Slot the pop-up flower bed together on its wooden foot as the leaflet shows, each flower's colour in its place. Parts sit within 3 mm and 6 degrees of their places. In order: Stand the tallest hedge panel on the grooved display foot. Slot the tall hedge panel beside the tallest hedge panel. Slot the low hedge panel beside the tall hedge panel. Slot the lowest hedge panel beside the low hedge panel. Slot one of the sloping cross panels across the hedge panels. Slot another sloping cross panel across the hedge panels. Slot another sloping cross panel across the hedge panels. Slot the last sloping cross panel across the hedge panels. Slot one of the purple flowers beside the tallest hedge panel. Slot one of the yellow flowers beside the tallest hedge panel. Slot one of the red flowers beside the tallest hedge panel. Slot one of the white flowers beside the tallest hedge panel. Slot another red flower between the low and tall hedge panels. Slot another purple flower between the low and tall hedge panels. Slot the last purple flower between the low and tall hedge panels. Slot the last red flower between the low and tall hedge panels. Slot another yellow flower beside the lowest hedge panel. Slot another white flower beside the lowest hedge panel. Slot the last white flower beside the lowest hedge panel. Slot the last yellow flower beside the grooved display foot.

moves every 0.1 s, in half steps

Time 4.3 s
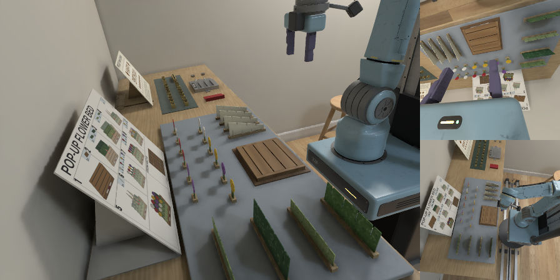C530 R550542404500600500525500403072e623488442

R500500500500500500460
R498502496500502500460
R495506490500506500460
R488512480500514500460
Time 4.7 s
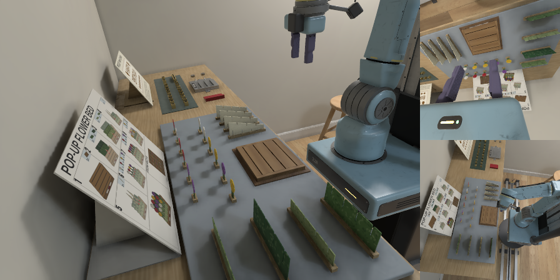C530 R549543402500600500522500402042e622487441

R482520469500522500465
R477526456500528500500
R474530451500532500500
R472532447500536500500
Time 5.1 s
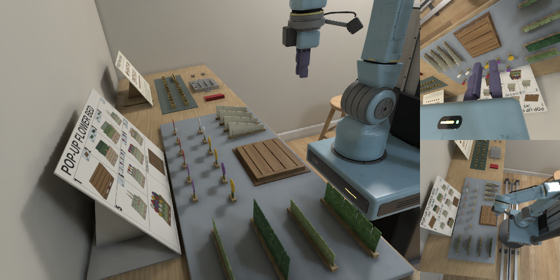C530 R544548393500600500500500400014e614487438

R470532446500536500500
R472532447500536500500
R472532447500536500500
R472532447499536502500
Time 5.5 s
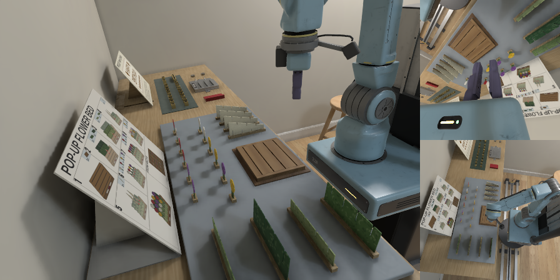C530 R538555381500600500473500404014e601487432

R472532447499536502500
R473532445500536500500
R470532446500536500500
R469532447499536502500
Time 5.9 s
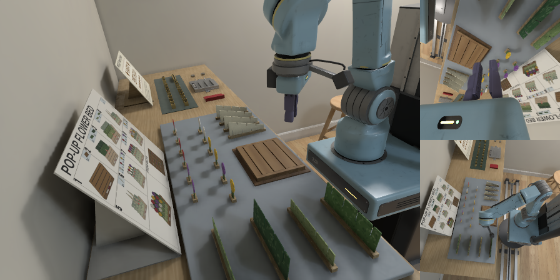C530 R532562369500600500447500415014e589489426

R472532447500536500500
R472532447500536500500
R472532447500536500500
R472532447499534502500
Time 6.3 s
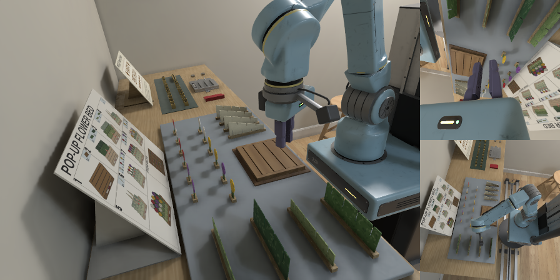C530 R526569357500600501426501432014e578494417

R472532447499534502500
R472532447500536500500
R472532447500536500500
R472538447499536502500
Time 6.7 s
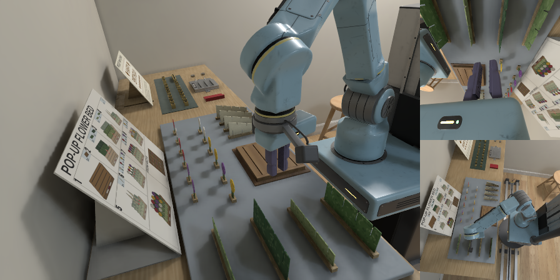C530 R519577346500600501411500454014e569500407

R472546447499534502500
R475556452500530500500
R480564465500524500500
R488558480500516500500
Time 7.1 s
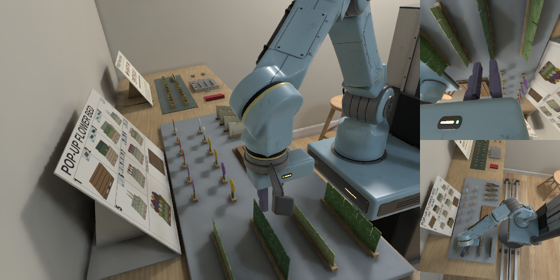C530 R514589337500600501403500474014e562508397

R495542490
R498522499
R499508502
hold
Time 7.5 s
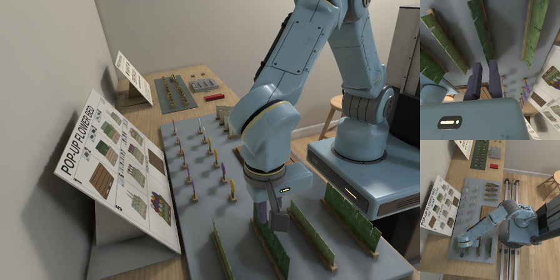C530 R514593336500600501403500475014e560510395

hold
hold
R501510498
R503520497
R503532497
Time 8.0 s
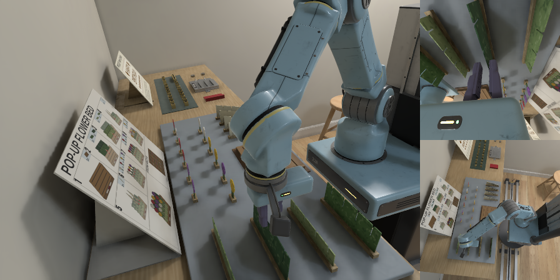C530 R514596336500600501403500475014e560511394

R504538498
R504534498
R503524500
R502514501
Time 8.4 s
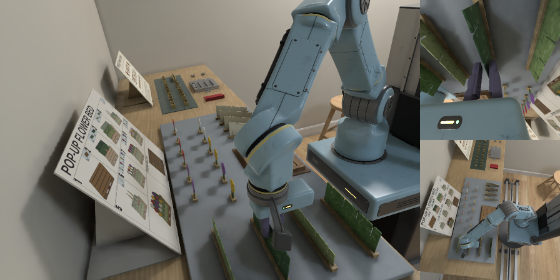C530 R515603335500600501403500475014e558513393

R500508500
hold
hold
R500500500499500502486
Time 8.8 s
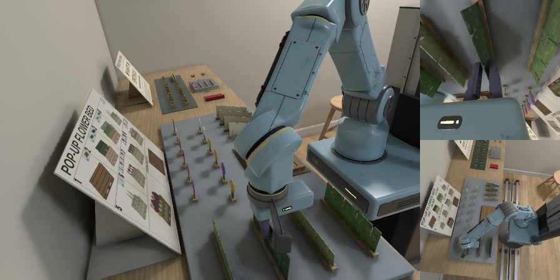C530 R515603335500600500403500475014e558513392

hold
hold
hold
hold
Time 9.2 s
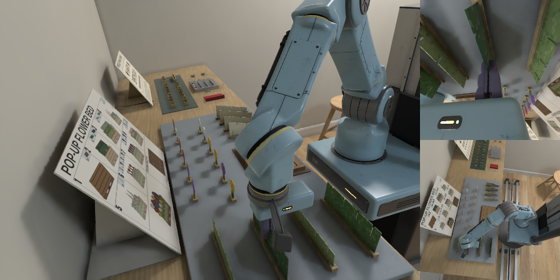C530 R515603335500600500403500475000e558513392

hold
R500498500
R500488500
R500472503
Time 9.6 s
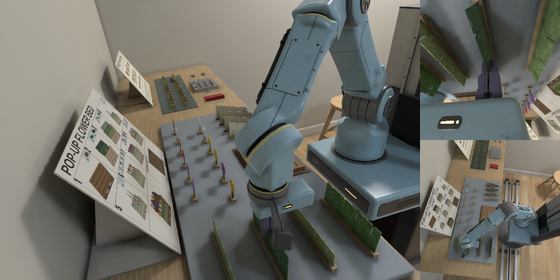C530 R515602335500600500403500475000e559512393

R501450517
R500436537
R501448569e519460558
R503470595
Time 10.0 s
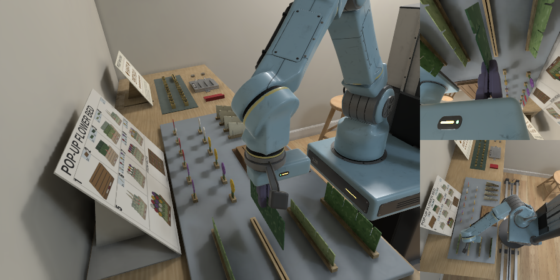C530 R515591346499600500403499475000e563506401

R503488608
R504500609
R503506610
R503504610
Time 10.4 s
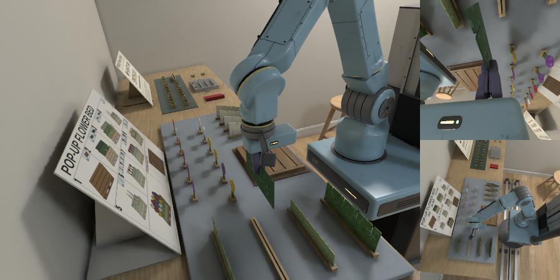C530 R516591371499600500403499475000e569498414

R504504609
R504504609
R503504610
R503506608
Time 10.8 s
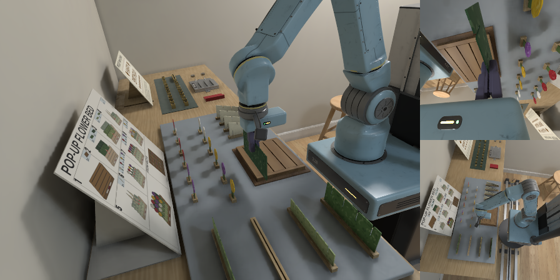C530 R516592394499600500403499475000e575493425

R502512599
R502518584
R501524548
R501526517
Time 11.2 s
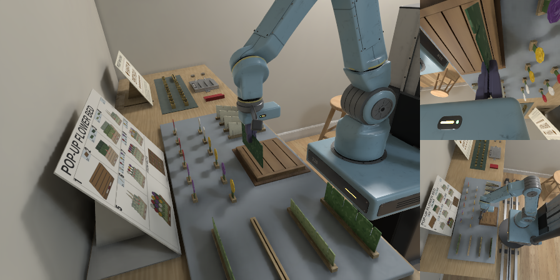C530 R517596409499600500403499475000e576492430

R500520500501500498500
hold
hold
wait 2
R498502496
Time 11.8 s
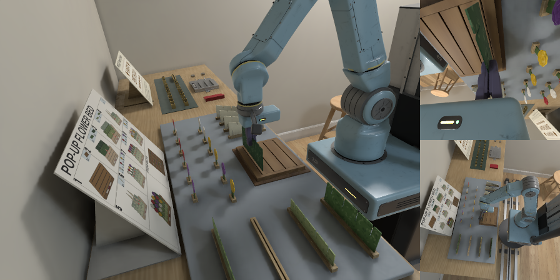C530 R517598409500600500403500475000e574493430

R495504493
R497506495
R498506499
R500506500
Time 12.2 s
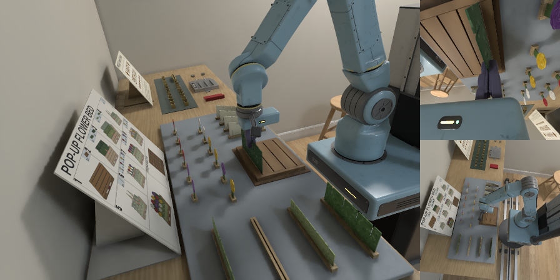C530 R516599408500600500403500475000e573493429

R500508500
R500510500
R500512500
R500512500
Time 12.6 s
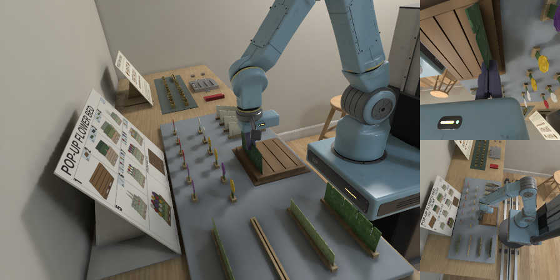C530 R516601408500600500403500475000e572494429

R500510500500502500500
R500506500
hold
hold
R500502500500500500510
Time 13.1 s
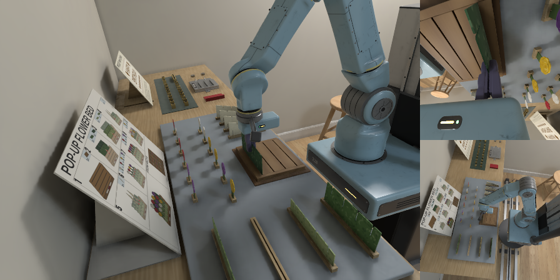C530 R516602408500600500403500476000e571494429

R500502500500500500508
hold
hold
R500494500
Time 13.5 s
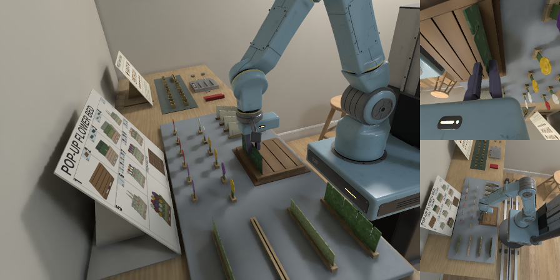C530 R516602408500600500403500476014e571494429

R497484500
R498464499
R501442496
R513434479
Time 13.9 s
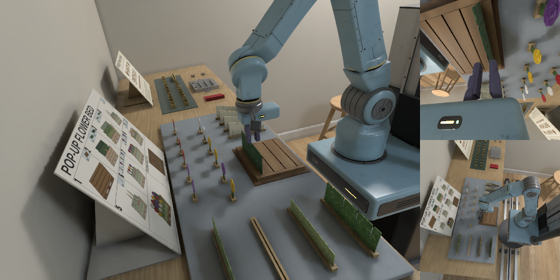C530 R516593407500600500403500476014e576492430

R529442454
R544462433
R552486421
R554504415
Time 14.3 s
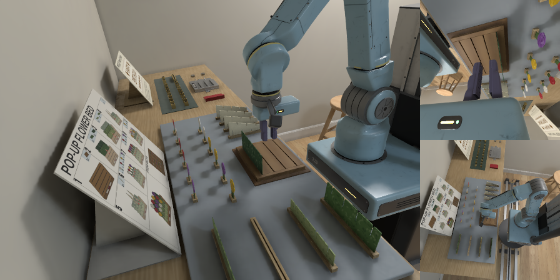C530 R526586392500600500403500476014e584490428

R556512416
R556512416
R557512415
R556514413
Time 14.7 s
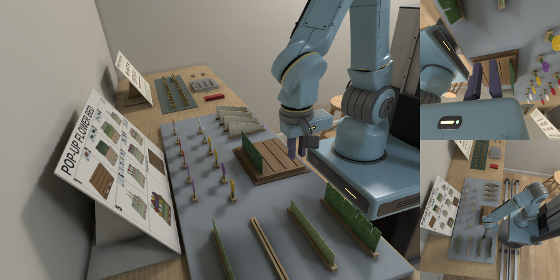C530 R539589373500600501403500476014e585491422

R556514416
R556514416e489510467
R556512416
R551514420
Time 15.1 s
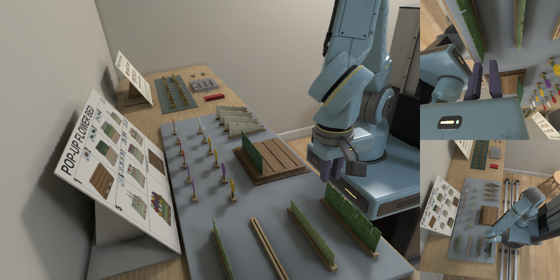C530 R551592355500600500403500476014e583493414

R548518428
R534520448
R516522475
R504518493
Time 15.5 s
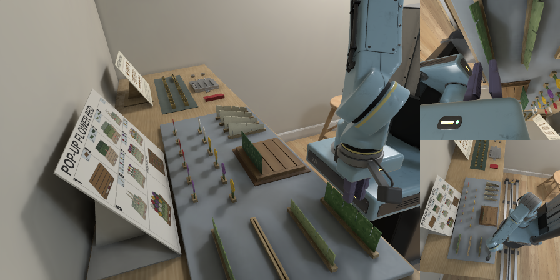C530 R557596346500600500403500476014e581496406

R500510500
R500502500
hold
R500500500
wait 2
R500508500
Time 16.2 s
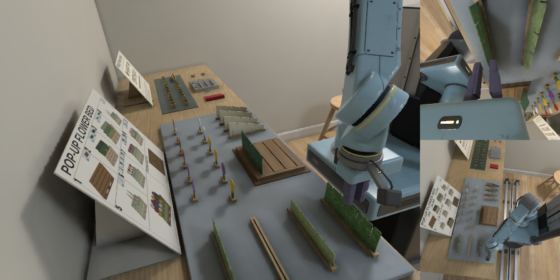C530 R557597346500600500403500476014e581496406

R502516501
R503528500500498500500
R504534501
R503530500
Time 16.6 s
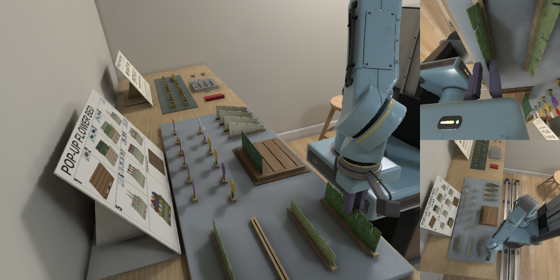C530 R557604346500600500403500475014e579497403

R502520501
R502512501
R500506500
hold
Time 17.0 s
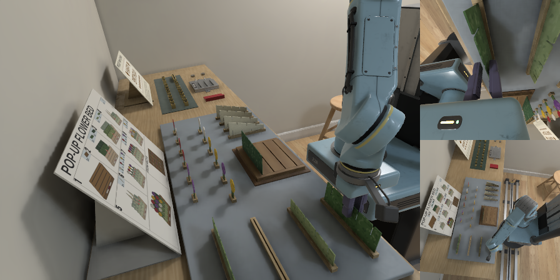C530 R558606346500600500403500475014e578498402

hold
R500500500500500500486
hold
hold
hold
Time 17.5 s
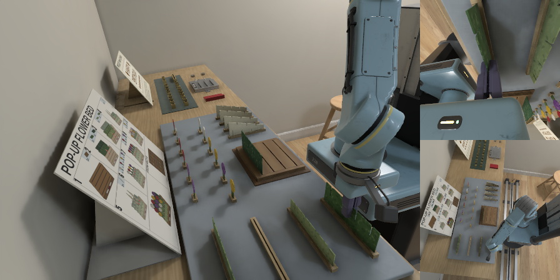C530 R557606346500600500403500475001e578498402

hold
hold
R502498501
R502488501
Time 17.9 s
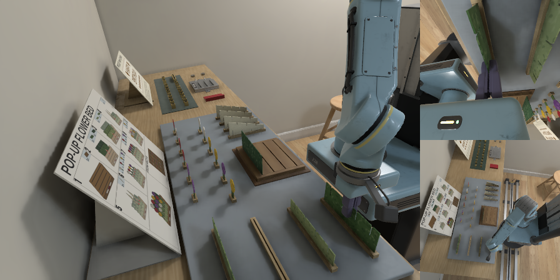C530 R557606346500600500403500475000e578498402

R500476503
R492460519
R480450541
R465460565
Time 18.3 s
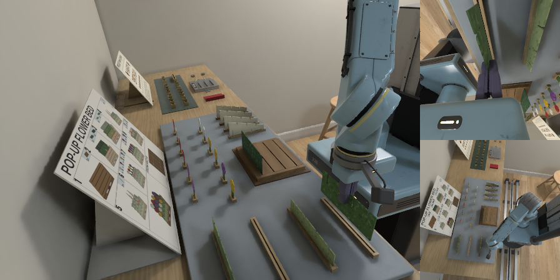C530 R555598350500600500403500475000e581495408

R455480583
R451492595
R451496597
R451498595
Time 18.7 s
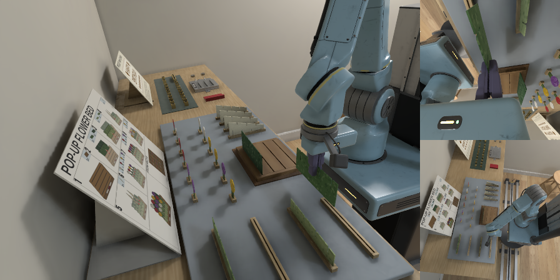C530 R545595370500600500403500475000e584491419

R452500593
R452500593500502500500
R452500593
R452500593
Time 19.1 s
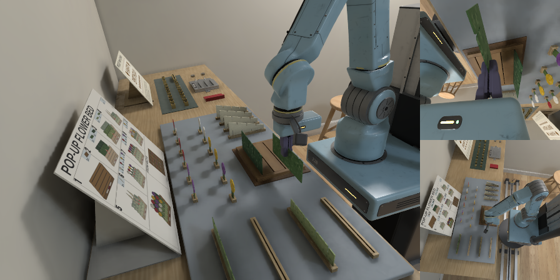C530 R534595390500600499403500475000e585490426

R452502593
R457510584
R464516569
R480522538
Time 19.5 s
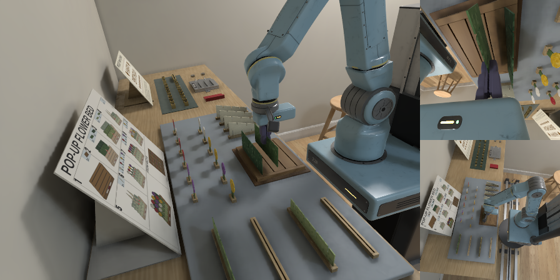C530 R525597408500600500403500475000e581491431

R494524513e478506505
R500518500
hold
hold
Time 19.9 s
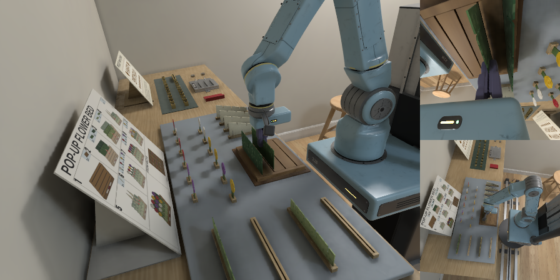C530 R524600410500600500403500475000e578491431

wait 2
R501502498
R500506497
R500508497
R500508500
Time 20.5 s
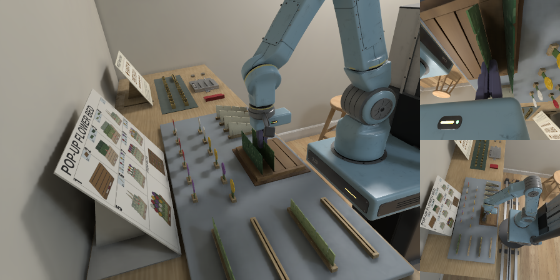C530 R524601410500600500403500476000e577492431

R502510501
R500514500
R500514500
R500512500
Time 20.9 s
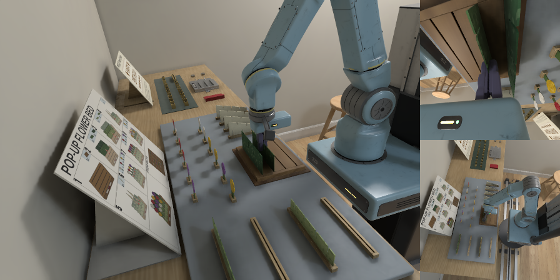C530 R524604410500600500403500476000e575492430

hold
hold
R500502500500500500510
R500502500500500500508
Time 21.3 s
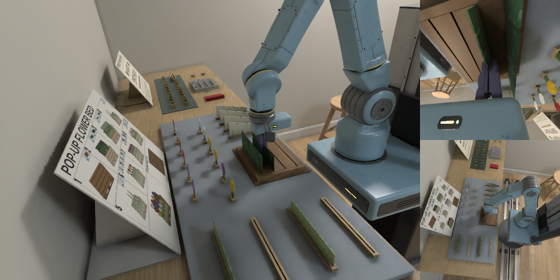C530 R524604410500600500403500475001e575493430

hold
hold
R498498499
R498488499
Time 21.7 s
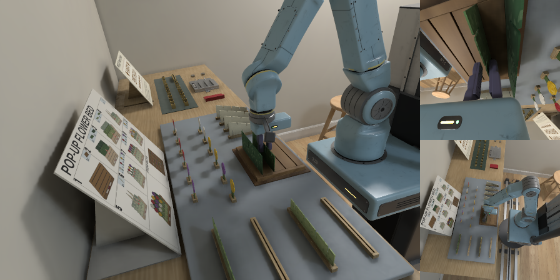C530 R524604410500600500403500475014e575493430

R497472497
R493448489
R488436474
R477450444
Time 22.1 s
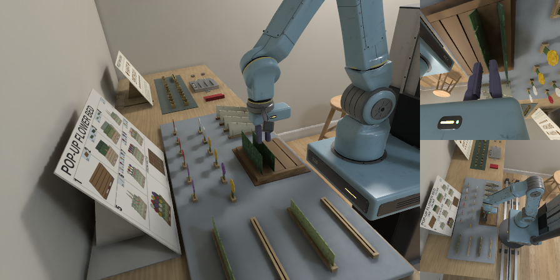C530 R523594407500600500403500475014e581491431

R465474415
R459494397
R459504394
R458508395
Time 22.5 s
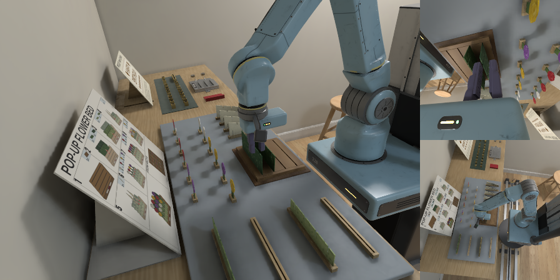C530 R515591387500600501403500475014e572495423

R458508398
R458508398
R459510397
R458510395e447548444
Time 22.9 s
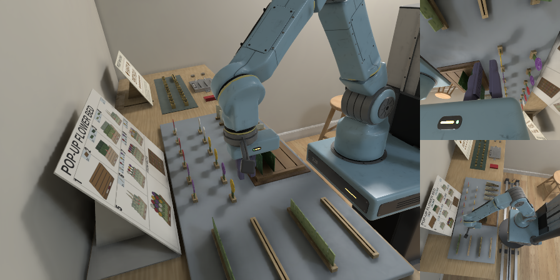C530 R506593364500600501403500476014e561503410

R459508397
R459508397
R461510398
R462512407
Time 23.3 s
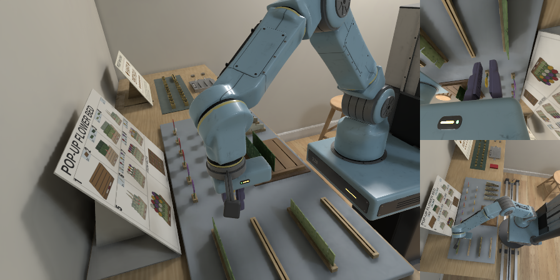C530 R498595342500600501403500476014e551516397

R465516418
R479520448
R490522478
R497514495
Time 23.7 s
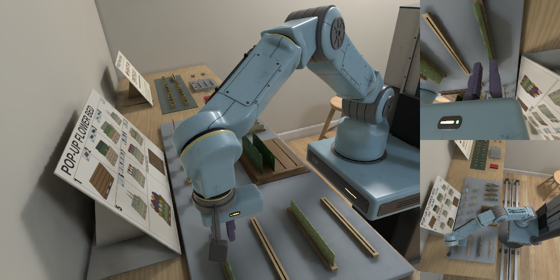C530 R493599330500600500403500476014e546526387

R498506499
hold
hold
hold
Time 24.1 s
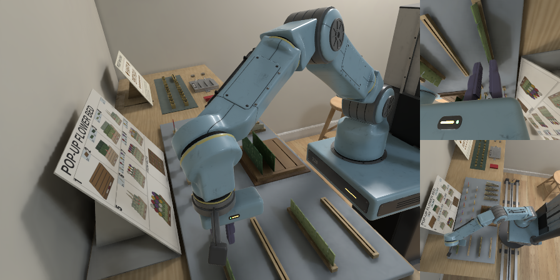C530 R492600329500600500403500476014e546527387

R502508501
R502518501
R503530500
R504536501
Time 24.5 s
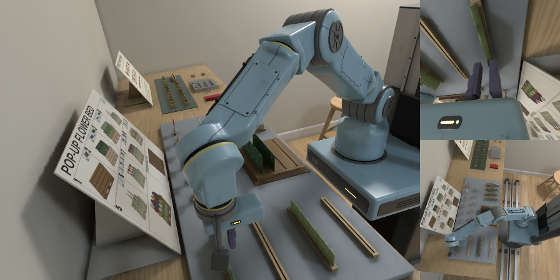C530 R493604330500600500403500476014e545527387

R504532501
R502522501
R502512501
R500506500
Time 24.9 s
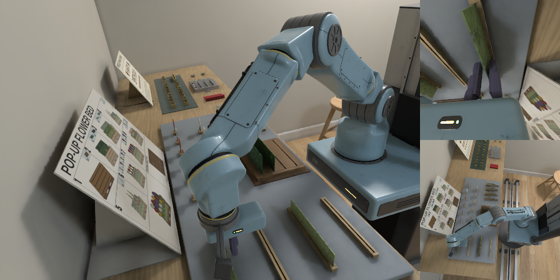C530 R493609330500600500403500475014e545528386

hold
R500500500500500500486
hold
hold
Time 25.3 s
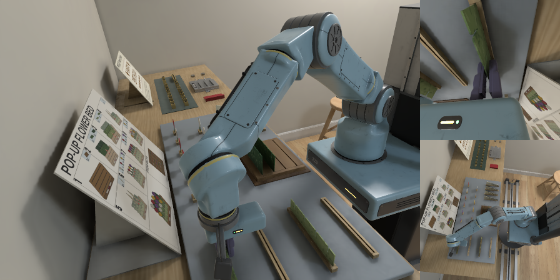C530 R493609330500600500403500475002e545528386

hold
hold
hold
R500498500
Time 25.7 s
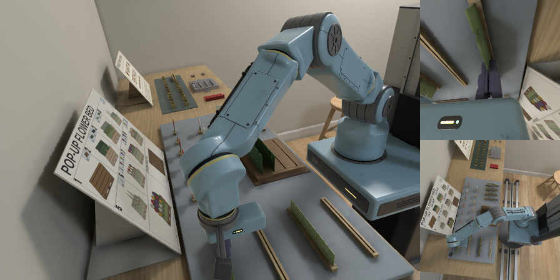C530 R493609330500600500403500475000e545528386

R500488500
R502474501
R503452505
R508432515
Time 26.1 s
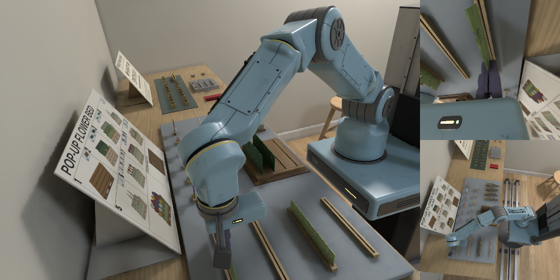C530 R494601331500600500403500475000e546526387

R519428540
R529438564e531434559
R539460581
R543480592
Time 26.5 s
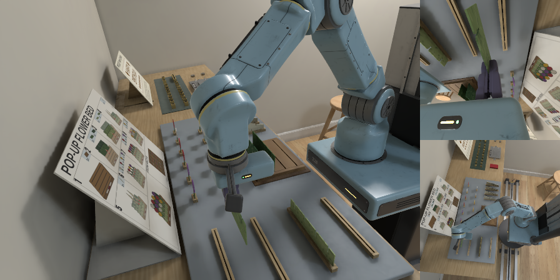C530 R501590345499600500403499475000e553513398

R546490594
R546492597
R546494594
R546494594
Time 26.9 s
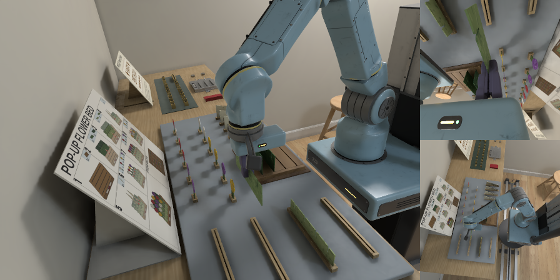C530 R510588366500600500403500475000e564501412

R546494594
R546494594
R546494594
R546494594
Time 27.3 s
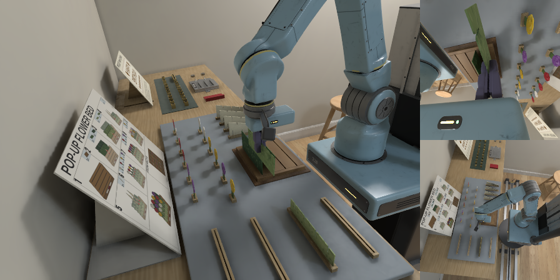C530 R520587386499600500403499475000e576493423

R546496594
R544500593
R542516589
R539536578
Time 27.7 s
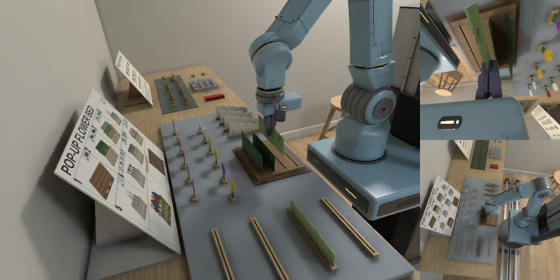C530 R529589406500600500403500475000e589489431

R527556555
R516566530
R505556512
R502534504
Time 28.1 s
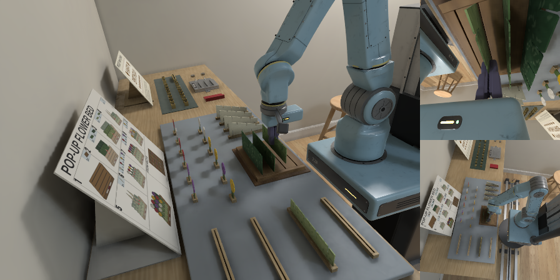C530 R532601412500600500403500475000e585490432

R500516500
hold
hold
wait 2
R500506500
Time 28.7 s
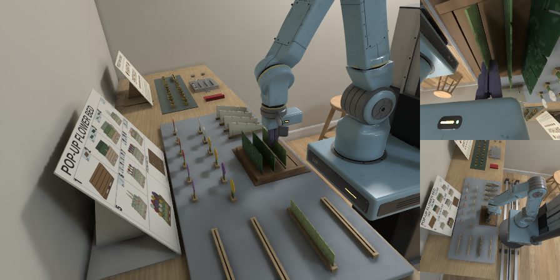C530 R532603412500600500403500475000e583490431

R500510500
R500510500
R502508501
R502510501
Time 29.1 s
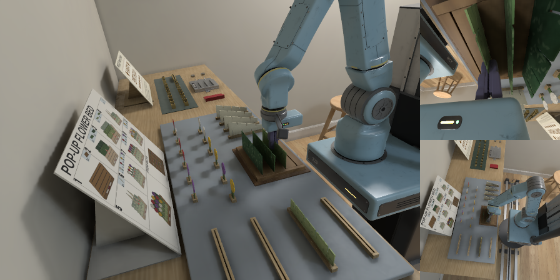C530 R532605412500600500403500475000e581491431

R500512500
R500514500
R500512500
hold
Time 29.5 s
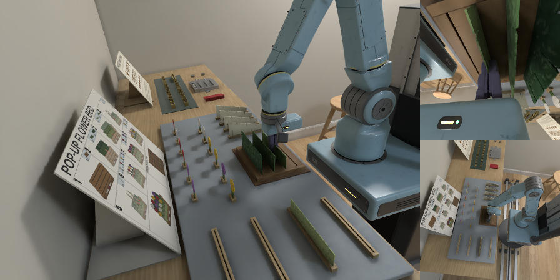C530 R532607412500600500403500475000e579491430

hold
R500502500498500499510
R500502500498500499508
R500502500500500500500
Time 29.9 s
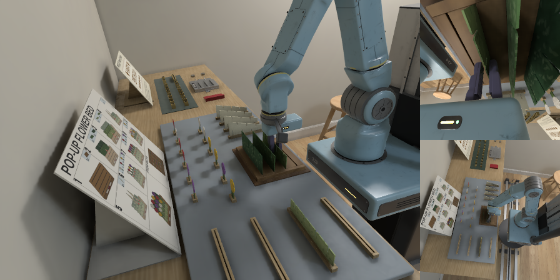C530 R532608412500600500403500475014e578491430

hold
R500498500
R497488500
R497472497
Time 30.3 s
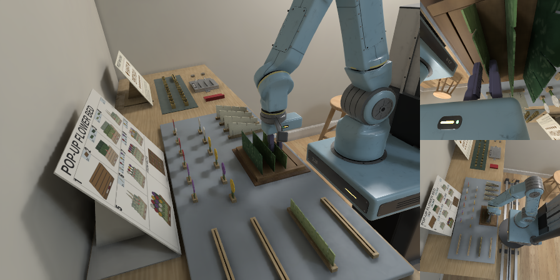C530 R532606412500600500403500475014e579491430

R498446493
R500428482
R502436449
R503458416
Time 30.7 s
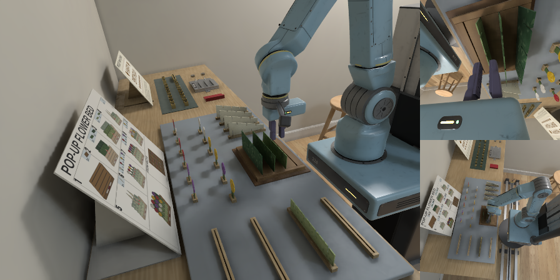C530 R532592404500600500403500475014e589489432

R505486396
R506504392
R506512389
R506514389
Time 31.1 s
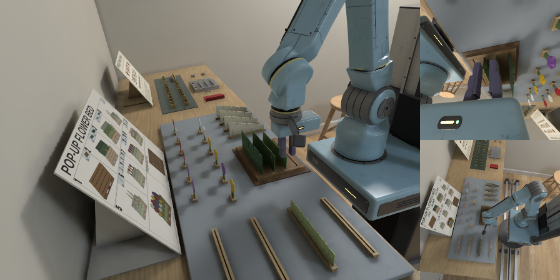C530 R534593381500600500403500476014e583491424

R506516389e455522451
R506516389
R506514389
R506514392
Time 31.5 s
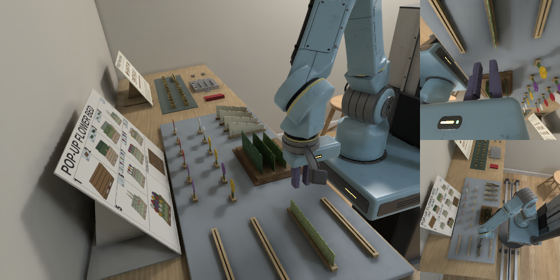C530 R535596356500600500403500476014e575496412

R505518399
R505522415
R503524444
R500524476
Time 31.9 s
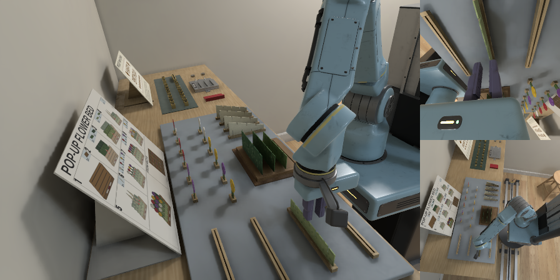C530 R536601341500600500403500476014e569503400

R500514494
R500506500
hold
hold
hold
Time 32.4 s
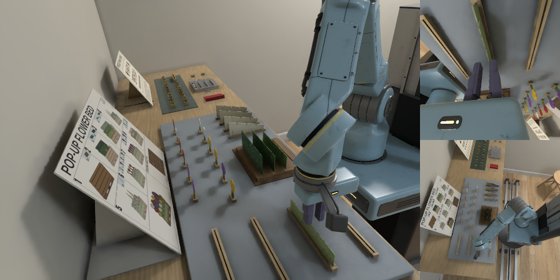C530 R536602341500600500403500475014e569503399

R500506500
R500514500
R500526500
R502532501
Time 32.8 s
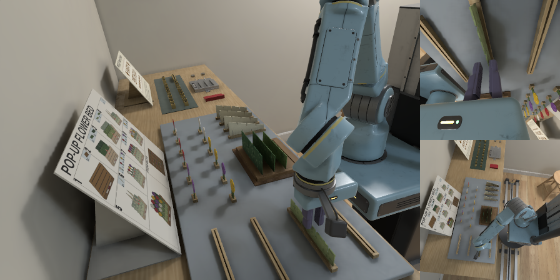C530 R536606341500600500403500475014e568505397

R504528501
R503518500
R500510500
hold
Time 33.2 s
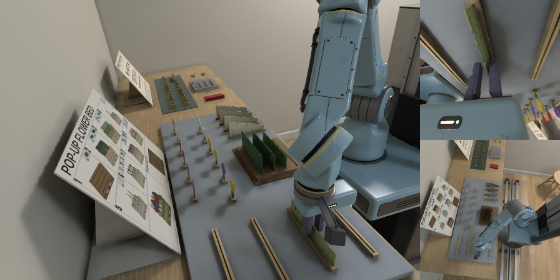C530 R537610341500600500403500475014e567506396

hold
R500500500500500500486
hold
hold
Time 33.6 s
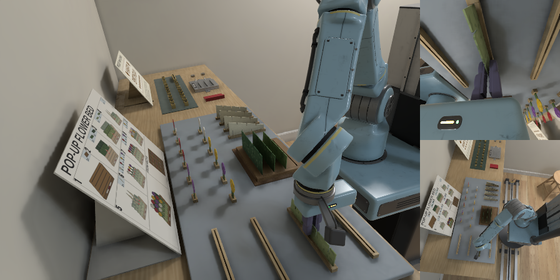C530 R537610341500600500403500475001e566506396

hold
hold
hold
R500498500
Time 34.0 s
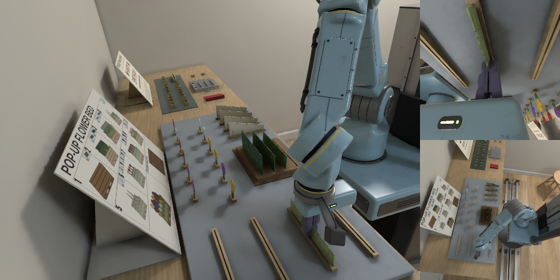C530 R537610341500600500403500475000e566506396

R500490500
R502476501
R501454511
R502438525e522472542
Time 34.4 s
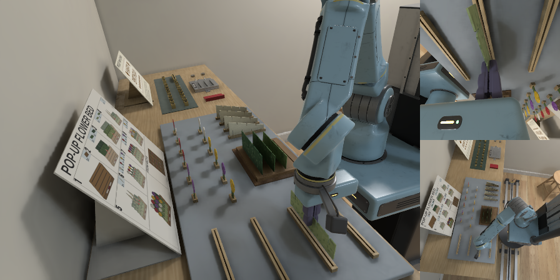C530 R537603342500600500403500475000e569504398

R503442555e527464557
R503456582e535462567
R506474597e536464565
R507488603
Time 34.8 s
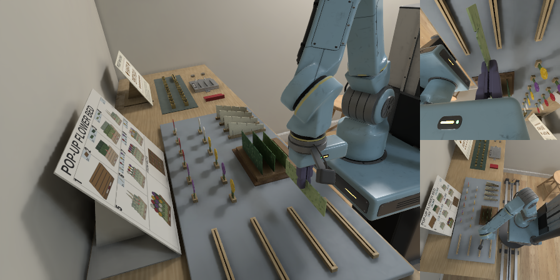C530 R538594361500600500403500475000e576496412

R507492603
R507494603
R507494603
R507494603
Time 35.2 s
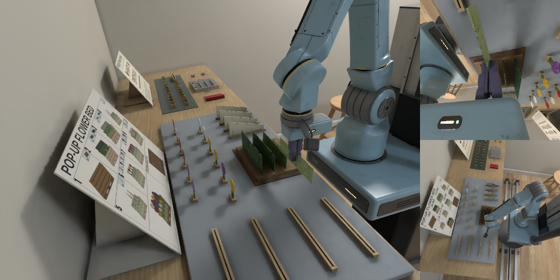C530 R539593383500600500403500475000e585490424

R505494605
R507496603
R506504600
R505516596
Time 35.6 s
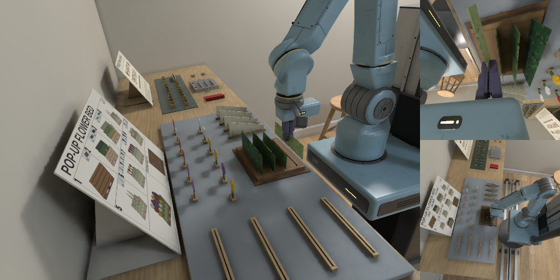C530 R540593405500600500403500475000e594488432

R504538575
R505552546
R502546520
R499532507
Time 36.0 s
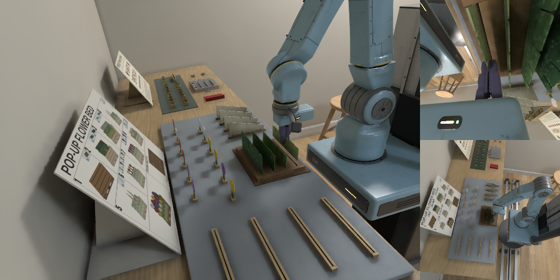C530 R541603414500600500403500475000e590488433

R500516500
R500506500
hold
hold
hold
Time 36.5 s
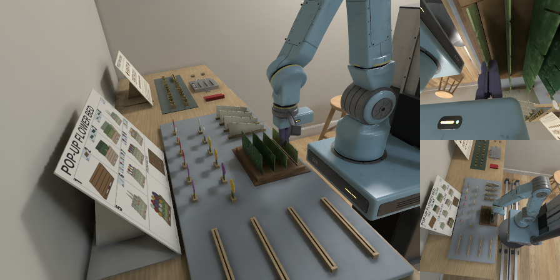C530 R541604414500600500403500475000e588489432

R500504500
R500508500
R500510500
R500508500
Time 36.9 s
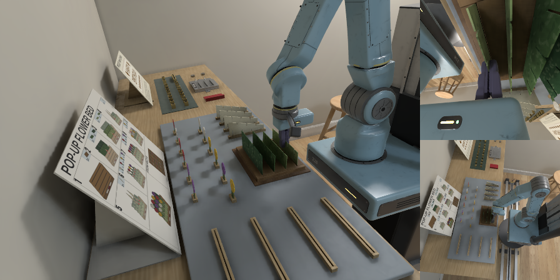C530 R541606414500600500403500475000e586489432

R500510500
R500512500
R500512500
R500510500
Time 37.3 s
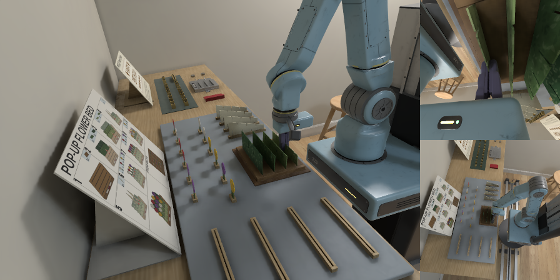C530 R541608415500600500403500475000e584490431

R500506500
hold
hold
R500502500500500500510
R500502500500500500508
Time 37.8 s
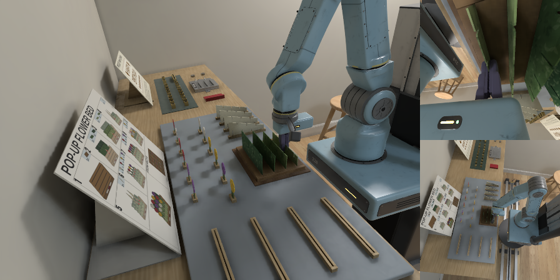C530 R541609415500600500403500475004e583490431

hold
hold
R498494499
R497482500
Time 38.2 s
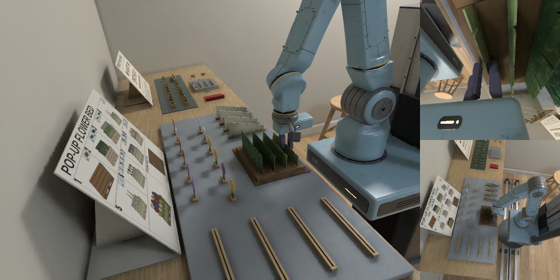C530 R540609414500600500403500475014e583490431

R496466502500496500500
R492448506500490500500
R488450514500482500500
R482468521500472500500
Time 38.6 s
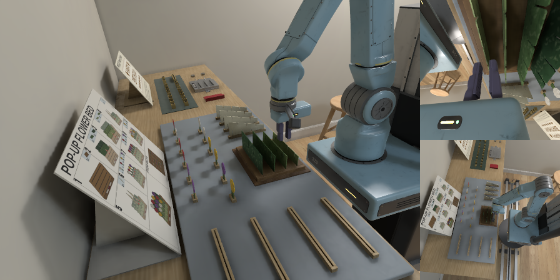C530 R539599416500600500405500468014e592488434

R477486527500466500500
R475494529500464500500
R475496529500464500500
R477498527500462500500
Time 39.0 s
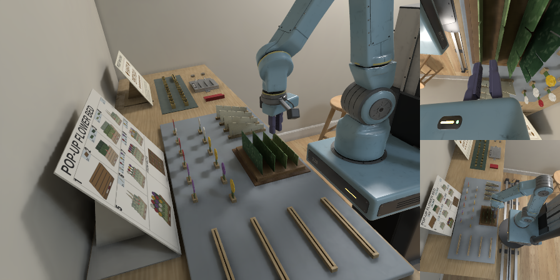C530 R534597422500600500417500444014e590488435

R477498527500462500500
R477496527500464500500
R477496527500464500500
R477498527500464500500
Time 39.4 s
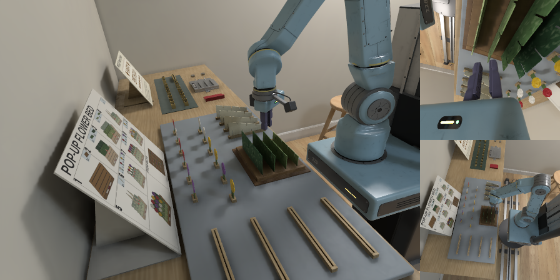C530 R529596428500600500436500423014e587489437

R477498527500464500500
R475498529500464500500
R477496527500464500500
R477498527500464500500
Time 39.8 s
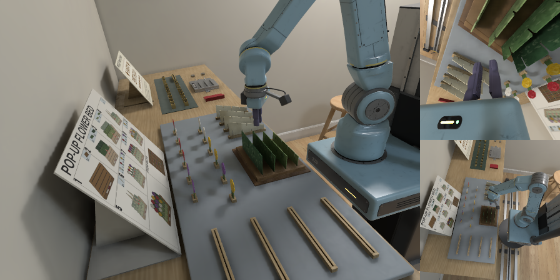C530 R523596434500600500459500409014e584490438

R477496527500464500500
R477496527500462500500
R477498527502462501500
R477498530502464501500
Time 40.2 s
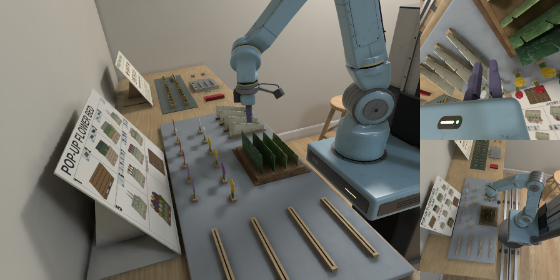C530 R518595440500600500486500401014e580491441

R477496527500464500500
R477498527500464500500
R478500526500466500500
R480504523500470500500
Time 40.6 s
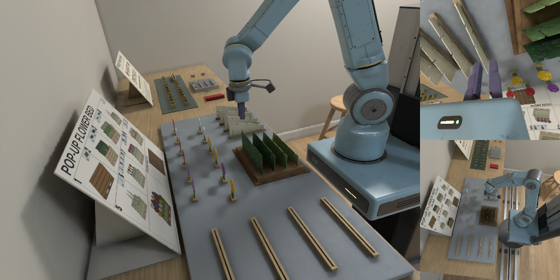C530 R513594446500600500513500401014e577492443

R484510518500476500500
R492518509500488500500
R497516503499496502500
R499510502
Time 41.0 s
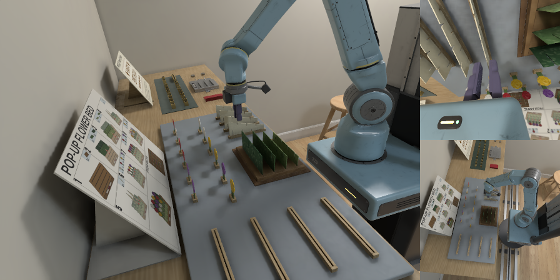C530 R511597449500600500525500403014e573493445

R500504500500500500500
hold
hold
hold
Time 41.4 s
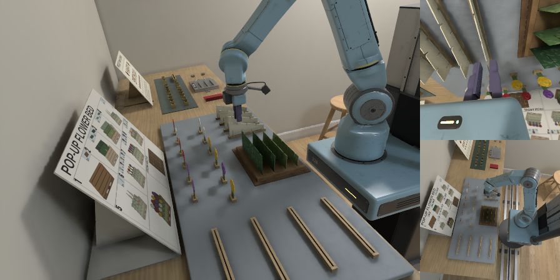C530 R511598449500600500525500403014e573493445

R496510502
R493524505
R492538506
R496546507
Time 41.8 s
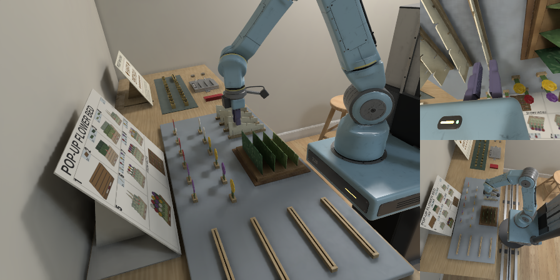C530 R510603450500600500525500403014e569495446

R498542506
R499532504
R500518503
R500508500
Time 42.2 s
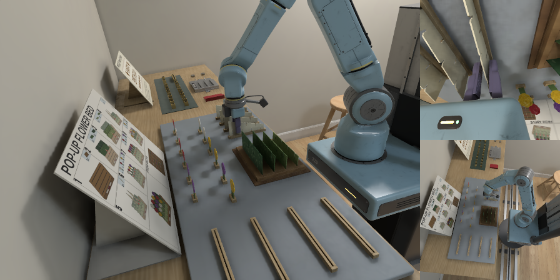C530 R510610451500600500525500403014e563498447

R500502500
hold
R500500500500500500486
hold
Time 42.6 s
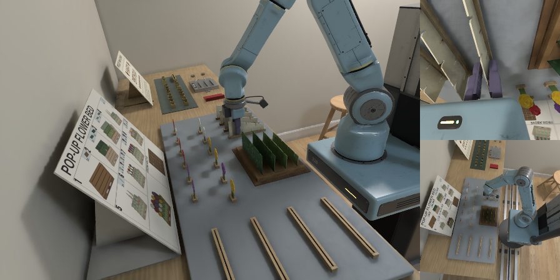C530 R509610451500600500525500403010e563498447

hold
hold
hold
hold
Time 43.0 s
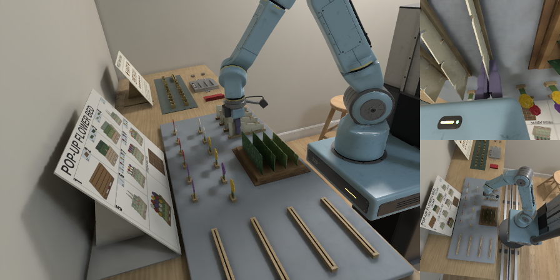C530 R509610451500600500525500403001e563498447

R501498498
R501488498
R500472497
R501446490
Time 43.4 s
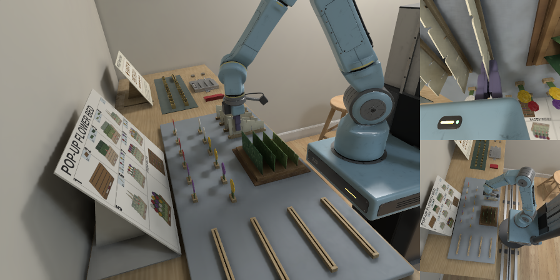C530 R510606450500600500525500403001e565497447

R505428478
R513424454
R518436426
R523456406
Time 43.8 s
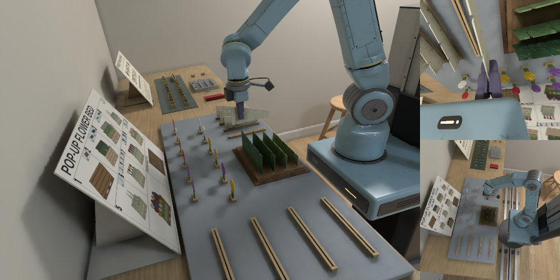C530 R513591438500600500525500403001e577491442

R525474400
R526484396
R526486393
R526486396
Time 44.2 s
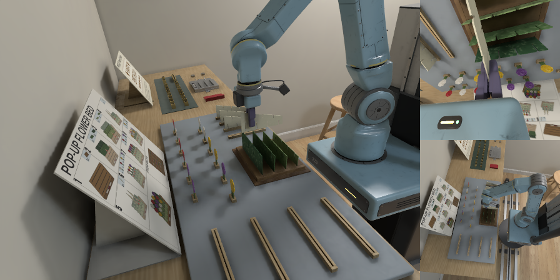C530 R519587415500600500525500403001e583490436

R525488397500500500500
R524494405
R519504419
R512516452
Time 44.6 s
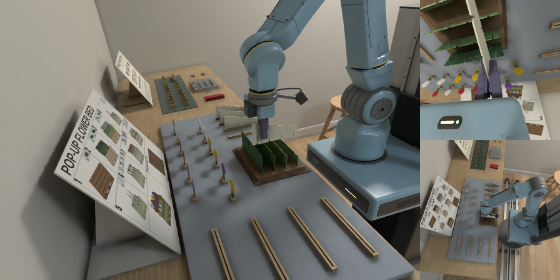C530 R523587396500600500525500403001e583490431

R504524483
R500518500
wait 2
R500500500
hold
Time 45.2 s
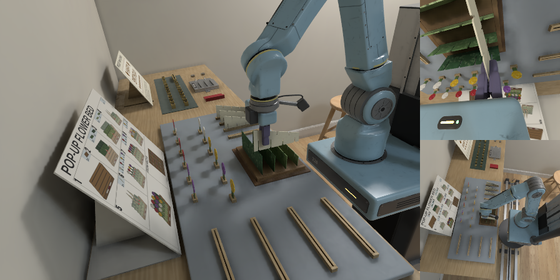C530 R524590395500600500525500403001e581491429

hold
hold
R503504500
R503506500
R501508498
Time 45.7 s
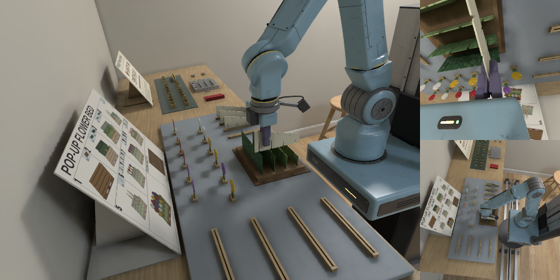C530 R524590395500600500525500403001e580491429

R501512498e489504504
R500520500
R500524503
R500526500
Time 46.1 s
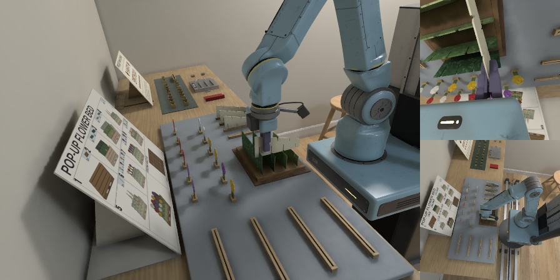C530 R524595395500600500525500403001e578492430

R500526500
R500522500
R503518500
R500518500
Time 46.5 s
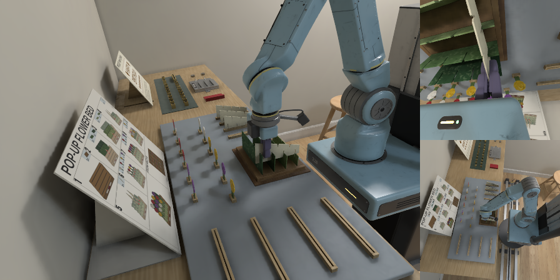C530 R524600395500600500525500403001e574493429

R498520499
R500522500
R500522500
R500522500
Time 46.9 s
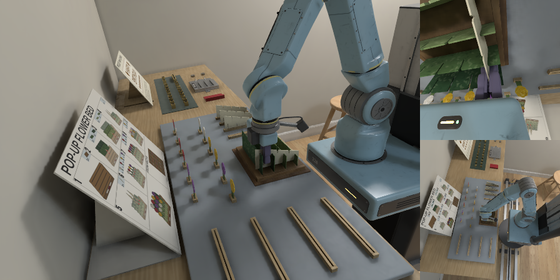C530 R524604395500600500525500403001e571494428

R500518500
R500510500
hold
hold
hold
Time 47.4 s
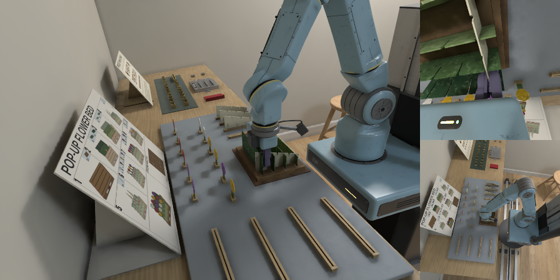C530 R524606395500600500525500403001e569495427

R500502500500500500510
R500502500500500500508
hold
hold
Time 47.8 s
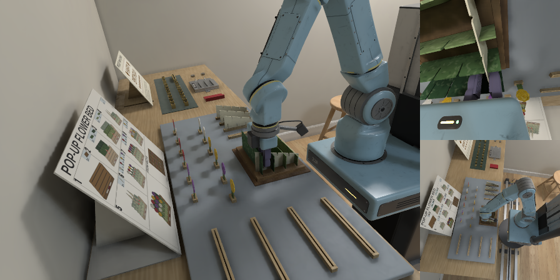C530 R524606395500600500525500403014e569495427

R500494500
R500484497
R500462497
R498438499
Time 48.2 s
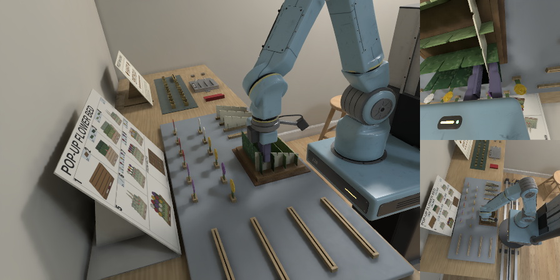C530 R524601395500600500525500403014e572494428

R498422511
R492416528
R486432554
R479462580
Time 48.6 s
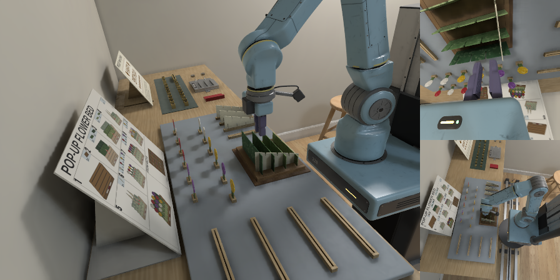C530 R522585403500600500525500403014e583490432

R475492594
R475510600
R475518600
R475518600
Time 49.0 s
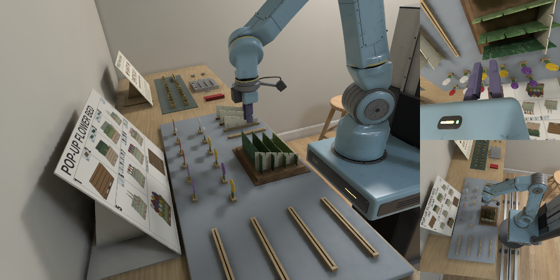C530 R516587425500600500525500403014e583490437

R475518597
R475520600
R474520598
R475518597
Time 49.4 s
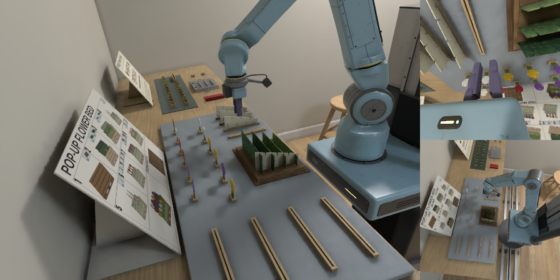C530 R511591447500600500525500403014e577492443

R477520594
R478522584
R485524561
R492524530
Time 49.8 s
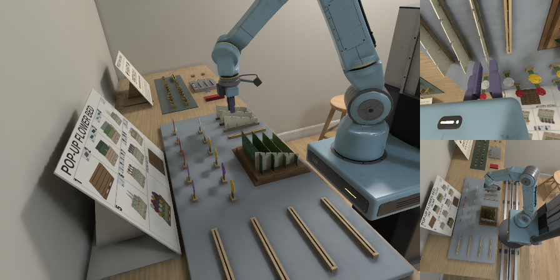C530 R507596462500600500525500403014e571495449

R498520509
R499510502
hold
hold
hold
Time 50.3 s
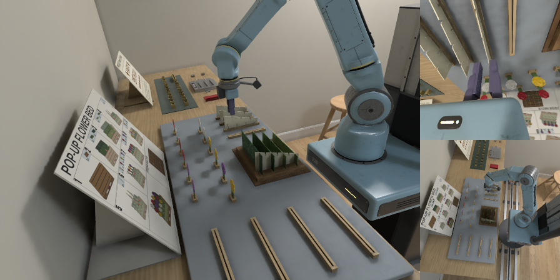C530 R506598463500600500525500403014e569495450

hold
R500512500
R500526503
R499540504
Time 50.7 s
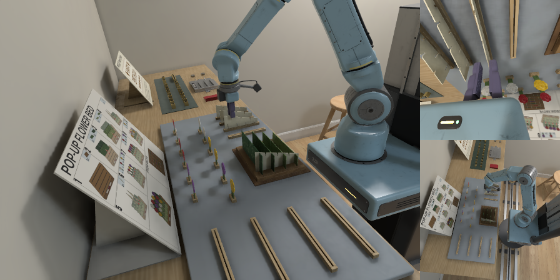C530 R506602463500600500525500403014e567496451

R498544506
R498542506
R499530504
R500518503
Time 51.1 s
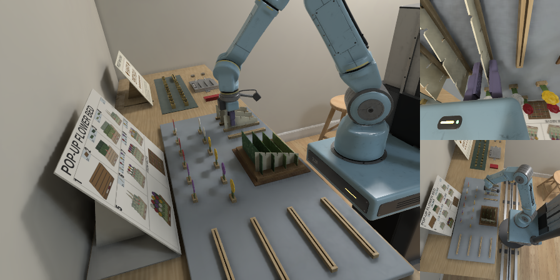C530 R506610464500600500525500403014e562499453

hold
R500502500
R501500498500500500486
hold
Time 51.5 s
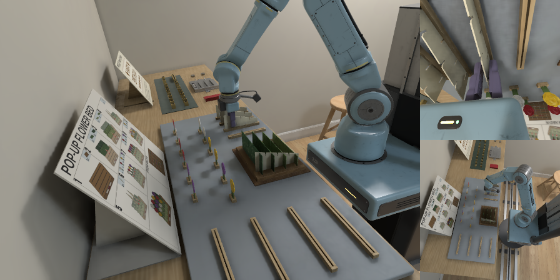C530 R506610464500600500525500403007e561500453

hold
hold
hold
hold
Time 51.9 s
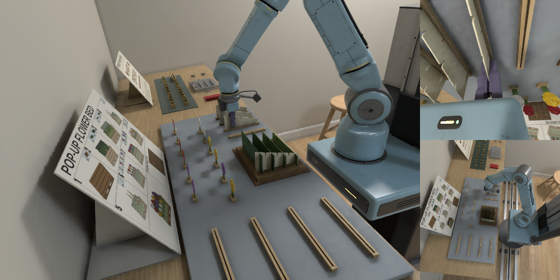C530 R506610464500600500525500403001e561500453

R500498500
R500490500
R498476499
R502456491
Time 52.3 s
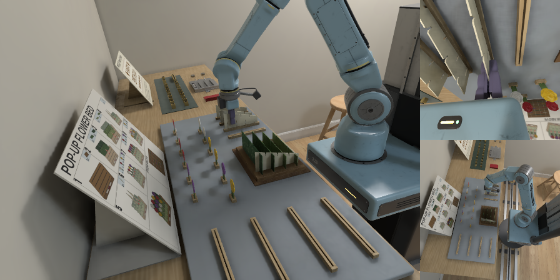C530 R506606464500600500524500403001e563499452

R505438478
R512436455
R517444431
R522458413
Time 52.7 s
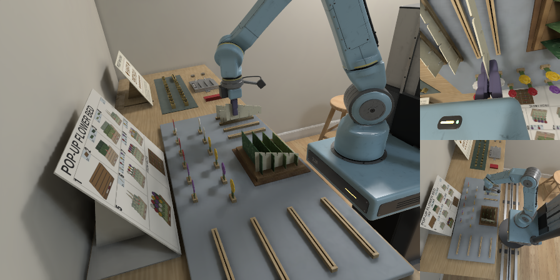C530 R509593452500600501525501403001e573493446

R524470407
R524478405
R524478405
R525478403
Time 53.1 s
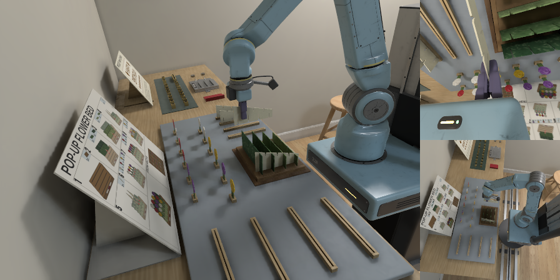C530 R514588431500600501525501403001e580491439

R525480406
R524482405
R524486407
R521498418
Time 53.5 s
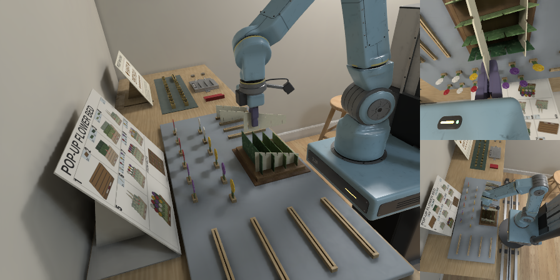C530 R520585411500600500525500403001e585489434

R515512436
R508522462
R503524487
R502516501
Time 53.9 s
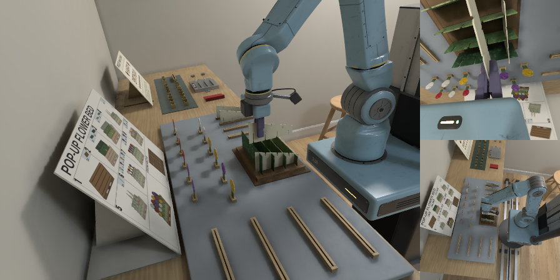C530 R522589404500600500525500403001e582490432

R500506503
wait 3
R500500500
hold
hold
R500504500
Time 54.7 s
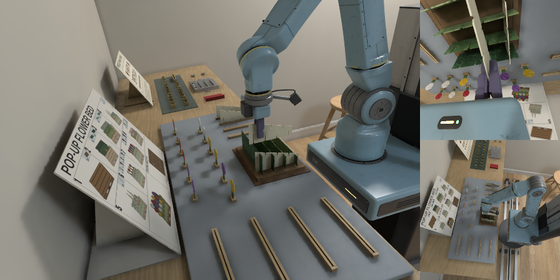C530 R522589404500600500525500403001e582490432

R502508501
R502512501
R500512500
R500518500
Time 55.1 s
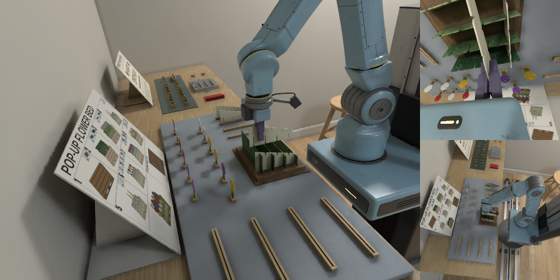C530 R522592404500600500525500403001e580491432

R500524500e480506504
R500528500
R500526500
R500522500
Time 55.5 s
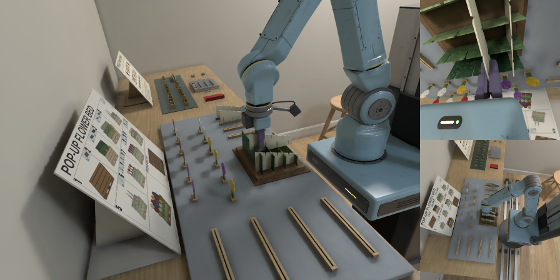C530 R522598404500600500525500403001e576492432

R500518500
R500518500
R500520500
R500522500
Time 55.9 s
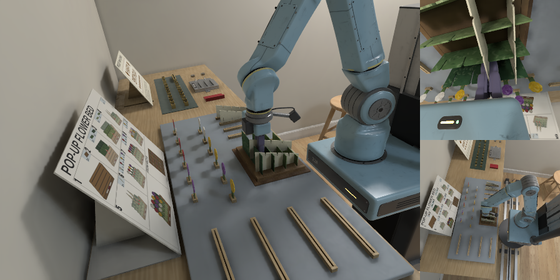C530 R522602404500600500525500403001e573493431

R500522500
R500520500
R500518500
R500512500
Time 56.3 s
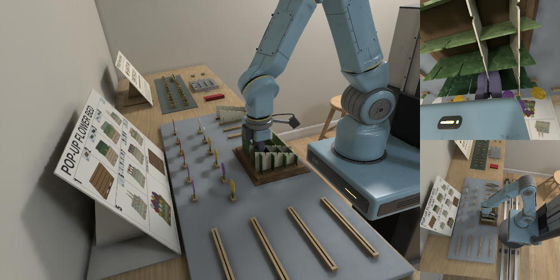C530 R522606404500600500525500403001e570494431

hold
hold
R500502500500500500510
R500502500500500500508
hold
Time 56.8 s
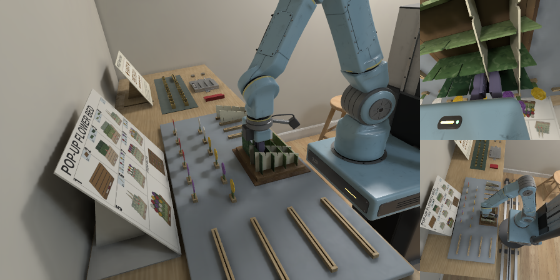C530 R522606404500600500525500403012e570495431

hold
R500492500
R501482498
R501460498
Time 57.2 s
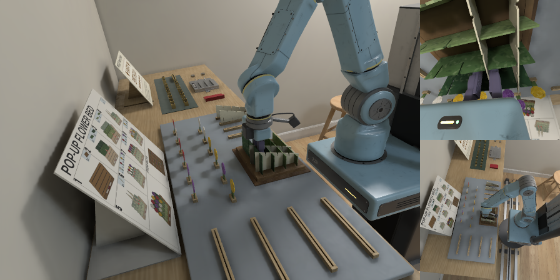C530 R522605404500600500525500403014e571494431

R498436499
R495420512
R491416535
R484434562
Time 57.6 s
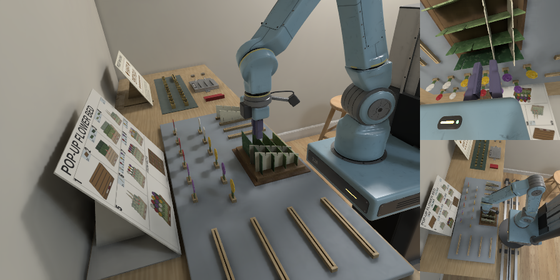C530 R521589408500600500525500403014e582490434

R477466585
R472496600
R474510604
R472518603
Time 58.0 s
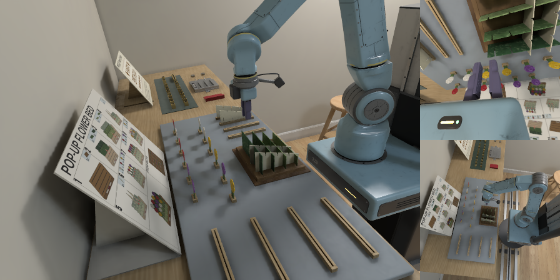C530 R516585428500600500525500403014e583490438

R472518603
R472518603
R474518604
R474520604
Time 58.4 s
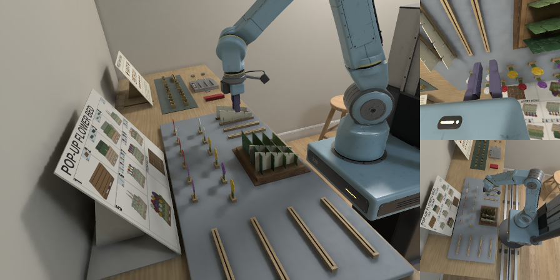C530 R510589451500600500525500403014e577492445

R474520601
R475520597
R477522588
R482522567
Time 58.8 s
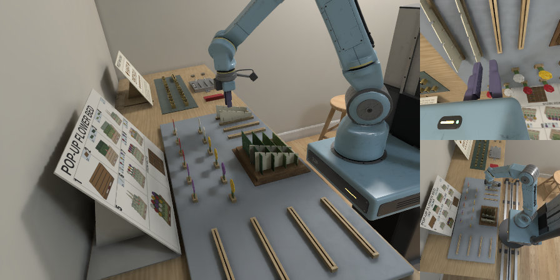C530 R504594472500600500525500403014e569496453

R491524535
R498520509
hold
R500502500
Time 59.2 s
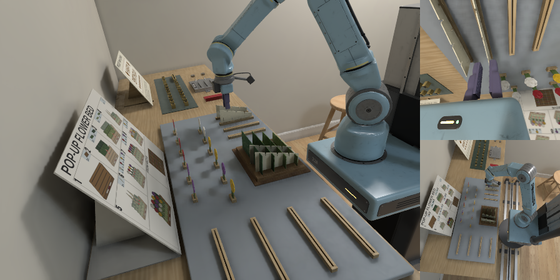C530 R503598476500600500525500403014e565498456

R500500500
hold
hold
R500512500
R499526502
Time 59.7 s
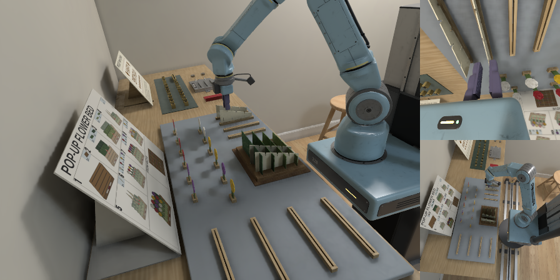C530 R503599476500600500525500403014e565498456

R499540504
R499546507
R499542507
R499532504
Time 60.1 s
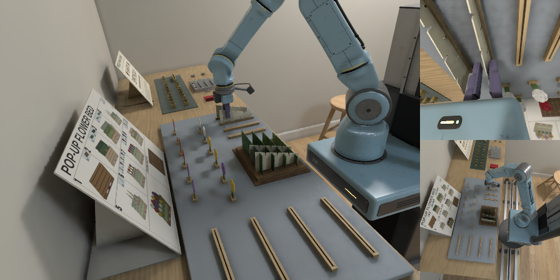C530 R502608478500600500525500403014e560501459

R499518502
R500508500
hold
hold
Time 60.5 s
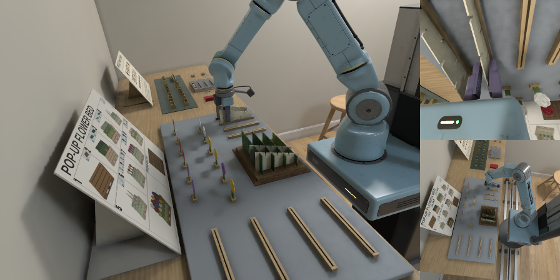C530 R502610478500600500525500403014e558502459

R500500500500500500486
hold
hold
hold
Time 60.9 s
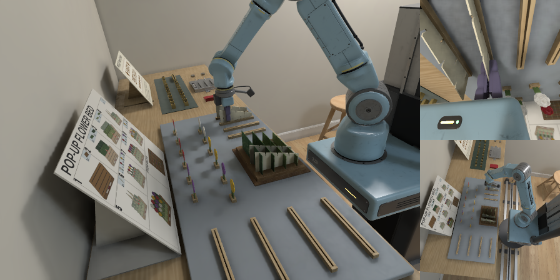C530 R503610478500600500525500403001e558502459

hold
hold
R500498500
R500488500
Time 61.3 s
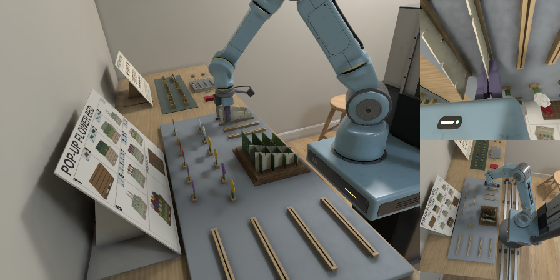C530 R503610478500600500525500403001e558502459

R500476497
R503458484
R507446467
R517448441
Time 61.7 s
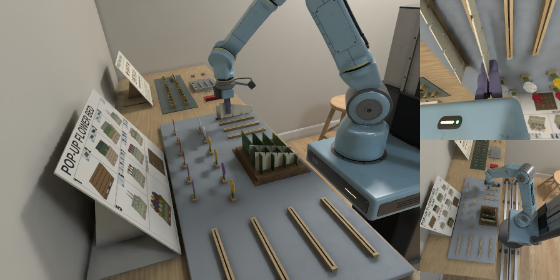C530 R504600473500600501525501403001e564499456

R522458419
R524466407
R525474403
R524478402
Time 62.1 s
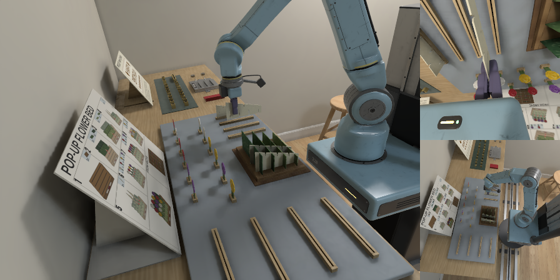C530 R509593452500600501525501403001e573493446

R525476403
R525476403
R525478403
R524478405
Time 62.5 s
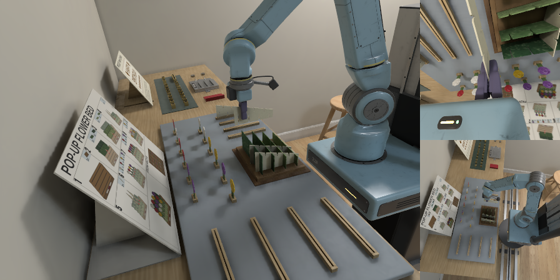C530 R515588431500600500525500403001e580491439

R524480407
R522490416
R517502431
R510512461
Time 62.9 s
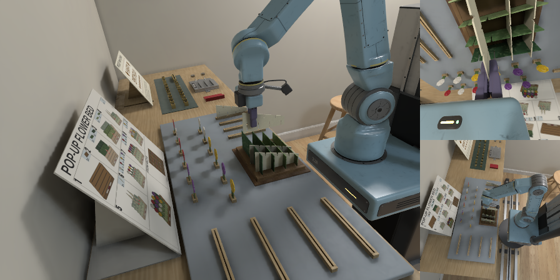C530 R519587414500600500525500403001e584490435

R503520487
R500516500
R500508500
hold
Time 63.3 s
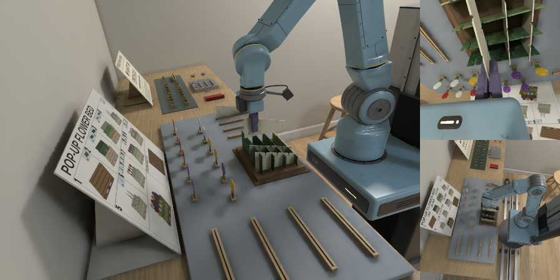C530 R519590414500600500525500403001e582490434

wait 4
R499502502
R499506502
R500510500
R500514500
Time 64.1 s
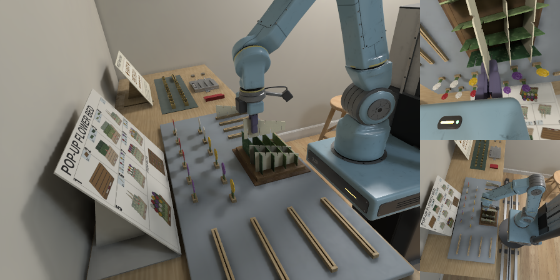C530 R519591414500600500525500403001e581490434

R500518500
R500524500
R503528500
R502526501
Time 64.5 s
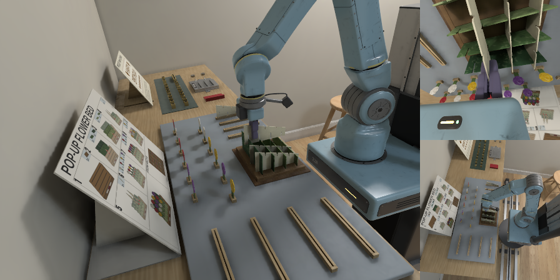C530 R519596414500600500525500403001e578491434

R500522500
R500518500
R500518500e485506505
R500518500
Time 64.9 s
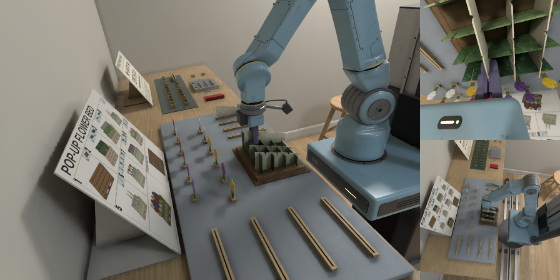C530 R519600414500600500525500403001e574493434

R500520500
R501522498
R500522500
R500520500
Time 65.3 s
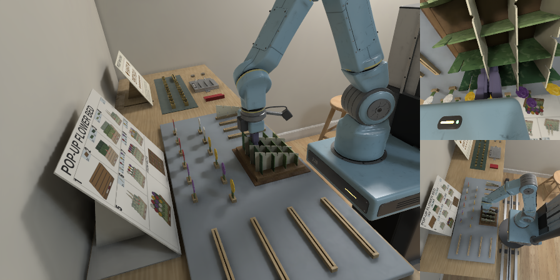C530 R519605414500600500525500403001e571494434

hold
R500504500
hold
hold
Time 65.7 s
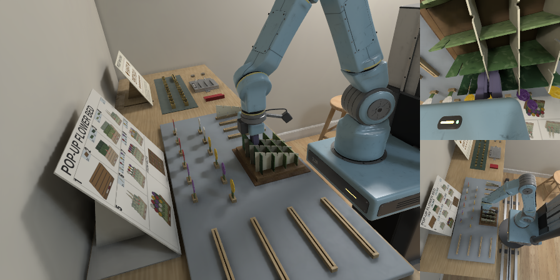C530 R519606414500600500525500403001e570494434

R500502500500500500510
R500502500500500500508
hold
hold
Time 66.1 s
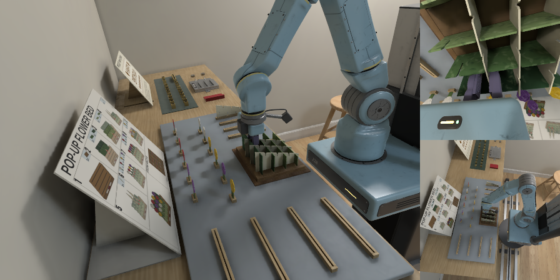C530 R519606414500600500525500403014e570494434

R498492499
R500480497
R501460498
R500434500
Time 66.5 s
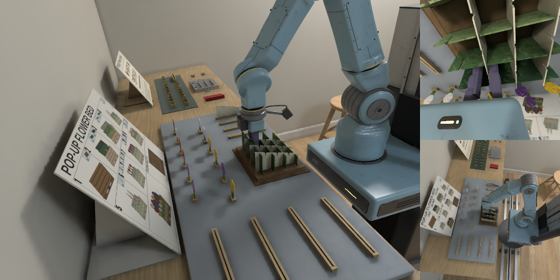C530 R519602413500600500525500403014e573493434

R494424519
R485430551
R478452578
R476480595
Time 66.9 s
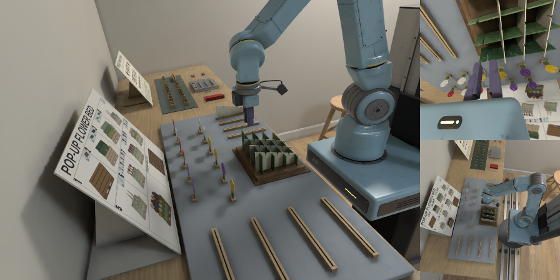C530 R517587423500600500525500403014e582490437

R474502604
R471510607
R473512606
R473512606
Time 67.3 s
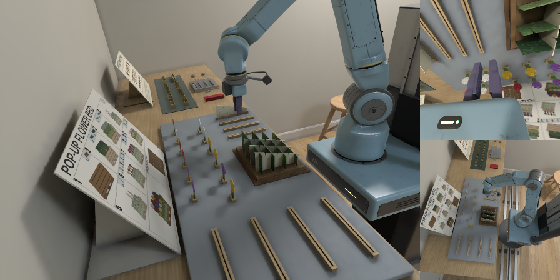C530 R511589446500600500525500403014e578491443

R474512604
R473512606
R473514606
R473514606
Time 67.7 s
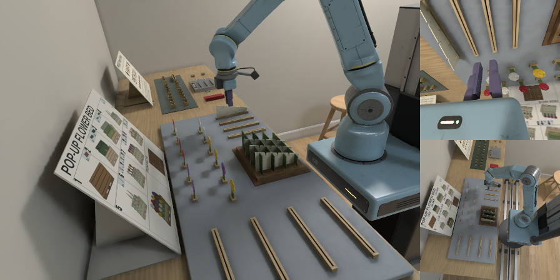C530 R505591469500600500525500403014e570495452

R475514600
R477516591
R482520567
R490524536
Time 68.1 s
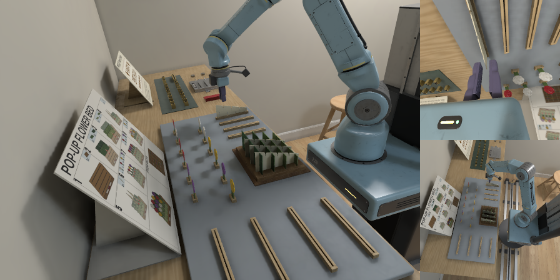C530 R500595488501600500525500403014e563500461

R497520513
R499510502
hold
hold
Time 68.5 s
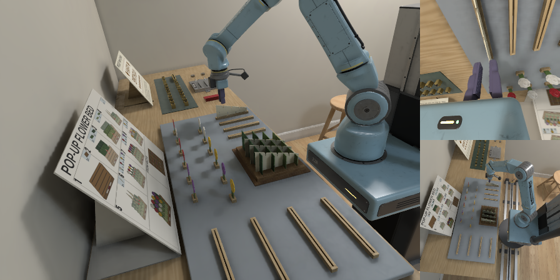C530 R499598490500600500525500403014e561501462

hold
hold
R500512500
R500526500
R500540503
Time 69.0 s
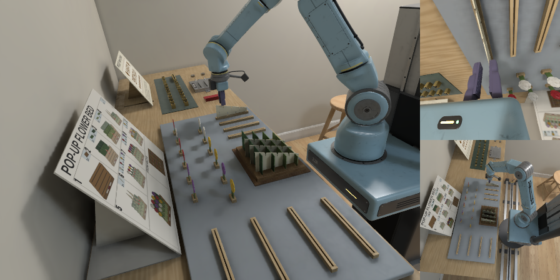C530 R499600490500600500525500403014e560502463

R499546504
R499542504
R499532504
R500518503
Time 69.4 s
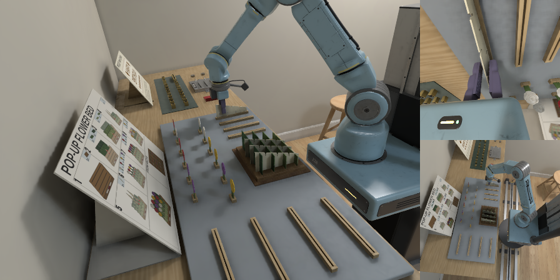C530 R499609491500600500525500403014e556505465

R500508500
hold
hold
R500500500500500500486
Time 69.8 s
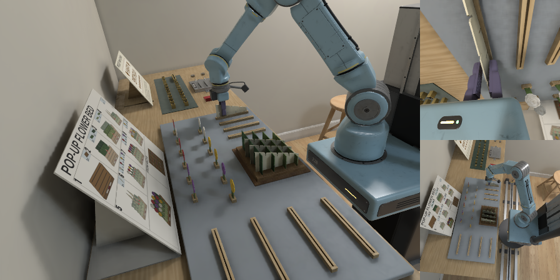C530 R499610491500600500525500403014e556506465

hold
hold
hold
hold
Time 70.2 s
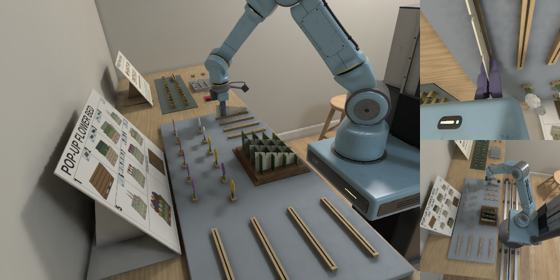C530 R499610491500600500525500403001e556506465

hold
R500498500
R500488500
R500474497
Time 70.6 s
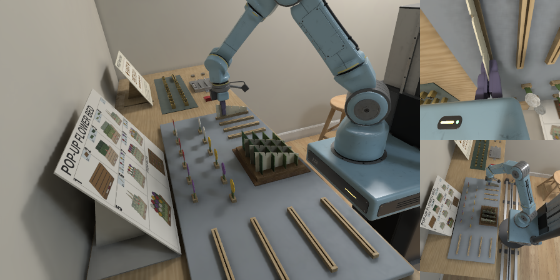C530 R499609491500600500525500403001e556505465

R506456481
R510444461
R518446433
R522460413
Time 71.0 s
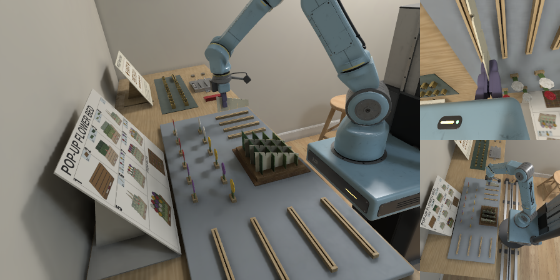C530 R501598483500600500525500403001e563500458

R525470403
R526474402
R525478400
R526478399
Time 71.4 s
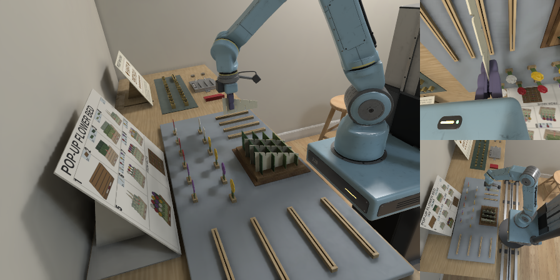C530 R507593461500600501525501403001e572494448

R526478399
R526476399
R525478400
R526480402
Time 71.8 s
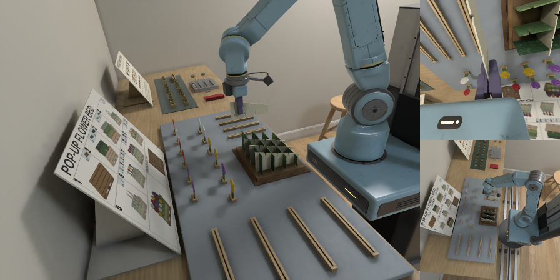C530 R513588439500600500525500403001e580491440

R524488410
R520500425
R511514457
R502520486
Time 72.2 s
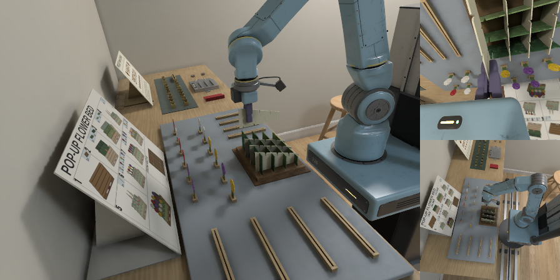C530 R517587423500600500525500403001e583490437

R498516499
R500508500
R502502501
hold
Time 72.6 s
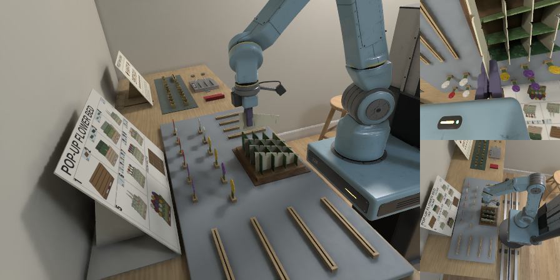C530 R517589423500600500525500403001e581490436

hold
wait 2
R500504500
R500508500
R500510500
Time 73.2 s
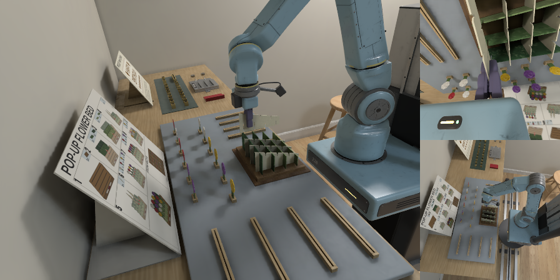C530 R517591423500600500525500403001e581491436

R499512502
R500518500
R500524500
R502528501
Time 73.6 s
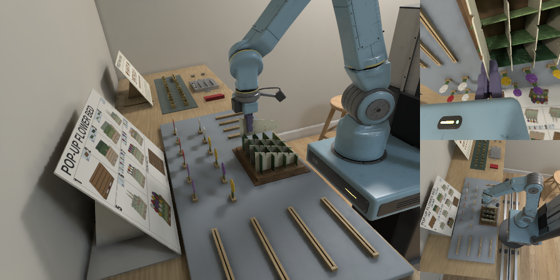C530 R517595423500600500525500403001e578491436

R502526501
R500522500
R500518500e486504507
R500518500
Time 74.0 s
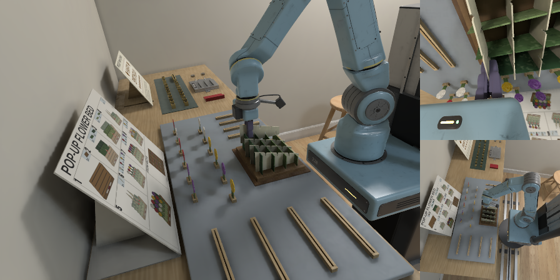C530 R517600423500600500525500403001e575492437

R500518500
R500522500
R500522500
R500520500
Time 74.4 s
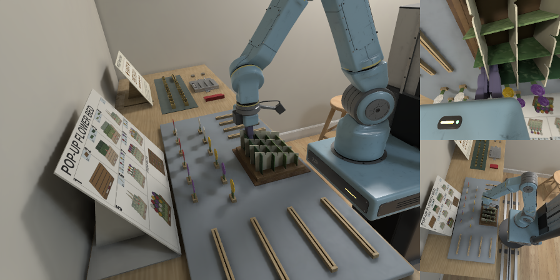C530 R517604423500600500525500403001e571494437

R500518500
R500512500
hold
hold
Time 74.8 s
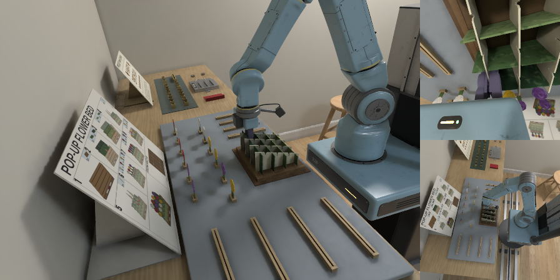C530 R517606423500600500525500403001e570494437

R500502500500502500510
R500502500500502500508
R500502500500500500500
R500500500
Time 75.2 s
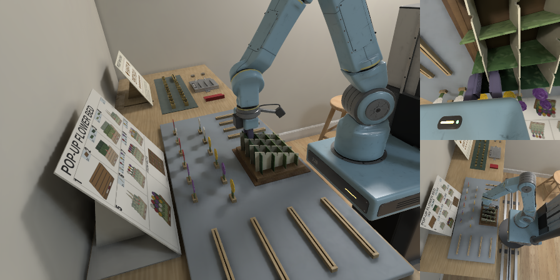C530 R517606423500600500524500403014e569495437

R501494498
R500482497
R500462497
R498440499
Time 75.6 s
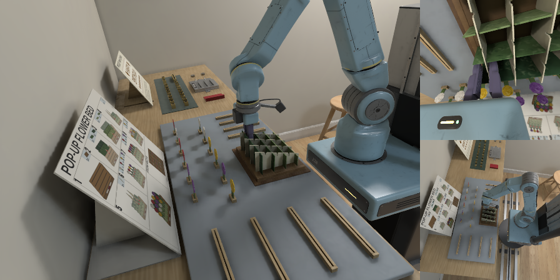C530 R517601423500600500524500403014e573493437

R495426496500506500500
R491424489500516500500
R486442483500526500500
R483470477500532500500
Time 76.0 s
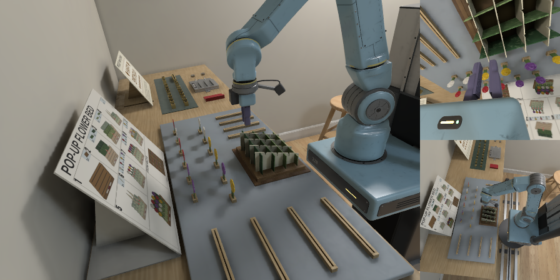C530 R515586420500600500510500401014e581490436

R481494476500534500500
R480504475500536500500
R481506476500536500500
R481508476500536500500
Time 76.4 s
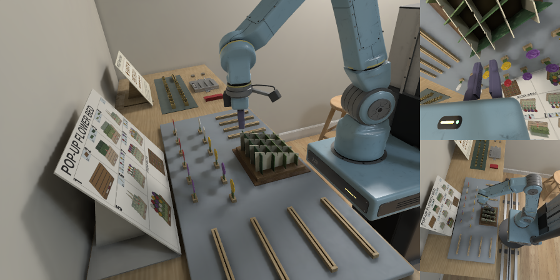C530 R510587415500600500483500401014e577492434

R482508474500536500500
R482506474500534500500
R481506476500536500500
R481506476500536500500
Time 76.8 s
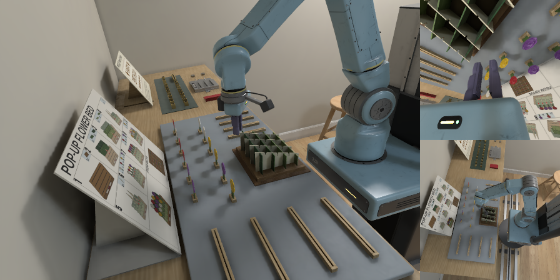C530 R507588409500600500457500410014e573493431

R481508476500534500500
R481506476500534500500
R481506476500536500500
R481506476500536500500
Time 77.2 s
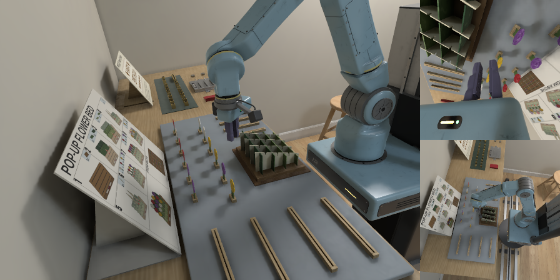C530 R502590404500600500435500424014e568496428

R481508476500536500500
R481508473500536500500
R482506474500536500500
R483506477500534500500
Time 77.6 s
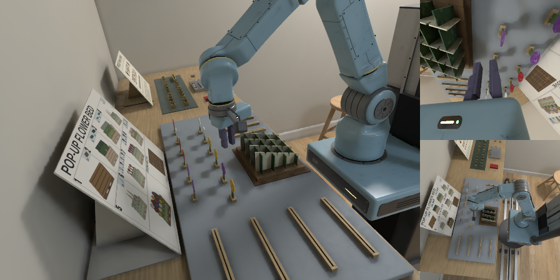C530 R499591398501600500417501445014e564498423

R481506476500534500500
R481508476502536501500
R483510477500534503500
R484512479499530502500
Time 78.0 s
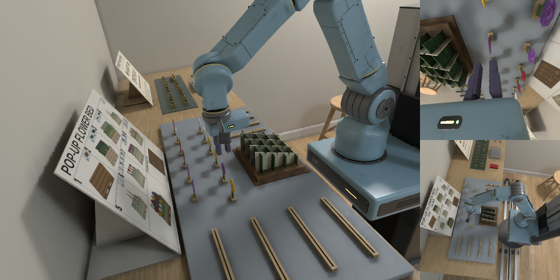C530 R495593393500600500405500468014e561501419

R489516485500522500500
R494520492500510500500
R497518497
R500510500500500500500
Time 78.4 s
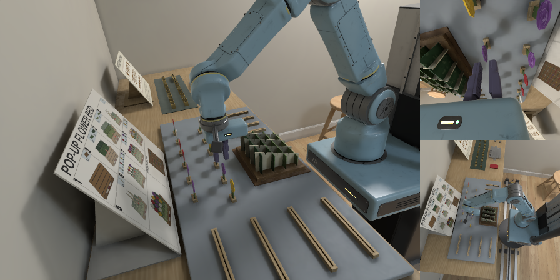C530 R493597392500600500403500475014e558503416

hold
hold
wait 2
R501506498
R505514497
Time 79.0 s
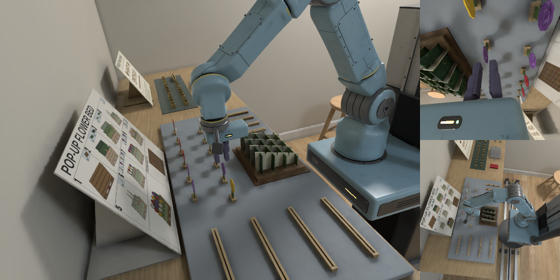C530 R494598391500600500403500475014e558503416

R507526495
R507532498
R506528500
R503518500
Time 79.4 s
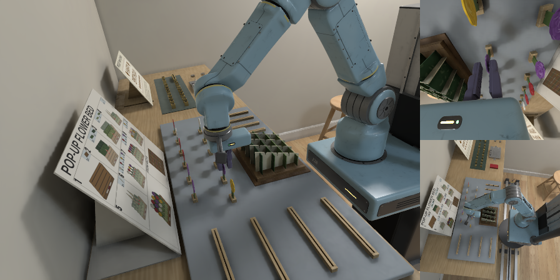C530 R495604391500600500403500475014e557504415

R500510500
R500506500
hold
hold
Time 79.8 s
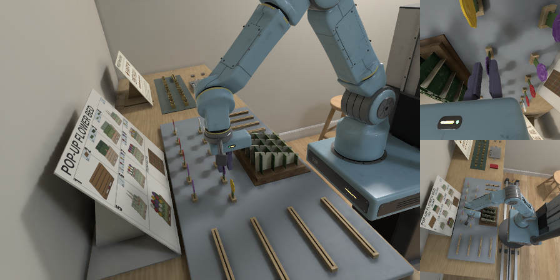C530 R495605391500600500403500475014e556505415

R500500500500500500486
hold
hold
hold
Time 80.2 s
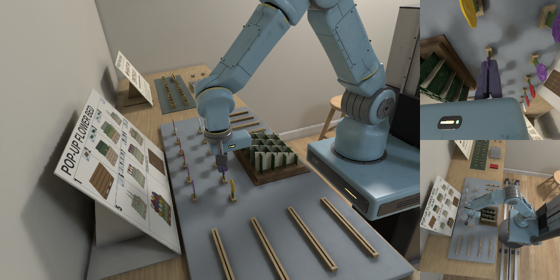C530 R495605391500600500403500475001e556505415

hold
hold
R500498500
R500490500
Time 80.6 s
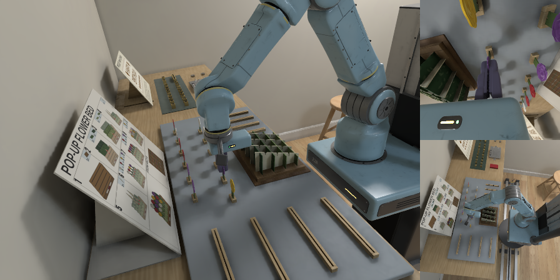C530 R495604391500600500403500475001e556505415

R502476501e508492512
R503452505
R507434514
R521426531
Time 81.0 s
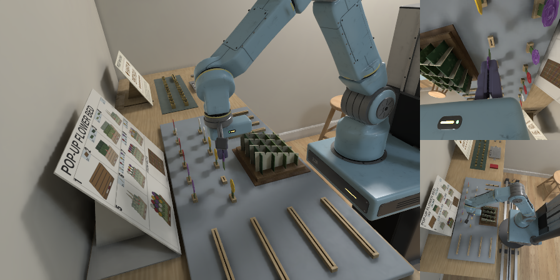C530 R496593393500600500403500475001e561501418

R534432550
R545448567
R551466578
R555478584
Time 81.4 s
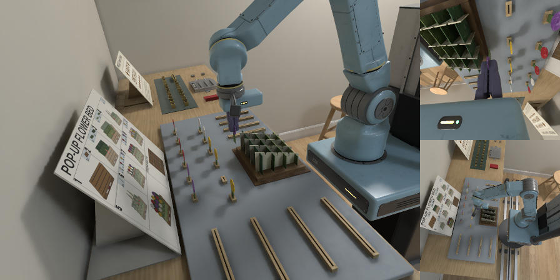C530 R506583408500600500403500475001e574493426

R556484582500502500500
R550494574
R540504558
R522516532
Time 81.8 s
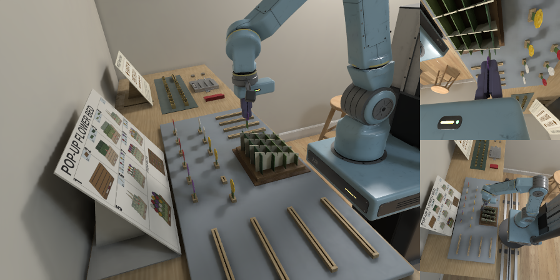C530 R516582423499600500403499476001e585489433

R508522512
R499516502
R500506500
hold
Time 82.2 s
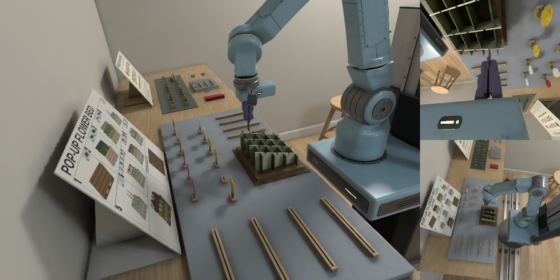C530 R516585423500600500403500476001e584490433

hold
hold
R501504498
R503510500
R503512500
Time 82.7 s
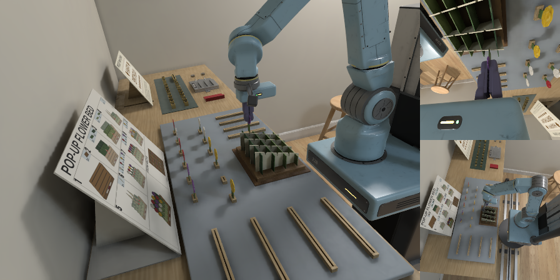C530 R517586423500600500403500476001e584490433

R501510498
R500512500
R500514500
R502516501
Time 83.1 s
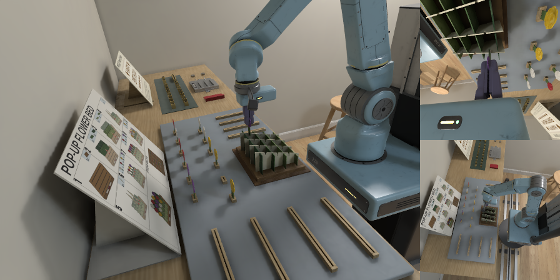C530 R517589423500600500403500476001e583490433

R500516500
R500516500
R500516500
R500510500
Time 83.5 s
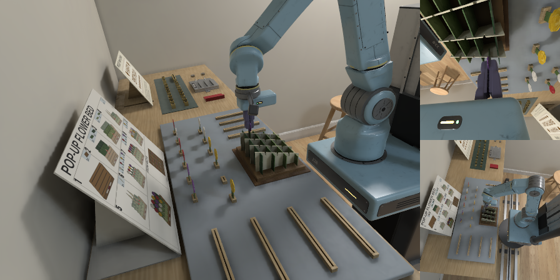C530 R517592423499600500403499476001e581491432

hold
hold
R500502500498500499510
R500502500498500499508
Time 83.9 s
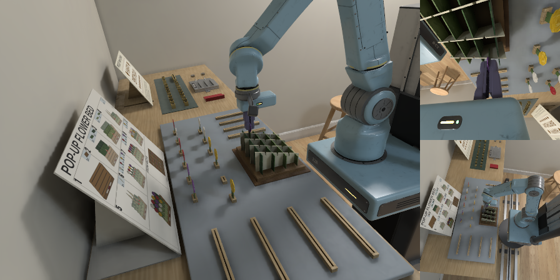C530 R517593423500600500403500476007e580491432

hold
hold
R500494500
R498484499
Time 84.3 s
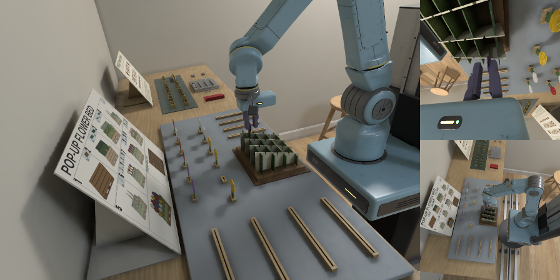C530 R517592423500600500403500476014e580491432

R494466498
R487448494
R467456483
R438490468
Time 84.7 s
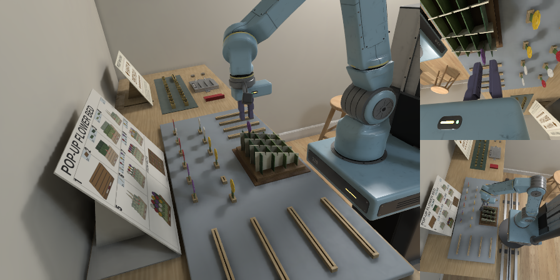C530 R512583420500600500403500476014e582490432

R417522458
R416538457
R423542461
R433544464
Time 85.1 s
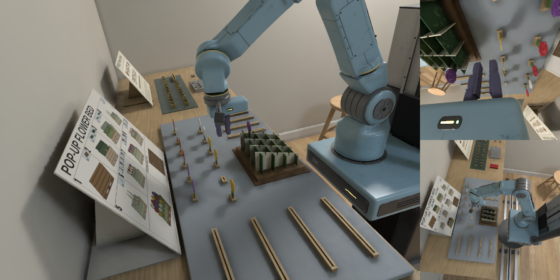C530 R494591412501600500403501476014e565497426

R453538475
R476530488
R493520496
R500510500
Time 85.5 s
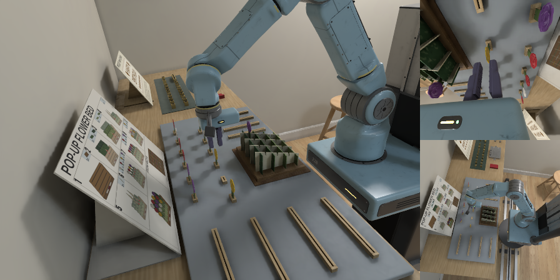C530 R490597409500600500403500476014e557502423

R500504500
hold
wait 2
R500506500
R500514500
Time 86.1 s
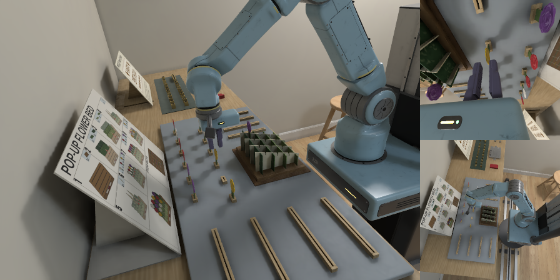C530 R490598409500600500403500476014e557502423

R500526500
R502532501
R502528501
R502518501
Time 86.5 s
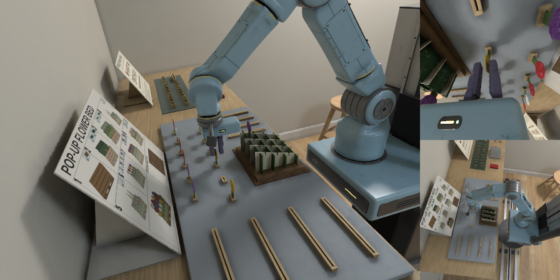C530 R490604409500600500403500476014e554504423

R502510501
hold
R500502500
R500500500502498501486
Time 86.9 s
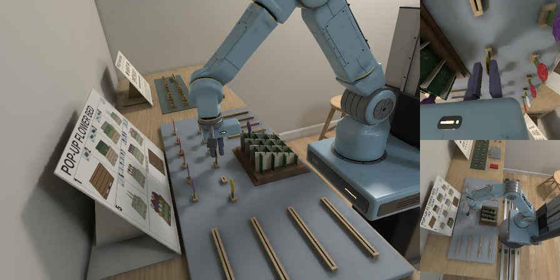C530 R490605409500600500403500476014e554504423

hold
R501500498500500500500
hold
hold
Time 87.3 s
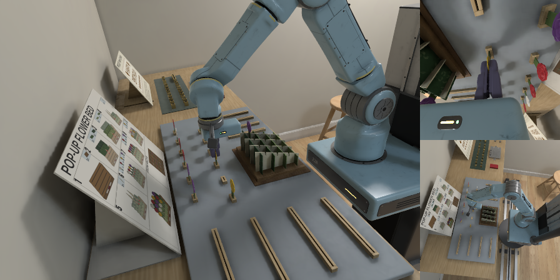C530 R490605409500600500403500475001e554504422

hold
R500498500
R500490500
R500476500
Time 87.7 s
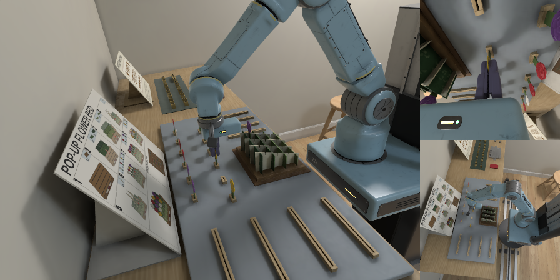C530 R490603409500600500403500475001e554504422

R507452501
R520434504
R546428508
R567436510
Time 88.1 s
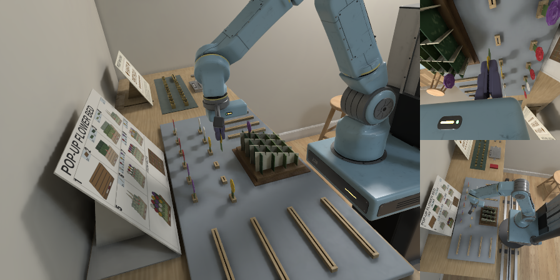C530 R497590410500600500403499475001e564498425

R586446513
R592460516
R585478515
R572492511
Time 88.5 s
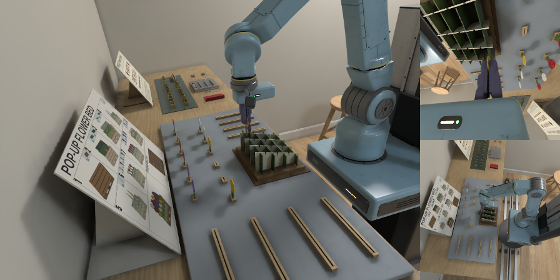C530 R516582413499600500403499475001e583490430

R542508507
R514518502
R500518500
hold
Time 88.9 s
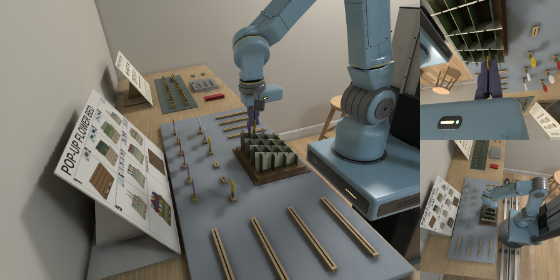C530 R519585414500600500403500475001e586490431

hold
hold
hold
R500504500
R500508500500502500500
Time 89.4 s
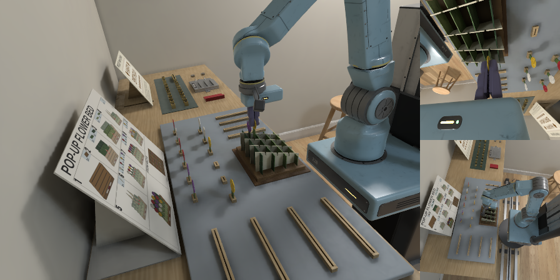C530 R519586414500600500403500475001e586490431

R500510500
R500510500
R500512500
R500514500
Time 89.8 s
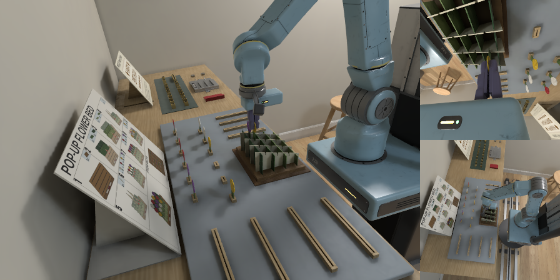C530 R519588414500600500403500476001e584490430

R500516500
R500516500
R499516502
R499516502
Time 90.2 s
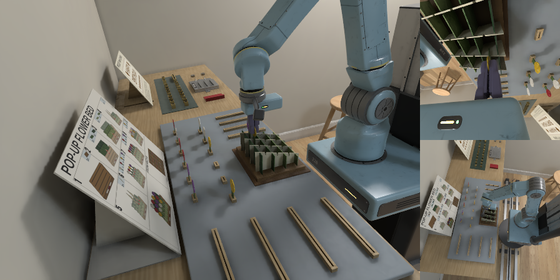C530 R519592414500600500403500476001e582491430

R500510500
hold
hold
hold
R500500500500500500510
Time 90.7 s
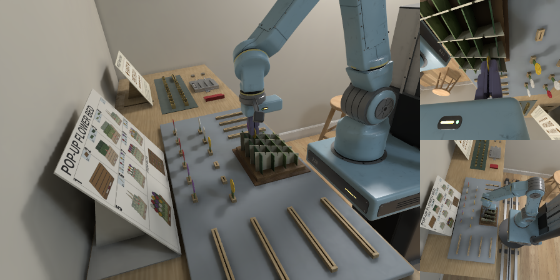C530 R519592414500600500403500476001e581491429

R500500500500500500508
hold
hold
R500496500
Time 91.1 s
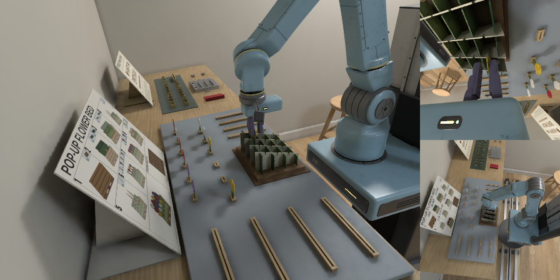C530 R519592414500600500403500476014e581491429

R498486499
R490470499
R480454499
R459460499
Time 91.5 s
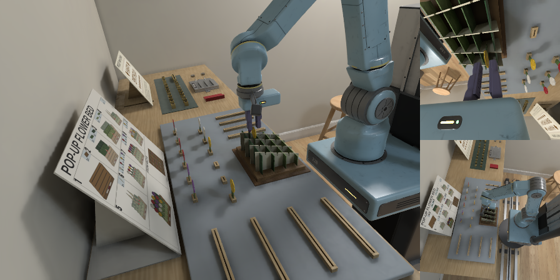C530 R517586414500600500403500476014e583490430

R429484497
R406508496
R400518496e413534488
R402520498
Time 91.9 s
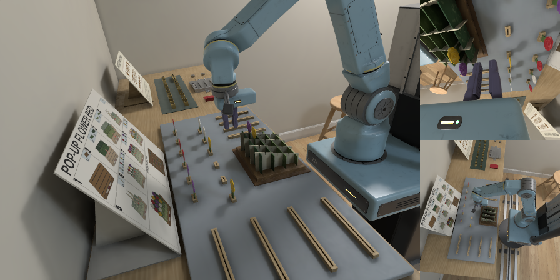C530 R499586413500600500403500476014e569495427

R401522499
R403524496500498500500
R403524496
R409526496
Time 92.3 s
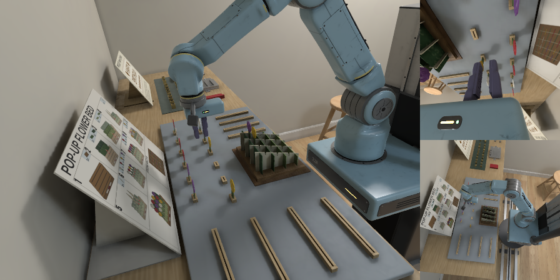C530 R478590412501600500403501475014e551506425

R420526498
R443526499
R473524501
R494516500
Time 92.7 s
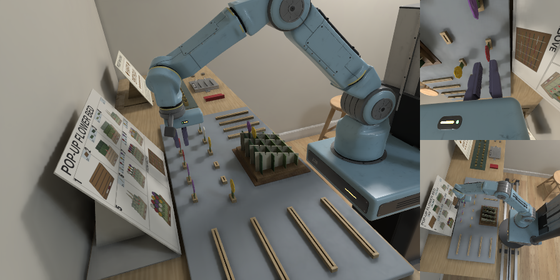C530 R466596412501600500403501475014e540515423

R500508500
hold
hold
R500500500
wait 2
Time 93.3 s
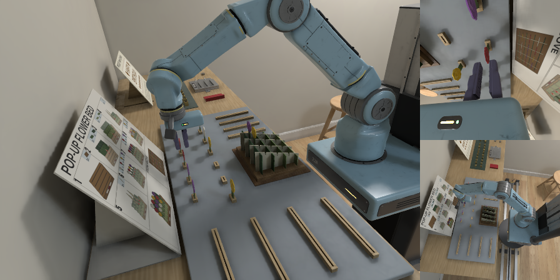C530 R466597412500600500403500475014e540515423

R501514498
R504528498
R504536498
R504532501
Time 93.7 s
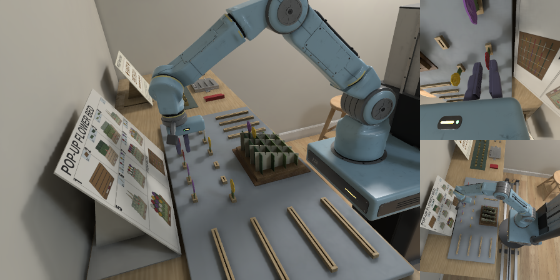C530 R466602412500600500403500475014e539516423

R502520501
R500506500
R500502500
hold
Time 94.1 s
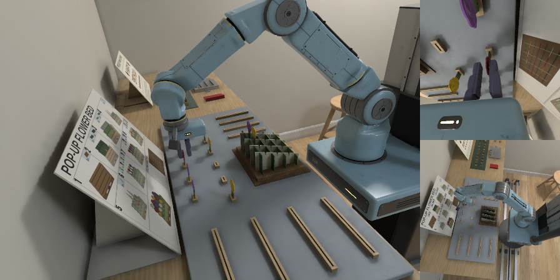C530 R466605412500600500403500475014e538517423

hold
R500498500500500500486
hold
R500500500
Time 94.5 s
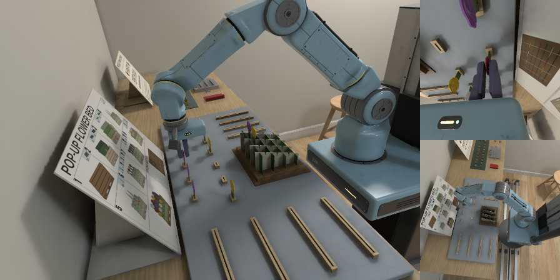C530 R466605412500600500403500475002e538517423

hold
hold
hold
R500494500
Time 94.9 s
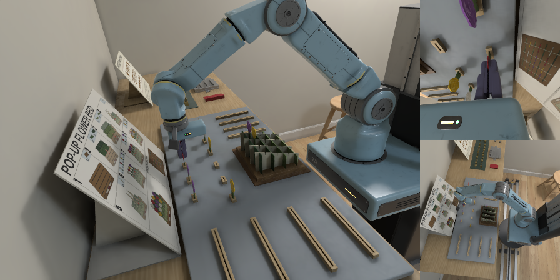C530 R466605412500600500403500475001e538517423

R500484500
R508466499
R524450497
R551442493
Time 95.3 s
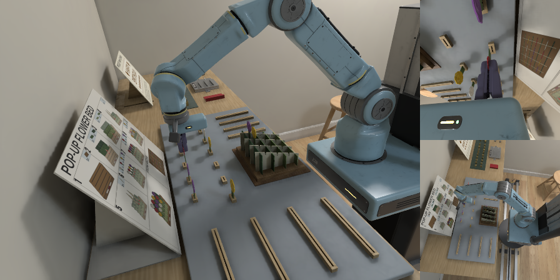C530 R469598412500600500403500475001e542513423

R574450490
R591458489
R598466487
R601472487
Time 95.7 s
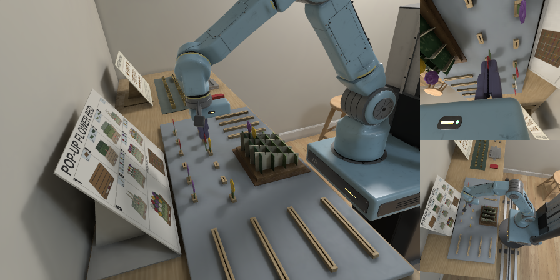C530 R487588409500600500403500475001e559501424

R598474487
R598474487
R601476487
R594482488
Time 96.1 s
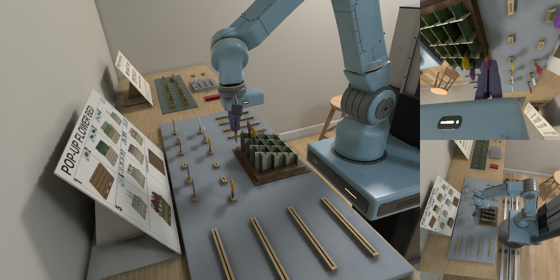C530 R509583406500600500403500475001e577492427

R583492489
R557504491
R528516495500502500500
R504520498
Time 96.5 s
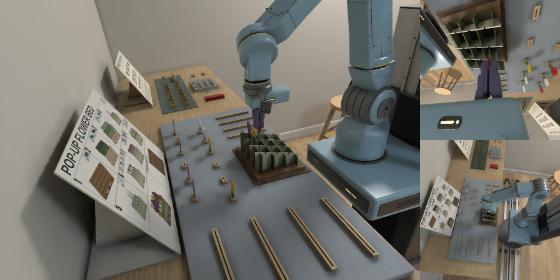C530 R521583405500600500403500476001e587489429

hold
R500504500
hold
hold
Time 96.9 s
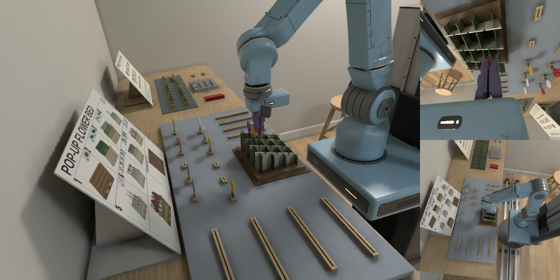C530 R521585405500600500403500476001e586490428

hold
R500504500500498500500
R503510500
R503512500
R501512498
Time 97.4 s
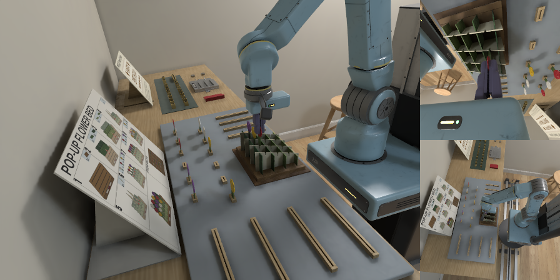C530 R522587405500600500403500475001e585490428

R500512500
R500514500
R500516500
R500518500
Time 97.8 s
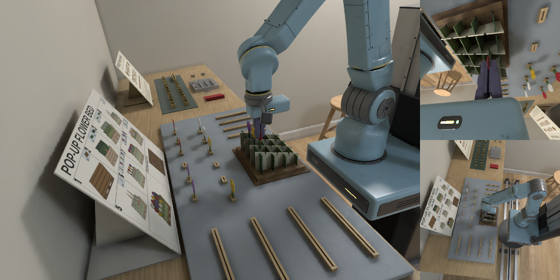C530 R522590405500600500403500475001e583490427

R500516500
R500514500
R500510500
hold
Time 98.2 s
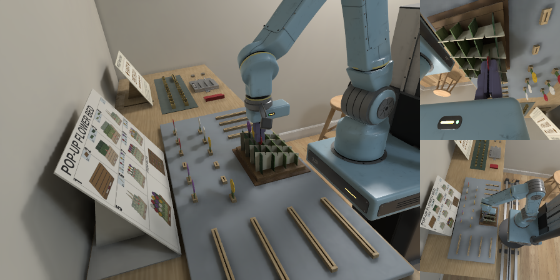C530 R522592405500600500403500475001e582491427

hold
R500504500500500500510
R500504500500500500508
hold
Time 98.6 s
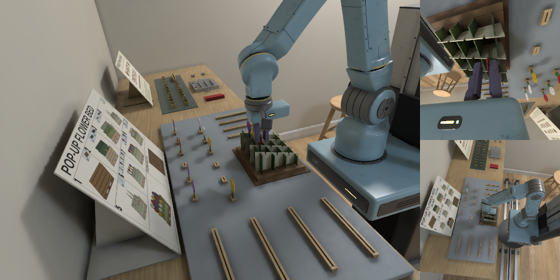C530 R522593405500600500403500475014e582491427

hold
R500494500
R497482500
R490468505
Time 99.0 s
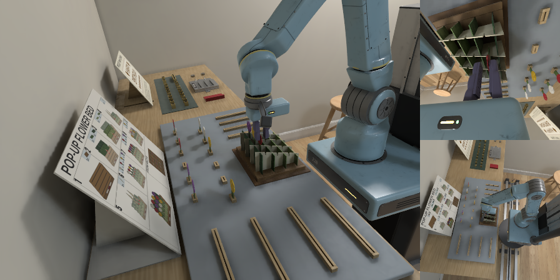C530 R521590405500600500403500475014e583491427

R481454516
R466460534
R445484555
R430508569
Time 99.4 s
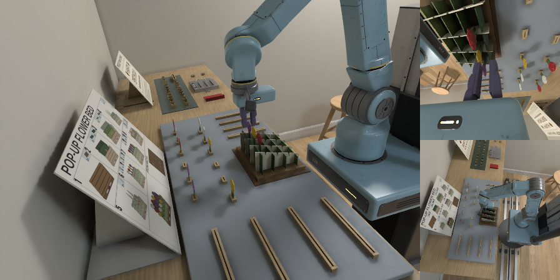C530 R512584414500600500403500475014e582491429

R426516574
R428518572
R428522572
R429522571e434528522
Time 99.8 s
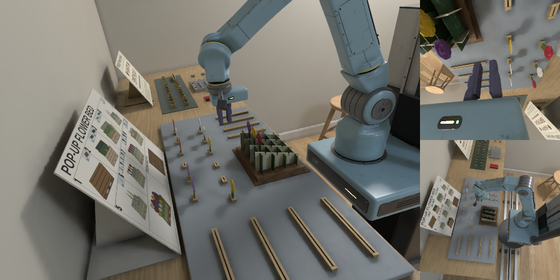C530 R496589430500600500403500475014e568495431

R429520574
R433522569
R441524560
R457526544
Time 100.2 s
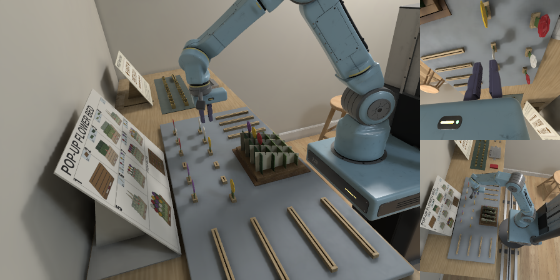C530 R482594444500600500403500475014e555502436

R478524523
R493518505
R498508499
R500504500
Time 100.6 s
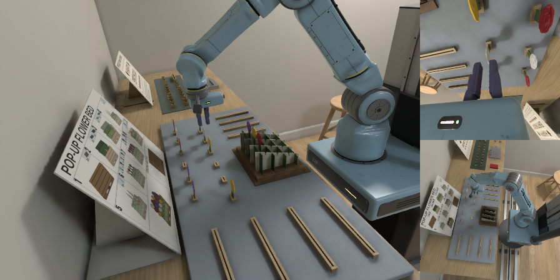C530 R480597445500600500403500475014e551505437

hold
hold
hold
R500506500
R499514502
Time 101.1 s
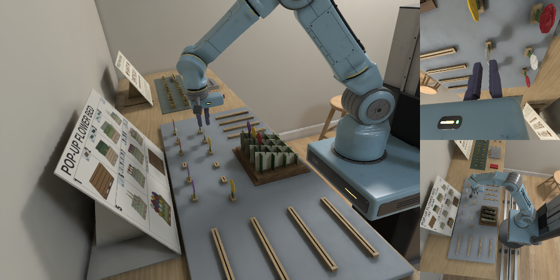C530 R480598445500600500403500475014e550505437

R500526503
R500532503
R502528501
R503520500
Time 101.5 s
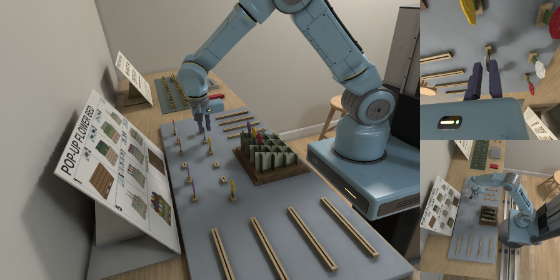C530 R481604446500600500403500475014e548507438

R502512501
R500506500
hold
hold
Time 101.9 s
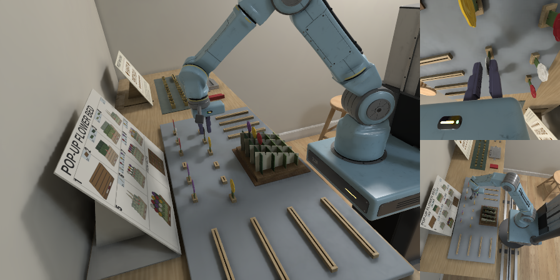C530 R481605446500600500403500475014e547507438

R500500500500500500486
hold
hold
hold
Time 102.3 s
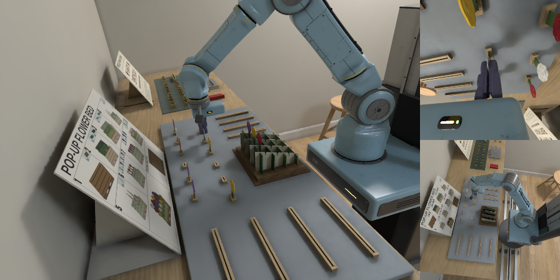C530 R481605446500600500403500475001e547507438

hold
hold
R500498500
R500488500
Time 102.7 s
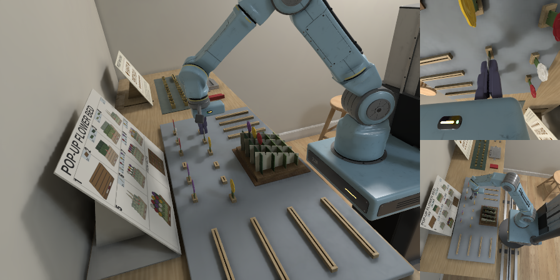C530 R481605446500600500403500475001e547507438

R501474498
R512454486
R526440470
R544438448
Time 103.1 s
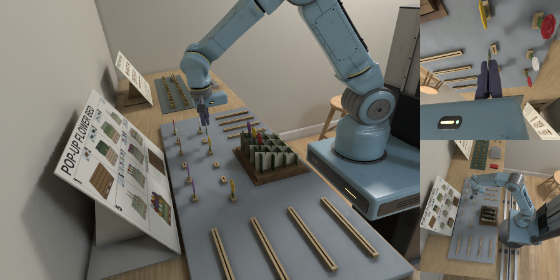C530 R485594441499600500403499475001e554503436

R556450432
R562460424
R566464423
R566466423
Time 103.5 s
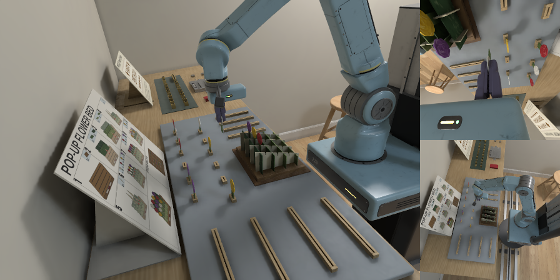C530 R498585425499600500403499475001e568495431

R566466423
R566466423
R566466423
R568472421
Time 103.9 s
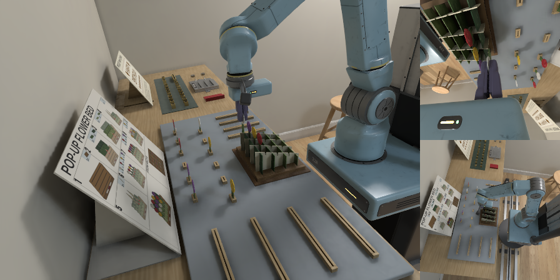C530 R513578408499600500403499475001e582491429

R565484421
R555512436
R538540456
R518544479
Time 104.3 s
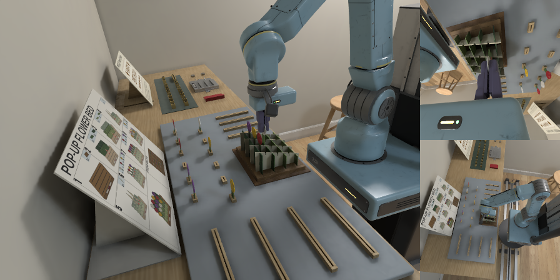C530 R523582396500600500403500475001e587489427

R507532492
R501516498
R498506499
R500502500
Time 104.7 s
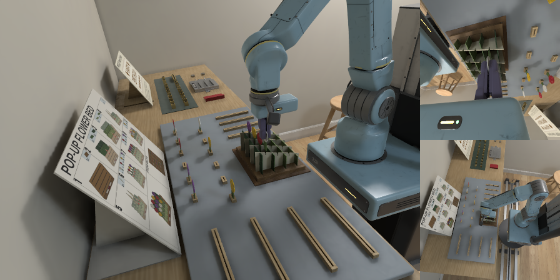C530 R524585395500600500403500475001e586490426

hold
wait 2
R500504500
R502508501
R502510501
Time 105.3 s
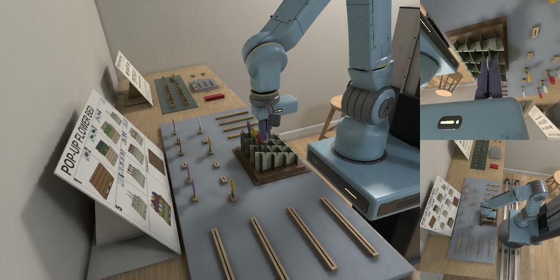C530 R524586395500600500403500475001e585490426

R500512500
R500514500
R500514500
R500514500
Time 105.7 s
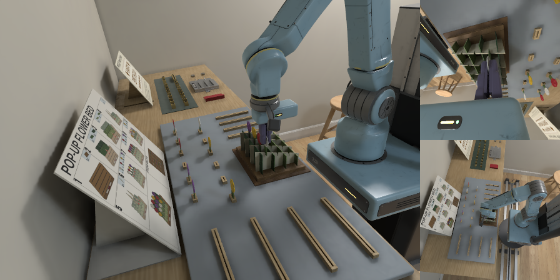C530 R524589395500600500403500475001e584491425

R500516500
R500516500
R500516500
R500510500
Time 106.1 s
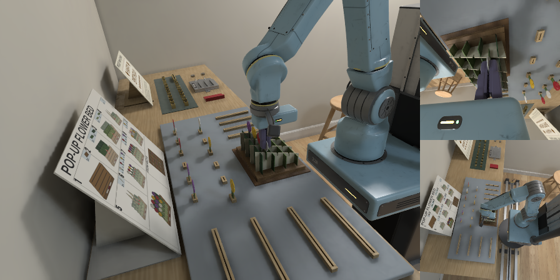C530 R524593395500600500403500475001e582491424

hold
hold
R500500500500500500510
R500500500500500500508
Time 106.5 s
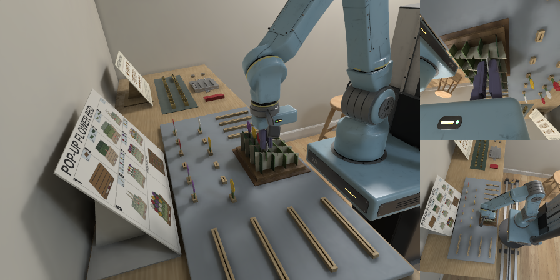C530 R524593395500600500403500475012e582491424

hold
hold
R498494499
R498482499
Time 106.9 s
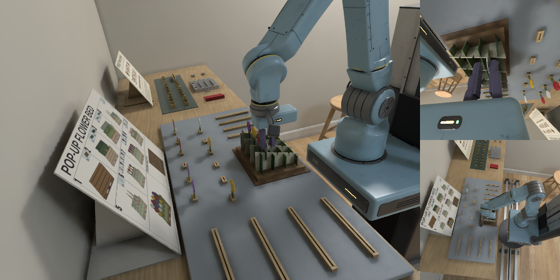C530 R524592395500600500403500475014e582491424

R490464502
R480446512
R456450523
R431476538
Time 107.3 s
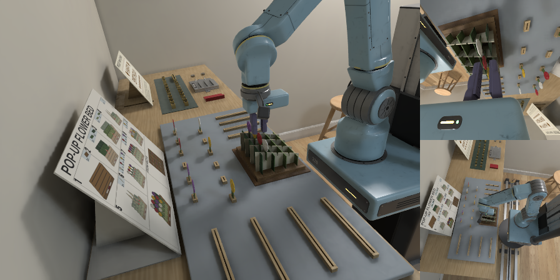C530 R517582399500600500403500475014e584490426

R410502549
R406516554
R406520554
R406522551
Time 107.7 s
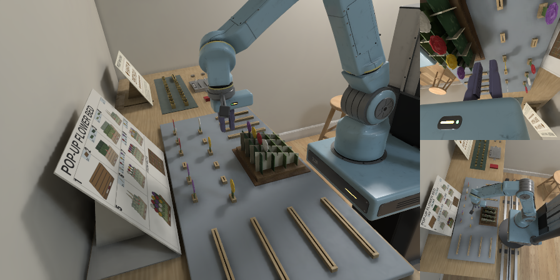C530 R497585410500600500403500475014e569495425

R405522553e421536512
R408522553
R406522554
R406522551
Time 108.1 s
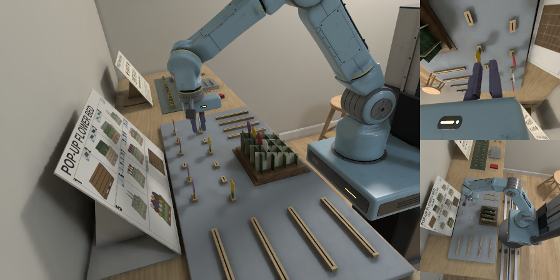C530 R476590422500600500403500475014e552504428

R410524549
R421524546
R443526533
R470526516
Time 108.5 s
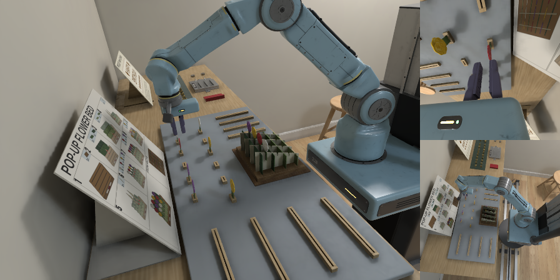C530 R461595430500600500403500475014e539515431

R489520504
R497510500
hold
hold
R500500500
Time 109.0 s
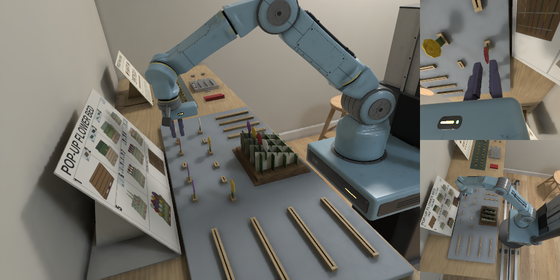C530 R461597430500600500403500475014e537517432

hold
hold
R503514500
R504526498
R504534498
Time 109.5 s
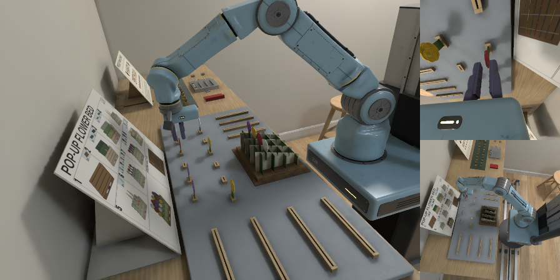C530 R461601430500600500403500475014e536517431

R503530500
R503520500
R503508500
R500502500
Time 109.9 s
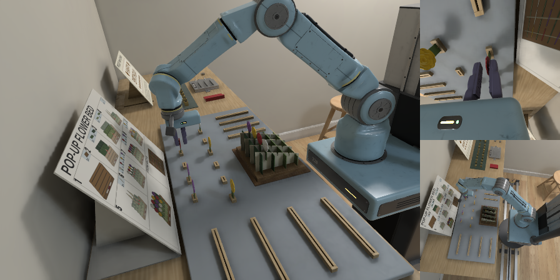C530 R462605430500600500403500475014e535518431

hold
R500500500500500500486
hold
hold
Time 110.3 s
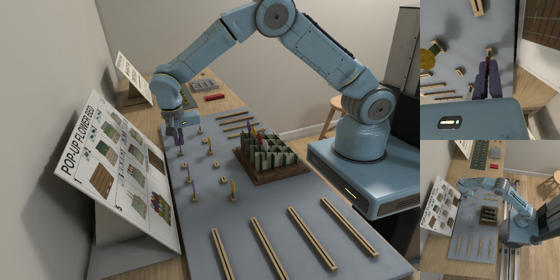C530 R462605430500600500403500475001e535518431

hold
hold
hold
R500498500
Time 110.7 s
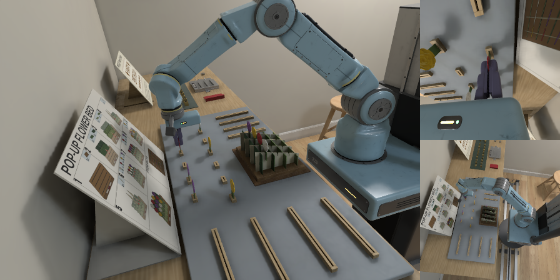C530 R462605430500600500403500475001e535518431

R500488500
R502472501
R513448500
R530430496
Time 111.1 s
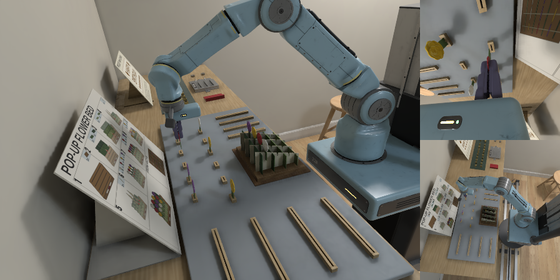C530 R463596430500600500403500475001e538515431

R558428494
R583438492
R598450490
R603462491
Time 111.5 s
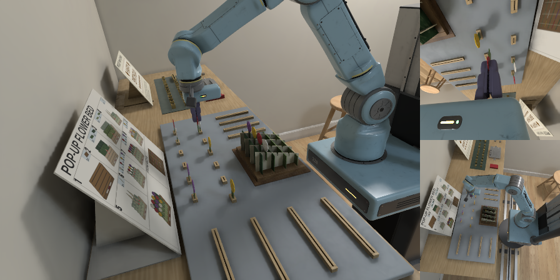C530 R482584429499600500403499475001e555502431

R606468490
R607468492
R607466492
R608470490
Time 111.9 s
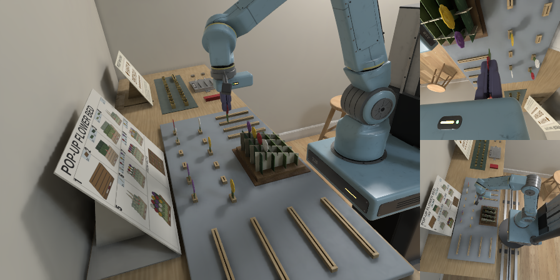C530 R505577427499600500403499475001e576492433

R608482490
R603502491
R577534493
R546560495
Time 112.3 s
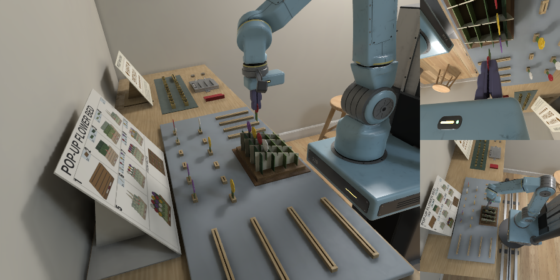C530 R524580425499600500403499475001e593488435

R520560498
R507538501
R500518500
hold
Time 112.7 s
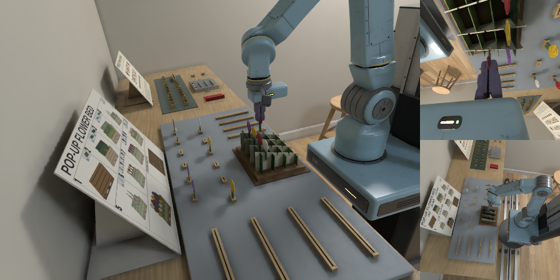C530 R525588425500600500403500475001e590488435

hold
R500500500
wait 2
R499504502
R499508502
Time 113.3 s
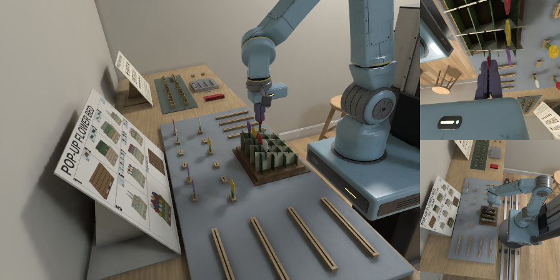C530 R525588425500600500403500475001e590488434

R499510502
R500510500
R500512500
R500514500
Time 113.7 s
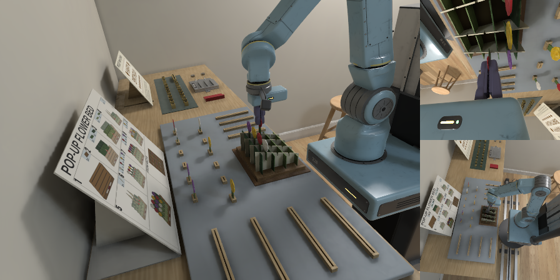C530 R525591425500600500403500475001e588489434

R500516500
R500516500
R500516500
R500516500
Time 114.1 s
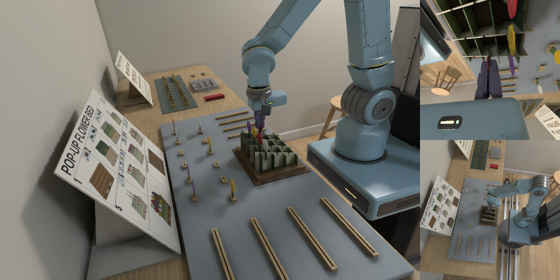C530 R525594425500600500403500475001e586489433

R500510500
hold
hold
R500502500500500500510
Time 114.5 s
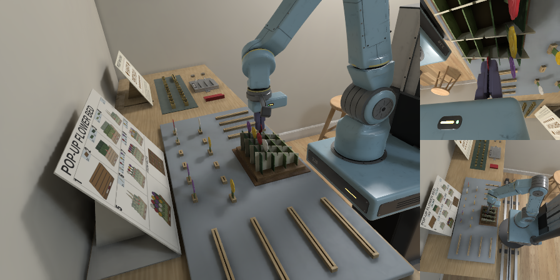C530 R525595425500600500403500475001e585489433

R500502500500500500508
R500500500
hold
R500494500
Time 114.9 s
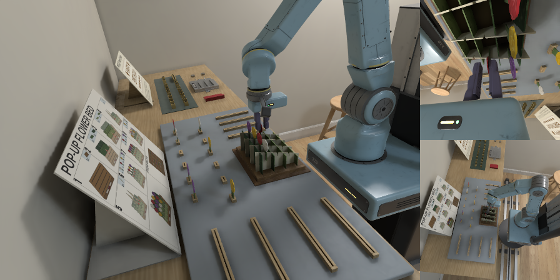C530 R525595425500600500403500475014e585489433

R497484500
R494466498
R493444496
R476438485
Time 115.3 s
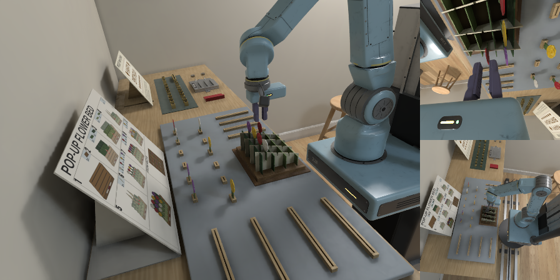C530 R523586425500600500403500475014e589488434

R447454470
R421480456
R415504451
R414518450
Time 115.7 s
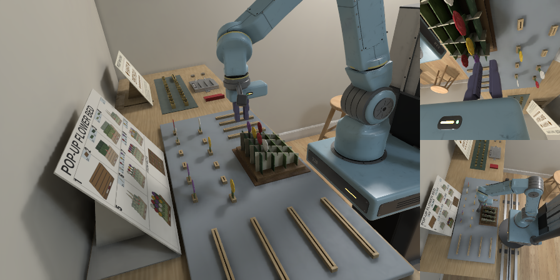C530 R507582415500600500403500475014e580491430

R411524450
R413526451e416540475
R414526450
R413526451
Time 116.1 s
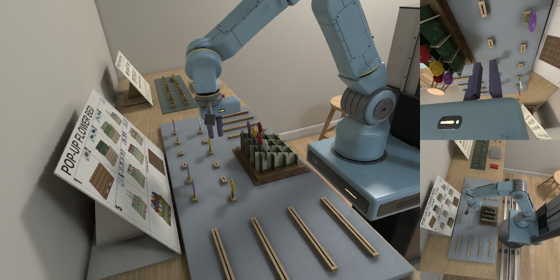C530 R488588404500600500403500475014e561499424

R412526449
R418528454
R427530459
R448528471
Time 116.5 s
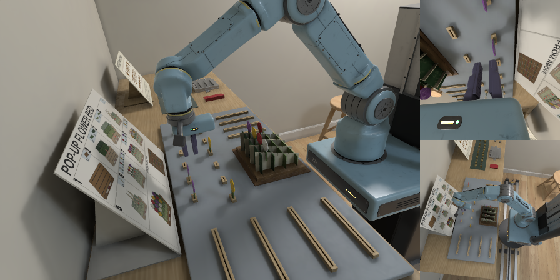C530 R472594395500600500403500475014e546511417

R473526485
R493518496
R500510500
R500504500
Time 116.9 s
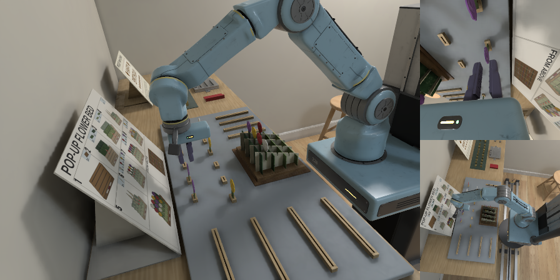C530 R470597394500600500403500475014e542515416

hold
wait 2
R502506501
R502514501
R503526500
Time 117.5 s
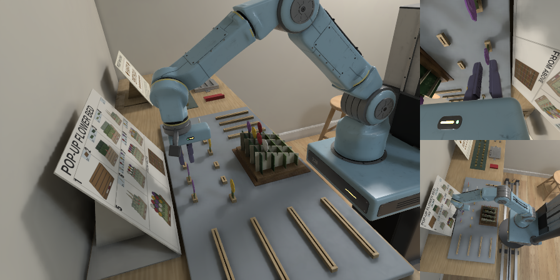C530 R470598394500600500403500475014e542515416

R503532500
R503528500
R503520500
R502510501
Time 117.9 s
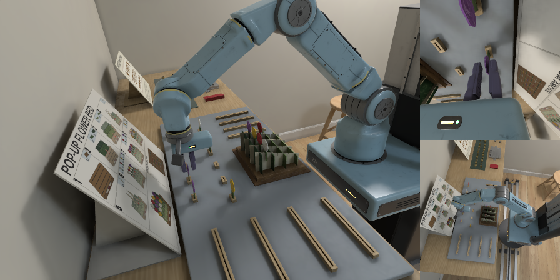C530 R471604394500600500403500475014e541516415

R500504500
R500502500
R500500500500500500486
R500500500
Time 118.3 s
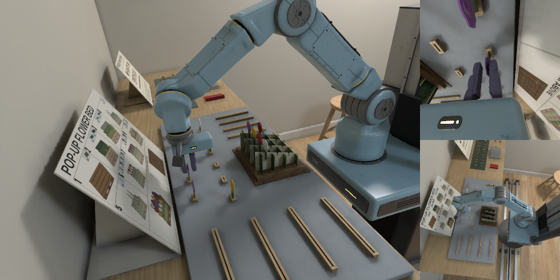C530 R471605394500600500403500475011e541517415

hold
hold
hold
hold
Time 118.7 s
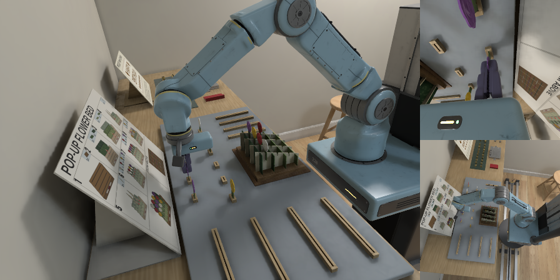C530 R471605394500600500403500475001e541517415

R500498500
R500488500
R502472501
R507446504
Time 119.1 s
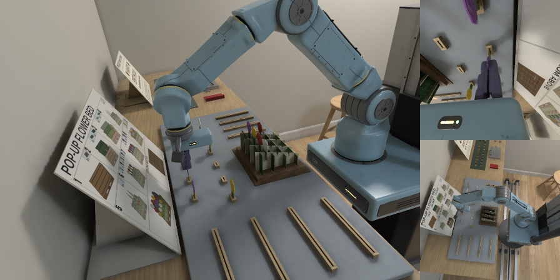C530 R471601394500600500403500475001e542516415

R518426507
R542420515
R566426525
R583442532
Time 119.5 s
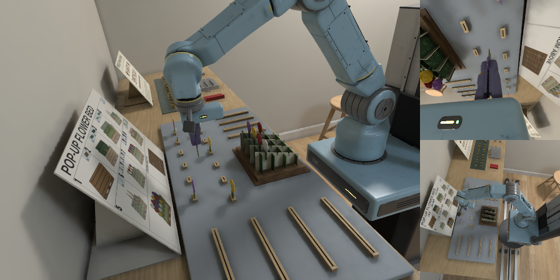C530 R482584398499600500403499475001e553506419

R592460537
R600468541
R601472539
R601472539
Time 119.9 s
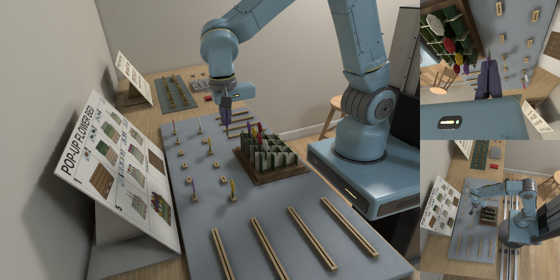C530 R503577406499600500403499475001e573494426

R600476541
R602488540
R597508538
R570538529
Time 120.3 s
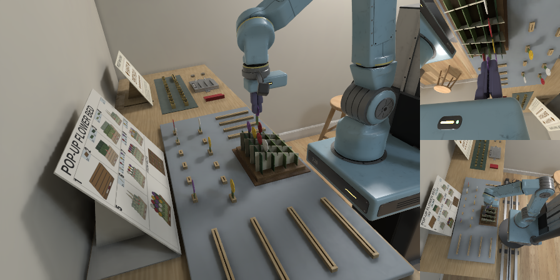C530 R524577415499600500403499475001e593488433

R541562517
R518558507
R506538502
R502518501
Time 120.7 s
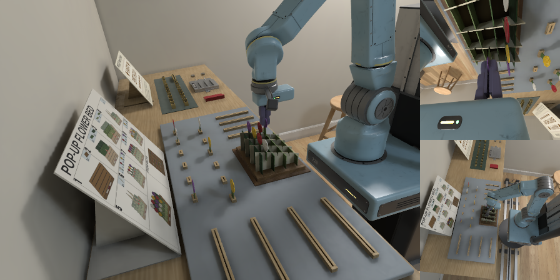C530 R527587416500600500403500475001e592488433

R500508500
hold
hold
hold
R501506498
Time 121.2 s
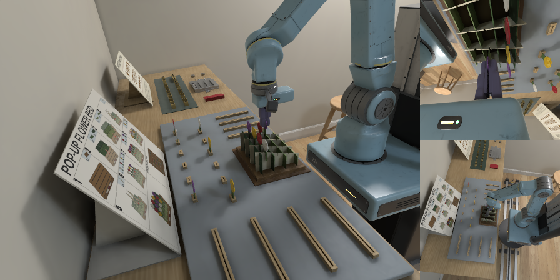C530 R527588416500600500403500475001e591488433

R501510498
R501512498
R500510500
R500512500
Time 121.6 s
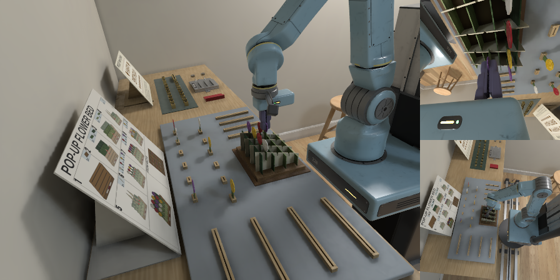C530 R527590416500600500403500475001e590489432

R500514500
R500516500
R500516500
R500516500
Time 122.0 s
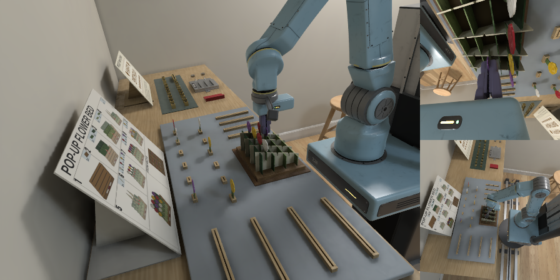C530 R527593416500600500403500475001e588489432

R500516500
R500510500
hold
hold
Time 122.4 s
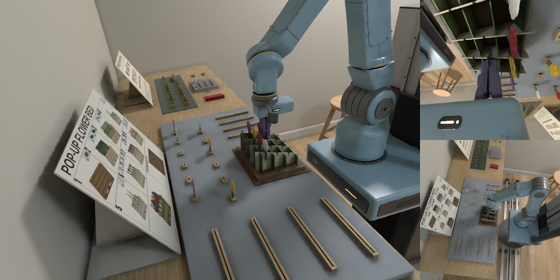C530 R527595416500600500403500475001e586489431

hold
R500502500500500500510
R500502500500500500508
hold
hold
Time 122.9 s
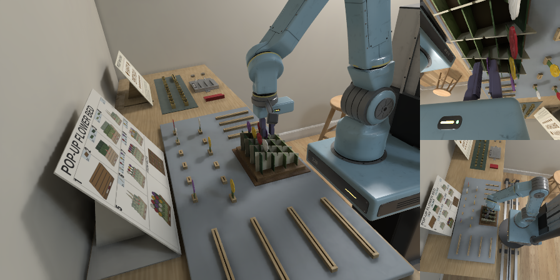C530 R527596416500600500403500475014e586490431

R500494500
R498484499
R494464498
R491440495
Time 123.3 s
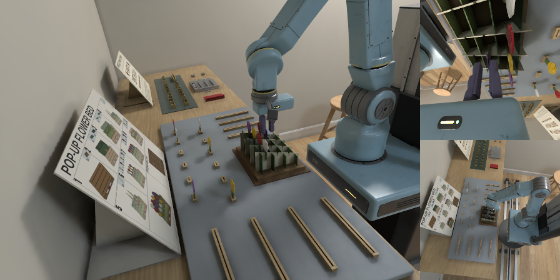C530 R527592416500600500403500475014e588489432

R474436481
R447454460
R425482443
R418506435
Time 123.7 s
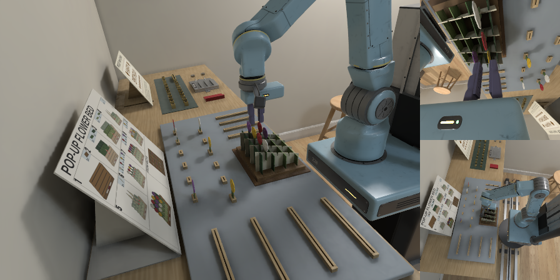C530 R517582408500600500403500476014e585490429

R418520435
R417524437e415534464
R419524438
R419526438
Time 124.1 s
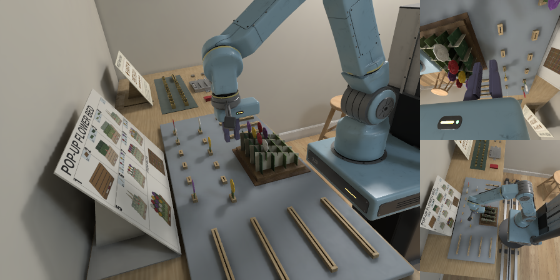C530 R499586395500600500403500476014e567497421

R417526434
R416526436
R423528442
R432530447
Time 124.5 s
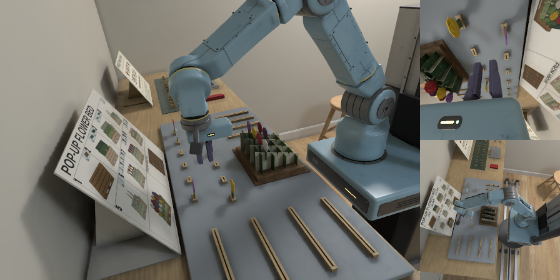C530 R482591381500600500403500476014e551509412

R450528460
R473526479
R490520494
R498512499
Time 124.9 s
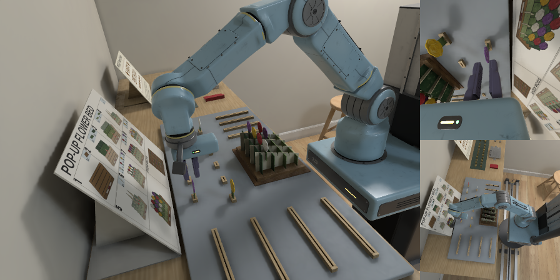C530 R475597375500600500403500476014e544516407

hold
hold
hold
hold
R502514501
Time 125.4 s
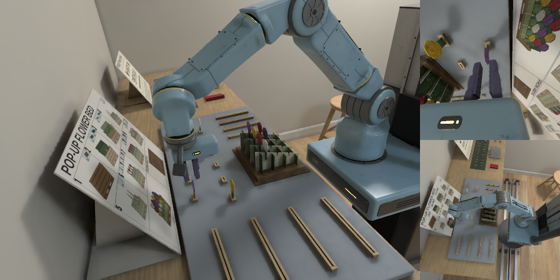C530 R475597375500600500403500475014e544516407

R504528501
R504534501
R504530501
R503520500
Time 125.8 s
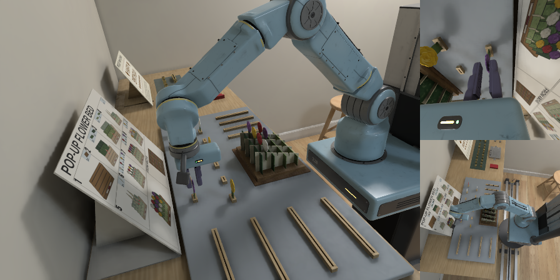C530 R476604376500600500403500475014e543517407

R502508501
R500502500
hold
R500500500500500500486
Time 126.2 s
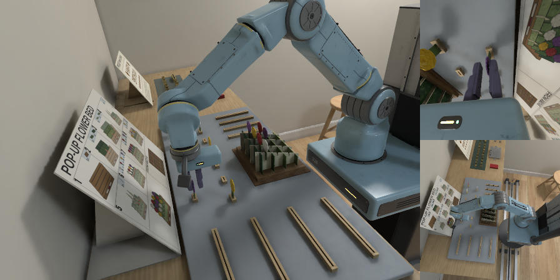C530 R476605375500600500403500475014e543518407

hold
hold
hold
hold
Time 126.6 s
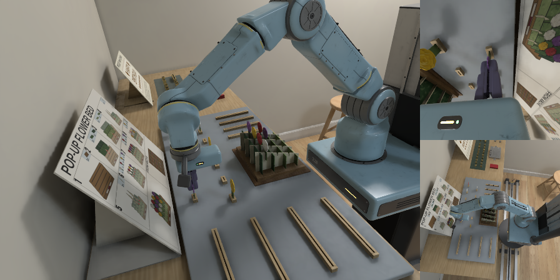C530 R476605376500600500403500475001e543518407

hold
hold
R500488500
R502472501
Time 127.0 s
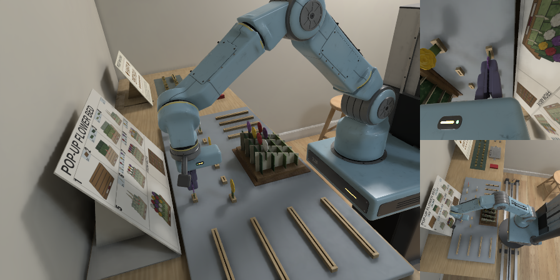C530 R476604376500600500403500476001e543517407

R510448506
R525430514
R549428526
R568438540501500498500
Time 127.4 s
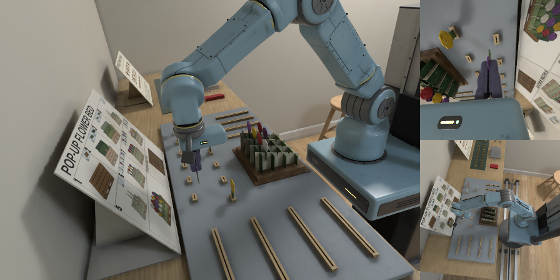C530 R482591379499600500403499475001e551509411

R582452549
R588462551
R591464554
R592466555
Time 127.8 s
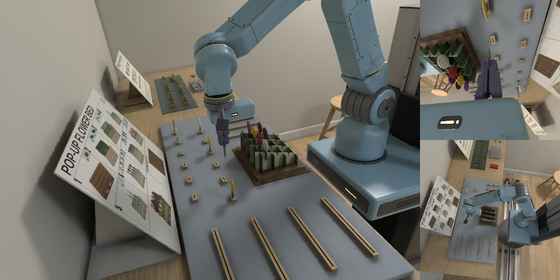C530 R500581390500600500403500475001e569497419

R592468552
R592470552
R592484552
R588502551
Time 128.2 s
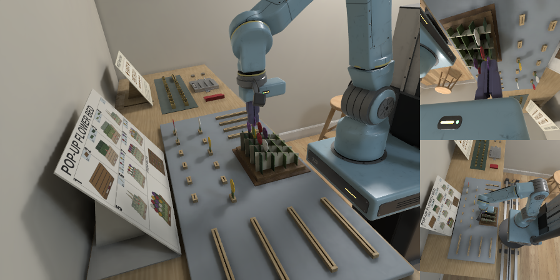C530 R520576401500600500403500475001e588489429

R565534538
R539562523
R515558510
R506536502
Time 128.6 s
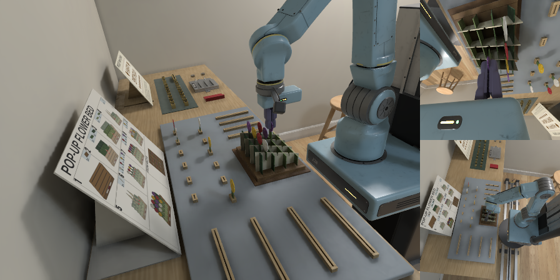C530 R529585407500600500403500475001e592488431

R502518501
hold
R500500500
hold
hold
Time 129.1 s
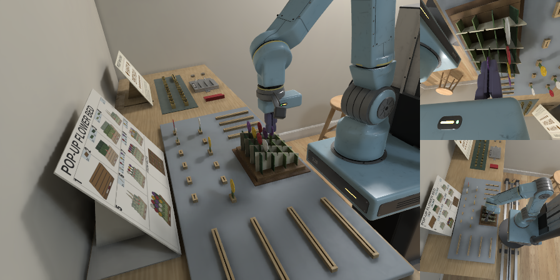C530 R530588407500600500403500475001e591488431

hold
R501504498
R503508497
R500510497
R500510500
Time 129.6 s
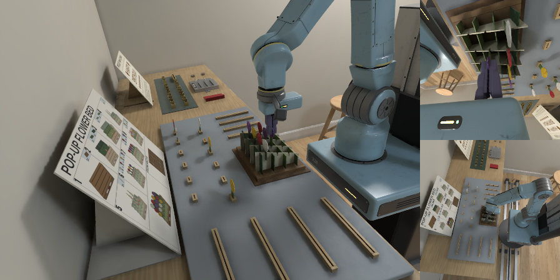C530 R530589406500600500403500475001e590489430

R500512500
R500514500
R500516500
R500516500
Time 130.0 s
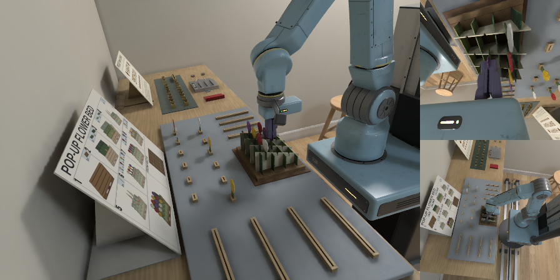C530 R530592406500600500403500475001e588489429

R500516500
R500516500
hold
hold
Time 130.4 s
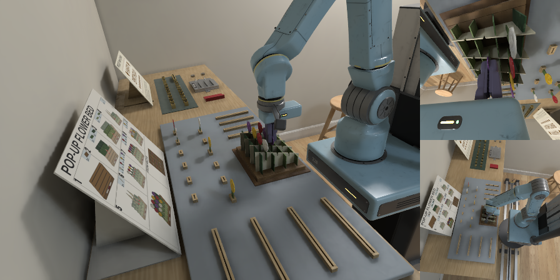C530 R530595406500600500403500475001e586489428

hold
R500502500500500500510
R500502500500500500508
hold
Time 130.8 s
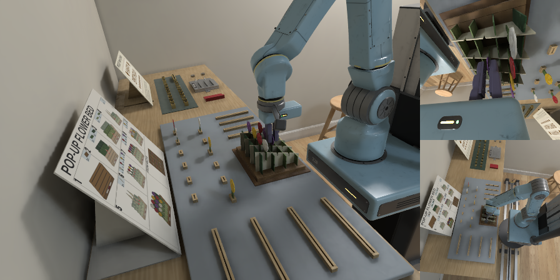C530 R530595406500600500403500475013e586490428

hold
R500492500
R497480500
R492462503
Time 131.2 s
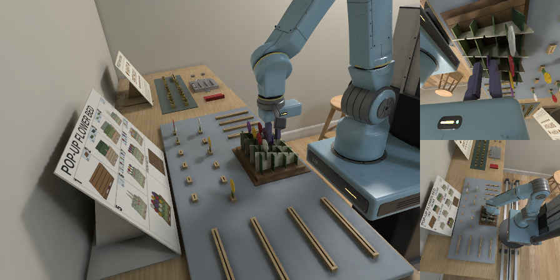C530 R530593406500600500403500475014e587489429

R481444513
R461446530
R436470550
R417496563
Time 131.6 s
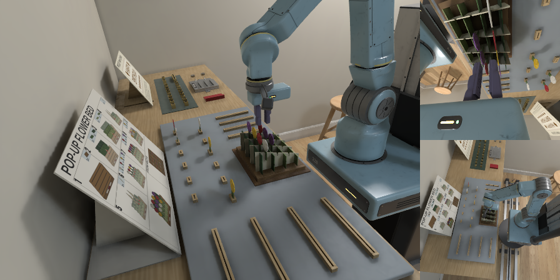C530 R521583413500600500403500475014e588489431

R413508568
R413512568
R413514568e426524513
R414514566
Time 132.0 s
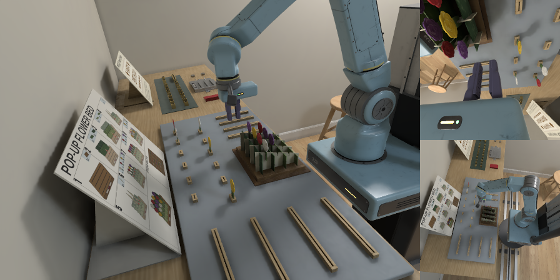C530 R502585427501600500403501475014e572493432

R413514568
R414514566
R414514566
R414512566
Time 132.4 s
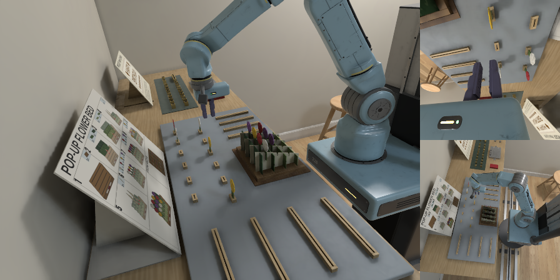C530 R483588442501600500403501475014e556501436

R413514568
R413514568
R413514568
R418516564
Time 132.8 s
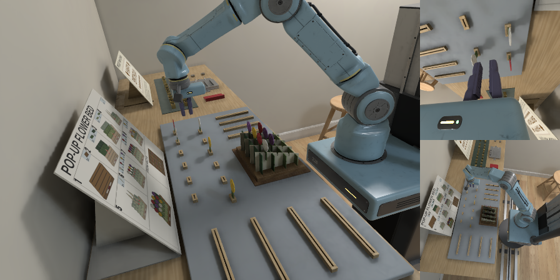C530 R464591457501600500403501475014e540513443

R426518558
R445522543
R471524522
R489520507
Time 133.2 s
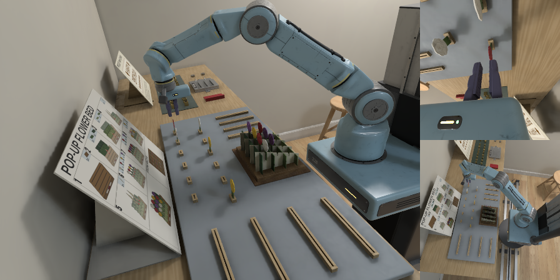C530 R453596466501600500403501475014e530525448

R497510500
hold
hold
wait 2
R499506502
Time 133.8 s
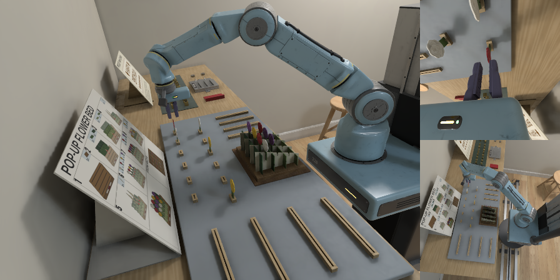C530 R452597466500600500403500475014e529526448

R497514500
R497526500
R500532500
R502528501
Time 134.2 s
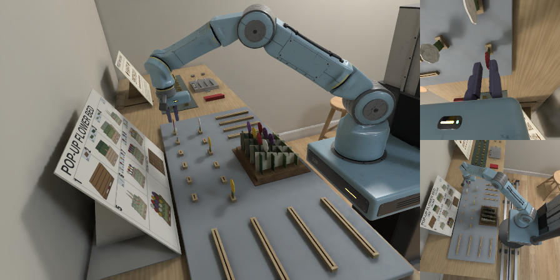C530 R452602467500600501403500475014e528527448

R503518500
R502510501
R500506500
hold
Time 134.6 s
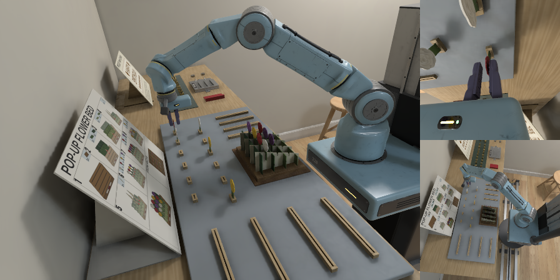C530 R452605467500600500403500475014e527528449

hold
R500500500500500500486
hold
hold
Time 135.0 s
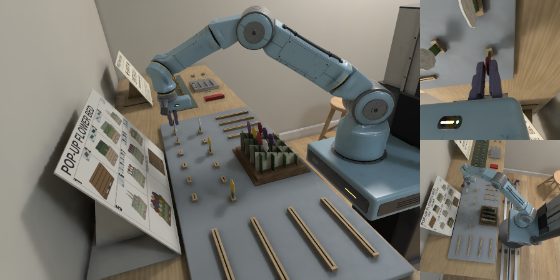C530 R452605467500600500403500475003e527528449

hold
hold
hold
R500498500
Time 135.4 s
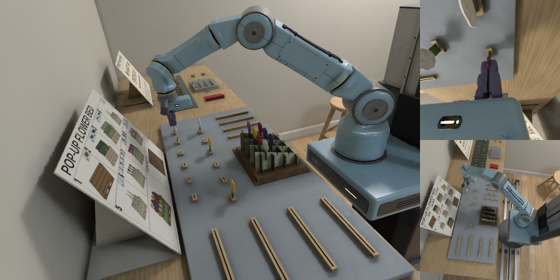C530 R452605467500600500403500475001e527528449

R500488500
R501474498
R513456488
R529446475
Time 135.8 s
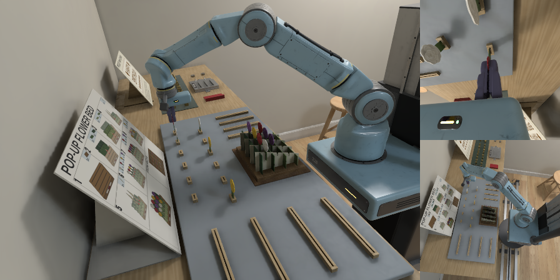C530 R453600466500600500403500475001e529525448

R549446458
R567458444
R574468435
R576474433
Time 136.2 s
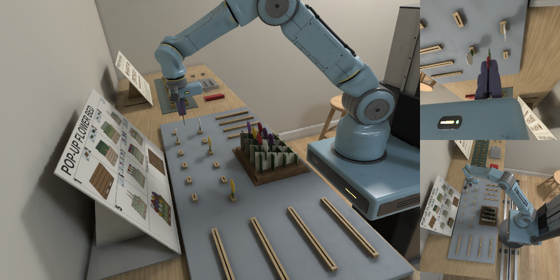C530 R466590454500600501403500475001e542511441

R577476434
R577476434
R577476432
R576478433
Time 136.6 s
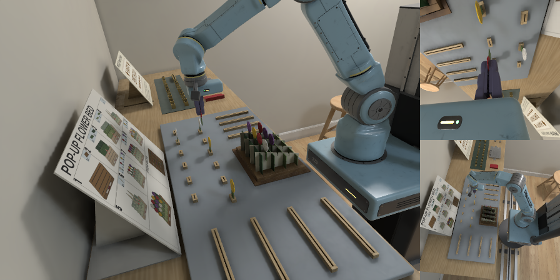C530 R483585440500600501403500475001e557500434

R577478432
R576478433
R576476433
R574476435
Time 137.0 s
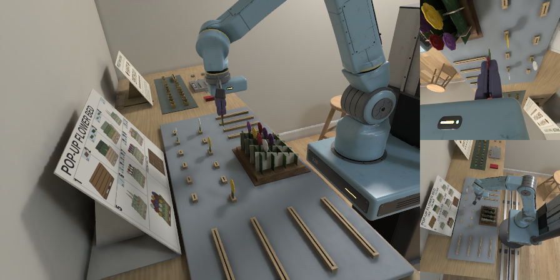C530 R500580425500600500403500475001e573493431

R576478433
R576478433
R576478433
R577482434
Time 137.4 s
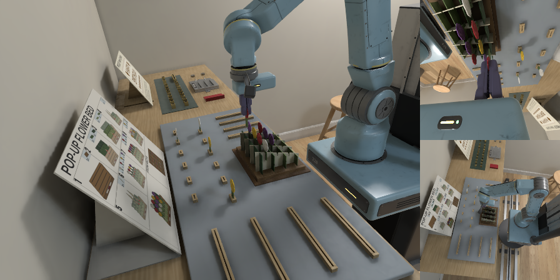C530 R516575411500600501403500476001e587489431

R576498433
R570520439
R549546458
R527562478
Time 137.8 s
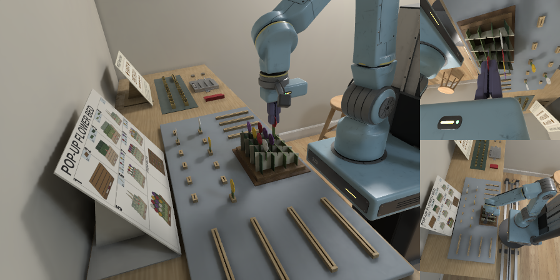C530 R531579399500600501403500476001e594488431

R509554489
R503534497
R500516500
R499506502
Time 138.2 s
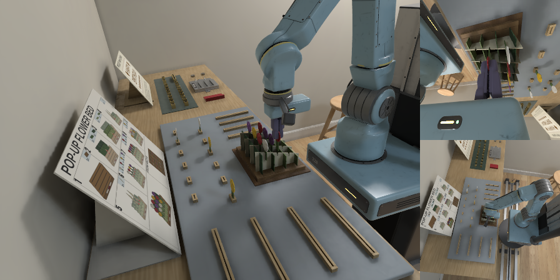C530 R532587397500600500403500475001e590489428

hold
hold
R500500500
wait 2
R500506500
R502510501
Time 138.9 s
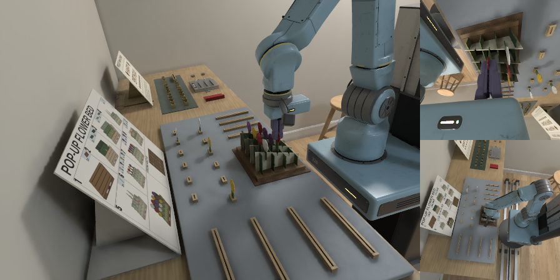C530 R532588397500600500403500475001e590489428

R502510501
R500510500
R500512500
R500514500
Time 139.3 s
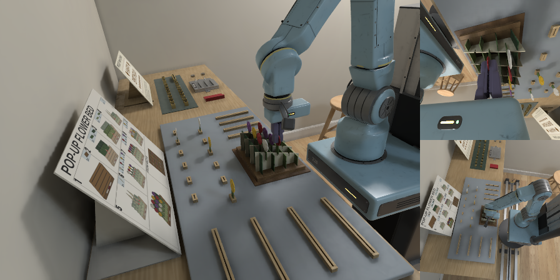C530 R532591397500600500403500475001e589489427

R500516500
R500518500500502500500
R500516500
R500514500
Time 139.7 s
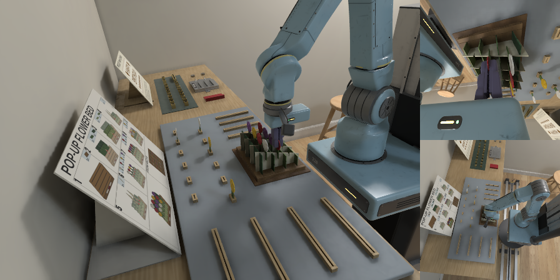C530 R532594397500600500403500476001e587490426

R500510500
hold
hold
R500502500500500500510
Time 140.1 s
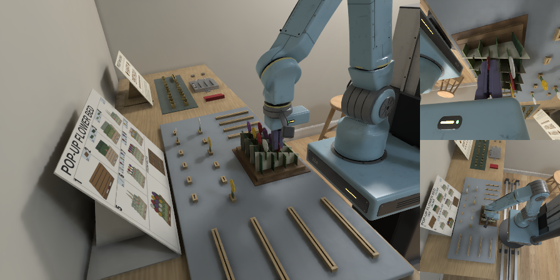C530 R532595397500600500403500476001e586490426

R500502500500500500508
hold
hold
R500492500
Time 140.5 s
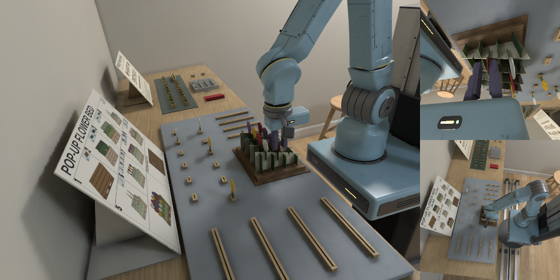C530 R532595397500600500403500476014e586490426

R498482499
R493466502
R484446507
R465448523
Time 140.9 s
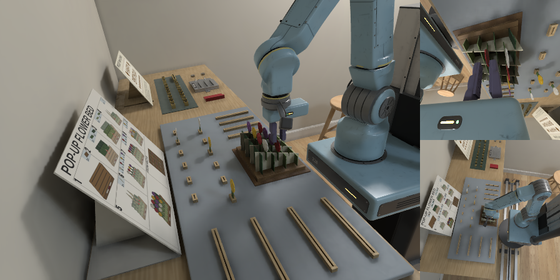C530 R530588398500600500403500476014e589489428

R438470539
R417496550
R412510556500498500500
R415516556
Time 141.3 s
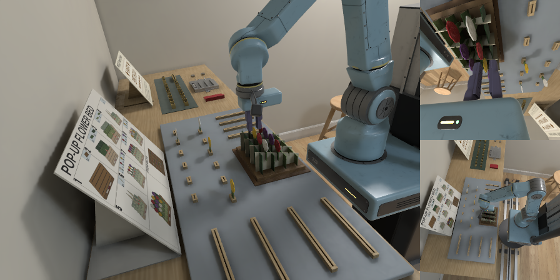C530 R515585408500600500403500476014e581491428

R412518556e428524507
R413520555
R413520555
R420524550
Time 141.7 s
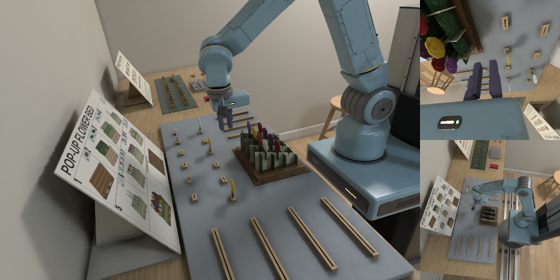C530 R496589420500600500403500475014e565497429

R430530545
R453532531
R477530515
R493520505
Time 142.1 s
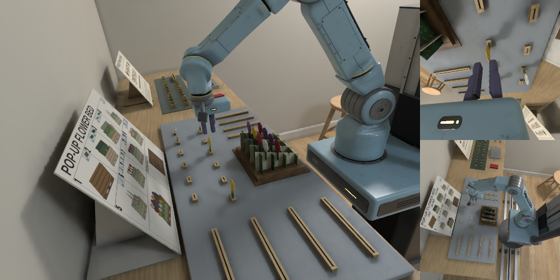C530 R485596427500600500403500475014e555502431

R500510500
hold
hold
hold
hold
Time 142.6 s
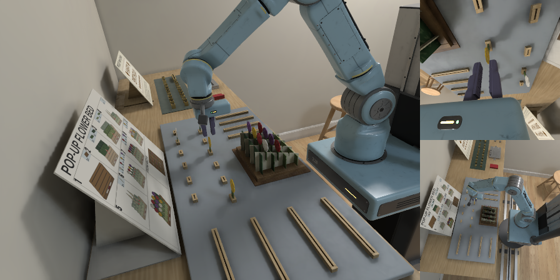C530 R485597427500600500403500475014e554503431

R500506500
R502514501
R503526500
R504532501
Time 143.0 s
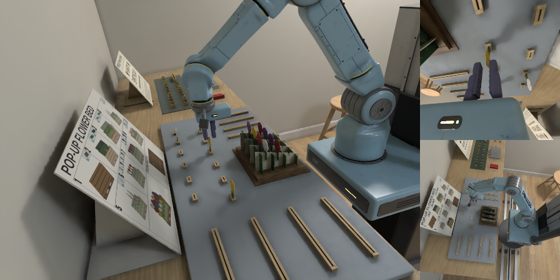C530 R485601427500600500403500475014e553504431

R503528500
R502518501
R502512501
hold
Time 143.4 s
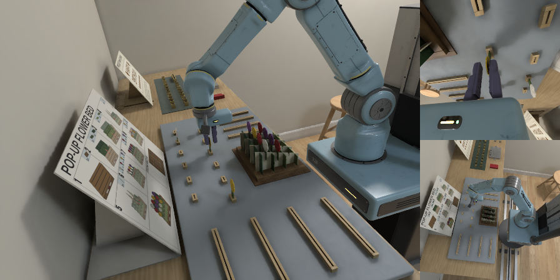C530 R486605428500600500403500475014e551505430

R500502500
R501500498500500500486
hold
R500500500
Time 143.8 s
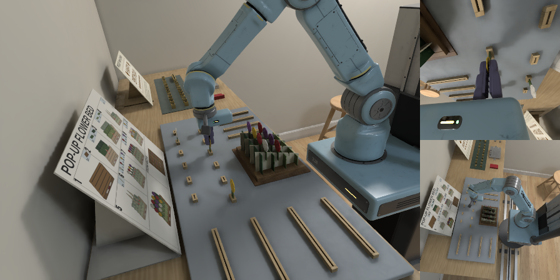C530 R486605427500600500403500475001e551505430

hold
hold
hold
R500498500
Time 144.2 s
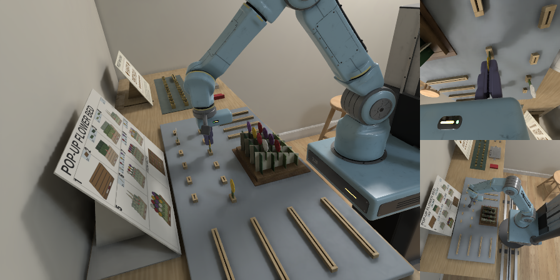C530 R486605427500600500403500475001e551505430

R500490500
R500476500
R503454500
R508434499
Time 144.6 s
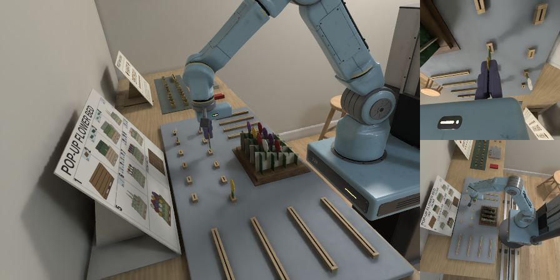C530 R486597427500600500403500475001e554503431

R521420500
R538418501
R561428500
R578446498
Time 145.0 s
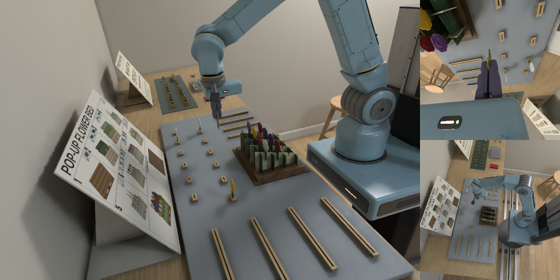C530 R496581427500600500403500475001e567495432

R591464499
R596476498
R599482498
R599490498
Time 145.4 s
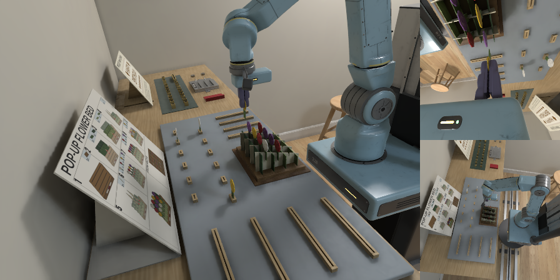C530 R517576427499600500403499476001e587489435

R596508498
R587530500
R558550500
R530560499
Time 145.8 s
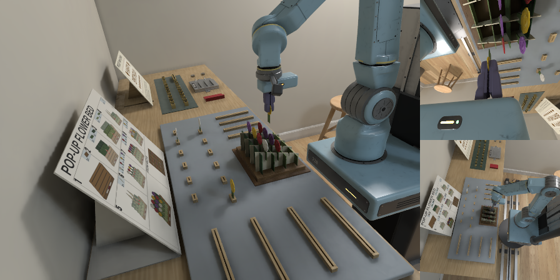C530 R533584427500600500403500475001e600487437

R511552499
R506532500500502500500
R500514500
R498506499
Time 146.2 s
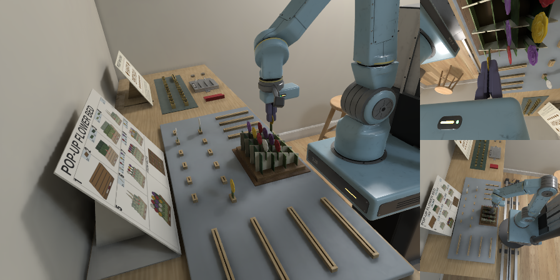C530 R533590427500600500403500476001e596487436

hold
R500500500
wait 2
R499504502500498500500
R497510503
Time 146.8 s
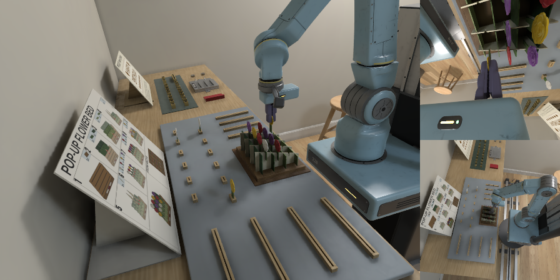C530 R533591427500600500403500475001e596487436

R499512502
R500512500
R500514500
R500516500
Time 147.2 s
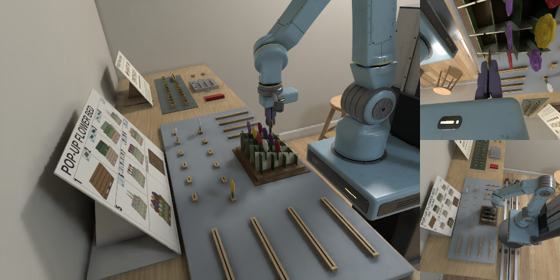C530 R533594427500600500403500475001e593488436

R500514500
R500514500
R500516500
R500516500
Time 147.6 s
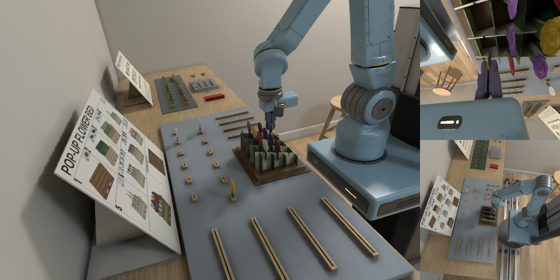C530 R533597427500600500403500475001e591488435

R502510501
hold
hold
hold
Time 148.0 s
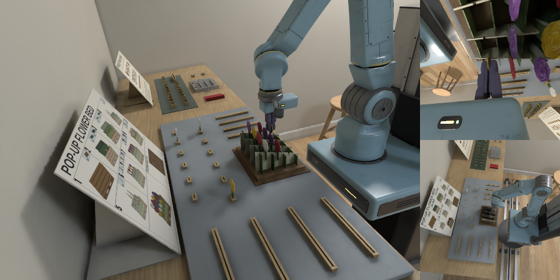C530 R533598427500600500403500475001e590488435

hold
R500502500500500500510
R500502500500500500508
hold
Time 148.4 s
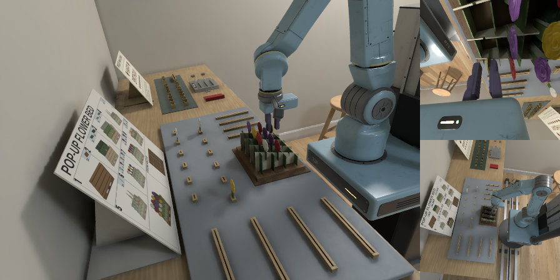C530 R533598427500600500403500475014e590488435

hold
R500498500
R498488499
R497476500
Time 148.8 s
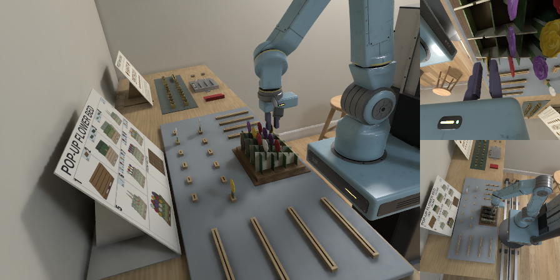C530 R533596427500600500403500475014e591488435

R490456505
R478444513
R451456529
R426478547
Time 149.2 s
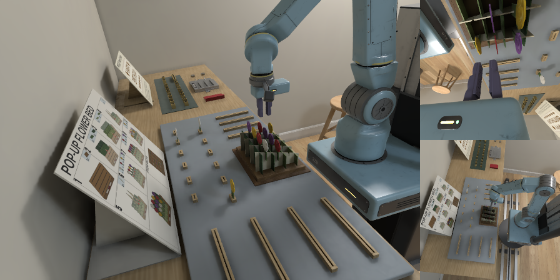C530 R525586432500600500403500475014e593488436

R413500555
R412510556
R412514556
R412514556
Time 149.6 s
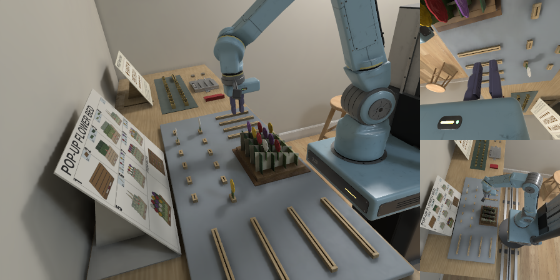C530 R506588444500600500403500475014e577492437

R413514555
R413516555
R412516556
R415516556e426544528
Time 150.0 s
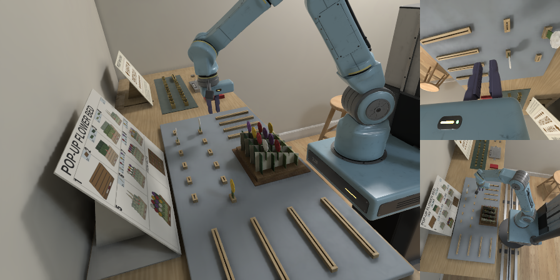C530 R487591456500600500403500475014e559500440

R423518550e434544531
R435520542
R461522524
R484522510
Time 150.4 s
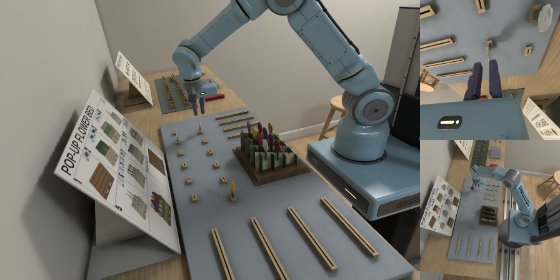C530 R476596464500600500403500475014e547508445

R496512502
R500506500
hold
hold
hold
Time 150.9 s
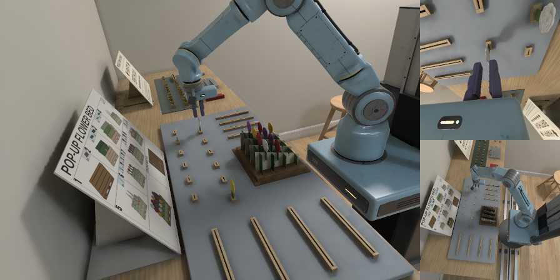C530 R476597464500600500403500475014e546509445

R500506500
R500514500
R502526501
R503532503
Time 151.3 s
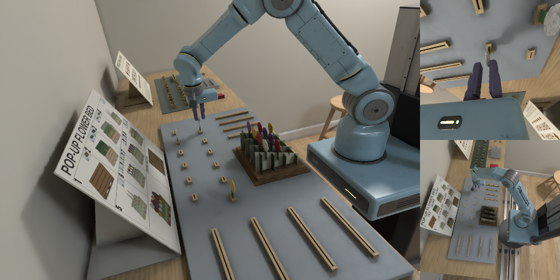C530 R476601464500600500403500475014e545510445

R502526501
R503518500
R501510498
R500506500
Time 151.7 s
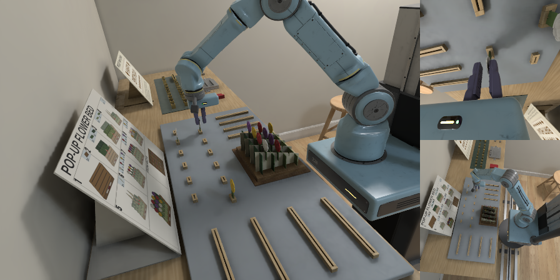C530 R476605464500600500403500475014e543511446

hold
hold
R500500500500500500486
hold
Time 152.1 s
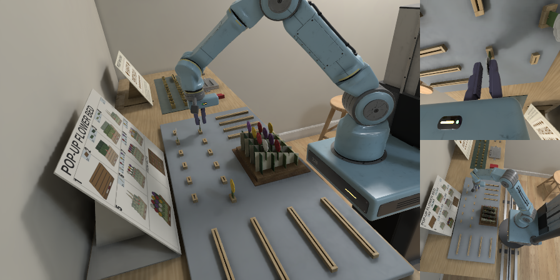C530 R476605464500600500403500475010e543511446

hold
hold
hold
hold
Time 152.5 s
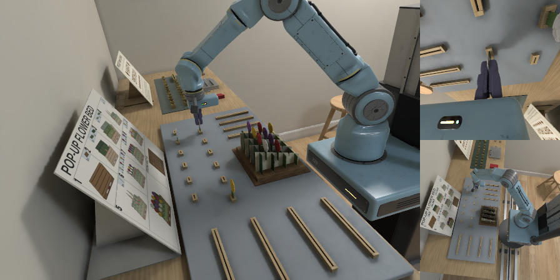C530 R476605464500600500403500475001e543511446

R500498500
R500488500
R504474498
R515454489
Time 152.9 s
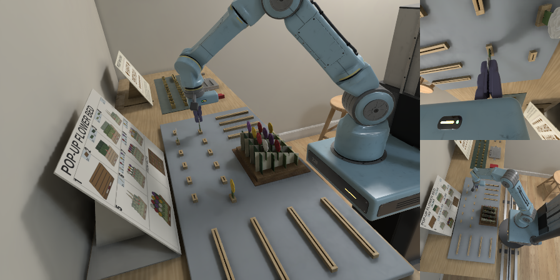C530 R477601464500600500403500475001e544510445

R534442476
R554442459
R568452445
R579462439
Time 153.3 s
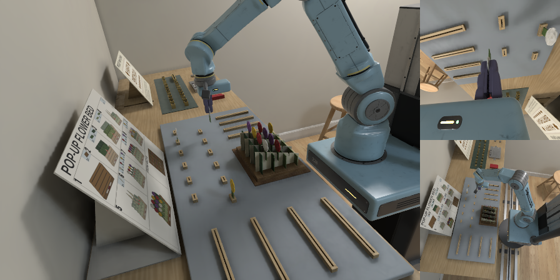C530 R489590454499600500403499475001e558501441

R580470437
R582470436
R583470434
R583472437
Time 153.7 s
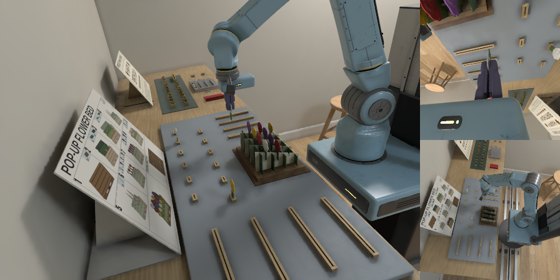C530 R507583440499600500403499476001e576492436

R582472436
R582470436
R580474437
R582488436
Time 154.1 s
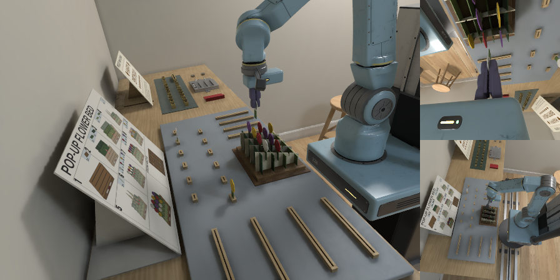C530 R525578427499600500403499476001e594488436

R579508439
R557540454
R531562476
R512556489
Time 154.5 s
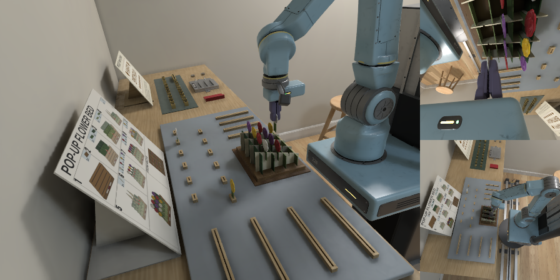C530 R535587418500600500403500476001e600487436

R505536497
R502518501
R499506502
hold
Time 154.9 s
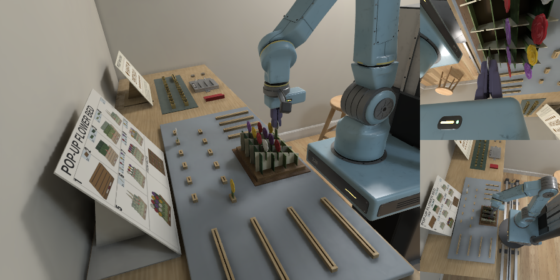C530 R535590418500600500403500475001e597487435

hold
hold
R500504500
R500510500
R500512500
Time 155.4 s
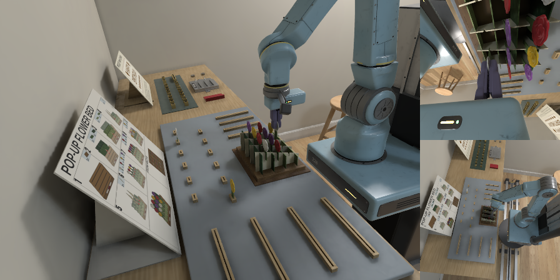C530 R535592418500600500403500475001e596488435

R500512500
R500512500
R501514498
R501516498
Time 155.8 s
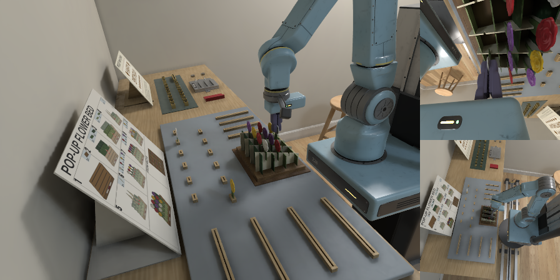C530 R536594418500600500403500475001e594488434

R500516500
R500516500
R500516500
R500510500
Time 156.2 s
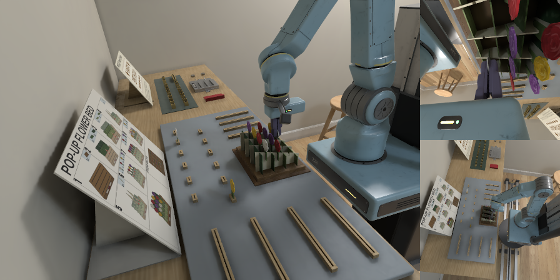C530 R535598418500600500403500475001e591488433

hold
hold
hold
R500502500500500500510
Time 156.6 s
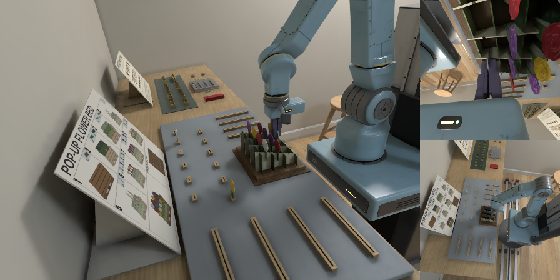C530 R535598418500600500403500475001e591488433

R500502500500500500508
R500500500
hold
R500492500
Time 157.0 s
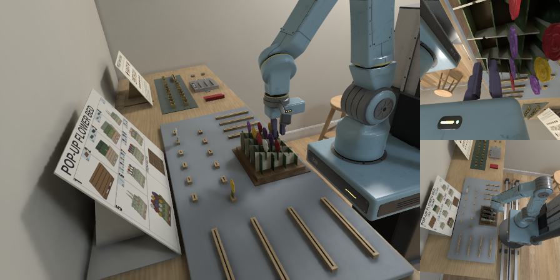C530 R536598418500600500403500475014e591488433

R497482500
R493460502
R486436504
R463434513
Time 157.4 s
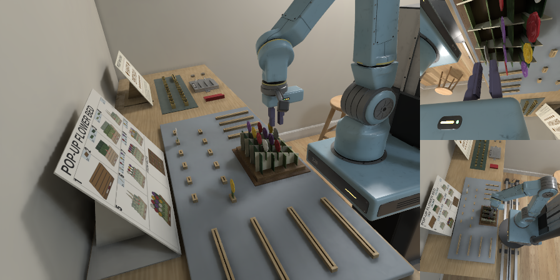C530 R533587419500600500403500475014e596488435

R430454527
R405482537
R397502541
R394514541
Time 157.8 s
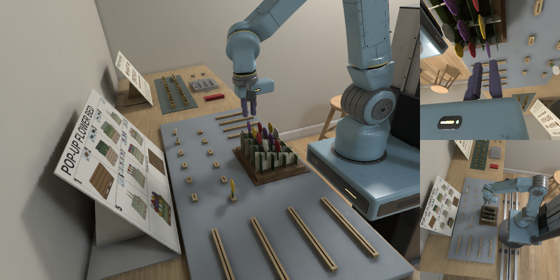C530 R513584427500600500403500475014e585490434

R395518539
R397518541
R397518541
R395518542
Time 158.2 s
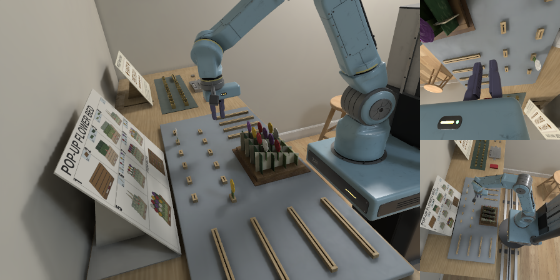C530 R490587435500600500403500475014e565497433

R397518541
R397520541e412552520
R397520541e414558524
R401520539
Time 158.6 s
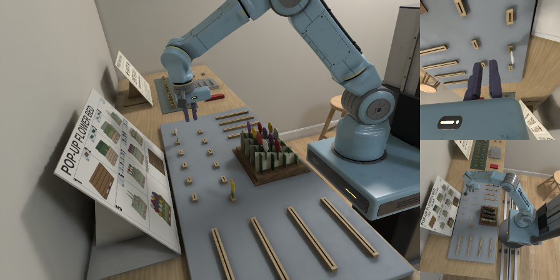C530 R468591444500600500403500475014e546508437

R408522534
R431524525
R464526514
R486520504
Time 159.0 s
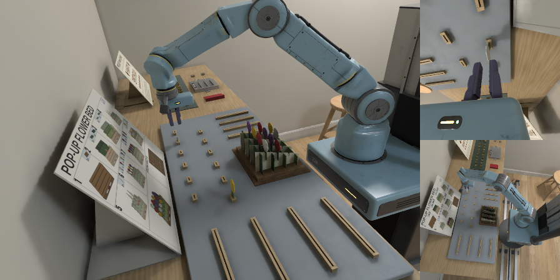C530 R456596449500600500403500475014e534520440

R496510499
R500504500
hold
hold
hold
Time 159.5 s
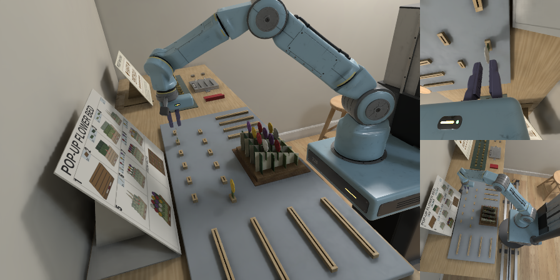C530 R456597449500600500403500475014e533520440

R501514498
R503528497
R504534498
R504528501
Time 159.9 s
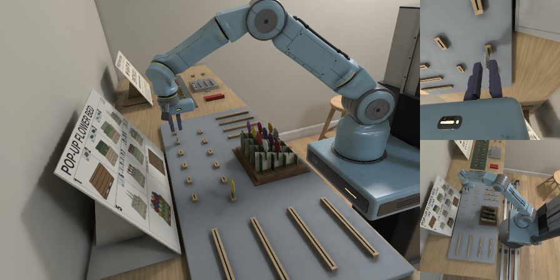C530 R457602448500600500403500475014e532521440

R502518501
R501510498
hold
R500500500
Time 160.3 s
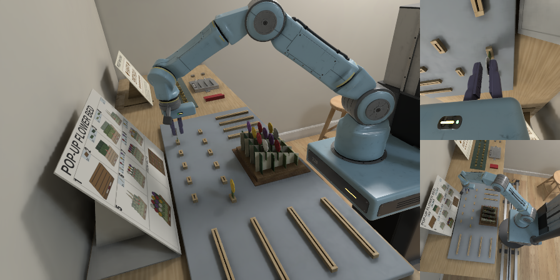C530 R457605448500600500403500475014e532522440

R499500502500500500486
hold
R500500500
hold
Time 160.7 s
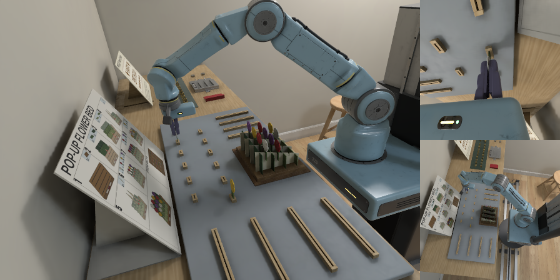C530 R457605449500600500403500475001e532522440

hold
hold
R500498500
R500488500
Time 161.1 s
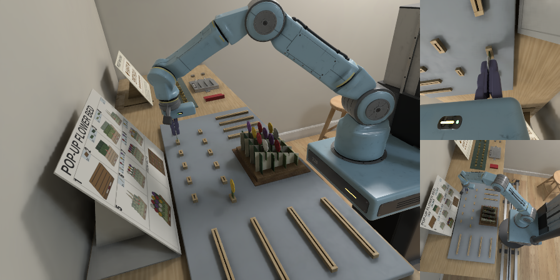C530 R457605448500600500403500475001e532522440

R501474498
R505452497
R515434492
R538426483
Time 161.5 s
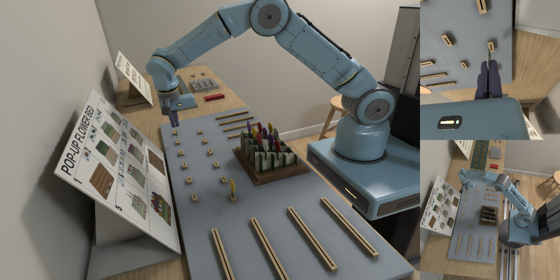C530 R458595448500600500403500475001e535518439

R559432471
R577450463
R586470458
R593480456
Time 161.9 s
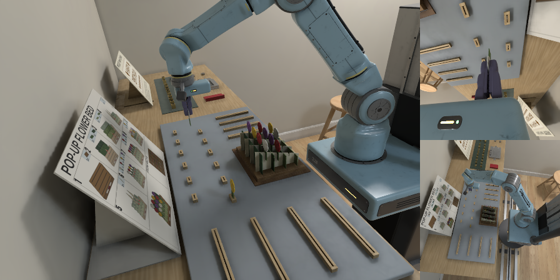C530 R474584440499600500403499475001e551505435

R593482456
R594484454
R593484453
R593484453
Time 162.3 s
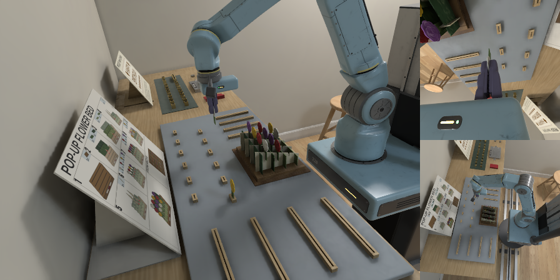C530 R494580430499600500403499475001e569495433

R593484453
R592484455
R593486456
R594486454
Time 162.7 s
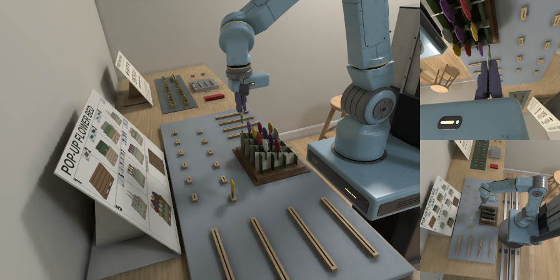C530 R514577421499600500403499476001e587489433

R593490453
R587506456
R581526461
R557550473
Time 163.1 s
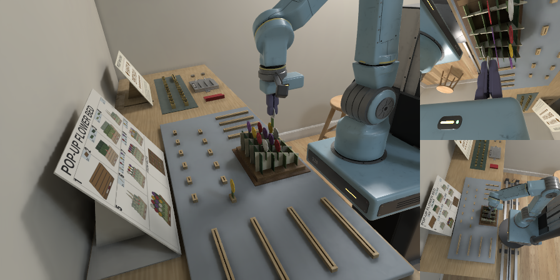C530 R534578411499600500403499476001e601487435

R531564485
R511554493
R504534498
R500516500
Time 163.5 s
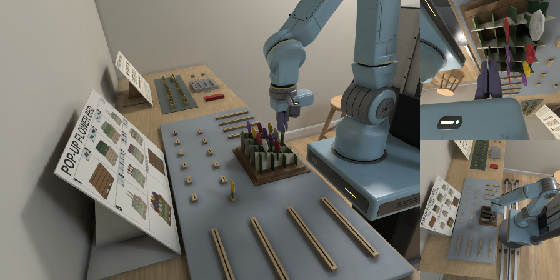C530 R538589409500600500403500475001e597487433

R500506500
hold
R500500500
hold
hold
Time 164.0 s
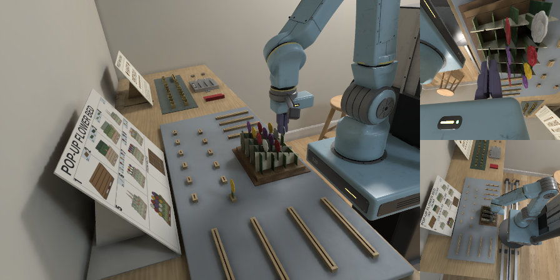C530 R538590409500600500403500475001e596487433

R500504500
R501508498
R501510498
R501510498
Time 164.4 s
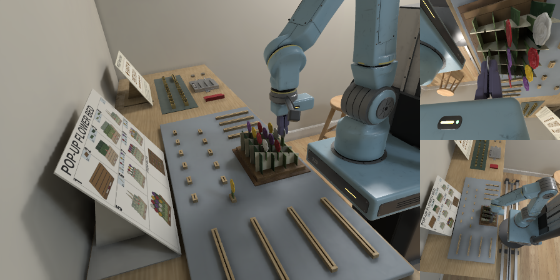C530 R538592409500600500403500475001e596487433

R500514500
R500516500
R500516500
R500514500
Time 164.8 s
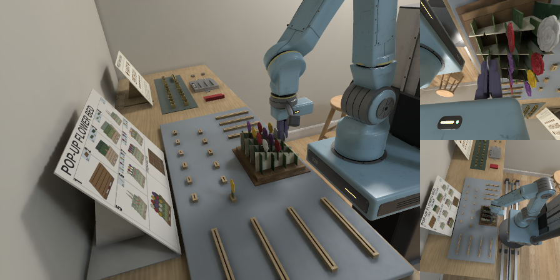C530 R538595409500600500403500475001e593488432

R500516500
R500516500
R500510500
hold
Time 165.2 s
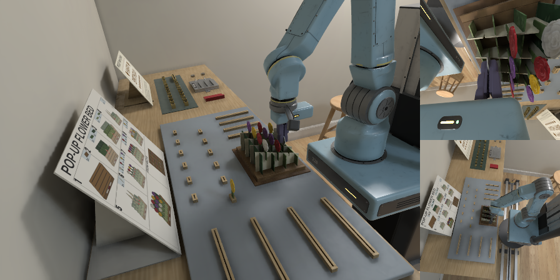C530 R538598409500600500403500475001e591488431

hold
hold
R500500500500500500510
R500500500500500500508
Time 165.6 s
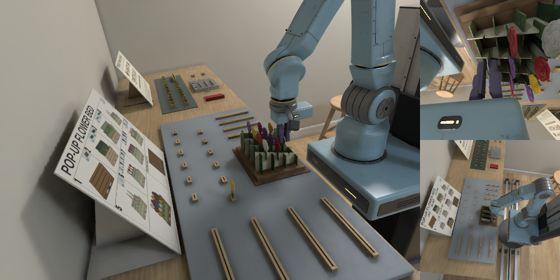C530 R538598409500600500403500475013e591488431

hold
hold
R500494500
R497484500
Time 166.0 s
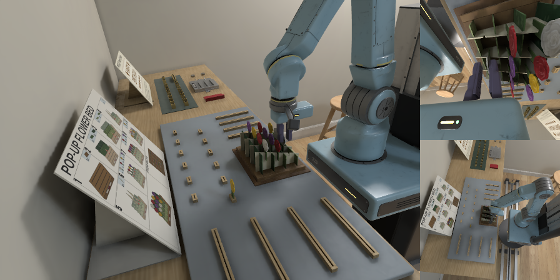C530 R538597409500600500403500475014e591488431

R493466496
R488446490
R471444472
R445458450
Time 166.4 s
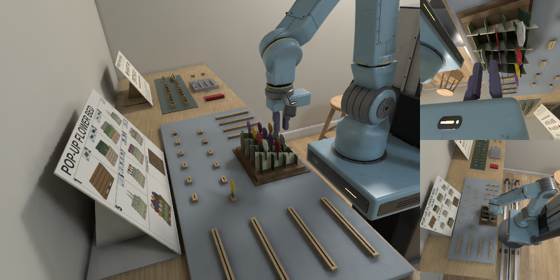C530 R533586405500600500403500475014e595488432

R427482435
R422496428
R422502428
R422504428
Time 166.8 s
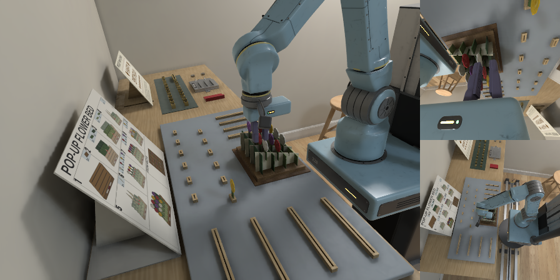C530 R517585389500600500403500476014e581491424

R422508428
R424514429e423540458
R434530438
R450548454
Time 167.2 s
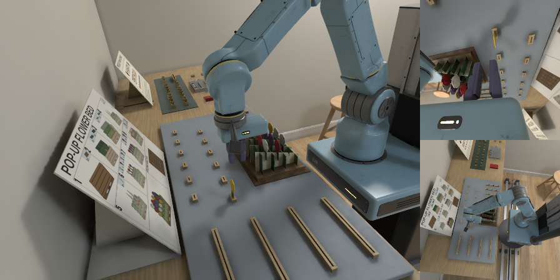C530 R502589375500600500403500475014e565500415

R469550471
R485540490
R497524500
R502510501
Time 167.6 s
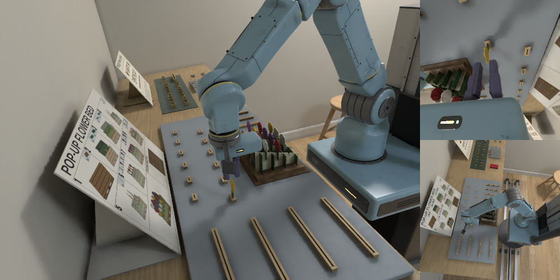C530 R499597373500600500403500476014e558504411

hold
R500500500
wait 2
R502506501
R503514500
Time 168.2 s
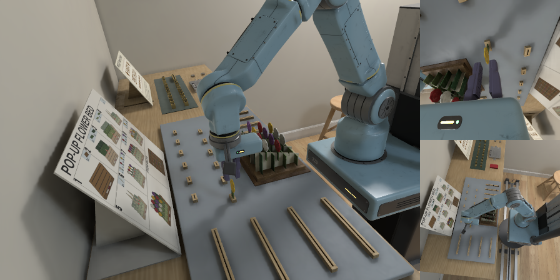C530 R499598373500600500403500476014e558504411

R503526500
R504532501
R504528501
R503518500
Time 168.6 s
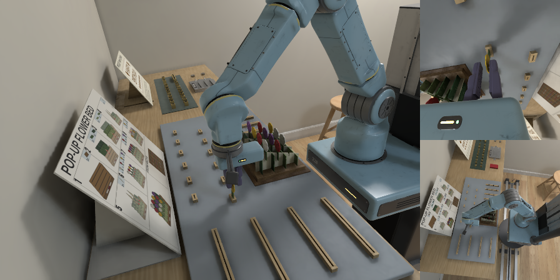C530 R500604373500600500403500476014e556506409

R500510500
R500504500
R500502500
R500500500500500500486
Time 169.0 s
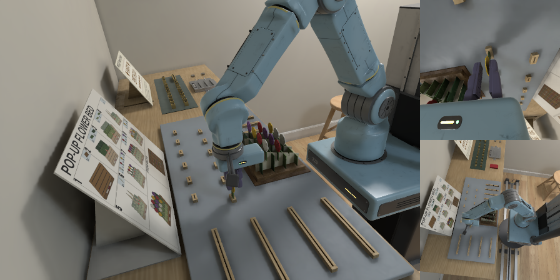C530 R500605373500600500403500476014e556506409

R500500500
hold
hold
hold
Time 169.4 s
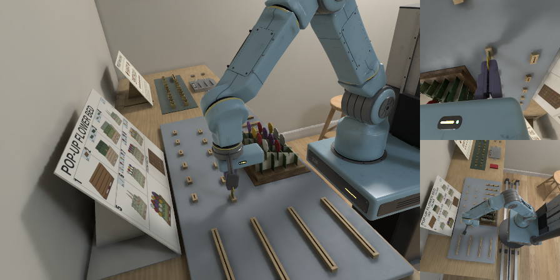C530 R500605373500600500403500476001e556506409

hold
R500498500
R500490500
R500476500
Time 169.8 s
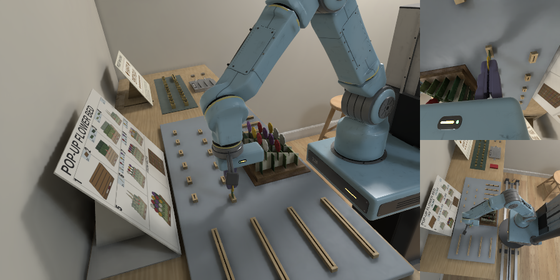C530 R500603373500600500403500476001e556506409

R502454501
R507434504
R521422513
R533418523
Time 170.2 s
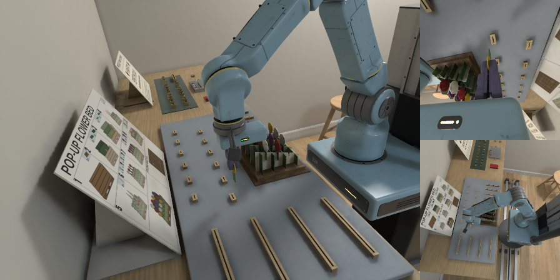C530 R503588375500600500403500476001e563501413

R551428536
R566446543
R576464549
R582476555501500498500
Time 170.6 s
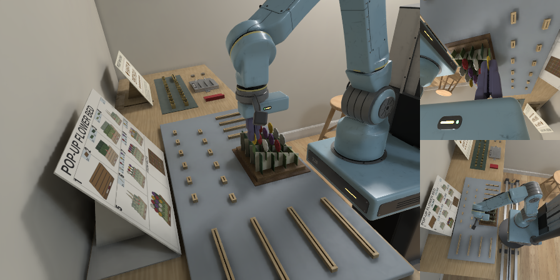C530 R517578384499600500403499475001e579492422

R584484556
R584490556
R581510553
R573530547
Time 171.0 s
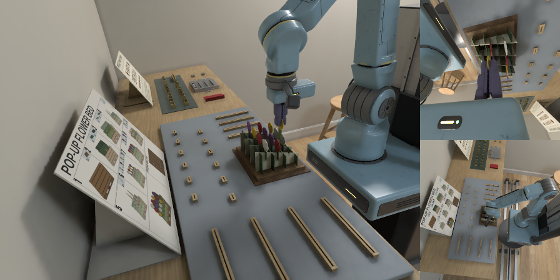C530 R535578396500600500403500475001e596488431

R549550532
R525562516
R509552508
R503532503
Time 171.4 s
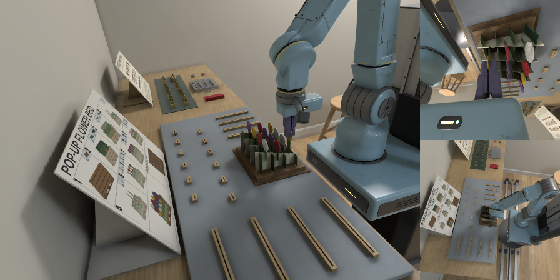C530 R540589400500600500403500475001e597487432

R500514500
R498506499
hold
hold
R500500500
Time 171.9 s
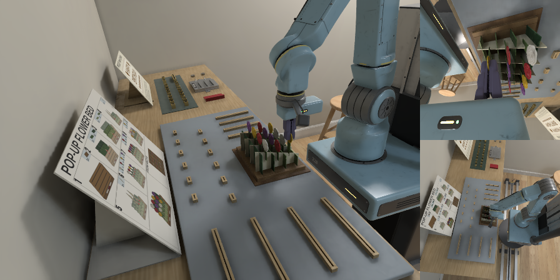C530 R540590400500600500403500475001e595488431

hold
hold
R500504500
R501508498
R501510498
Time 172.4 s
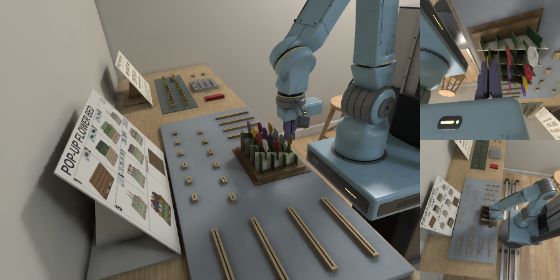C530 R540591399500600500403500475001e595488431

R500510500
R500512500
R500514500
R500516500
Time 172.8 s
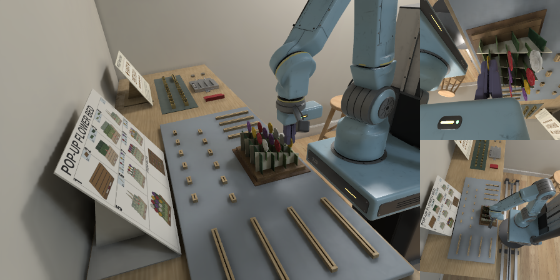C530 R540594399500600500403500475001e593488430

R500516500
R500516500
R500516500
R500510500
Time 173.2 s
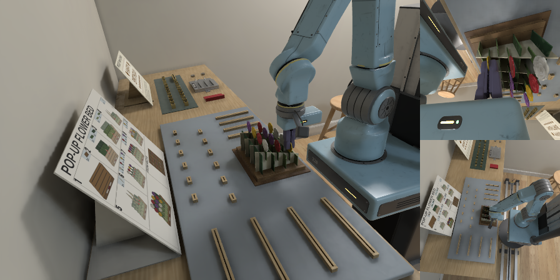C530 R540597399500600500403500476001e590489428

hold
hold
hold
R500502500500500500510
R500502500500500500508
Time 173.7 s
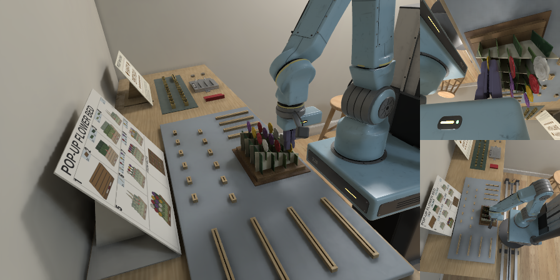C530 R540597399500600500403500475001e590489428

hold
hold
R500494500
R498484499
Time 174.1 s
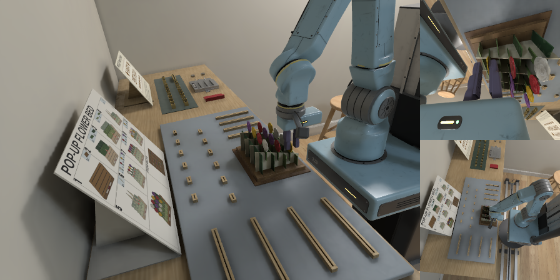C530 R540597399500600500403500475014e591489428

R497464500
R497444500
R501424498500500500540
R505410497500500500540
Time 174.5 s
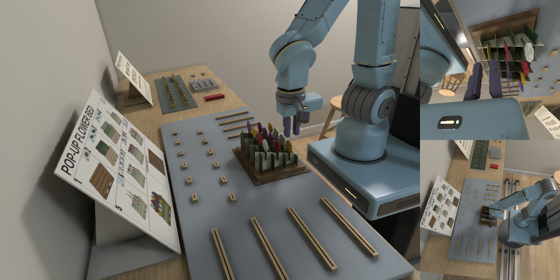C530 R540586399500600500403500475014e598487432

R515406492500500500540
R527408484500500500540
R535416480500500500538
R535424480
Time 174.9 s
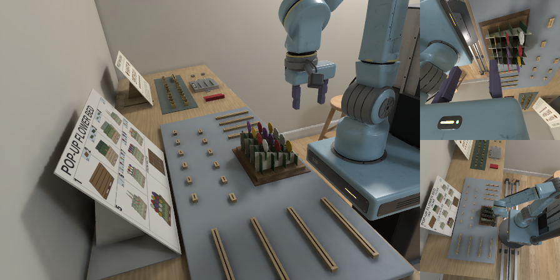C530 R545566397500600500403500475062e610486438

R529442485
R520464488
R511482493
hold
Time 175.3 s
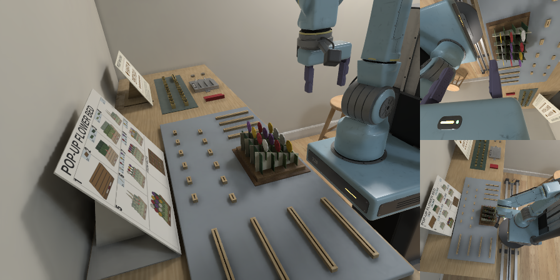C530 R550556394500600500403500476072e615487441

hold
hold
hold
hold
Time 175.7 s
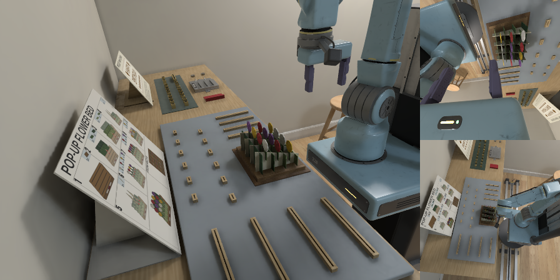C530 R550556394500600500403500476072e615487441

hold
hold
hold
hold
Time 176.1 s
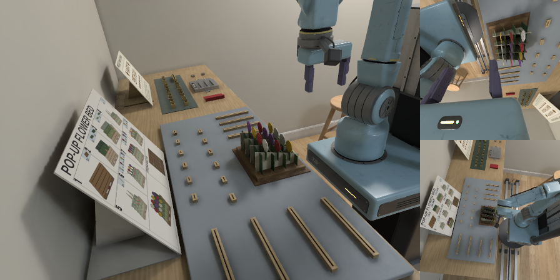C530 R550556394500600500403500476072e615487441

done
